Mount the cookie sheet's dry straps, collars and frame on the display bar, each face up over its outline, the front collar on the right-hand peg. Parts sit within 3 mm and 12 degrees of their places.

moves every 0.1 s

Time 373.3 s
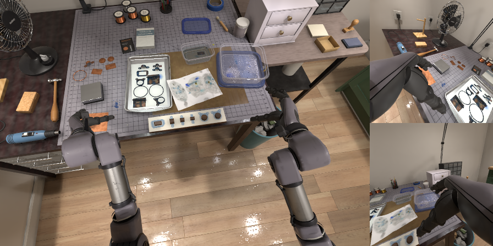C566 R567638327451567556552471580096t515488623i526605624m505606625r484606622l460602603e593648208 L421649322525567569597485479096t515512623i526395624m505394625r484394622l460398603e463651218

hold
Rm500498500
Rm500481499r501490501l500498501
Rm500456485r504458494l505476507
Rm500445462r505437467l511447495
Ri500499500m500460456r503450447l512440467
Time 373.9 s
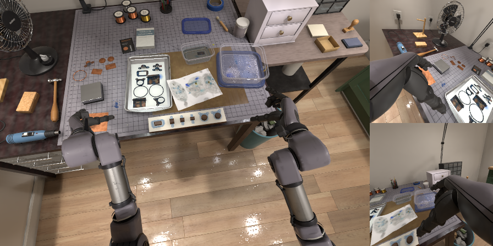C566 R567637327451567556552471580076t515488623i526605624m505552599r489549602l469560606e593648208 L421649322525567569597485479096t515512623i526395624m505394625r484394622l460398603e463651218

Rr501479458l507463454
Rr500497480l501490466
Ri500501500m500499494r500499493l499502485
Ri500499501m500500495r500500495l500501494
Rt500503501i499492501 L500505493499500500500
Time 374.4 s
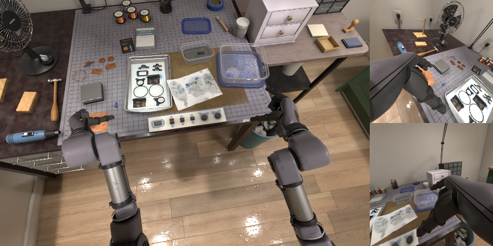C566 R567637327451567556552471580071t515488623i526605625m505543576r489539568l473538561e593648208 L421649322525567569597485479096t515512623i526395624m505394625r484394622l460398603e463651218

Rt500507501i499488501 L500512482498499500500
Rt500510501i499488500 L500518470496499499500
Rt500511501i499490500 L500522461495499499500
Rt500510500i499490500 L499523455495498500500
Rt500510500i499490500 L500522452495498500500
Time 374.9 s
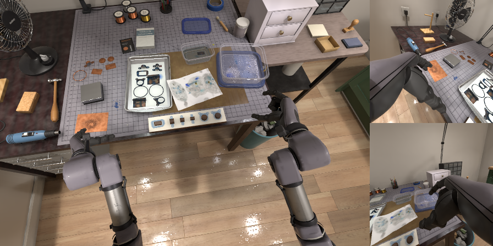C566 R567637327451567556552471580046t515503625i524585626m505543574r489540566l473538560e593648208 L420659304524572565597483483096t515512623i526395624m505394625r484394622l460398603e465653203

Rt500511500i499489500 L500520449494498499500
Rt500511500i500494500 L500517449494498499500
Rt500510500i500495500 L500514451494499500500
Rt500498500i500499500 L501511454494499500500
Rt500507499i499488498m500500499r500500498l500500499 L501508459495499500500
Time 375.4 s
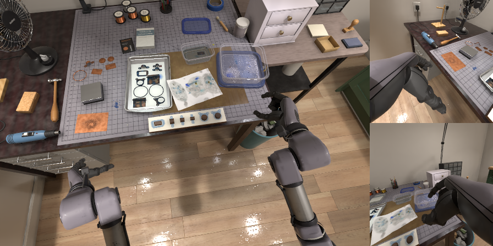C566 R567637327451567555552471580031t515513625i523575626m505543574r489540566l473538560e593648208 L420666279523578558597481487096t515512623i526395624m505394625r484394622l460398603e468651180

Rt500499500i500498500m500500501r500500499 L500506465496499500500
Rt500503500m500500501 L500503476497499500500
Rt500504500i500499500r500500501
Rt500503500i500501500
Rt500502500l500500501 L500500501
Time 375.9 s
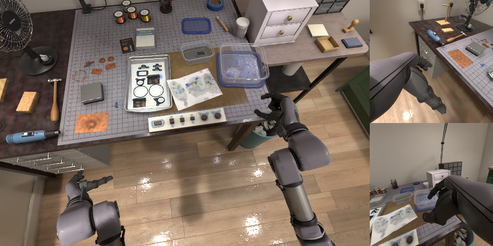C566 R567637327451567556552471580023t515519624i523572625m505543575r489540566l473538559e593648208 L420667271522580556598481489096t515512623i526395624m505394625r484394622l460398603e469648170

hold
R500497500 L500497500
R500490500e500491500 L500490500e500491501
R500482500e500482500 L500482500e500482500
R500478500e500476499 L500478500e499476499
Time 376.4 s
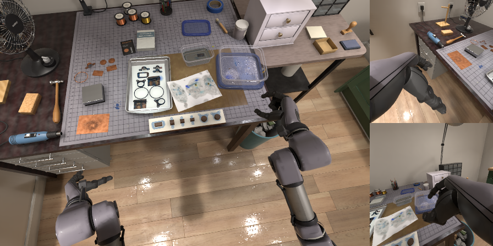C567 R565633325451567556552471581024t515519624i523573625m505543575r489540566l473538560e591645206 L418663268522580556598481489096t515512623i526395624m505394625r484394622l460398603e468645168

R500482500e499479499 L500482500e499478499
R500487500e499485499 L500487500e499485499
hold
hold
hold
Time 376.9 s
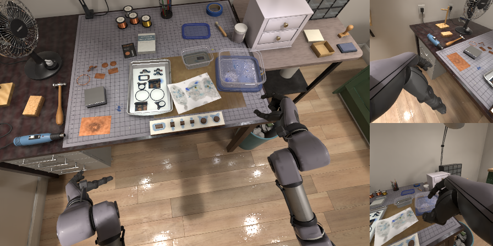C566 R564636329452567556553471580024t515519624i523573625m505543575r489540566l473538560e588646209 L417666273523580555597481488096t515512623i526395624m505394625r484394622l460398603e464646173

hold
hold
R505504498498497496500
R511509496495494493500
R516513494493492490500
R518514493492491488500
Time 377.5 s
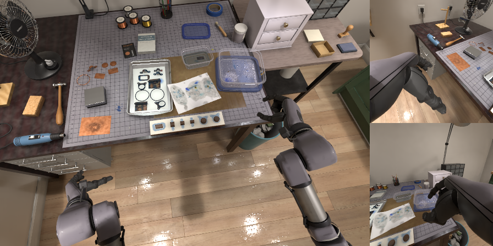C566 R568639327454574549545472585024t515519624i523573625m505543575r489540566l473538560e600640209 L417666274523580556597481488096t515512623i526395624m505394625r484394622l460398603e464646173

R518516493491490487500
R518516493491490487500
R518516493492491487500
R518516493492491487500
R518516493491490487500
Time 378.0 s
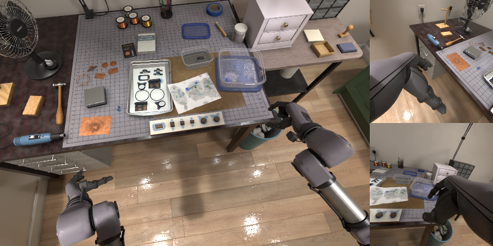C566 R577648322467589530524477594024t515519624i523573625m505543575r489540566l473538560e621623210 L417666273523580556597481488096t515512623i526395624m505394625r484394622l460398603e464646173

R518516493491490487500
R518516493491490487500
R517517492491490487500
R517516493492490487500
R517517493492490487500
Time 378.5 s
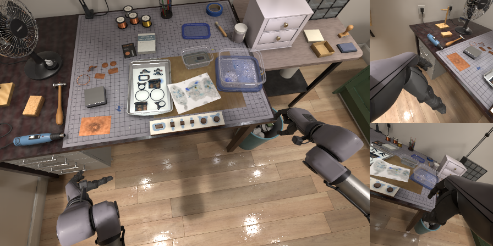C566 R587657318485598511503490599024t515519624i523573625m505543575r489540566l473538560e630611214 L417666274523580556597481488096t515512623i526395624m505394625r484394622l460398603e465646173

R517517492491490487500
R517516492491490487500
R518517493491491487500
R517517493492491487500
R514515493492491488500
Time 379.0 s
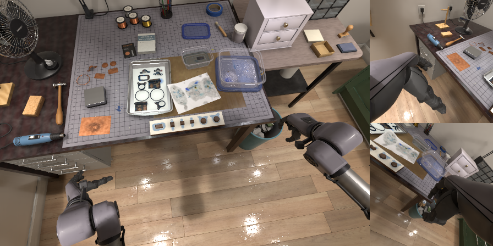C566 R596666313506600495485506599024t515519624i523573625m505543575r489540566l473538560e628614215 L417666274522580556597481488096t515512623i526395624m505394625r484394622l460398603e465646173

R512512494493492490500
R507508497496496494500
hold
hold
hold
hold
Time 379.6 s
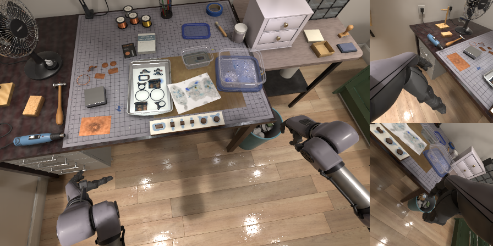C566 R600669312516598489479514597024t515519624i523573625m505543575r489540566l473538560e624619216 L417666274523580556597481488096t515512623i526395624m505394625r484394622l460398603e465646173

B502503499
B505508498
B510515496
R499500500 B514522495
B518528493
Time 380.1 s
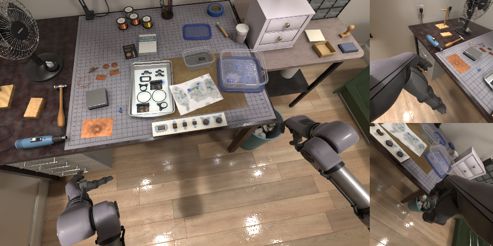C566 R602668311516598490478514597024t515519624i523573625m505543575r489540566l473538560e628618216 L420665271522580556598481490096t515512623i526395624m505394625r484394622l460398603e469645171

B522534492
B526538491
B529543490
B532547488
B535551487
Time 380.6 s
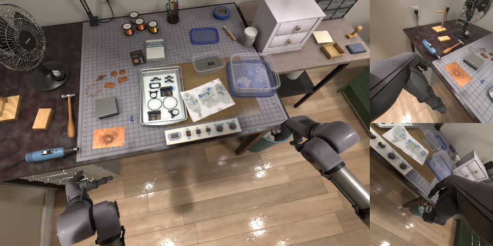C566 R599671312516598490479514597024t515519624i523573625m505543575r489540566l473538560e624621217 L416668273522580556598481489096t515512623i526395624m505394625r484394622l460398603e465648173

B537554486
B539559486
B540560485
B542563485
B543564484
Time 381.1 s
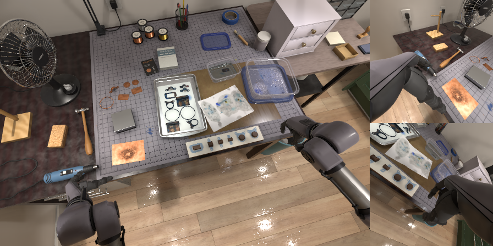C568 R602672308516598489479514597024t515519624i523573625m505543575r489540566l473538560e626621213 L419668271523580555597481488096t515512623i526395624m505394625r484394622l460398603e466649170

B543563485
B543564484
B541562485
B541561485
B540559485
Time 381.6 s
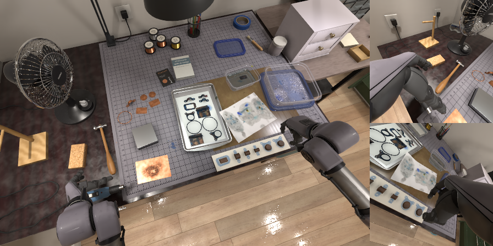C566 R598669308516598489480514597024t515519624i523573625m505543575r489540566l473538560e622619213 L414666271523580555597481488096t515512623i526395624m505394625r484394622l460398603e462646170

B538556486
B535552487
B533549488
B530545489
B526539490
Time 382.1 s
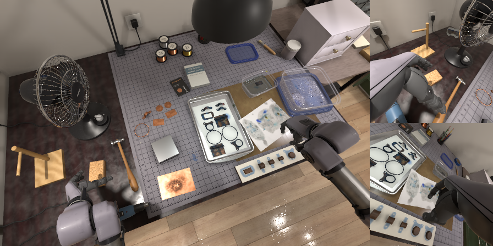C567 R604670311516598490478514597024t515519624i523573625m505543575r489540566l473538560e631620216 L421667271521580556598481490096t515512623i526395624m505394625r484394622l460398603e471648170

B523534491
B519529493
B515523495
B511516496
B507510497
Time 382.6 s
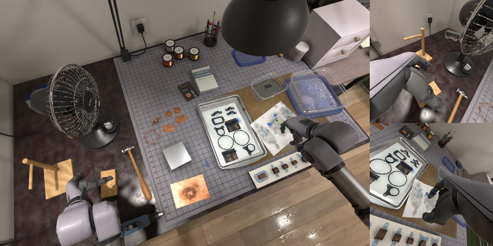C566 R604668316516598489478514597024t515519624i523573625m505543575r489540566l473538560e630618221 L422665276522580556598481489096t515512623i526395624m505394625r484394622l460398603e471645176

hold
hold
hold
hold
hold
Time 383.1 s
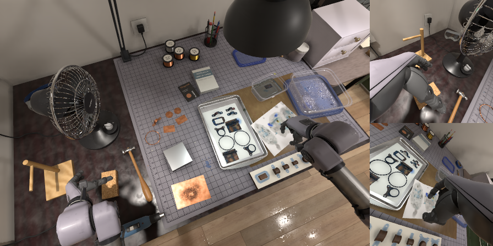C566 R597668311516598489479514597024t515519624i523573625m505543575r489540566l473538560e622618215 L414665272522580556597481489096t515512623i526395624m505394625r484394622l460398603e462645171

hold
hold
R496502504503504501500t500499500i500502500
R492504508506509503500
R488506510510512504500
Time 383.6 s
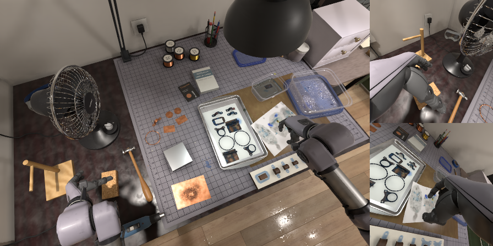C566 R594669313513599494486508599025t515518624i523575625m505543575r489540566l473538560e618622214 L414665272522580556598481489096t515512623i526395624m505394625r484394622l460398603e462645171

R488506511512513503500
R488506511513514503500
R487506512514514503500
R488506511515513503500
R488507511514513503500
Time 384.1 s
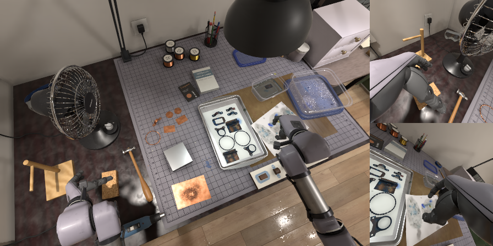C566 R588672320508599515510484598026t515518624i523575625m505543575r489540566l473538560e599638209 L414665272522580556598481489096t515512623i526395624m505394625r484394622l460398603e462645171

R488507510514513503500
R487507511513514503500
R487508511513515504500
R486508513512515504500
R486508514510515505500
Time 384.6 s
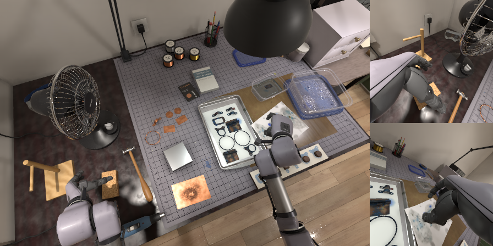C566 R582675326508594534536465587026t515518624i523575625m505543575r489540566l473538560e577648208 L414665272522580556598481489096t515512623i526395624m505394625r484394622l460398603e462645171

R485508514509516506500
R485508515507516507500
R485509516505516508500
R485509517503517509500
R485509517501517509500
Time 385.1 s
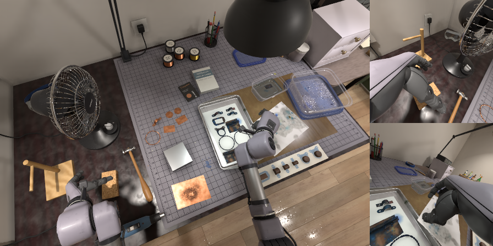C566 R574680335506591541564465569026t515518624i523575625m505543575r489540566l473538560e559651216 L414665272522580556598481489096t515512623i526395624m505394625r484394622l460398603e462645171

R484508516499516510500
R485508517497515511500
R485509517496515512500
R486509517496515512500
R485510516497515512500
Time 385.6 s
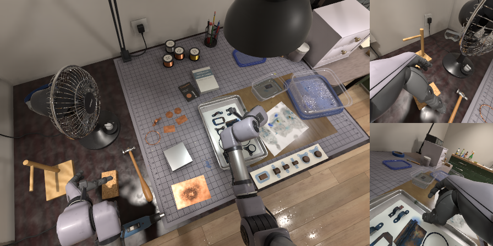C566 R566685343498593535585483549026t515518624i523575625m505543575r489540566l473538560e548650231 L414665272522580556598481489096t515512623i526395624m505394625r484394622l460398603e462645171

R485510517497515511500
R485511517498515511500
R484512517499516511500
R484514516501516510500
R485515515502515508500
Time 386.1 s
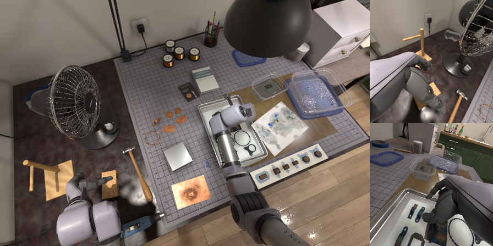C566 R557691352490593537597502523026t515518624i523575625m505543575r489540566l473538560e541645245 L414665272522580556598481489096t515512623i526395624m505394625r484394622l460398603e462645171

R488515512502512506500
R492514508501509503500
R496509503
R499503501
hold
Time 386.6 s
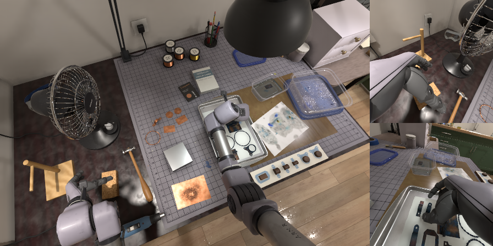C566 R555696355490592539599505513026t515518624i523575625m505543575r489540566l473538560e538642252 L414665272522580556597481489096t515512623i526395624m505394625r484394622l460398603e462645171

hold
R499506507
R498511513500500501500
R498513514
R499512509
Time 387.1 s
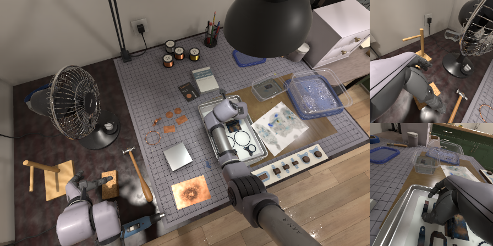C566 R554700359489592539599506513026t515518624i523575625m505543575r489540566l473538560e539639257 L414665272522580556598481489096t515512623i526395624m505394625r484394622l460398603e462645171

R499511504
R500508501
R500507500
R500506500
hold
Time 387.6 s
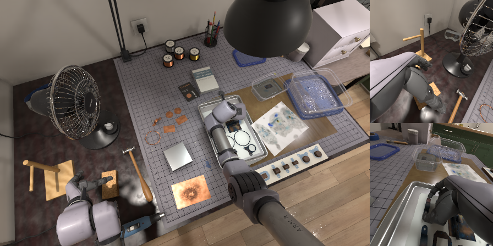C566 R554704360490592539599506513026t515518624i523575625m505543575r489540566l473538560e539638259 L414665272522580556597481489096t515512623i526395624m505394625r484394622l460398603e462645171

R500501500
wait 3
Rt500504500i500497500
Rt500505500i500496500
Rt500505500i500496500
Rt500505500i500496500
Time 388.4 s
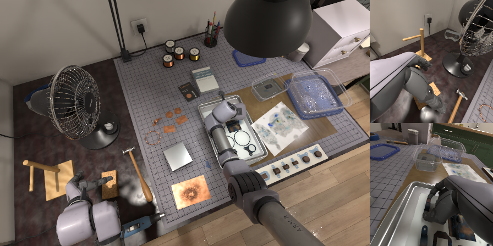C566 R554704360489591539599506513021t516522625i523572625m505543575r489540566l473538560e539638259 L414665272522580556597481489096t515512623i526395624m505394625r484394622l460398603e462645171

Rt499505500i499496500
Rt499505500i499496500
Rt499505500i499496500
Rt500504499m500500499r500500499l500500499
Rt500505499i500496499m500500497r500500497l500500497
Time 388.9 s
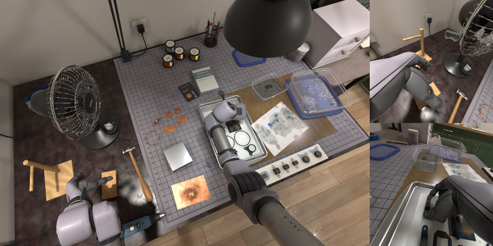C566 R554703360489591539599506513017t515524625i522569626m505543575r489540566l473538560e539638259 L414665272522580556597481489096t515512623i526395624m505394625r484394622l460398603e462645171

hold
Rm500500497r500500497l500500497
Rm500500497r500501498
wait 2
R500501499m500500499r500500499l500501499
R500499499
R500495499
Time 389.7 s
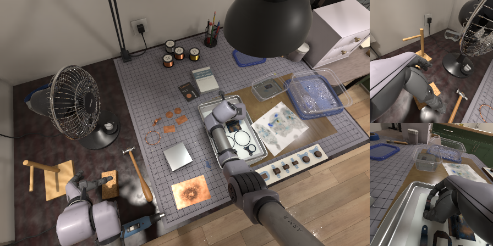C566 R554703360489592539599506513017t515524625i522569626m505544569r489541561l473538555e539638259 L414665272522580556597481489096t515512623i526395624m505394625r484394622l460398603e462645171

R500491500
R501489500
R502488498
R504487495
R506488493
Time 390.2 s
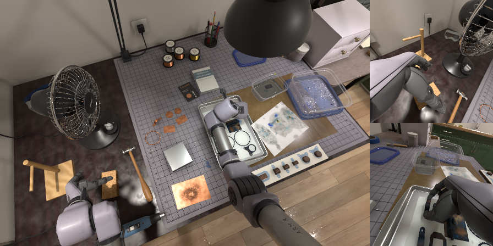C566 R555698359489592539599506513017t515524625i522569626m505544569r489541561l473539555e539639256 L414665272522580556597481489096t515512623i526395624m505394625r484394622l460398603e462645171

R506492494
hold
hold
hold
hold
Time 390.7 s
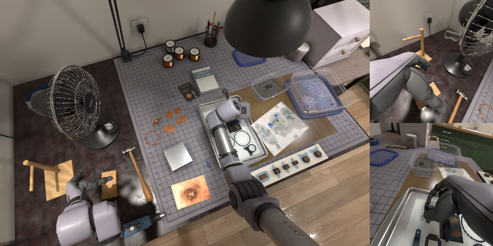C566 R556696357489592539599506513017t515524625i522569626m505544569r489541561l473539555e540641254 L414665272522580556597481489096t515512623i526395624m505394625r484394622l460398603e462645171

R507495493501495499500
R515490486501490499500
R523490476501485497500
R526492474502483495500
R526494472502484492500
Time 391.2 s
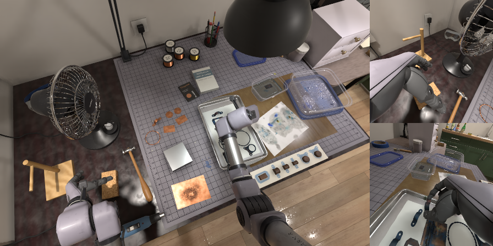C566 R564692349486591538595502531017t515524625i522569626m505544569r489541561l473539555e547647241 L414665272522580556597481489096t515512623i526395624m505394625r484394622l460398603e462645171

R527495471502485488500
R525497473502486486500
R524498474502487485500
R523499475502487485500
R522499475501488485500
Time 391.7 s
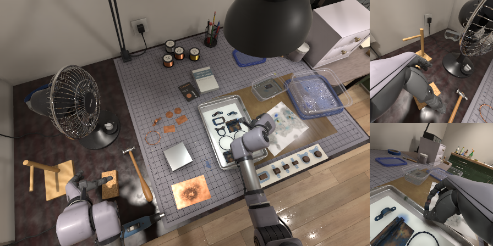C566 R577690335498592539582479553017t515524625i522569626m505544569r489541561l473539555e558651222 L414665272522580556597481489096t515512623i526395624m505394625r484394622l460398603e462645171

R522499475501487485500
R523499475500486487500
R525500474498485489500
R526500475497484491500
R525500476496482495500
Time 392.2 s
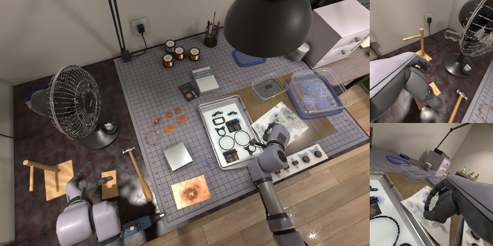C566 R589690322509592538559464572017t515524625i522569626m505544569r489541561l473539555e575648205 L414665272522580556597481489096t515512623i526395624m505394625r484394622l460398603e462645171

R524501477494482498500
R523500480493482502500
R521500482493482504500
R520500483493483506500
R518501484492484507500
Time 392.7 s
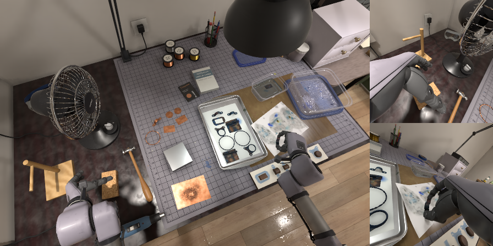C566 R600690311495596529534475591017t515524625i522569626m505544569r489541561l473539555e602634196 L414665272522580556597481489096t515512623i526395624m505394625r484394622l460398603e462645171

R517501485491484509500
R517500486491484510500
R518501486492485510500
R516502487492486510500
R513502490493488509500
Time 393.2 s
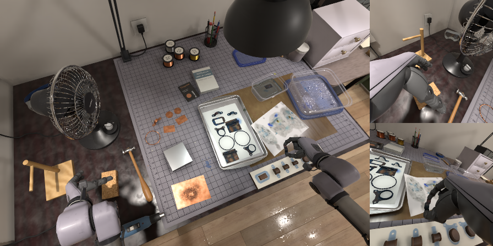C566 R608691303474596511510492599017t515524625i522569626m505544569r489541561l473539555e625611201 L414665272522580556597481489096t515512623i526395624m505394625r484394622l460398603e462645171

R511501492494491508500
R510501492494492507500
R510502492495492506500
R510502492495492506500
R509502492495492506500
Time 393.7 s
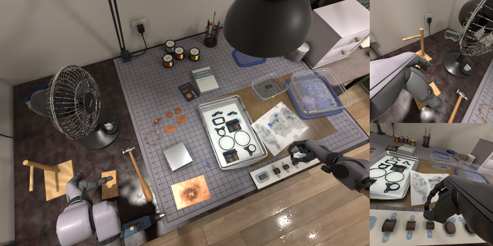C566 R613692299462593498495501600017t515524625i522569626m505544569r489541561l473539555e634597212 L414665272522580556597481489096t515512623i526395624m505394625r484394622l460398603e462645171

R509501492495491507500
R512503490495489508500
R514505488495487509500
R512508488496488508500
R508508491497492505500
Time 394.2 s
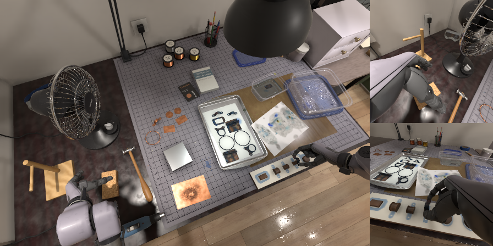C566 R619694293453586483476506597017t515524625i522569626m505544569r489541561l473539555e631602217 L414665272522580556597481489096t515512623i526395624m505394625r484394622l460398603e462645171

R503506495498496502500
R501502498
hold
hold
hold
R500502499
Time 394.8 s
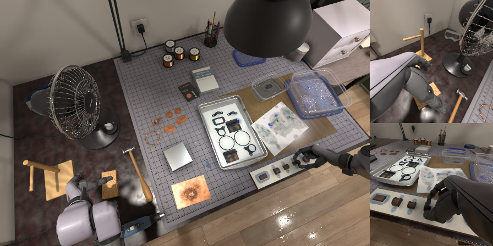C566 R620695292452585480472507596017t515524625i522569626m505544569r489541561l473539555e630605218 L414665272522580556597481489096t515512623i526395624m505394625r484394622l460398603e462645171

R500504499500500501500
R500506499
R500505500
hold
hold
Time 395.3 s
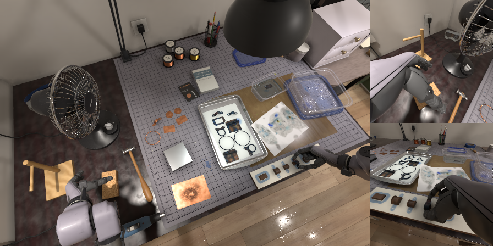C566 R620697291451585480472507596017t515524625i522569626m505544569r489541561l473539555e628607218 L414665272522580556597481489096t515512623i526395624m505394625r484394622l460398603e462645171

hold
R501502500
R501503500500501500500
R500504500
R500505500
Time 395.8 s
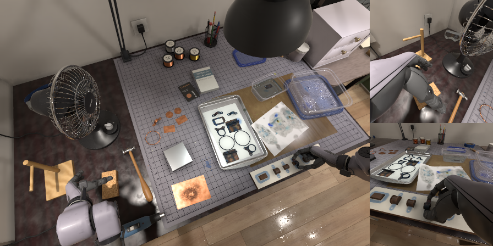C566 R620699291451585480473507596017t515524625i522569626m505544569r489541561l473539555e628608218 L414665272522580556597481489096t515512623i526395624m505394625r484394622l460398603e462645171

R500506500
R500505500
R500504500
R500503499
R500502499
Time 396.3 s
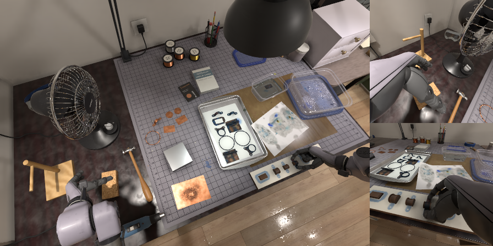C566 R620701292451585480473507596017t515525625i523570626m505544569r489541561l473539555e626611219 L414665272522580556597481489096t515512623i526395624m505394625r484394622l460398603e462645171

R500502499
hold
hold
Rt500503499i500496499
Rt499498499i500500499m500500502r500500502l500500502
Rt499493500i500505500m500500505r500499504l500499504
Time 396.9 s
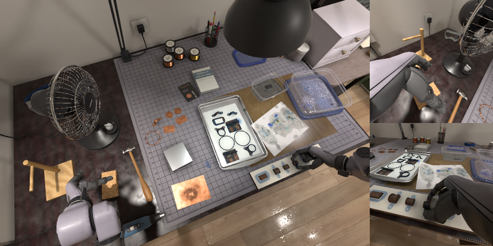C566 R620701292451585480473507596017t516524624i523571625m505543570r489541562l473538556e626611219 L414665272522580556597481489096t515512623i526395624m505394625r484394622l460398603e462645171

Rt499491500i500507500m500500505r500499505l500499504
Rt499490500
Rt499491500
Rt499493500
hold
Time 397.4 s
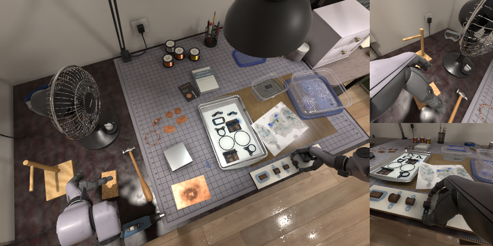C566 R620701291451585480473507596031t515514624i523577626m505543574r489540566l473538559e626611219 L414665272522580556597481489096t515512623i526395624m505394625r484394622l460398603e462645171

R500500500
R500499500t500501500
R500495500t500503500
R500487500
R497482503501498498500
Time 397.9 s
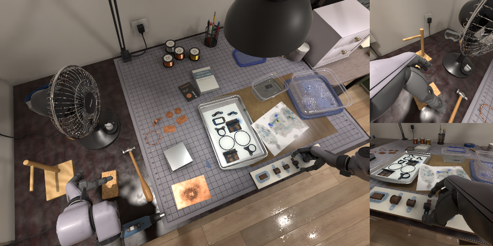C566 R620698291451585480473507596030t515515624i523577626m505543574r489540566l473538559e628608218 L414664272522580556597481489096t515512623i526395624m505394625r484394622l460398603e462645171

R492481508504496496500
R486484512508494493500
R483488513510493490500
R482492514512492488500
R482494514513492487500
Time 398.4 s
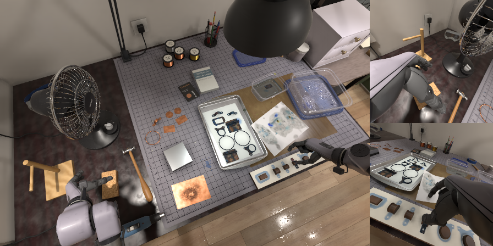C566 R613691298468594490462497592030t515515624i523577626m505543574r489540566l473538559e633599217 L414665272522580556597481489096t515512623i526395624m505394625r484394622l460398603e462645171

R483495513513493488500
R483496512512493488500
R483497513513493487500
R482497513513493487500
R482497513513493488500
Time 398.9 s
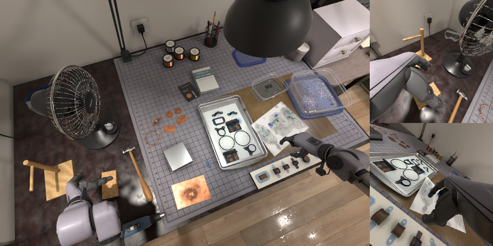C566 R605689305490599508449488585030t515515624i523577626m505543574r489540566l473538559e631602213 L414665272522580556598481489096t515512623i526395624m505394625r484394622l460398603e462645171

R482498514513493488500
R481499515513492488500
R481499516512491488500
R479499518512490488500
R477499520511488489500
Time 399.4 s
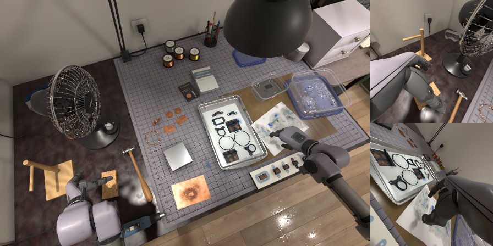C566 R596689315507595529433483572030t515515624i523577626m505543574r489540566l473538559e621619208 L414665272522580556598481489096t515512623i526395624m505394625r484394622l460398603e462645171

R474500523509487490500
R473500527506485492500
R471500529502483494500
R470500531499481497500
R471500530496482499500
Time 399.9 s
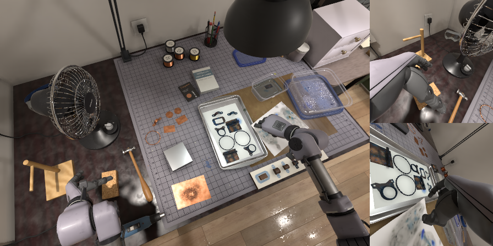C566 R581689329507593537414487549030t515515624i523577626m505543574r489540566l473538559e605634219 L414665272522580556598481489096t515512623i526395624m505394625r484394622l460398603e462645171

R473501530494482500500
R473501529492482500500
R473501529492482501500
R473502529493482500500
R472504530495482499500
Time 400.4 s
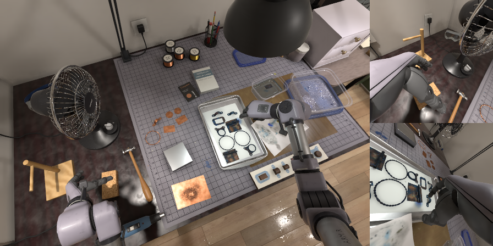C566 R567690344497596527402491520030t515515624i523577626m505543574r489540566l473538559e587638247 L414665272522580556598481489096t515512623i526395624m505394625r484394622l460398603e462645171

R471506529497482498500
R471508528500483497500
R476509524502486497500
R483510515503491497500
R492509507502495498500
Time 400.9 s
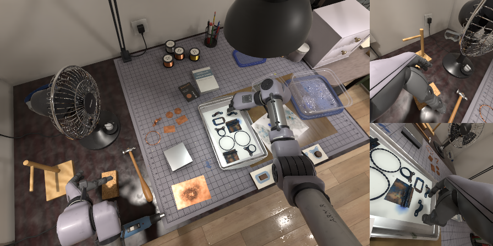C566 R555694355494596527400495496030t515515624i523577626m505543574r489540566l473538559e570630269 L414665272522580556598481489096t515512623i526395624m505394625r484394622l460398603e462645171

R497506502
hold
hold
hold
R501505500
R501510500
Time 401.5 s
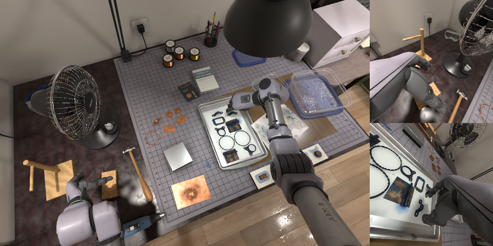C566 R555696356494596527400496495030t515515624i523577626m505543574r489540566l473538559e568628271 L414665272522580556597481489096t515512623i526395624m505394625r484394622l460398603e462645171

R500513500
R500512501
R500510500
R500508500
R500507500
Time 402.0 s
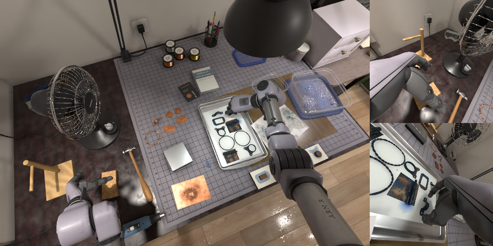C566 R555701356494596527400495495030t515515624i523577626m505543574r489540566l473538559e567626274 L414665272522580556597481489096t515512623i526395624m505394625r484394622l460398603e462645171

R500506500
hold
hold
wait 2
R500501500t500503500i499496500
Rt500505500i499495500
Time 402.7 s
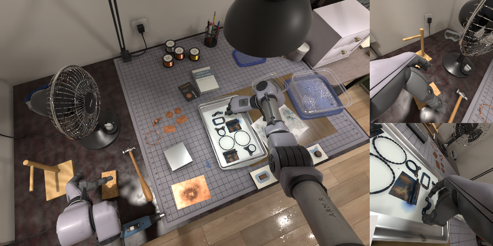C566 R555703356494596527400496495029t515515624i523576626m505543574r489540566l473538559e566625276 L414665272522580556597481489096t515512623i526395624m505394625r484394622l460398603e462645171

Ri499495500
Rt500504500i499495500
Rt500504500i499495500
Ri499495500
Rt500504500i499494500
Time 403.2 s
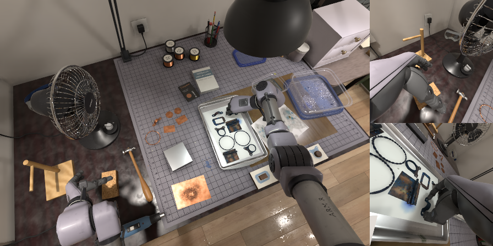C566 R555703356494596527400495495019t515522624i522569626m505543574r489540566l473538559e566624276 L414665272522580556597481489096t515512623i526395624m505394625r484394622l460398603e462645171

Rt500504500i499494500
Rt500504500i499494500
Rt500499500i500498499
Rt501504499i500494498m500500499r500500499l500500499
Rm500500497r500500497l500500498
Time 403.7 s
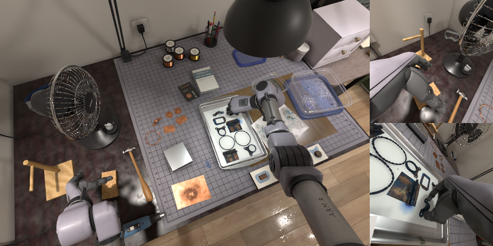C566 R555703356494596527400495495016t514523624i522565626m505544574r489540566l473538559e566624276 L414665272522580556597481489096t515512623i526395624m505394625r484394622l460398603e462645171

Rl500500497
Rm500500497r500500497
Rm500500497r500501498l500501498
Rr500501498
hold
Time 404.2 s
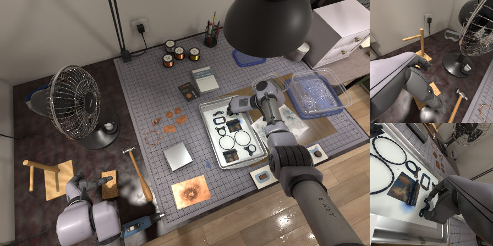C566 R555703356494596527400495495015t515524624i522565626m505544569r489541561l473538555e566624276 L414665272522580556597481489096t515512623i526395624m505394625r484394622l460398603e462645171

hold
R501499500
R501497500
R500494500
R500491500
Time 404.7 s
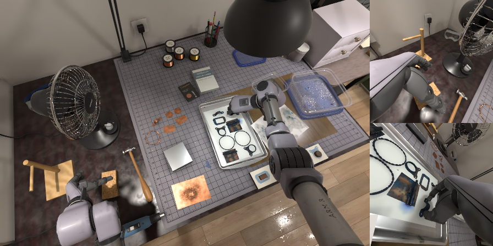C566 R555701356494596527400496495015t515524624i522565626m505544569r489541561l473539555e567625275 L414665272522580556597481489096t515512623i526395624m505394625r484394622l460398603e462645171

R501489499
R502488497
R504488495
R505489493
R505492494
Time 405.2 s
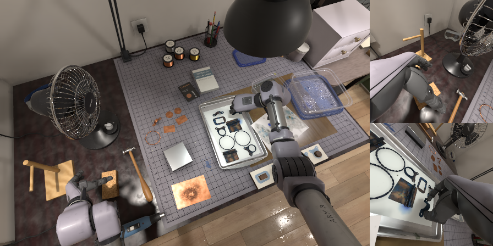C566 R557695354495596527400496495015t515524624i522565626m505544569r489541561l473539555e570630269 L414665272522580556597481489096t515512623i526395624m505394625r484394622l460398603e462645171

hold
hold
R499500500
hold
hold
hold
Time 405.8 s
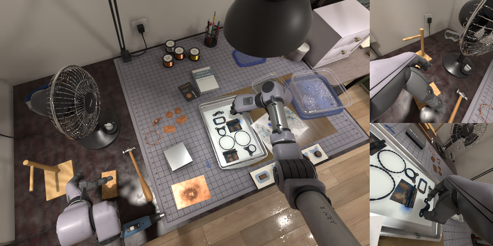C566 R557695353494596527400496495015t515524624i522565626m505544569r489541561l473539555e571631268 L414665272522580556597481489096t515512623i526395624m505394625r484394622l460398603e462645171

hold
hold
R506495493501504500500
R513490485502509499500
R520490474504514499500
R522492469505517500500
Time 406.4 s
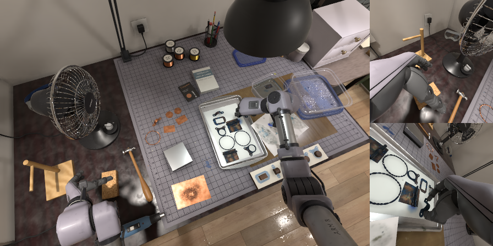C566 R563691346500595531400497509015t515524624i522565626m505544569r489541561l473539555e577637256 L414665272522580556597481489096t515512623i526395624m505394625r484394622l460398603e462645171

R523494466506518501500
R524496466507518501500
R525497465507518502500
R526497464506519503500
R527498464505519504500
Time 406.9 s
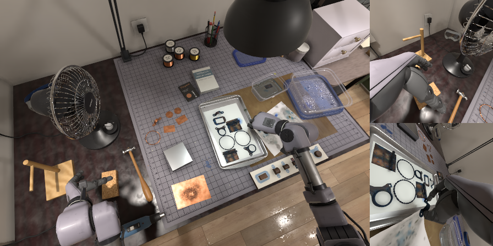C566 R576689329509591539409492540015t515524624i522565626m505544569r489541561l473539555e596639225 L414665272522580556597481489096t515512623i526395624m505394625r484394622l460398603e462645171

R527499464504519505500
R527499464502519505500
R527499465501519504500
R526500466500519503500
R525501467498519502500
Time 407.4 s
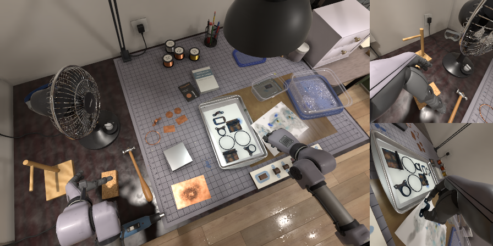C566 R589689311516592537428485568015t515524624i522565626m505544569r489541561l473539555e612627203 L414665272522580556597481489096t515512623i526395624m505394625r484394622l460398603e462645171

R524502468497519501500
R524502469496519500500
R523503471495519500500
R522504472496519500500
R521506474496518499500
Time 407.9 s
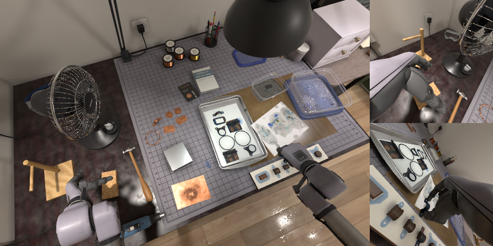C566 R601690295525594523454490588015t515524624i522565626m505544569r489541561l473539555e618617191 L414665272522580556597481489096t515512623i526395624m505394625r484394622l460398603e462645171

R519508475497516499500
R514509483498512499500
R509509489499508500500
R504505495
R502502498
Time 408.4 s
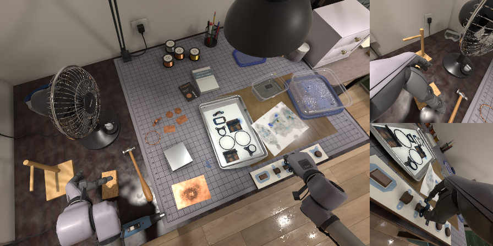C566 R607694288528594517468493595015t515524624i522565626m505544569r489541561l473539555e618615187 L414665272522580556597481489096t515512623i526395624m505394625r484394622l460398603e462645171

hold
hold
R499502501499499498500
R498505501498499497500
R498506500
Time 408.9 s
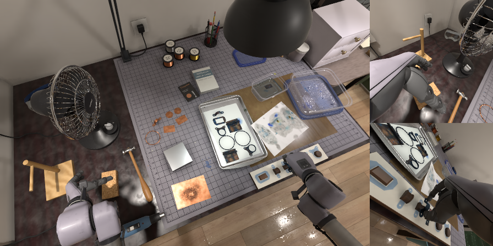C566 R606695289531594515467495594015t515524624i522565626m505544569r489541561l473539555e617617186 L414665272522580556598481489096t515512623i526395624m505394625r484394622l460398603e462645171

R499505499
hold
hold
hold
R500502501499500500500
R500503501498500501500
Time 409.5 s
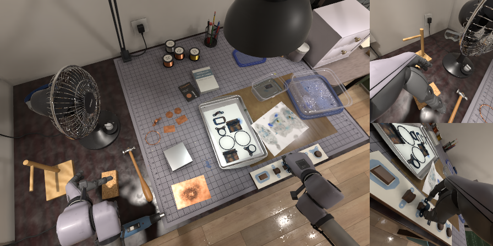C566 R607696288531594515467496594015t515524624i522565626m505544569r489541561l473539555e615619186 L414665272522580556597481489096t515512623i526395624m505394625r484394622l460398603e462645171

R500504501
R500505500
R500506499
R500505500
R501504500
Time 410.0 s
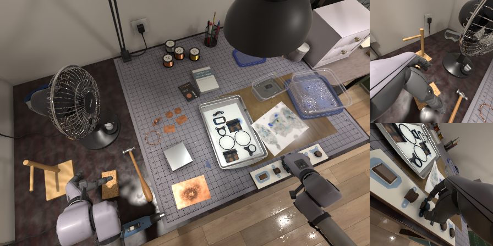C566 R606699288530594514467497594015t515524624i522565626m505544569r489541561l473539555e613621186 L414665272522580556598481489096t515512623i526395624m505394625r484394622l460398603e462645171

R500503500
hold
hold
hold
R501498500
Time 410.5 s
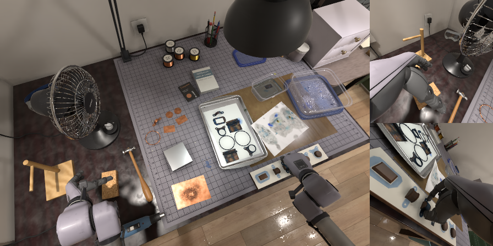C566 R606699288530594514467497594015t515524624i522565626m505544569r489541561l473539555e612622186 L414665272522580556597481489096t515512623i526395624m505394625r484394622l460398603e462645171

R501497500
R501497500
R501498501
R501500501
R501502501
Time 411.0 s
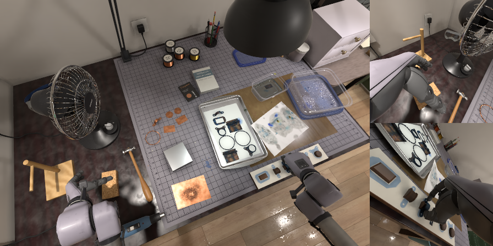C566 R607698289530594514467497594015t515524624i522565626m505544569r489541561l473539555e614620187 L414665272522580556597481489096t515512623i526395624m505394625r484394622l460398603e462645171

R500503500
R500503500
hold
hold
hold
R499498499
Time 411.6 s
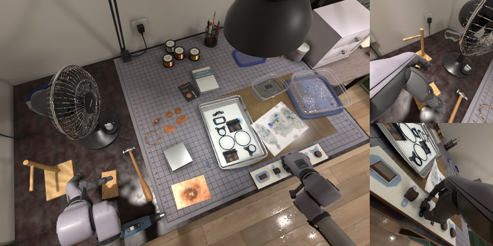C566 R607699289530594514467497594015t515524624i522565626m505544569r489541561l473539555e613621187 L414665272522580556597481489096t515512623i526395624m505394625r484394622l460398603e462645171

R499497499
R499496500
hold
R500500500
R500503500
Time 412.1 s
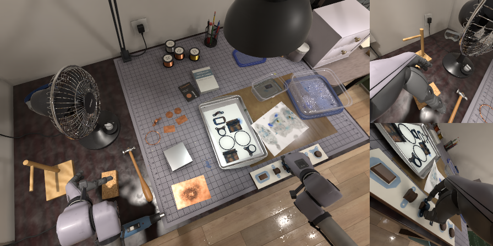C566 R607698289530594514467497594015t515524624i522565626m505544569r489541561l473539555e613620186 L414665272522580556597481489096t515512623i526395624m505394625r484394622l460398603e462645171

R500503500
R500503500
hold
hold
hold
Rt501502500i500497499
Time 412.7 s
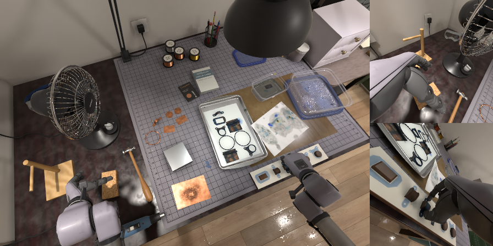C566 R607699289530594514467497594015t515524624i522565626m505544569r489541561l473539555e612622186 L414665272522580556597481489096t515512623i526395624m505394625r484394622l460398603e462645171

Rt500497500i500504500m500500502r500500502l500500501
Rt500490500i501513500m500500505r500499504l500499503
Rt500488500i501516500m500500505r500499505l500499504
hold
hold
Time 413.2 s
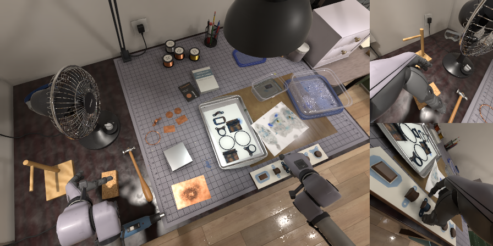C566 R607699289530594514467497594033t515513624i523580626m505543574r489540566l473538559e612621186 L414665272522580556597481489096t515512623i526395624m505394625r484394622l460398603e462645171

hold
hold
R500499500
R500498500
R500494500
R500488500
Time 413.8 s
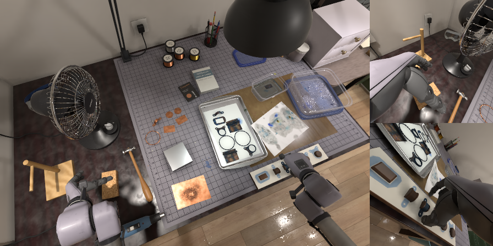C566 R607698288530594514467497594036t515512624i524581626m505543574r489540566l473538559e613621186 L414665272522580556597481489096t515512623i526395624m505394625r484394622l460398603e462645171

R496482504500497500500
R489480511501492500500
R481483518502488501500
R475488523503484501500
R472491525505482501500
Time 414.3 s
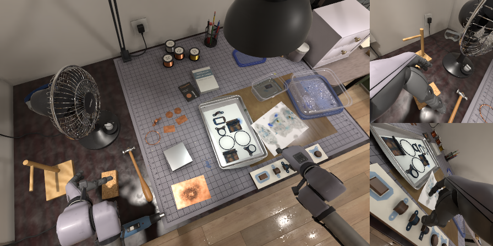C566 R600690295527594520453494588036t515512624i524581626m505543574r489540566l473538559e617618191 L414665272522580556597481489096t515512623i526395624m505394625r484394622l460398603e462645171

R472494526505481502500
R472496526505482502500
R472496527505481501500
R471497527504481500500
R471498528504481500500
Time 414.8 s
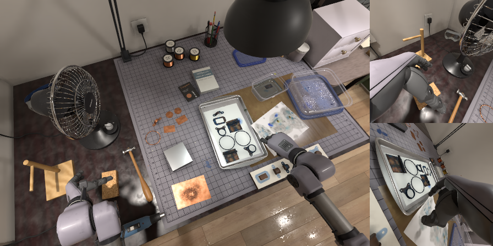C566 R585688309516592536427487567036t515512624i524581626m505543574r489540566l473538559e610628200 L414665272522580556598481489096t515512623i526395624m505394625r484394622l460398603e462645171

R469499530503481499500
R467500531502481498500
R466500532500481497500
R466500533499481497500
R466500534497481496500
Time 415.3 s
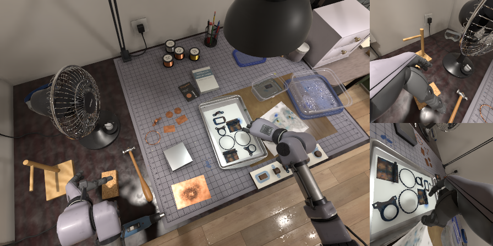C566 R568688326506591542409488539036t515512624i524581626m505543574r489540566l473538559e595641218 L414665272522580556598481489096t515512623i526395624m505394625r484394622l460398603e462645171

R466501533496481496500
R466502533495482496500
R466503533495481496500
R468504533494482497500
R468505532494482498500
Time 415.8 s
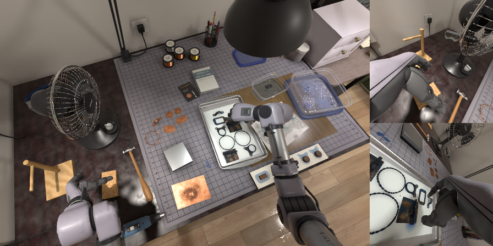C566 R550690342499594535400496507036t515512624i524581626m505543574r489540566l473538559e573643247 L414665272522580556598481489096t515512623i526395624m505394625r484394622l460398603e462645171

R471506530494483499500
R472508528495483500500
R476509523496485500500
R483510516498490500500
R492509507499495500500
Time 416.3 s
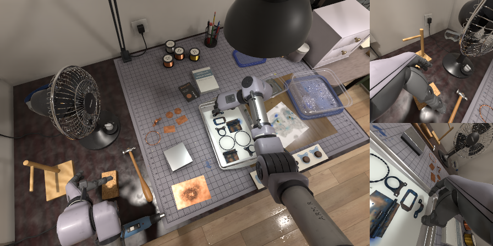C566 R537694355491596527402496480036t515512624i524581626m505543574r489540566l473538559e558628273 L414664272522580556598481489096t515512623i526395624m505394625r484394622l460398603e462645171

R497506501
hold
hold
hold
hold
R501505501
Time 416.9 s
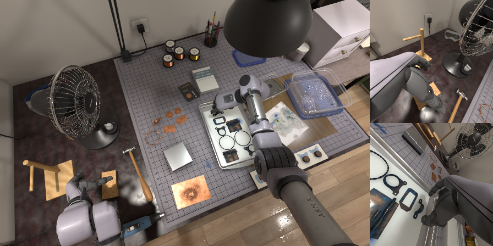C566 R536695356490596526402496479036t515512624i524581626m505543574r489540566l473538559e557626275 L414665272522580556597481489096t515512623i526395624m505394625r484394622l460398603e462645171

R502510501
R502513501
R501512500500500499500
R500510500
R500509500
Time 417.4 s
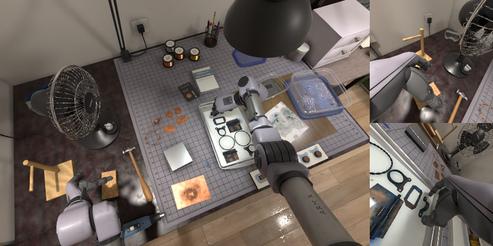C566 R537701356491596526402496479036t515512624i524581626m505543574r489540566l473538559e556622279 L414665272522580556597481489096t515512623i526395624m505394625r484394622l460398603e462645171

R500507500
R500505500
R500503500
hold
hold
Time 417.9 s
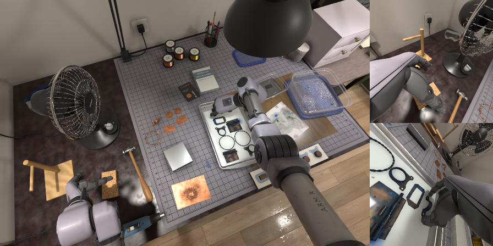C566 R537703356491596526402496479036t515512624i524581625m505543574r489540566l473538559e555619282 L414665272522580556597481489096t515512623i526395624m505394625r484394622l460398603e462645171

hold
hold
R500501500
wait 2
Ri500499500
Rt500503500i500498500
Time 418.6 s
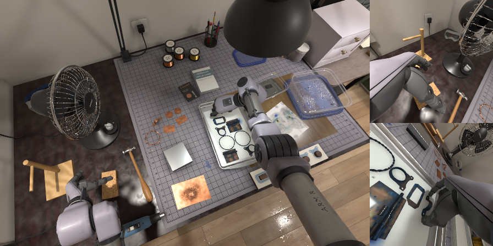C566 R537703356491596526402496479036t515511624i524581625m505543574r489540566l473538559e555619282 L414665272522580556597481489096t515512623i526395624m505394625r484394622l460398603e462645171

Rt500506500i499495500
Rt500505500
Rt500504500i499495500
Rt500503500i499495500
Rt500503500
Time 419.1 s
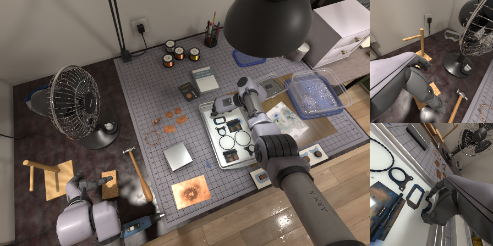C566 R536703356491596526402496479027t515518624i523577626m505543574r489540566l473538559e555619282 L414665272522580556597481489096t515512623i526395624m505394625r484394622l460398603e462645171

Rt500503500i499495500
Rt500504500i499495500
Ri499495500
Rt501501500i500498500
Rt501503499i500495499m500500498r500500498l500500498
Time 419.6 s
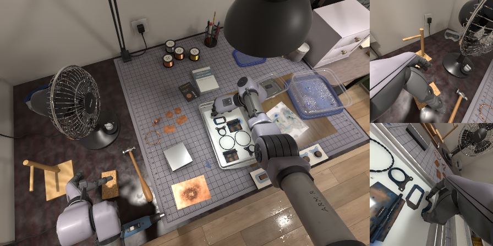C566 R536703356490596526402496479025t515519624i523575626m505543574r489540566l473538559e555619282 L414665272522580556597481489096t515512623i526395624m505394625r484394622l460398603e462645171

Rm500500497r500500497
Rm500500497r500500497l500500497
Rm500500497r500500497
Rm500500497r500501498l500501498
Rr500501498
hold
R501499500
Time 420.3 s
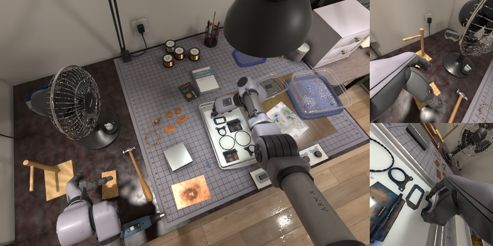C566 R536703356491596526402496479025t515519624i523575626m505544569r489541561l473538555e555619282 L414665272522580556597481489096t515512623i526395624m505394625r484394622l460398603e462645171

R501497500
R500494500
R500491499
R501488498
R503487496
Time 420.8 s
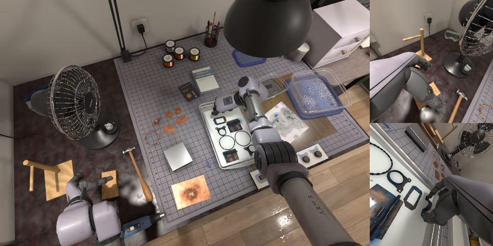C566 R537699356491596526402497479025t515519624i523575626m505544568r489541561l473539555e556624277 L414665272522580556597481489096t515512623i526395624m505394625r484394622l460398603e462645171

R505488494
R506490493
R504494494
hold
hold
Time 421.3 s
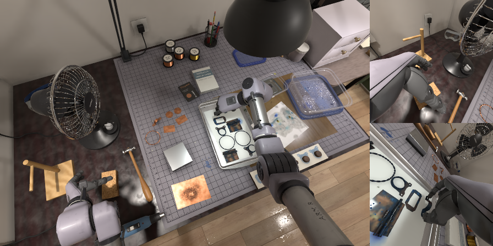C566 R539695353491596526402497479025t515519624i523575626m505544568r489541561l473539555e559629272 L414665272522580556597481489096t515512623i526395624m505394625r484394622l460398603e462645171

hold
R506495494501504500500
R512491486501509500500
R518491476502514500500
R520493471504516500500
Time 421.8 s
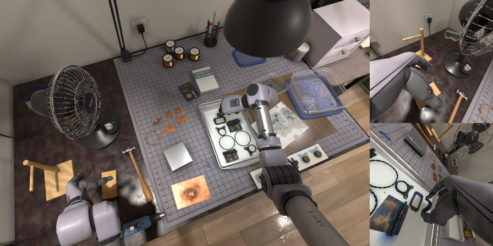C566 R543692348494596529401497490025t515519624i523575626m505544568r489541561l473539555e564637261 L414665272522580556597481489096t515512623i526395624m505394625r484394622l460398603e462645171

R523494468505518501500
R524495467506519502500
R524496469506518503500
R525497468505518504500
R525498468505518505500
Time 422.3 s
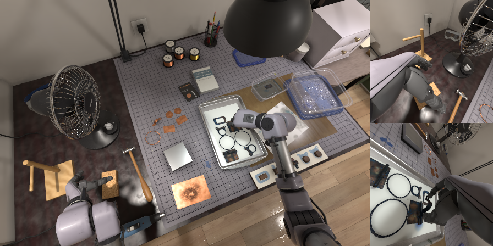C566 R555689333502593538402494521025t515519624i523574626m505544568r489541561l473539555e580645232 L414665272522580556597481489096t515512623i526395624m505394625r484394622l460398603e462645171

R526499467505518506500
R526499466504518506500
R526499467502518505500
R525499468501518504500
R525500469500519504500
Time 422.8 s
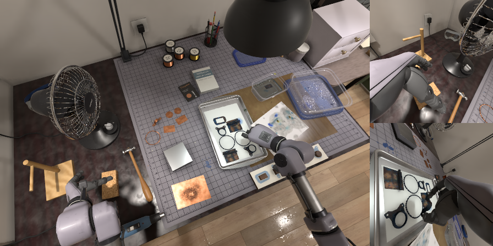C566 R568689316507591541415484550025t515519624i523574626m505544568r489541561l473539555e598639206 L414665272522580556597481489096t515512623i526395624m505394625r484394622l460398603e462645171

R524500469499519503500
R523501470498519502500
R522501472496519500500
R521501473495519499500
R521501475495518499500
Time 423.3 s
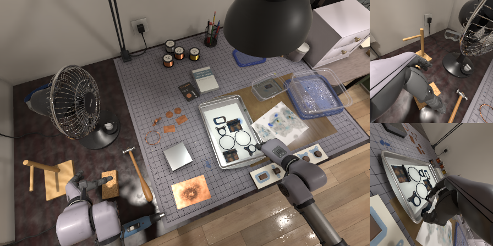C566 R579689302515593534434484574025t515519624i523574626m505544568r489541561l473539555e604631190 L414665272522580556597481489096t515512623i526395624m505394625r484394622l460398603e462645171

R521502475495518498500
R520503476494518498500
R519504476494519498500
R519505477495518498500
R518507479496516498500
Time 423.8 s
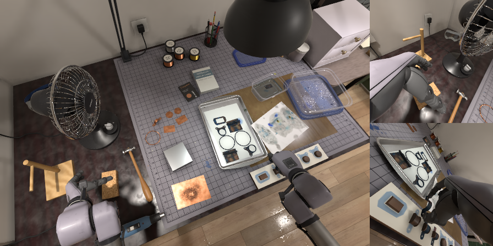C566 R591690288527595516464494593025t515519624i523574626m505544568r489541561l473539555e606625181 L414665272522580556597481489096t515512623i526395624m505394625r484394622l460398603e462645171

R514508483497512498500
R508508489499507499500
R503505495
R501502499500501500500
hold
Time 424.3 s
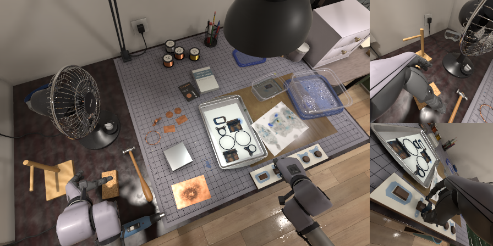C566 R595693282530595511475497597025t515519624i523574626m505544568r489541561l473539555e605624178 L414665272522580556597481489096t515512623i526395624m505394625r484394622l460398603e462645171

hold
R500504500500501499500
R500507500
R499507500500501500500
R500505500
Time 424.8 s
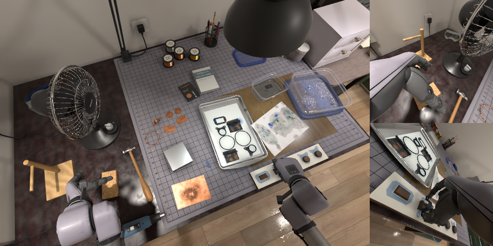C566 R595695282530595510476497597025t515519624i523574626m505544568r489541561l473539555e602626178 L414665272522580556598481489096t515512623i526395624m505394625r484394622l460398603e462645171

R501503500
hold
R500500500
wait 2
R500501500
R500503499499500501500
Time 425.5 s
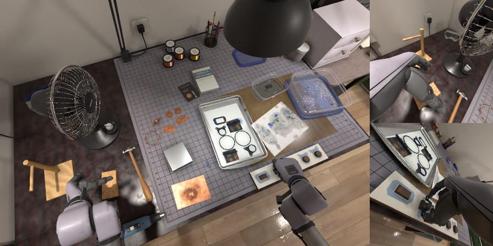C566 R595696282530595510476497597025t515519624i523574626m505544568r489541561l473539555e602627178 L414665272522580556597481489096t515512623i526395624m505394625r484394622l460398603e462645171

R500504499
R500505500
R500505500
R500505500
R500504500
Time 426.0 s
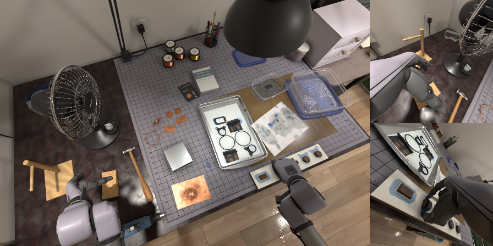C566 R595699282530595509476498597025t515519624i523575626m505544568r489541561l473539555e601628178 L414665272522580556598481489096t515512623i526395624m505394625r484394622l460398603e462645171

R500504500
hold
hold
hold
hold
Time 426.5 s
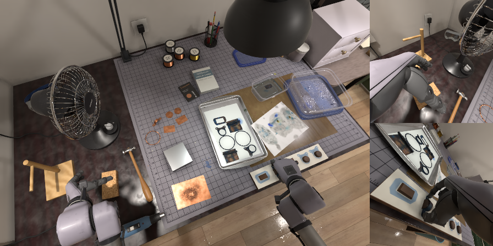C566 R595699282530595509476498597025t515519624i523575626m505544568r489541561l473539555e600629178 L414665272522580556597481489096t515512623i526395624m505394625r484394622l460398603e462645171

Rt500503500
Rt500501501i500498500m500500501r500500501l500500501
Rt500496501i500503500m500500504r500499503l500499503
Rt500492500i501507500m500500506r500499505l500499504
Rt500491500
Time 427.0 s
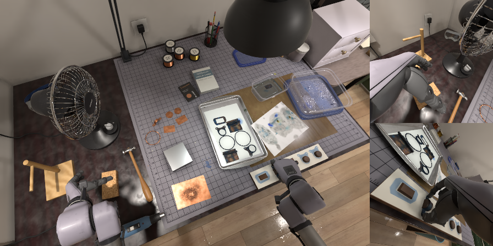C566 R595699282530595509476498597029t515516625i523577626m505543572r489540564l473538558e600629178 L414665272522580556597481489096t515512623i526395624m505394625r484394622l460398603e462645171

R500500500t500493500i500506500
Rt500497500i500504500
Rt501500500
Rt500501500i500501500
R500499500i500499500
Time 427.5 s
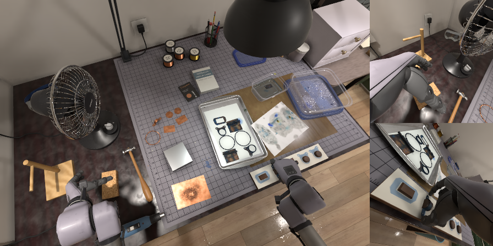C566 R595699282530595509476498597037t515511625i524583626m505544574r489540566l473538559e600629178 L414665272522580556597481489096t515512623i526395624m505394625r484394622l460398603e462645171

R500497500i500498500
R500490500
R499484501501499500500
R494480507502494500500
R488482513503489500500
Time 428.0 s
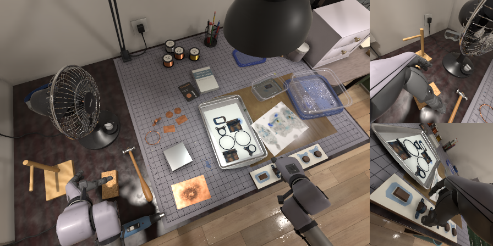C566 R594693284529595512471496596036t515511625i524582626m505544574r489540566l473538559e604625179 L414665272522580556597481489096t515512623i526395624m505394625r484394622l460398603e462645171

R482485519505485501500
R479489522506483501500
R479493523506481502500
R478495524507481502500
R479496524506481502500
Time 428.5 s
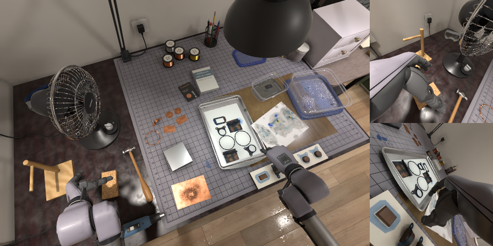C566 R584689295522593529446487583036t515511625i524582626m505544574r489540566l473538559e604628184 L414665272522580556598481489096t515512623i526395624m505394625r484394622l460398603e462645171

R478497524505481501500
R478498525504481501500
R477499527503481500500
R475499528502480499500
R474499529501480498500
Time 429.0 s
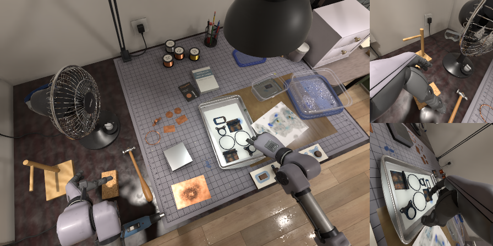C566 R570688310508591541420482557036t515511625i524582626m505544574r489540566l473538559e601635198 L414665272522580556598481489096t515512623i526395624m505394625r484394622l460398603e462645171

R474500530500480496500
R473501532499480495500
R472501532499480495500
R472501532498481495500
R473502531498481495500
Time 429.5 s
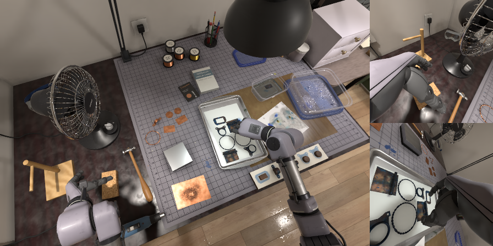C566 R556688326502591541404490526036t515511625i524582626m505544574r489540566l473538559e587645220 L414665272522580556598481489096t515512623i526395624m505394625r484394622l460398603e462645171

R473503531498481495500
R473504531499480497500
R474506529500481498500
R476508528500481499500
R477509526500482499500
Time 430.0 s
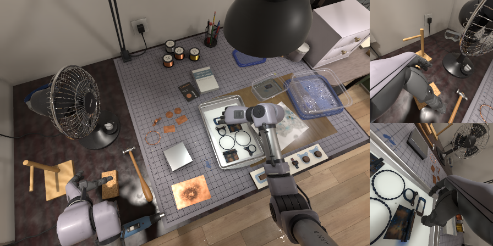C566 R542692341492591540401495491036t515511625i524582626m505544574r489540566l473538559e570644245 L414665272522580556598481489096t515512623i526395624m505394625r484394622l460398603e462645171

R483509520500486500500
R489510513500491500500
R495508505
hold
R500500500500500500500
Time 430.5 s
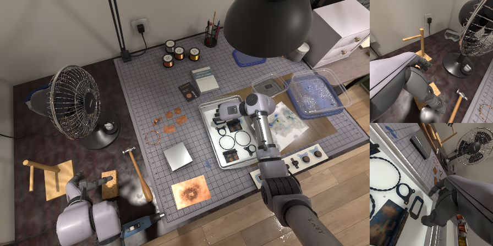C566 R538695346487591539402495480036t515511625i524582626m505544574r489540566l473538559e564640256 L414665272522580556598481489096t515512623i526395624m505394625r484394622l460398603e462645171

hold
hold
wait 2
R501505500
R501511500
R501514500
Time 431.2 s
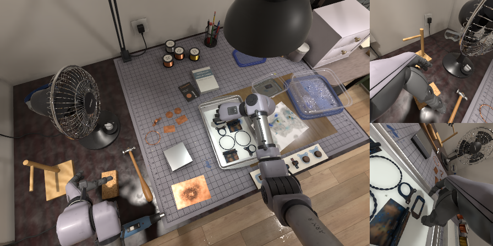C566 R538697346487591538402495480036t515511625i524582626m505544574r489540566l473538559e564640257 L414665272522580556597481489096t515512623i526395624m505394625r484394622l460398603e462645171

R500513499
R500510499
R500509500
R500507500
R500505500
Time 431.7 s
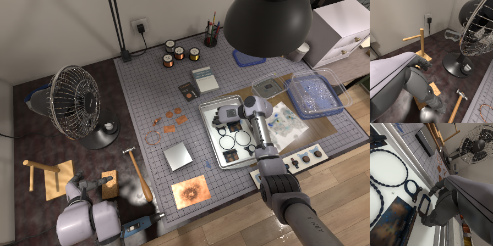C566 R538702346487591538402495480036t515511625i524582626m505544574r489540566l473538559e563639258 L414665272522580556597481489096t515512623i526395624m505394625r484394622l460398603e462645171

R500503500
hold
hold
Rt501500500
hold
hold
R500502500
hold
Rt501499500
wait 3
Rt501500500i500499500
R500501500t500504500i499495500
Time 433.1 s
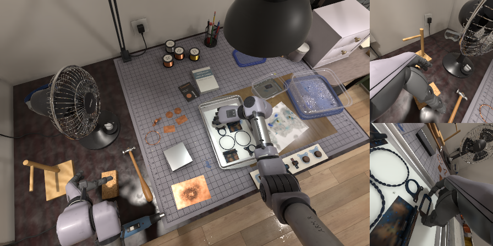C566 R538703346487591539402495480036t515511624i524582626m505544574r489540566l473538559e563639258 L414665272522580556597481489096t515512623i526395624m505394625r484394622l460398603e462645171

hold
hold
Rt501504500i500495500
hold
Rt500504500i499495500
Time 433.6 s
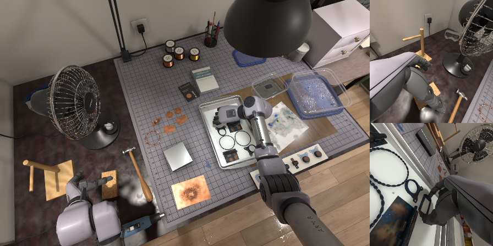C566 R538703346487591538402494480029t515516624i523576626m505544574r489540566l473538559e563639258 L414665272522580556597481489096t515512623i526395624m505394625r484394622l460398603e462645171

Rt500504500i499495500
Rt500499500i500499500
Rt501504499i500495499m500500499r500500499l500500499
R500499499t501505499i500494499m500500497r500500497l500500497
R501497499
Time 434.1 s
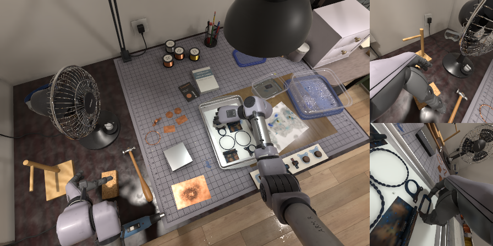C566 R538703346487591538402494480028t515516624i523575626m505544572r489540564l473538557e563639258 L414665272522580556597481489096t515512623i526395624m505394625r484394622l460398603e462645171

R500493500m500500497r500500497l500500497
R500490500m500500497r500500497l500500498
R501488498m500500497l500501498
R503488496
R505488494m500500497r500501498l500501499
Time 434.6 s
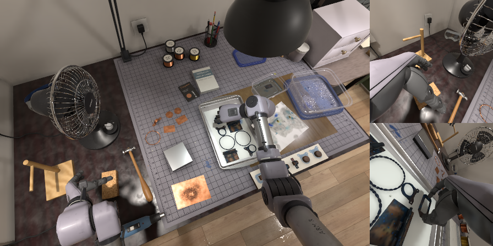C566 R539697345487591539402495480028t515516624i523575626m505544568r489540561l473538554e564640256 L414665272522580556597481489096t515512623i526395624m505394625r484394622l460398603e462645171

R505490493
R503494494
hold
hold
hold
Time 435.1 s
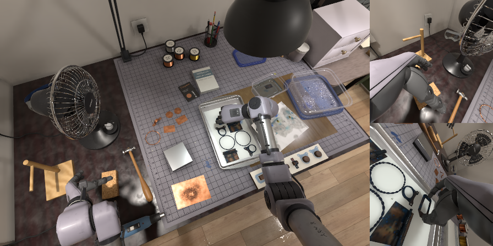C566 R540695343487591539402495480028t515516624i523575626m505544566r488541559l473539554e566641253 L414665272522580556597481489096t515512623i526395624m505394625r484394622l460398603e462645171

R505495492
R510489482501499499500
R518489469501499497500
R522492461501500495500
R524494456501500493500
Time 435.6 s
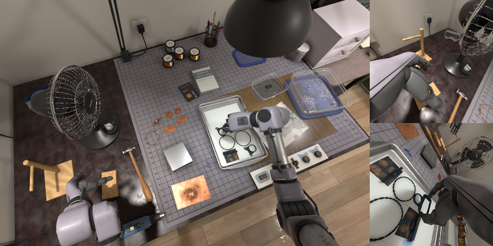C566 R548690330492591540402500480028t515516624i523575626m505544566r488541559l473539554e574645241 L414665272522580556597481489096t515512623i526395624m505394625r484394622l460398603e462645171

R525496455502500492500
R526497455502500492500
R526499454501500493500
R526500455500499495500
R526501456499498498500
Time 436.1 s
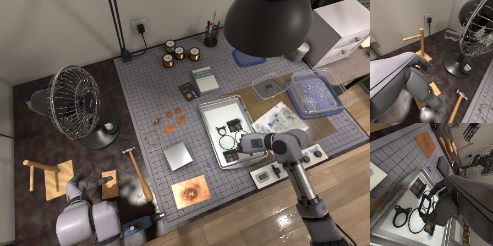C566 R561689306503591542403512479028t515516624i523575626m505544566r488541559l473539554e592642217 L414664272522580556597481489096t515512623i526395624m505394625r484394622l460398603e462645171

R527502456497496501500
R528502456496495504500
R528504457495494508500
R528506457495493510500
R525507464495493510500
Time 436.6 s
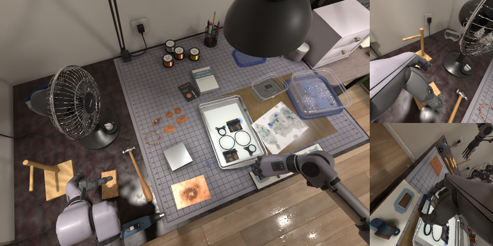C566 R574691284490593535405501469028t515516624i523575626m505544566r488541559l473539554e621617206 L414665272523580556597481489096t515512623i526395624m505394625r484394622l460398603e462645171

R519508472497495508500
R512509482498497505500
R507509489
R503505495499499501500
R501502499
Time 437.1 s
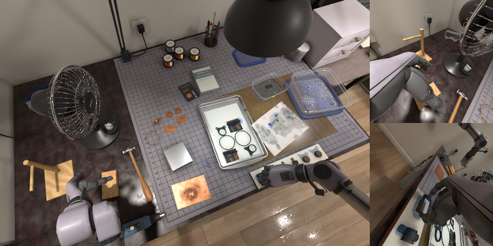C566 R579695276482593532406494465028t515516624i523575626m505544566r488541559l473539554e628608206 L414665272522580556597481489096t515512623i526395624m505394625r484394622l460398603e462645171

hold
hold
R500504499
R500508499
R500509499500500499500
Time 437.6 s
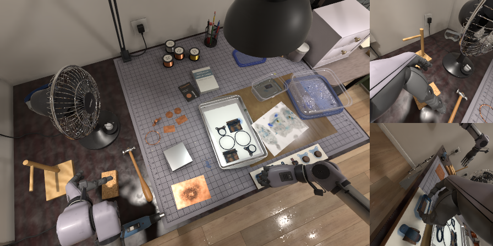C566 R578697276482593532407494465028t515516624i523575626m505544566r488541559l473539554e626610206 L414665272522580556597481489096t515512623i526395624m505394625r484394622l460398603e462645171

R500507500
R500505500
R500505500
R500504500
R500503500
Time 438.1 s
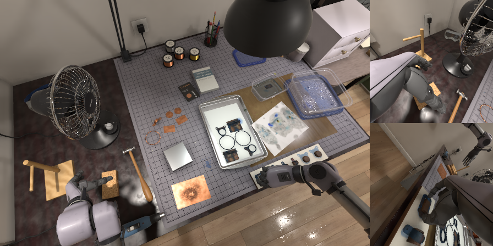C566 R578699276483593532406495465028t515516624i523575626m505544566r488541559l473539554e624614204 L414665272522580556598481489096t515512623i526395624m505394625r484394622l460398603e462645171

hold
R500501500
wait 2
Rt501505500i500495499m500500501
Rt500501500i500500499m500500503r500500503l500499502
Rt500497500i500505500m500500506r500499506l500499504
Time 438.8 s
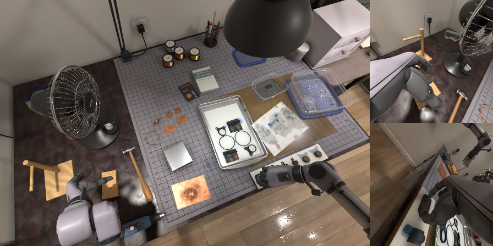C566 R578700276483593532406495465028t515516624i523575625m505544567r488541560l473539554e623615204 L414665272522580556597481489096t515512623i526395624m505394625r484394622l460398603e462645171

Rt500495500i500506500m500500506l500499505
R500500500t501494500i501506500m500500505r500500504
Rt501495500i501506500r500500502
Ri500503500
Rt500497500i500500501
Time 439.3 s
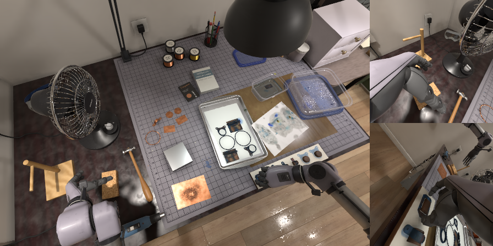C566 R578700276483593532406495465037t515511624i524583625m505543574r489540566l473538559e623615204 L414665272522580556597481489096t515512623i526395624m505394625r484394622l460398603e462645171

Ri500499500
hold
Rt500501500
R500499500t501507500i500495500m500500499r500500499l500500499
R500494500t500501500i500500501m500500499r500500499l500500501
R500487500i500501500m500501500r500500501l500500501
R501484501499503499500t500498500m500500501r500500501
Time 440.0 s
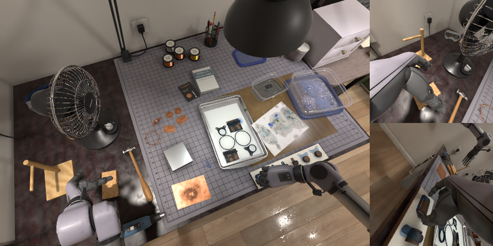C566 R579697276483593532406495465035t515512624i524581626m505544574r489540566l473538560e626611205 L414665272522580556597481489096t515512623i526395624m505394625r484394622l460398603e462645171

R502487502496507498500
R502491502494511496500
R503494502493514495500l500500499
R504495503492516495500
R504496503492517495500
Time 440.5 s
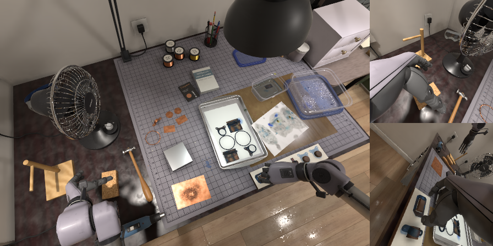C566 R581693277495597524401499485036t515511624i524582625m505544575r489540566l473538559e630604207 L414665272522580556597481489096t515512623i526395624m505394625r484394622l460398603e462645171

R504496503492517495500
R504496503493517495500
R505497504494517496500
R505498504494518496500
R506498503494518497500
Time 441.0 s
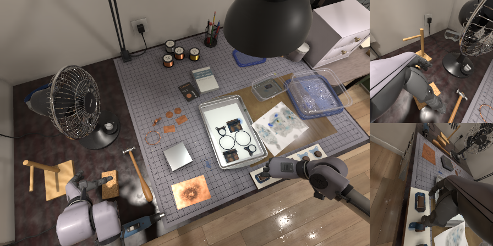C566 R583691278508599511401507515036t515511624i524582625m505544575r489540566l473538559e630603206 L414665272522580556597481489096t515512623i526395624m505394625r484394622l460398603e462645171

R506498503495518497500
R506498503496518497500
R505499503496518498500
R506499503496519499500
R507498504497519500500
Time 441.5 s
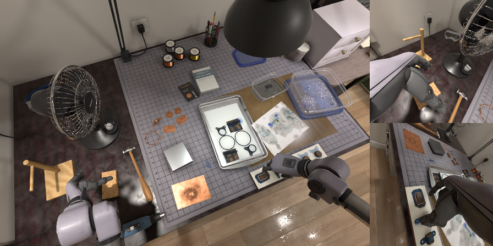C566 R587690280514599498412513545036t515511624i524582625m505544575r489540566l473538559e630603205 L414665272522580556597481489096t515512623i526395624m505394625r484394622l460398603e462645171

R508498503497519500500
R507499503498519501500
R508500503498519502500
R508499503499519502500
R509499503499519503500
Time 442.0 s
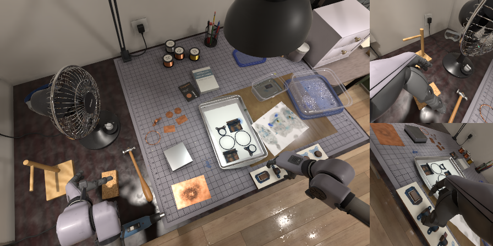C566 R591689281509599490431514571036t515511624i524582625m505544575r489540566l473538559e632599204 L414665272522580556597481489096t515512623i526395624m505394625r484394622l460398603e462645171

R508500503499519504500
R509500503499518505500
R509500503500518506500
R510500502500517507500
R510501502500517508500
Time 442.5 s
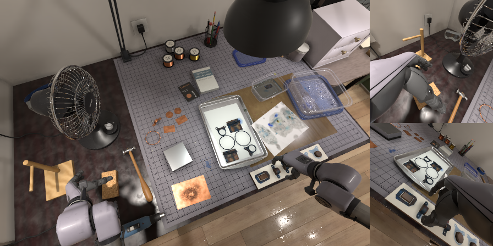C566 R595689282496599488457509590036t515511624i524582625m505544575r489540566l473538559e634593205 L414665272522580556597481489096t515512623i526395624m505394625r484394622l460398603e462645171

R510502503499517509500
R510503503499517510500
R509504502500515510500
R508506502500512509500
R505506501499508506500
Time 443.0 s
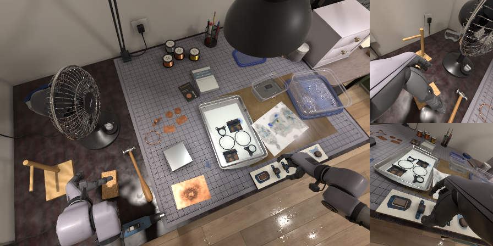C566 R599691283477597490481505598036t515511624i524582625m505544575r489540566l473538559e634592204 L414665272522580556597481489096t515512623i526395624m505394625r484394622l460398603e462645171

hold
hold
hold
R498503499501500499500t500503500i500496500
R496506498502500498500t500507500i499493500
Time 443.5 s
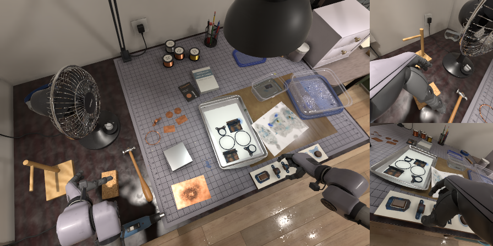C566 R599692284475596491484505599035t515512624i524581625m505544575r489540566l473538559e634594202 L414665272522580556597481489096t515512623i526395624m505394625r484394622l460398603e462645171

R493508498502500498500t500510500i499490500
R494508498501500498500t500503500i500496500m500500499
R495509498t501515498i499485497m500500497r500500498l500500499
R496511498t500499500i500499500m500500499r500500499l500500501
R496510499t500501501i500500501m500500501l500500501
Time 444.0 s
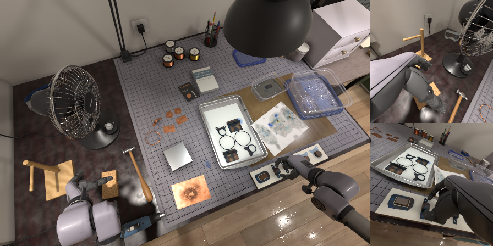C566 R596697282477597492484504599014t516525624i522566624m505544573r489540565l473538559e628605196 L414665272522580556598481489096t515512623i526395624m505394625r484394622l460398603e462645171

R498508500t500504500i500497500m500500501l500500501
R500506500t501519496i498482495m500500498r500500498l500500498
R501504500t500503500i500498500m500500501r500500501l500500499
R500502500t500494501i501508502m500500501
Rt500492501i501510502l500500501
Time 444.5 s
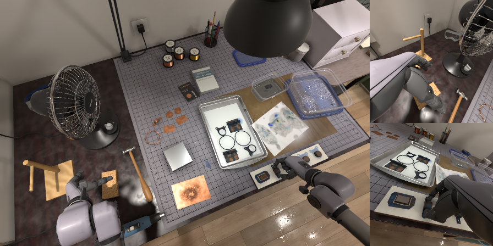C566 R596699283477597492484504599013t515527624i522566625m505543574r489540566l473538559e625609194 L414665272522580556597481489096t515512623i526395624m505394625r484394622l460398603e462645171

Ri500506500
Rt499497500i500502500
Rt500503500i500498500
Rt500506500i500496500
R500501500i500495500
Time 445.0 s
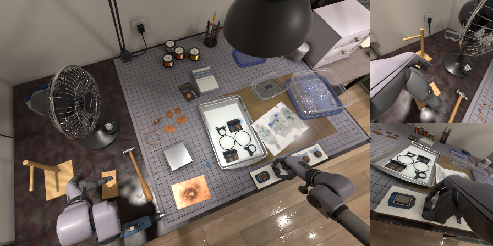C566 R596700283477597492484504599017t515524625i522569626m505544574r489540566l473538559e625609194 L414665272522580556597481489096t515512623i526395624m505394625r484394622l460398603e462645171

Rt500505500i500495500
Rt500505500i500495500
Rt500500499i500495500
Rt500499500i500495500
Rt500504499i500498499
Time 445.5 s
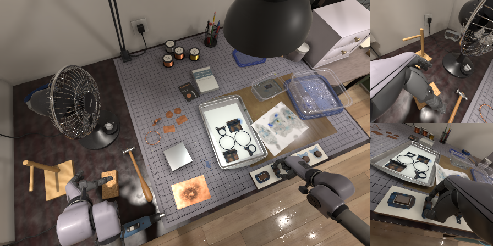C566 R596700283477597493484504599012t515526624i522564626m505544574r489540566l473538559e625609194 L414665272522580556597481489096t515512623i526395624m505394625r484394622l460398603e462645171

Rt501507499i500497499m500500498r500500498l500500498
Rm500500497r500500497
Ri500496499m500500497r500500497l500500497
Rt500505499m500500497r500500497
hold
Rm500500498r500501498l500501499
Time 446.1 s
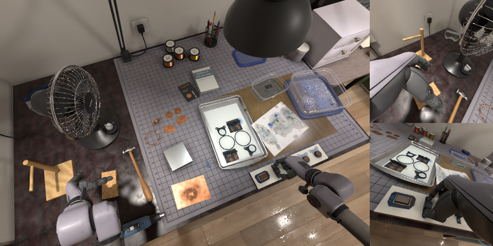C566 R596700283477597492484504599010t515528624i522563626m505544570r489540562l473538556e625609194 L414665272522580556597481489096t515512623i526395624m505394625r484394622l460398603e462645171

hold
R499500499501500497500
R499499499503499494500
R498498499504499491500
R498498499505498489500
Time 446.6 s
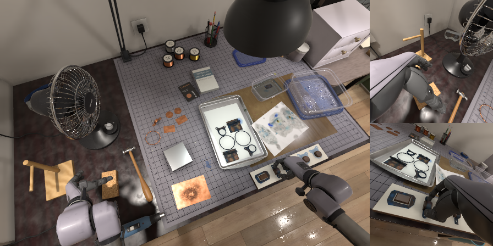C566 R596699282486599496483502599010t514528624i522564626m505544569r488541561l473539555e623611191 L414665272522580556597481489096t515512623i526395624m505394625r484394622l460398603e462645171

R498500499506498488500
R498501499505498488500
R499501500503499493500
R500502500501499497500
hold
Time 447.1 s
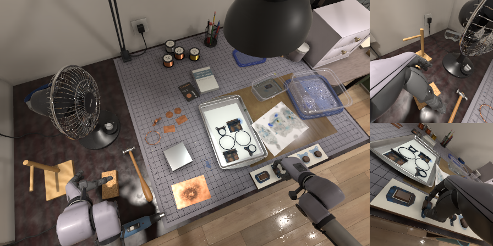C566 R596699283500600502480498598010t515529624i522563625m505544569r488541561l473539555e617617186 L414665272522580556597481489096t515512623i526395624m505394625r484394622l460398603e462645171

R500503500
hold
hold
R501502499500500500500
hold
hold
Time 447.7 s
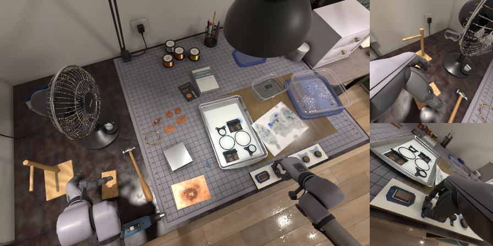C566 R596699283500600502480498598010t515528624i522563625m505544569r488541561l473539555e617617186 L414665272522580556597481489096t515512623i526395624m505394625r484394622l460398603e462645171

R500501500
R500500499
R500499499501500497500
R499499499503500493500
R498500499504500491500
R499500499503500491500
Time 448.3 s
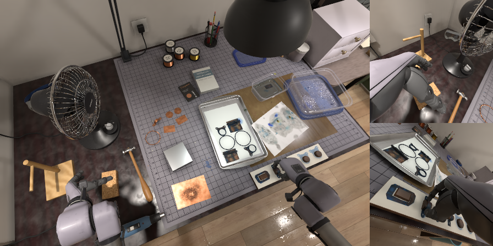C566 R596699282509599506480496598009t514529624i522563626m505544569r488541561l473539555e613619183 L414664272522580556598481489096t515512623i526395624m505394625r484394622l460398603e462645171

R500500500502500494500t502504500i499495499m500500499l500500499
R500500500
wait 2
R500500500t501503499i500497499
Rt500501500i500499500
R499499499t500499500i500501500
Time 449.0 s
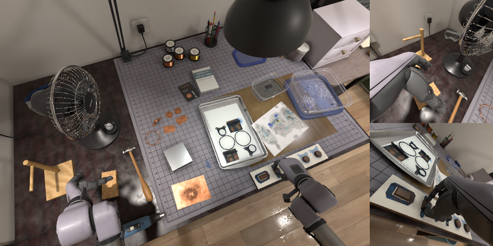C566 R596699282513599507480496598010t515529625i522564626m505544568r488541561l473538554e610621182 L414665272522580556597481489096t515512623i526395624m505394625r484394622l460398603e462645171

R498498498
R497498498t500499500i500501500
R496499498t500499500i500501500
R496501499t500497500i500503500
R497502499t500494500i500506500m500500502r500500502l500500502
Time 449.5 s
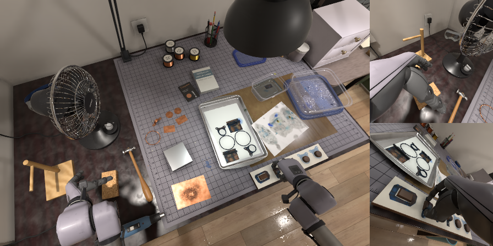C566 R594698282513599507480496598013t515526625i522566626m505544568r488541561l473538554e609622181 L414665272522580556597481489096t515512623i526395624m505394625r484394622l460398603e462645171

R499503500m500500504r500499503l500499503
R500503500m500500505r500499504l500499504
R501503500
R501503500m500500502r500500502l500500502
R502504500
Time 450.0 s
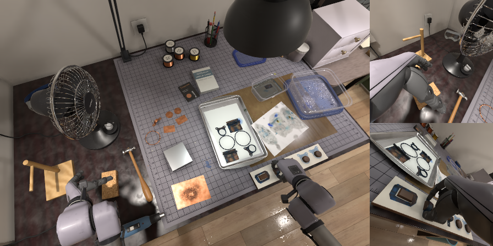C566 R594699282513599507480495598019t515523625i522569626m505543573r489540565l473538559e608622181 L414665272522580556597481489096t515512623i526395624m505394625r484394622l460398603e462645171

R502504500i500502500m500500501
hold
Rt500499499i500503500
hold
hold
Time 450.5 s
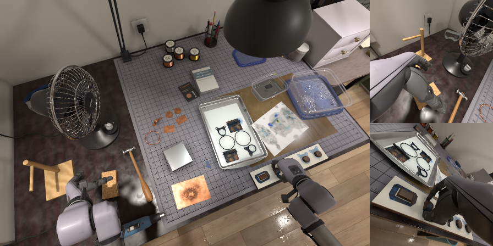C566 R594699282512599507480495598019t515522624i523570625m505544574r489540566l473538559e609622181 L414665272522580556597481489096t515512623i526395624m505394625r484394622l460398603e462645171

Ri500503501
Rt501503500i500498500
R501501499t501509499i500493499m500500497r500500498l500500498
R501500499t501514498i499488497r500500497
R499498499m500500497l500500497
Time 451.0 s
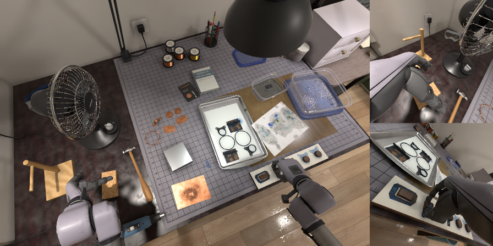C566 R595699282513599507480495598009t515530623i522564624m505544571r489540563l473538558e609622181 L414665272522580556597481489096t515512623i526395624m505394625r484394622l460398603e462645171

R498497499t499493502i500507502m500500503r500500502l500500502
R497498499t500490502i501509502m500500503
R496500498t500489502i501510502
R496500499t500497500i500503500
Ri500499500
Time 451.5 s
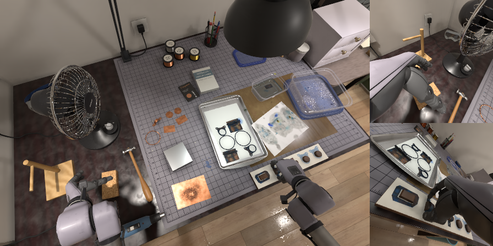C566 R593698281513599507480496598022t515521625i523572626m505544574r489540566l473538560e608622180 L414664272522580556597481489096t515512623i526395624m505394625r484394622l460398603e462645171

hold
Rt500501500
Rt500502500i500497500
R500501501t500505500i499494500
Rt500505500i499494500
Rt500505500i499493500
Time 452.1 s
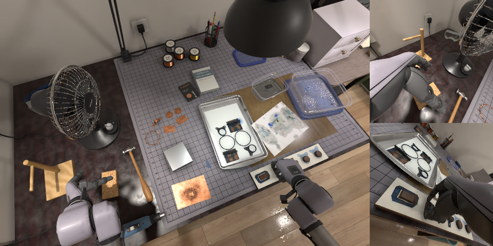C566 R593698282513599507480496598013t515526624i522565626m505544574r489540566l473538560e608623180 L414665272522580556597481489096t515512623i526395624m505394625r484394622l460398603e462645171

Rt500504500i499493500
Rt500504500i499493500
Rt500501500i500496499
Rt500504499i499493498m500500499r500500499l500500499
Rm500500497r500500497l500500497
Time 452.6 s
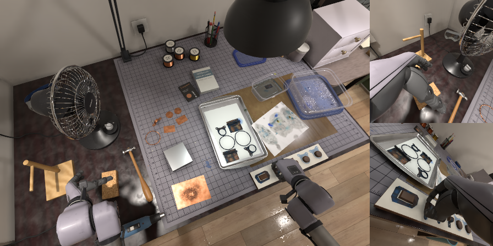C566 R593698282513599507480495598009t515529625i522561626m505544573r489540565l473538559e608623180 L414665272522580556597481489096t515512623i526395624m505394625r484394622l460398603e462645171

Ri500495498
R501501500m500500497r500500497l500500497
Rt501504499m500500497r500501498l500501498
R502501500r500501498
hold
R503501500
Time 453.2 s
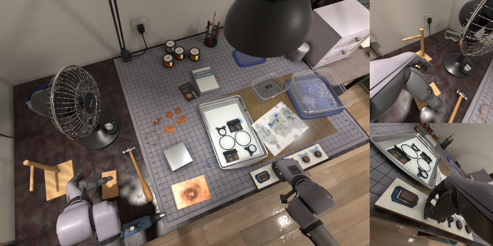C566 R593698282513599507480495598008t516529624i522561626m505544569r488541561l473539555e608623180 L414665272522580556597481489096t515512623i526395624m505394625r484394622l460398603e462645171

R503501501
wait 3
Rt499503499i500496499
Rt500501500i500499500
Rt500499500i500501500
R501501500
Rt500499500i500501500
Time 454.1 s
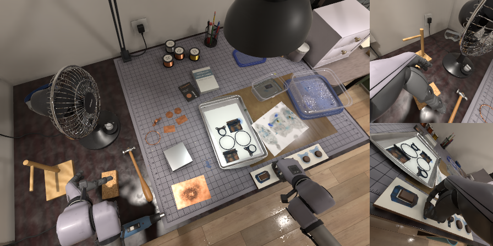C566 R594699282513599507480496598011t516527624i522563626m505544569r488541561l473539555e608623181 L414665272522580556597481489096t515512623i526395624m505394625r484394622l460398603e462645171

Rt500499500i500501500
Rt500497500i500502500
Rt500493500i501508499m500500502r500500502l500500501
Rt500492500i501509499m500500503r500499503l500499503
Rt500495500i501505500m500500504r500499504
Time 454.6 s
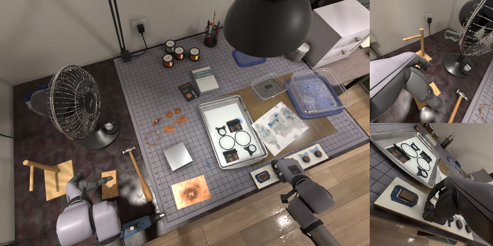C566 R594699282513599507480496598022t516520624i523571625m505544571r489541563l473538557e608623181 L414665272522580556597481489096t515512623i526395624m505394625r484394622l460398603e462645171

Rt499500500m500500503l500499503
R501499501t500503500m500500502r500500502
R503498501t500503500i500499500
R505497502m500500501
R506497502
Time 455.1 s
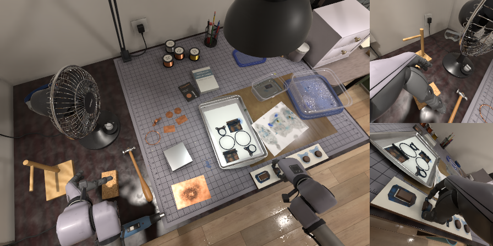C566 R595698282513599507480495598020t515522624i523571626m505543574r489540566l473537559e610621181 L414665272522580556597481489096t515512623i526395624m505394625r484394622l460398603e462645171

hold
hold
hold
hold
hold
R501500500497497504500t499496500i500503500
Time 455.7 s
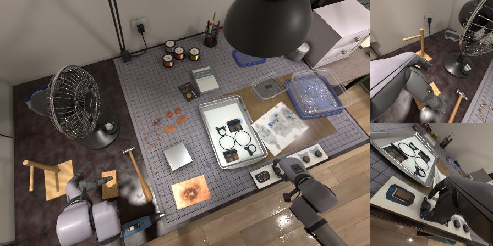C566 R596698283513599507480496598020t515522624i523571626m505543574r489540566l473537559e611620182 L414665272522580556597481489096t515512623i526395624m505394625r484394622l460398603e462645171

R501500500495494507500t500493500i501507500
R502499501496494505500t500490500i501510500
R501501501
R499503499
R500503500i500501500
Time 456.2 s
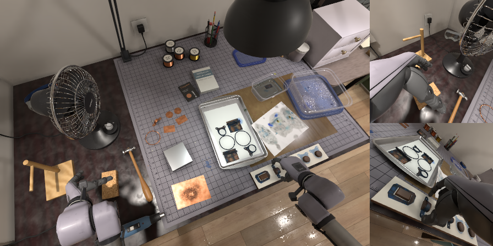C566 R596698283506600503474499596035t515512624i524581626m505543574r489540566l473537559e617616186 L414665272522580556598481489096t515512623i526395624m505394625r484394622l460398603e462645171

R501503500
R500503500
R500503500
R500503500
hold
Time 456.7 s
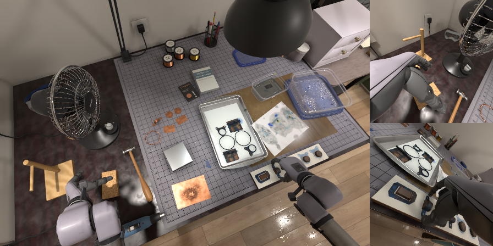C566 R596699283506600503474499596035t515512624i524581626m505543574r489540566l473537559e615618186 L414665272522580556598481489096t515512623i526395624m505394625r484394622l460398603e462645171

hold
hold
Rt500501500
Rt500504500i500496500
Rt500505500i500495500
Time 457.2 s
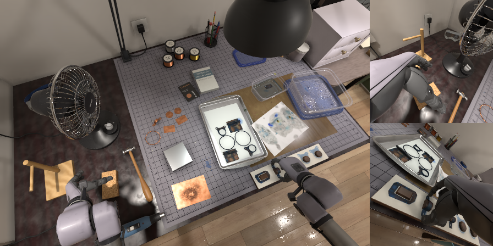C566 R596700283506600503474499597033t515514624i523579626m505543574r489540566l473537559e615618186 L414665272522580556597481489096t515512623i526395624m505394625r484394622l460398603e462645171

Ri500495500
Rt500504500i500495500
Ri500495500
Rt500504500i500495500
Rt500504500i500499500
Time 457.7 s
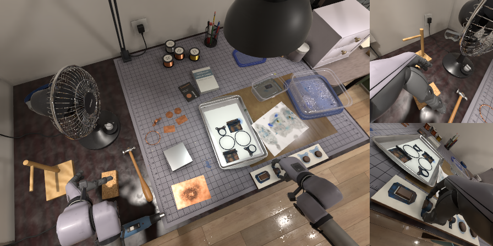C566 R596700283506600503474499596025t515519624i523574626m505543574r489540566l473537559e615618186 L414665272522580556597481489096t515512623i526395624m505394625r484394622l460398603e462645171

Rt500504500
Rt500502499i499495499
Rt500503499i499493499m500500498r500500498l500501498
Rm500500497r500500497l500500498
Rm500500497l500500497
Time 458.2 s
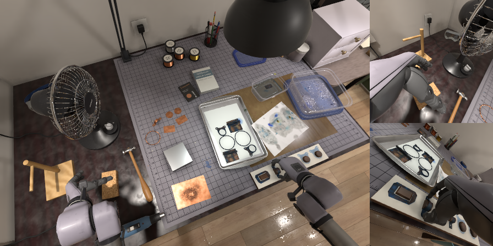C566 R596700283506600503474499597024t514519624i523574626m505544572r489540563l473538558e615618186 L414665272522580556597481489096t515512623i526395624m505394625r484394622l460398603e462645171

Rm500500497r500500497l500500498
hold
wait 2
R500500499501500498500
R499500499503501494500m500500499r500501499l500501499
R498500499504501491500
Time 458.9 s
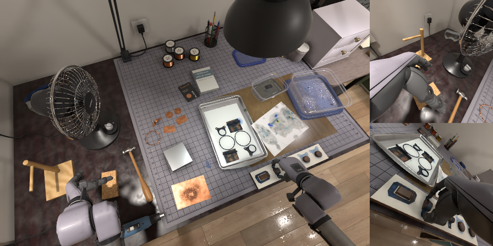C566 R596700283510599505474498597023t514520624i523573626m505544569r489541561l473538556e613620184 L414665272522580556597481489096t515512623i526395624m505394625r484394622l460398603e462645171

R498500499504501490500
R499501499504500490500
R499501499503500490500
R499501499502500493500
hold
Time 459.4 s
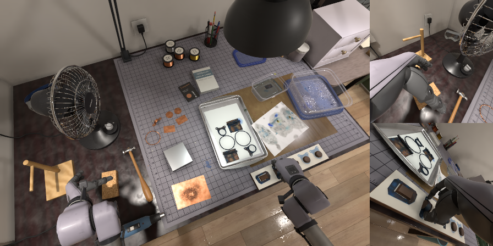C566 R596700283526596510474496597020t514522624i523571626m505544569r488541560l473539555e603626179 L414665272522580556598481489096t515512623i526395624m505394625r484394622l460398603e462645171

R501501500501500499500
hold
hold
hold
hold
R500500499
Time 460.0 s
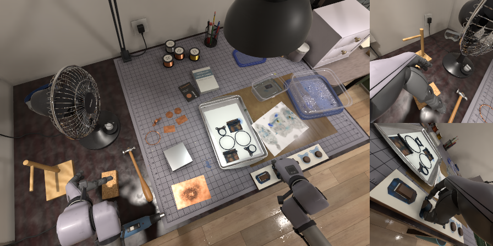C566 R596700283526596511474496597020t514522624i523570625m505544569r488541560l473539555e603627179 L414665272522580556597481489096t515512623i526395624m505394625r484394622l460398603e462645171

Rt501499501i500499500r500500501
Rt501495501i501504500m500500503r500499503l500499502
Rt501491501i501509500m500500505r500499505l500499504
Rt500491500i501510500m500500505r500499505l500499504
Rt500493500
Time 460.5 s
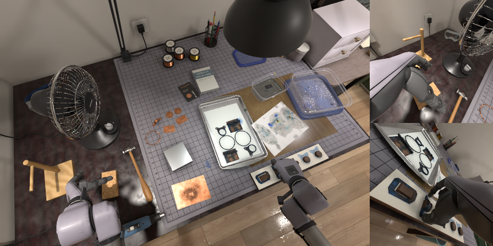C566 R596700283526596511474496597032t515514624i523579626m505543574r489540566l473538559e603627179 L414665272522580556597481489096t515512623i526395624m505394625r484394622l460398603e462645171

Rt500495500
Rt500498500
hold
R500499500499500501500
R501498500499500503500
R501497501497500507500
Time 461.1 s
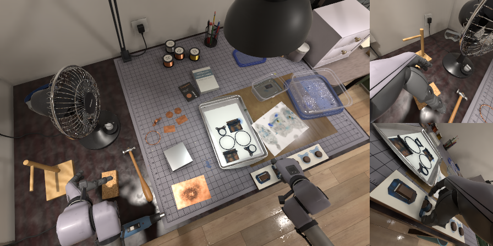C566 R596699283524597510475496597035t515511624i524581625m505543574r489540566l473538559e604626180 L414665272522580556597481489096t515512623i526395624m505394625r484394622l460398603e462645171

R501496501495500512500
R501496501494500515500
R502497500494500516500
R501498500495500512500
hold
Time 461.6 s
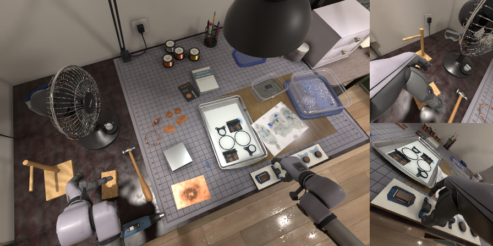C566 R596698282502600501475499597035t515511624i524581625m505543574r489540566l473538559e618615187 L414665272522580556597481489096t515512623i526395624m505394625r484394622l460398603e462645171

hold
hold
hold
R500500500500501500500
R499501498500503500500
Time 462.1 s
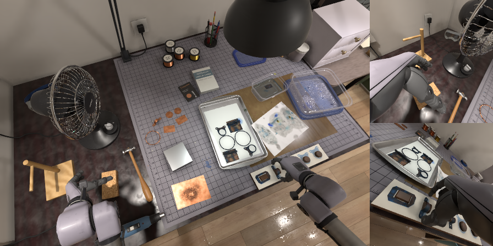C566 R595698282501600501476500597035t515511624i524581625m505543574r489540566l473538559e618615187 L414665272522580556597481489096t515512623i526395624m505394625r484394622l460398603e462645171

R498503497500505500500
R498504497500504499500
R499504499
hold
hold
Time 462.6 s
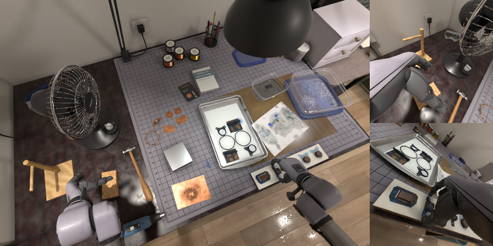C566 R595699282502600501480500598035t515511624i524581625m505543574r489540566l473538559e615618185 L414665272522580556597481489096t515512623i526395624m505394625r484394622l460398603e462645171

hold
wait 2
R500501500t500504500i500497500
Rt500505500i499495500
Rt500505500
Rt500504500i499495500
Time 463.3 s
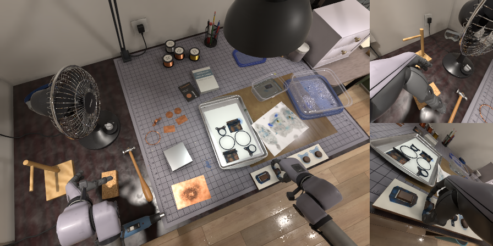C566 R595699282502600501480500598029t515516624i523577626m505543574r489540566l473538559e615618185 L414665272522580556597481489096t515512623i526395624m505394625r484394622l460398603e462645171

Rt500504500i499495500
Rt500504500i499495500
Rt500504500i500499500
Rt501502500i500497500
Rt501504499i500495499m500500498r500500498l500500498
Rm500500497r500500497
Rm500500497r500500497l500500497
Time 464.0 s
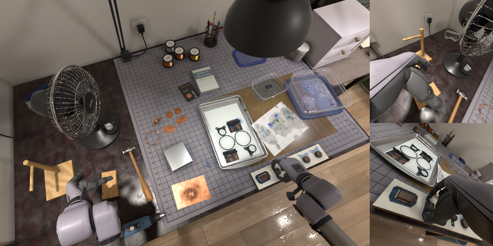C566 R595700282502600501480500598026t515518624i523575626m505544571r489540564l473538557e615618185 L414665272522580556597481489096t515512623i526395624m505394625r484394622l460398603e462645171

Rm500500497r500500497
hold
Rm500500498r500501498l500501499
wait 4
R500499500
R500498500
R500498499
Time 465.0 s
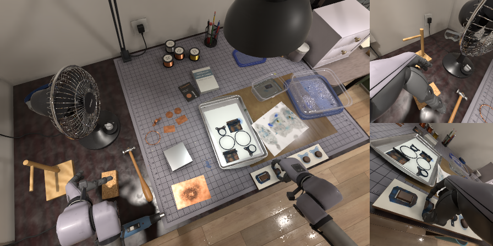C566 R595699282502600501480500598026t515518624i523574626m505544569r488541561l473538555e615618185 L414665272522580556597481489096t515512623i526395624m505394625r484394622l460398603e462645171

hold
hold
R500500500
hold
R500500500500500499500
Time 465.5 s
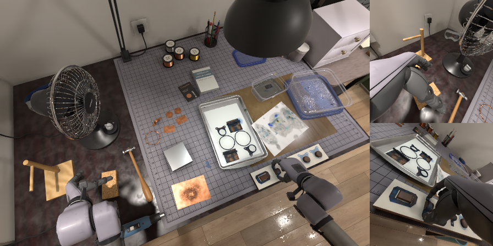C566 R595699281502600501480500598026t515518624i523574626m505544569r488541561l473539555e615617185 L414665272522580556597481489096t515512623i526395624m505394625r484394622l460398603e462645171

R500500501501499496500
R500500501502498494500
R500501501503498493500
R501501501502498494500
R501501501502499496500
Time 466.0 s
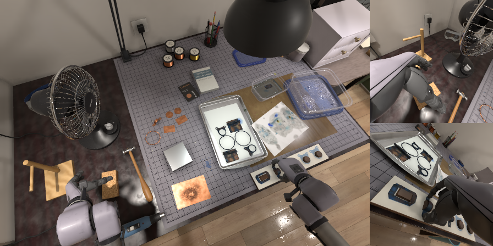C566 R595699282511599504478499597026t515518624i523574626m505544569r488541561l473539555e612621183 L414665272522580556598481489096t515512623i526395624m505394625r484394622l460398603e462645171

R501501501
R501502500
hold
hold
hold
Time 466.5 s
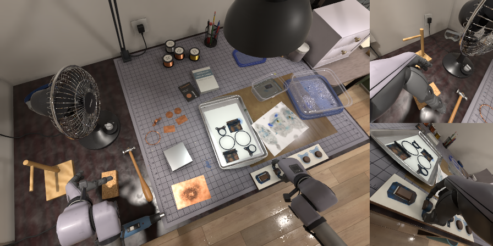C566 R596700282513599505477498597026t515518624i523574626m505544569r488541561l473539555e610622183 L414665272522580556597481489096t515512623i526395624m505394625r484394622l460398603e462645171

R500500500501500498500
R500500500501500496500
R499501500501500496500
R499501500501500497500
hold
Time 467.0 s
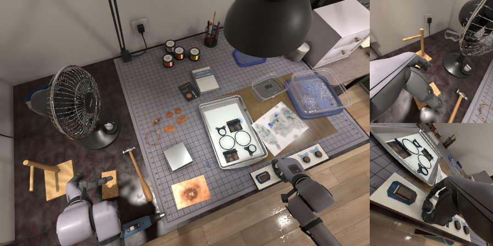C566 R596700282518598507477497597026t515518624i523574626m505544569r488541561l473539555e608624181 L414665272522580556598481489096t515512623i526395624m505394625r484394622l460398603e462645171

hold
Rt501504500
Rt501502500i500498500m500500501r500500501
Rt500497500i500503500m500500504r500499503l500499503
Rt500495500i500507500m500500505r500499505l500499504
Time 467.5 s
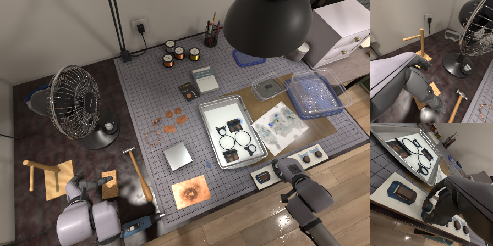C566 R596700282518598507477497597027t515516624i523575625m505543571r489540563l473538557e607624181 L414665272522580556597481489096t515512623i526395624m505394625r484394622l460398603e462645171

Rt500494500i501507500m500500504
Rt500496500i501507500
Ri500506500
hold
Ri500501500
Ri500498500
hold
R500499500
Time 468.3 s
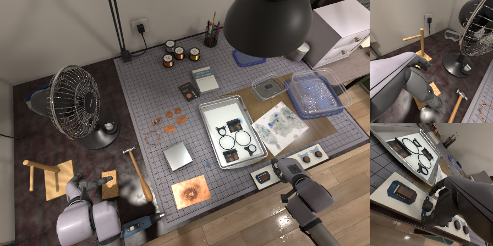C566 R596700282518598507477498597036t515511624i524582625m505543574r489540566l473538559e607624181 L414665272522580556597481489096t515512623i526395624m505394625r484394622l460398603e462645171

R500497500
R501494500499500502500
R501492500499500504500
R501490501497500507500
R499488503496500510500
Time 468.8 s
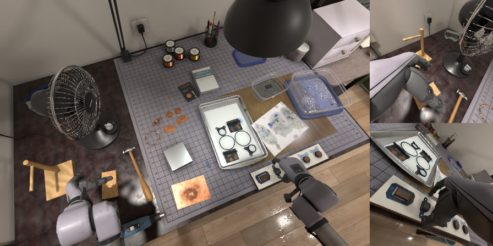C566 R596697282513599505477498597036t515511624i524581625m505543574r489540566l473538559e613619183 L414665272522580556597481489096t515512623i526395624m505394625r484394622l460398603e462645171

R496488506496500511500
R494489508496500511500
R495493506497500507500
R498497503
hold
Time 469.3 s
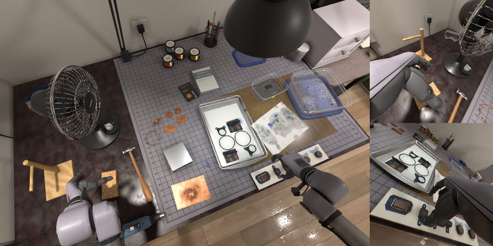C566 R594693285499600499477500597036t515511624i524581625m505543574r489540566l473538559e622611190 L414665272522580556597481489096t515512623i526395624m505394625r484394622l460398603e462645171

hold
Ri500501500
Rt500495501i500507501
Rt500486501i501515501
Rt501480499i502519499
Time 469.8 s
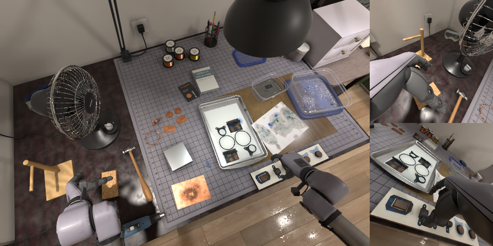C566 R593693285499600499477500597046t515505625i524589627m505543574r489540566l473538559e622611190 L414665272522580556597481489096t515512623i526395624m505394625r484394622l460398603e462645171

Rt501483498i502515498
Rt500490498
hold
Ri500501500
hold
R496498504501500500500t500503501i499493501
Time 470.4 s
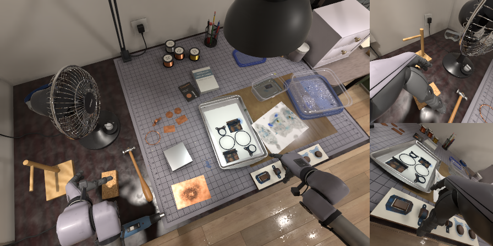C566 R593693285499600499477500597071t515488623i526605625m505543574r489540566l473538559e622611190 L414665272522580556597481489096t515512623i526395624m505394625r484394622l460398603e462645171

R488493511504500499500t500506501i499489501
R479491518509500498500t500509501i499489500
R472494521514500496500t500510500i499491498
R469498523517501495500t500510499i499491494
R469500523519501495500t500511493i499490489
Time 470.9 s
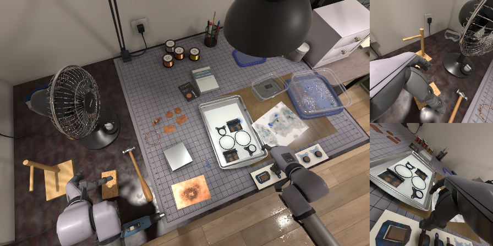C566 R582690295505598520478482596046t515503624i524585621m505543574r489540566l473538559e604629185 L414664272522580556598481489096t515512623i526395624m505394625r484394622l460398603e462645171

R468501527519501497500t500511489i499490487
R464502531517501499500t500510485i499491490
R461503535510501502500t500509490i500496495
R461504538500500506500t500504495i500498499
R465504537492499508500t500500501i500499500
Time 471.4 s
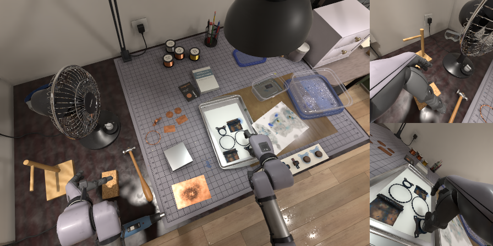C566 R563691313502594535480466592027t515517609i524575610m505543574r489540566l473538559e572646191 L414665272522580556598481489096t515512623i526395624m505394625r484394622l460398603e462645171

R469503534486499509500t500501500
R473504528482498509500
R476505525481498508500t500502499
R477507525482498507500
R476509526483498507500
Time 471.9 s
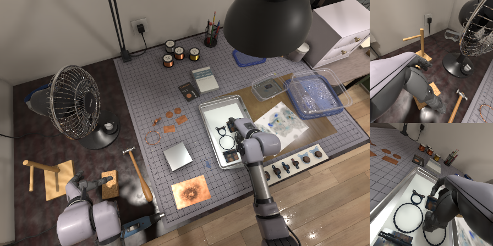C566 R549695326488599506480492598026t515518609i523575610m505543574r489540566l473538559e561651217 L414665272522580556598481489096t515512623i526395624m505394625r484394622l460398603e462645171

R479511523486498505500
R485511516492499503500
R492510507496500502500
R497506502
hold
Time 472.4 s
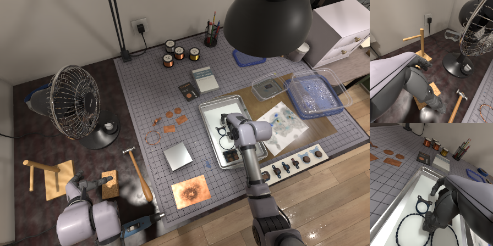C566 R543699332483598494479502598026t515518609i523575610m505543574r489540566l473538559e557650230 L414665272522580556598481489096t515512623i526395624m505394625r484394622l460398603e462645171

hold
hold
R497505498
R493511497
R492514496
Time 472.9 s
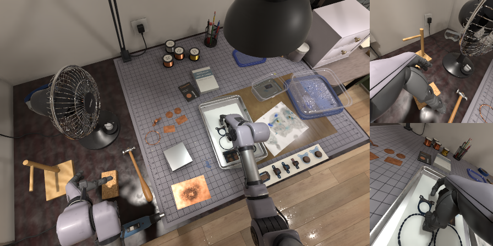C566 R541702331483598495479502598026t515518609i523575610m505543574r489540566l473538559e555650230 L414665272522580556597481489096t515512623i526395624m505394625r484394622l460398603e462645171

R495513497
R498511499
R500509500
R500506500
R500504500
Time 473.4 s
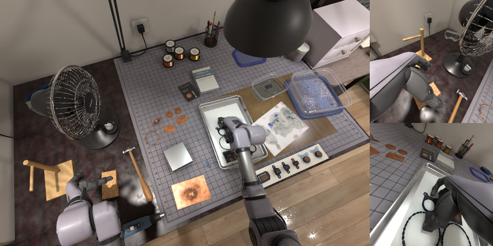C566 R541706330483598495479502598026t515518609i523575610m505543574r489540566l473538559e554650229 L414665272522580556597481489096t515512623i526395624m505394625r484394622l460398603e462645171

R500503500
hold
hold
hold
Rt500502500i500498500
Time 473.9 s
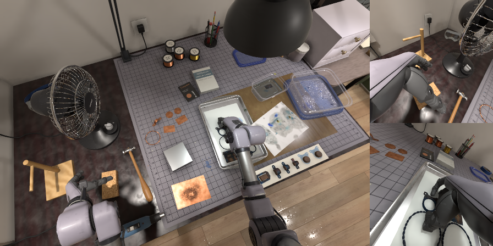C566 R541707331483598495479502598026t515518608i523575610m505543574r489540566l473538559e554650229 L414665272522580556597481489096t515512623i526395624m505394625r484394622l460398603e462645171

Rt500505500i499495500
hold
Rt500504501i500495500
Ri500501500
Rt500499500i500498499
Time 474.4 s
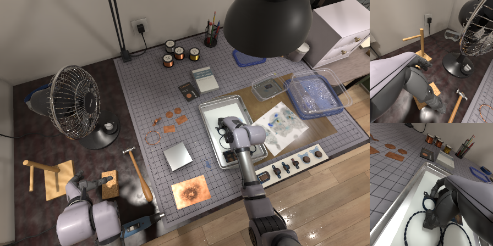C566 R541706331483598495479501598019t516523609i523571610m505543574r489540566l473538559e554650229 L414665272522580556597481489096t515512623i526395624m505394625r484394622l460398603e462645171

Rt501502499i500496498m500500497r500500497l500500498
Rt500501499
Rt500503499i499495499m500500497r500500497l500500497
Rt500504499m500500497r500500497
Rt500505499m500500497l500500498
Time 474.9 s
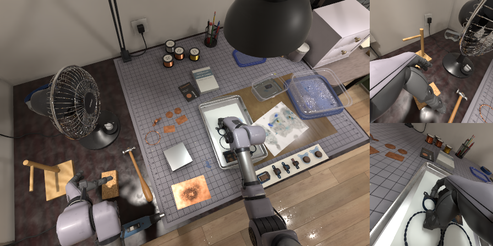C566 R540707331483598495479501598020t515522608i523570609m505543570r489540562l473538556e554650229 L414665272522580556597481489096t515512623i526395624m505394625r484394622l460398603e462645171

Ri500495499m500500497r500500497l500500498
R500500499
R500499499m500500497r500501497l500501498
R500496500
R500493500t501505499m500500497r500501498l500501498
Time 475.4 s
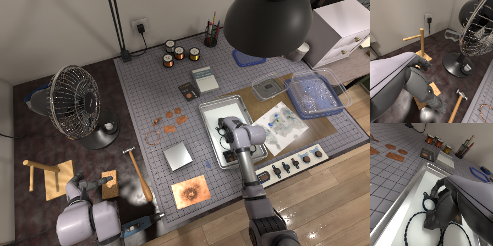C566 R540706330483598495479501598019t515522608i523570610m505544565r488541558l473538553e554650229 L414665272522580556597481489096t515512623i526395624m505394625r484394622l460398603e462645171

R500489500t502504499m500501498r500501499l500501498
R502488499t501502500i500497499m500501499l500501499
R505487499m500500502r500500501l500500501
R508488497m500500503r500500502l500500502
R509490497r500500503
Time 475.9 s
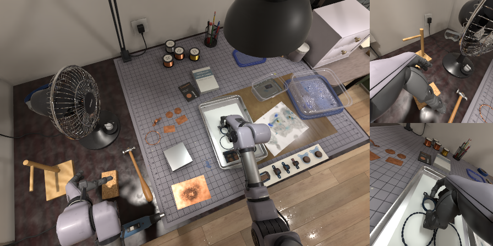C566 R543699330483598495479501598020t515522609i523569610m505544566r488542558l473539553e556650228 L414665272522580556597481489096t515512623i526395624m505394625r484394622l460398603e462645171

R506495498
hold
R500500500
hold
R502499499
R511494496502500499500i500498499m500499501l500499501
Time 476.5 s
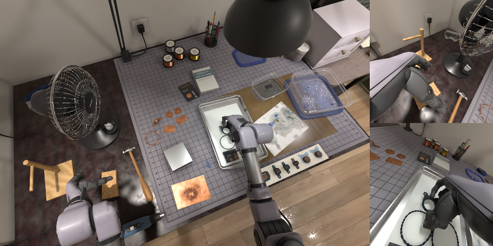C566 R544699329483598495479501598020t515522609i523569610m505544567r488542560l472539554e558650227 L414665272522580556597481489096t515512623i526395624m505394625r484394622l460398603e462645171

R522489491505501498500
R534489485510502496500
R540492482515502494500
R541495481517502493500
R540497481517502492500
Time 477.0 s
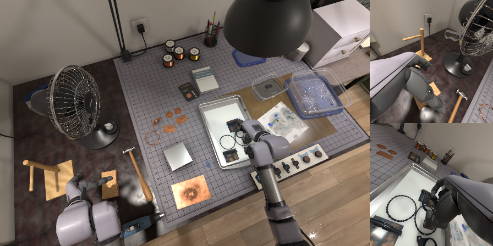C566 R560694323491599514481484597020t515522609i523569610m505543568r488542560l473538555e572649212 L414665272522580556597481489096t515512623i526395624m505394625r484394622l460398603e462645171

R542498481517503490500t501504498i500497499m500501499l500501499
R544498480516503488500i500496499r500500499
R547499479512502488500m500501498r500500498l500501498
R549500480507501490500t500505499i499495498m500500497r500501497
R551500481501501493500m500500497l500501498
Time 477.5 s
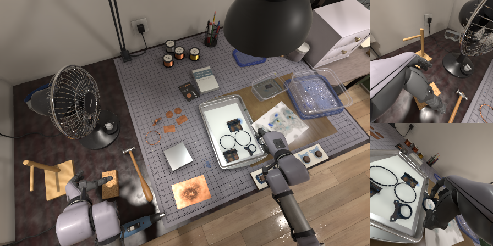C566 R584693313510593536480467592020t516522608i523570610m505544565r488542558l472540553e590641195 L414664272522580556597481489096t515512623i526395624m505394625r484394622l460398603e462645171

R551499482495500497500r500501498
R551500483489499501500t501504499
R550500485486499505500t501502499i500497499m500500501r500499501l500499500
R547501486484499508500m500500502r500499502l500499501
R542502488484499510500m500500503r500499503l500499502
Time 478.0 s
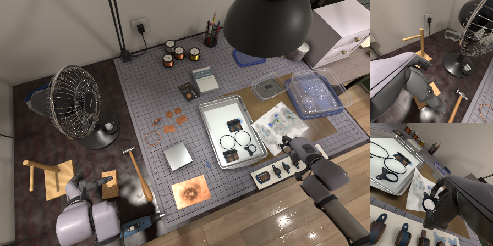C566 R609693304506598519479483596020t515522608i523570610m505544565r488542557l472539552e620617198 L414665272522580556597481489096t515512623i526395624m505394625r484394622l460398603e462645171

R534502490486498510500
R529502491489499509500
R528503491490499509500t501503499i500496498
R528505491491500508500m500500499r500500499l500500499
R528505492492500508500t500505499i499495498m500500498r500500498
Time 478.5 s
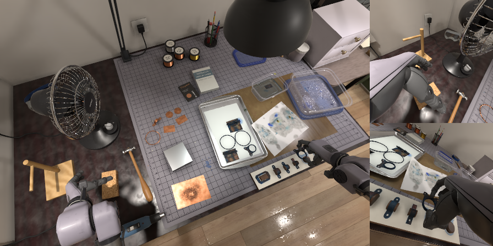C566 R625695298489599500478498598020t516522608i523570610m505544566r488542559l473539553e633597211 L414665272522580556597481489096t515512623i526395624m505394625r484394622l460398603e462645171

R523507493494500506500m500500497r500501498l500501498
R515506495497499504500r500501498
R506506496t501504499
Rt501502499i500497499
Rm500500502r500499501l500499501
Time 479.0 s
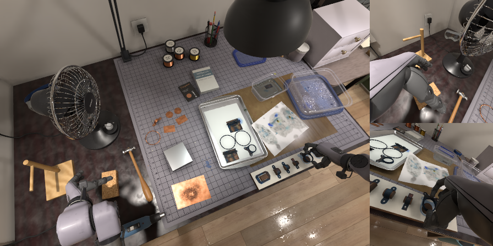C566 R632698296483598494477502597020t515522608i523570610m505544564r488543557l472540551e633598215 L414665272522580556597481489096t515512623i526395624m505394625r484394622l460398603e462645171

Rm500500503r500499503l500499502
hold
R501501499m500500502l500500502
R502503498499501500500
R502504499
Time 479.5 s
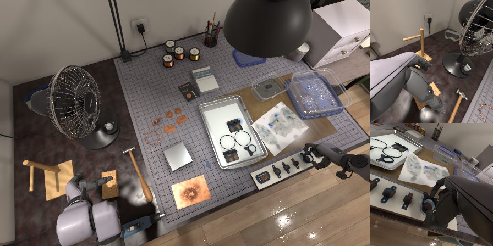C566 R632698295484598494478503597020t515522608i523570610m505544567r488542559l473539554e633598215 L414665272522580556597481489096t515512623i526395624m505394625r484394622l460398603e462645171

R501505499
R500506500
R499507500
R499507500
R500507500
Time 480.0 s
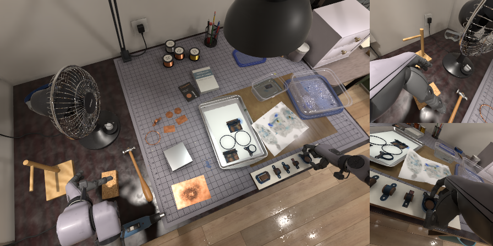C566 R632701295483598493478503598020t515522608i523570610m505544567r488542559l473539554e631603214 L414665272522580556598481489096t515512623i526395624m505394625r484394622l460398603e462645171

R501506500
R500504500
R500502500
hold
hold
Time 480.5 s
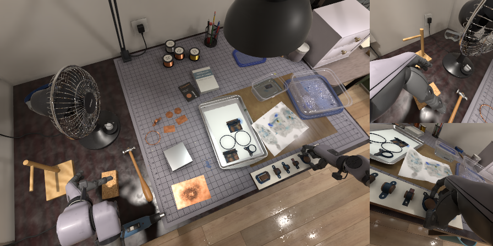C566 R632703295483598493478503598020t515522608i523570610m505544567r488542559l473539554e630605213 L414665272522580556597481489096t515512623i526395624m505394625r484394622l460398603e462645171

Ri500498499m500500501r500499501
Rt500501500i500499500
Rt500499500i500501500m500500499r500501500
Rm500500499r500501499
Rt500499500
Rt500496500i500505500m500499503r500499503l500499502
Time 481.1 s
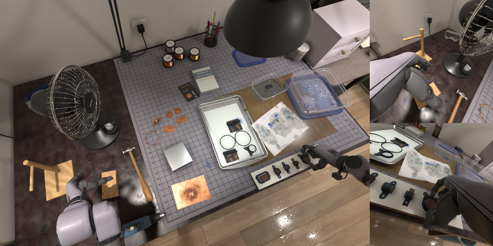C566 R632703295483598493478503598021t515521608i523571610m505544567r488542559l473539554e630605213 L414665272522580556597481489096t515512623i526395624m505394625r484394622l460398603e462645171

Rm500499505r500499504l500499504
Rm500500505r500499505l500499504
Rm500500504
Rr500499502
Rl500500501
R500499500m500500501r500500501
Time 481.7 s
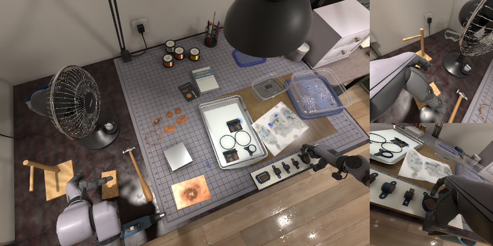C566 R632703295483598493478503598027t515517608i523575610m505543574r489540565l473538559e630605213 L414665272522580556597481489096t515512623i526395624m505394625r484394622l460398603e462645171

R500498500
R501493501
R501486501
R498482501501502497500
R493483500502505495500
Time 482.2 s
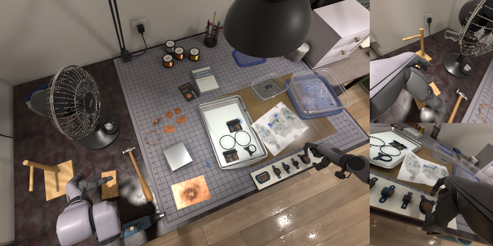C566 R632697296486599494481503598027t515517608i523575610m505543574r489540566l473538559e633598214 L414665272522580556597481489096t515512623i526395624m505394625r484394622l460398603e462645171

R486486501503506495500
R484490502504505496500
R485494502506505495500
R487496501506505494500
R487497501506506494500
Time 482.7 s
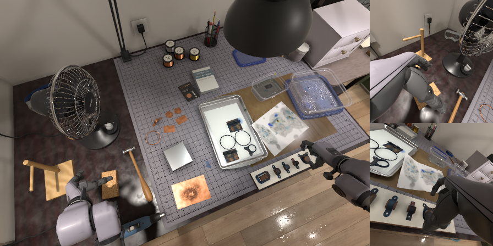C566 R625693297495600503489497599027t515517608i523575610m505543574r489540566l473538559e633597206 L414665272522580556597481489096t515512623i526395624m505394625r484394622l460398603e462645171

R486497502508507493500
R483498502510508492500
R481499502511508491500
R479499503513510491500
R476498504514511492500
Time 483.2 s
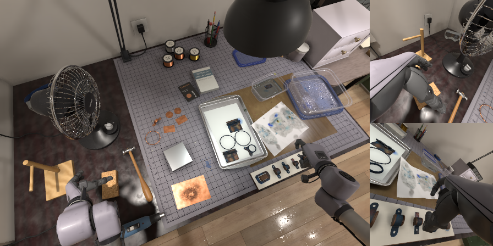C566 R617692298512597520503479598027t515517608i523575610m505543574r489540566l473538559e624611195 L414665272522580556598481489096t515512623i526395624m505394625r484394622l460398603e462645171

R473499504514511494500
R469499506514513497500
R465500507512514501500
R464501508507514506500
R466501509501514510500
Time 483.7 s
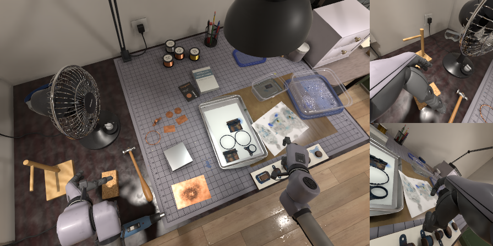C566 R600691302517593534526463589027t515517608i523575610m505543574r489540566l473538559e600632187 L414665272522580556598481489096t515512623i526395624m505394625r484394622l460398603e462645171

R469502509496513512500
R471502509492512512500
R473503508489511511500
R475504508487510510500
R474506508486511508500
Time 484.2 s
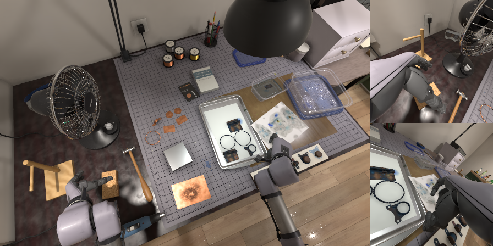C566 R586693306504599516550485585027t515517608i523575610m505543574r489540566l473538559e578645194 L414665272522580556598481489096t515512623i526395624m505394625r484394622l460398603e462645171

R473508508486511506500
R474511507488511504500
R481512506492508501500
R489511503496505499500
hold
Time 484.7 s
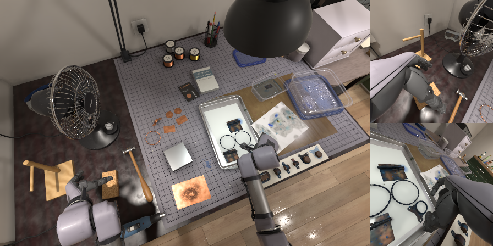C566 R576699308501600501562499578027t515517608i523575610m505543574r489540566l473538559e561651206 L414665272522580556598481489096t515512623i526395624m505394625r484394622l460398603e462645171

R499502500500501500500
hold
hold
R499505501t500501500i500499499
R498511501
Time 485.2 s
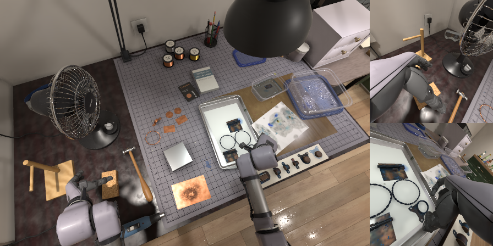C566 R575700308501600501563499578026t515518608i523575609m505543574r489540566l473538559e560651207 L414665272522580556597481489096t515512623i526395624m505394625r484394622l460398603e462645171

R497513501i500499500
R497513501
R499511501
R500509501
R501506500
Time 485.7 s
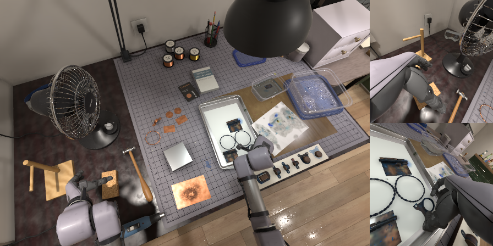C566 R575706309501600501563499578025t515518608i523574610m505543574r489540566l473538559e559651207 L414665272522580556597481489096t515512623i526395624m505394625r484394622l460398603e462645171

R500504500
R500503500
hold
R500500500
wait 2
Rt500502500i500498500
Rt500506500i499495500
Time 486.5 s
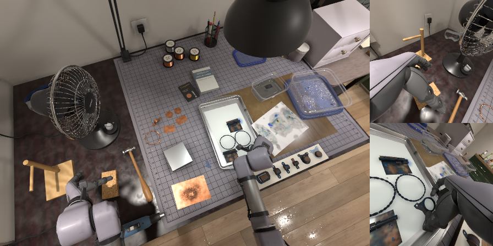C566 R575707309501600501563499578025t515519608i523574610m505543574r489540566l473538559e559651208 L414665272522580556597481489096t515512623i526395624m505394625r484394622l460398603e462645171

hold
Ri499495500
Rt500498500i500499500
Rt501500499i500497498m500500499r500500499l500500499
Rt501502499i500497498m500500497r500500497l500500497
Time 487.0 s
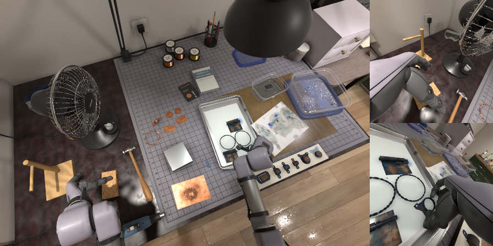C566 R575707309501600501563499578019t516522608i523569609m505543574r489540565l473538559e559651208 L414665272522580556597481489096t515512623i526395624m505394625r484394622l460398603e462645171

Rt501504500i500496499
Rt500504499i500496499m500500497r500500497l500500498
Rt500505499i499495499m500500497r500500497l500500498
Rm500500497l500500498
R500499500m500500497r500500497l500500498
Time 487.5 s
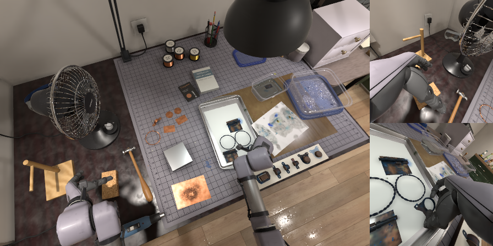C566 R575706309501600501563499578018t515522608i523568609m505543569r489540561l473538555e559651208 L414665272522580556597481489096t515512623i526395624m505394625r484394622l460398603e462645171

R500497500
R500493500m500500497r500501497l500501498
R500490500
R502488500m500500497r500501498l500501498
R505487499
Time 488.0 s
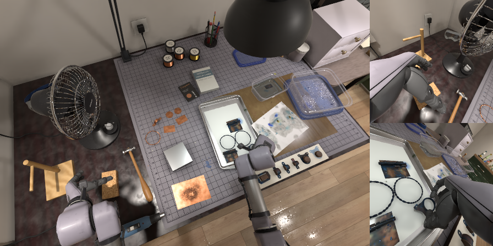C566 R575702309501600501563499578018t515522609i523568610m505543565r488542557l472539552e559651207 L414665272522580556597481489096t515512623i526395624m505394625r484394622l460398603e462645171

R508487499
R509490499m500501499r500501499l500501499
R506494500
hold
hold
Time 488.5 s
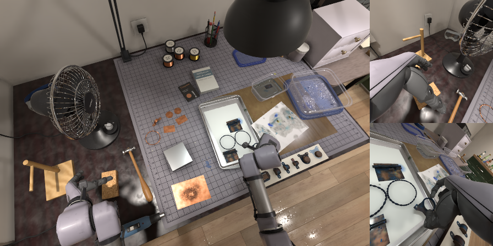C566 R578699308501600501563499578019t515522609i523568610m505544563r488543556l472540551e563651207 L414665272522580556597481489096t515512623i526395624m505394625r484394622l460398603e462645171

R500500500
hold
hold
R501500500
hold
R501500500
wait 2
R506495499501504500500
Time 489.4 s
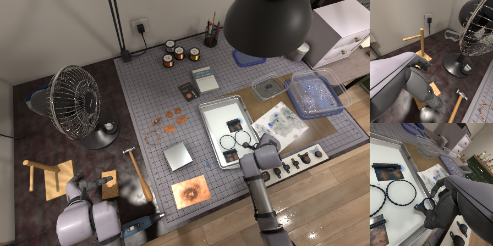C566 R578699308501600501563499578019t515522609i523568610m505544563r488543556l472540551e563651207 L414665272522580556597481489096t515512623i526395624m505394625r484394622l460398603e462645171

R513490498503509499500
R519489497506514499500
R521493496508516498500
R521495496510516498500
R522496496511517497500
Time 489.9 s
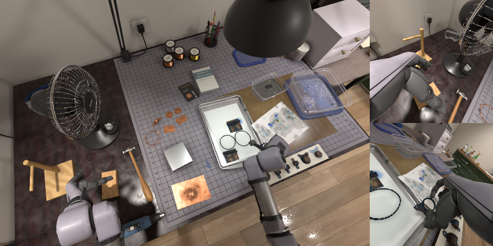C566 R587694307504599511578490561019t515522609i523568610m505544563r488543556l472540551e568650204 L414665272522580556597481489096t515512623i526395624m505394625r484394622l460398603e462645171

R522497496511516497500
R521499496510516498500
R521499496510516498500
R522499496511517498500
R522498496510517498500
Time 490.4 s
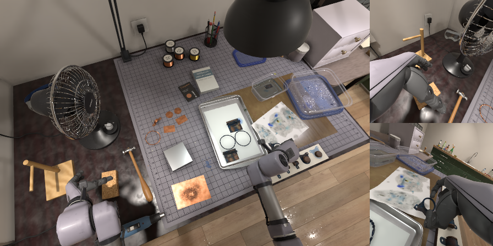C566 R599693306513595528592477533019t515522609i523568610m505544563r488543556l472540551e572649202 L414665272522580556597481489096t515512623i526395624m505394625r484394622l460398603e462645171

R523499496509517499500
R524499497508518500500
R525499497507518502500
R525499497505518503500
R526500497503519504500
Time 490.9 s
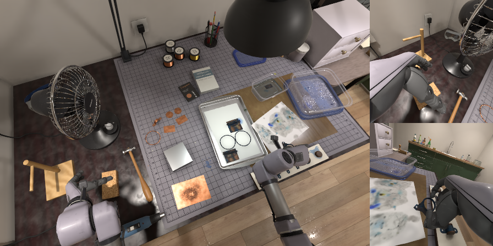C566 R611693304522591535597477500019t515522609i523568610m505544563r488543556l472540551e578648206 L414665272522580556597481489096t515512623i526395624m505394625r484394622l460398603e462645171

R526500498501519505500
R526500499499519507500
R526499499497518508500t502505498m500501499
R526500498496518508500
R524500498495517508500
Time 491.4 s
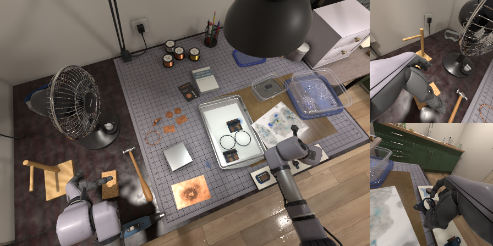C566 R625693303521594526594488468019t515523608i523569610m505545563r488543556l472540551e587645217 L414665272522580556597481489096t515512623i526395624m505394625r484394622l460398603e462645171

R523501499494517508500
R523501500494516508500
R524501499493516509500
R524502498493517509500
R524503499494517508500
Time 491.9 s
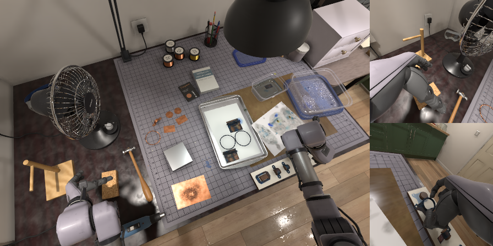C566 R636694301511599511582497443019t516523608i523569610m505545562r488543556l472540551e595639230 L414665272522580556597481489096t515512623i526395624m505394625r484394622l460398603e462645171

R523504499494517506500
R523505498495516505500
R518507499497513504500
R512508499498509502500
R505506499499505500500
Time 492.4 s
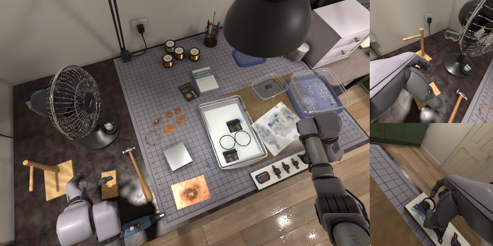C566 R646697300504600502566499425019t516523608i523569610m505545562r488543556l472540551e596634244 L414665272522580556597481489096t515512623i526395624m505394625r484394622l460398603e462645171

hold
hold
hold
R500501500501498500500
R500502499501497500500
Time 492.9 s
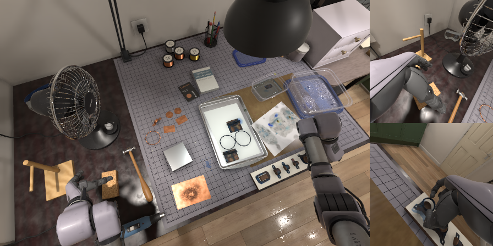C566 R646698300505600503566499424019t516523608i523569610m505545562r488543556l472540551e596634244 L414665272522580556597481489096t515512623i526395624m505394625r484394622l460398603e462645171

R500504499501498500500
R500505500
R500506501
R500507500
R500507500
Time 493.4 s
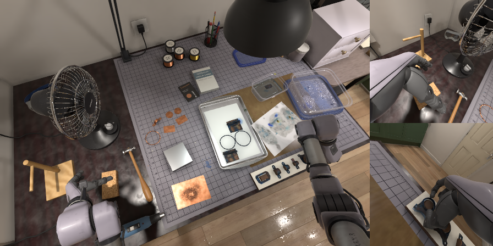C566 R647701300505600503566499425019t516523608i523569610m505545562r488543556l472540551e596634244 L414665272522580556597481489096t515512623i526395624m505394625r484394622l460398603e462645171

R500507500
R500505500
R500504500
hold
hold
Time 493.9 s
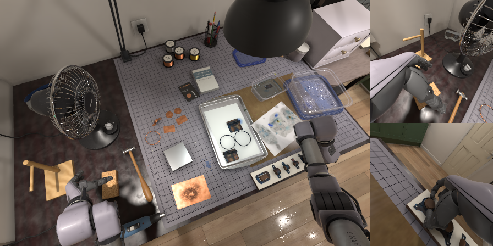C566 R647703300505600503566499425019t516523608i523569610m505545562r488543556l472540551e594635245 L414665272522580556597481489096t515512623i526395624m505394625r484394622l460398603e462645171

hold
Rt501503499i500496498
Rt500501500i500498500
Rt500499500i500501500
hold
Rt500499500i500502500
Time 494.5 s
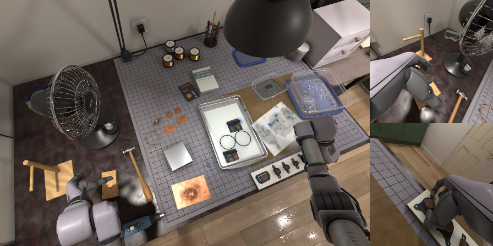C566 R647703300505600503566499425021t516522608i523570610m505545562r488543556l472540551e594635245 L414665272522580556597481489096t515512623i526395624m505394625r484394622l460398603e462645171

Rt500497500i500504500m500499503r500499503l500499502
Rt500494500i501507500m500499506r500498506l501498505
Rt500491504i501509503r500497507l501498506
Rt500490509i501509507m500500506r500499506l500499505
Rt500493507i501507507m500500505r500500504l500500503
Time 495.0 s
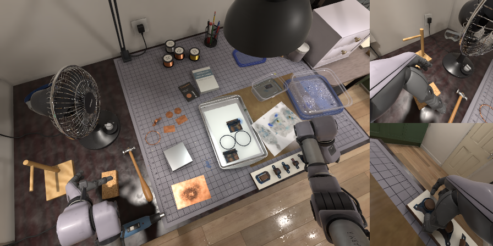C566 R647703300505600503566499425034t515514614i524581615m505544570r489540564l473538558e594635245 L414665272522580556597481489096t515512623i526395624m505394625r484394622l460398603e462645171

Rm500499505l500500502
Rt501494503
Rr500500501
Rt501493503m500500501
R497504499
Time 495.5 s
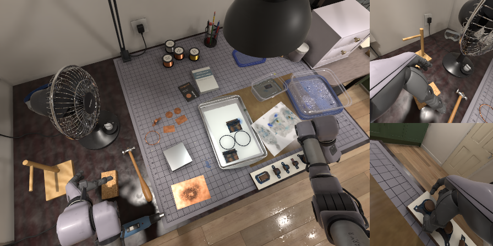C566 R647702300505600504566500425036t515512616i524584618m505543574r489540566l473538559e595634245 L414665272522580556597481489096t515512623i526395624m505394625r484394622l460398603e462645171

Rt501493502
R497503499t501492502
R497497498
R496489498t501493501
R493478496501498498500t500500499
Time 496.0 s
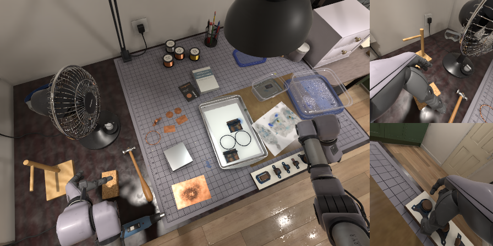C566 R646699300505600504566500425044t516504618i524584618m505543574r489540566l473538559e596634243 L414664272522580556597481489096t515512623i526395624m505394625r484394622l460398603e462645171

R488470493503495498500t499504498
R477469486504490497500
R466471482506487496500
R460474479508485495500t500501500
R461478478508485495500
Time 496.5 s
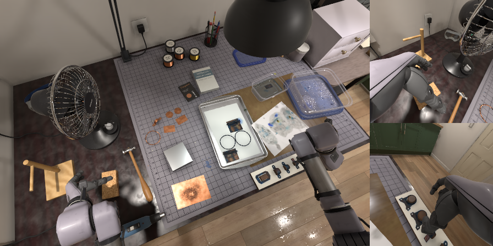C566 R632684293511598516580501440040t515509616i524584618m505543574r489540566l473538559e604635221 L414665272522580556597481489096t515512623i526395624m505394625r484394622l460398603e462645171

R460480478508485495500
R460482479508485495500
R465486481507487495500
R472489485506489496500
R483494491504493498500
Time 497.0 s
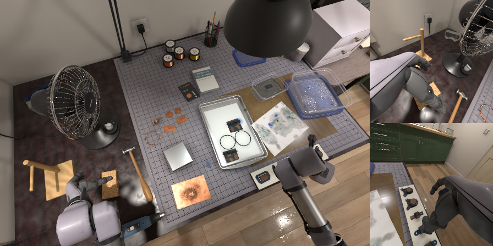C566 R615676284514594531591500459039t515509617i524584618m505543574r489540566l473538559e597638201 L414665272522580556598481489096t515512623i526395624m505394625r484394622l460398603e462645171

hold
R500499500
hold
hold
hold
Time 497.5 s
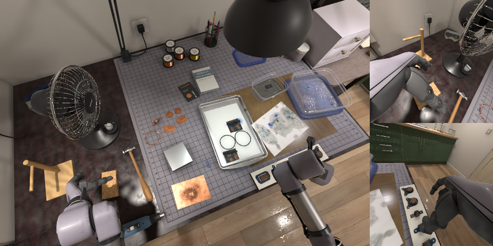C566 R614676284513594532592500460039t515509617i524584618m505543574r489540566l473538559e596638198 L414665272522580556597481489096t515512623i526395624m505394625r484394622l460398603e462645171

hold
hold
hold
hold
hold
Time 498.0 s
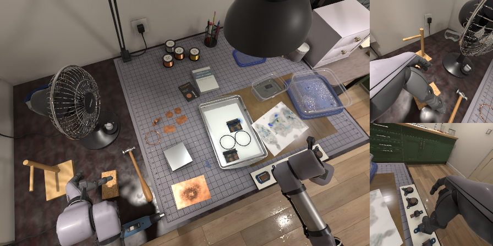C566 R614676284513594531592500460039t515509617i524584618m505543574r489540566l473538559e596638198 L414665272522580556597481489096t515512623i526395624m505394625r484394622l460398603e462645171

done
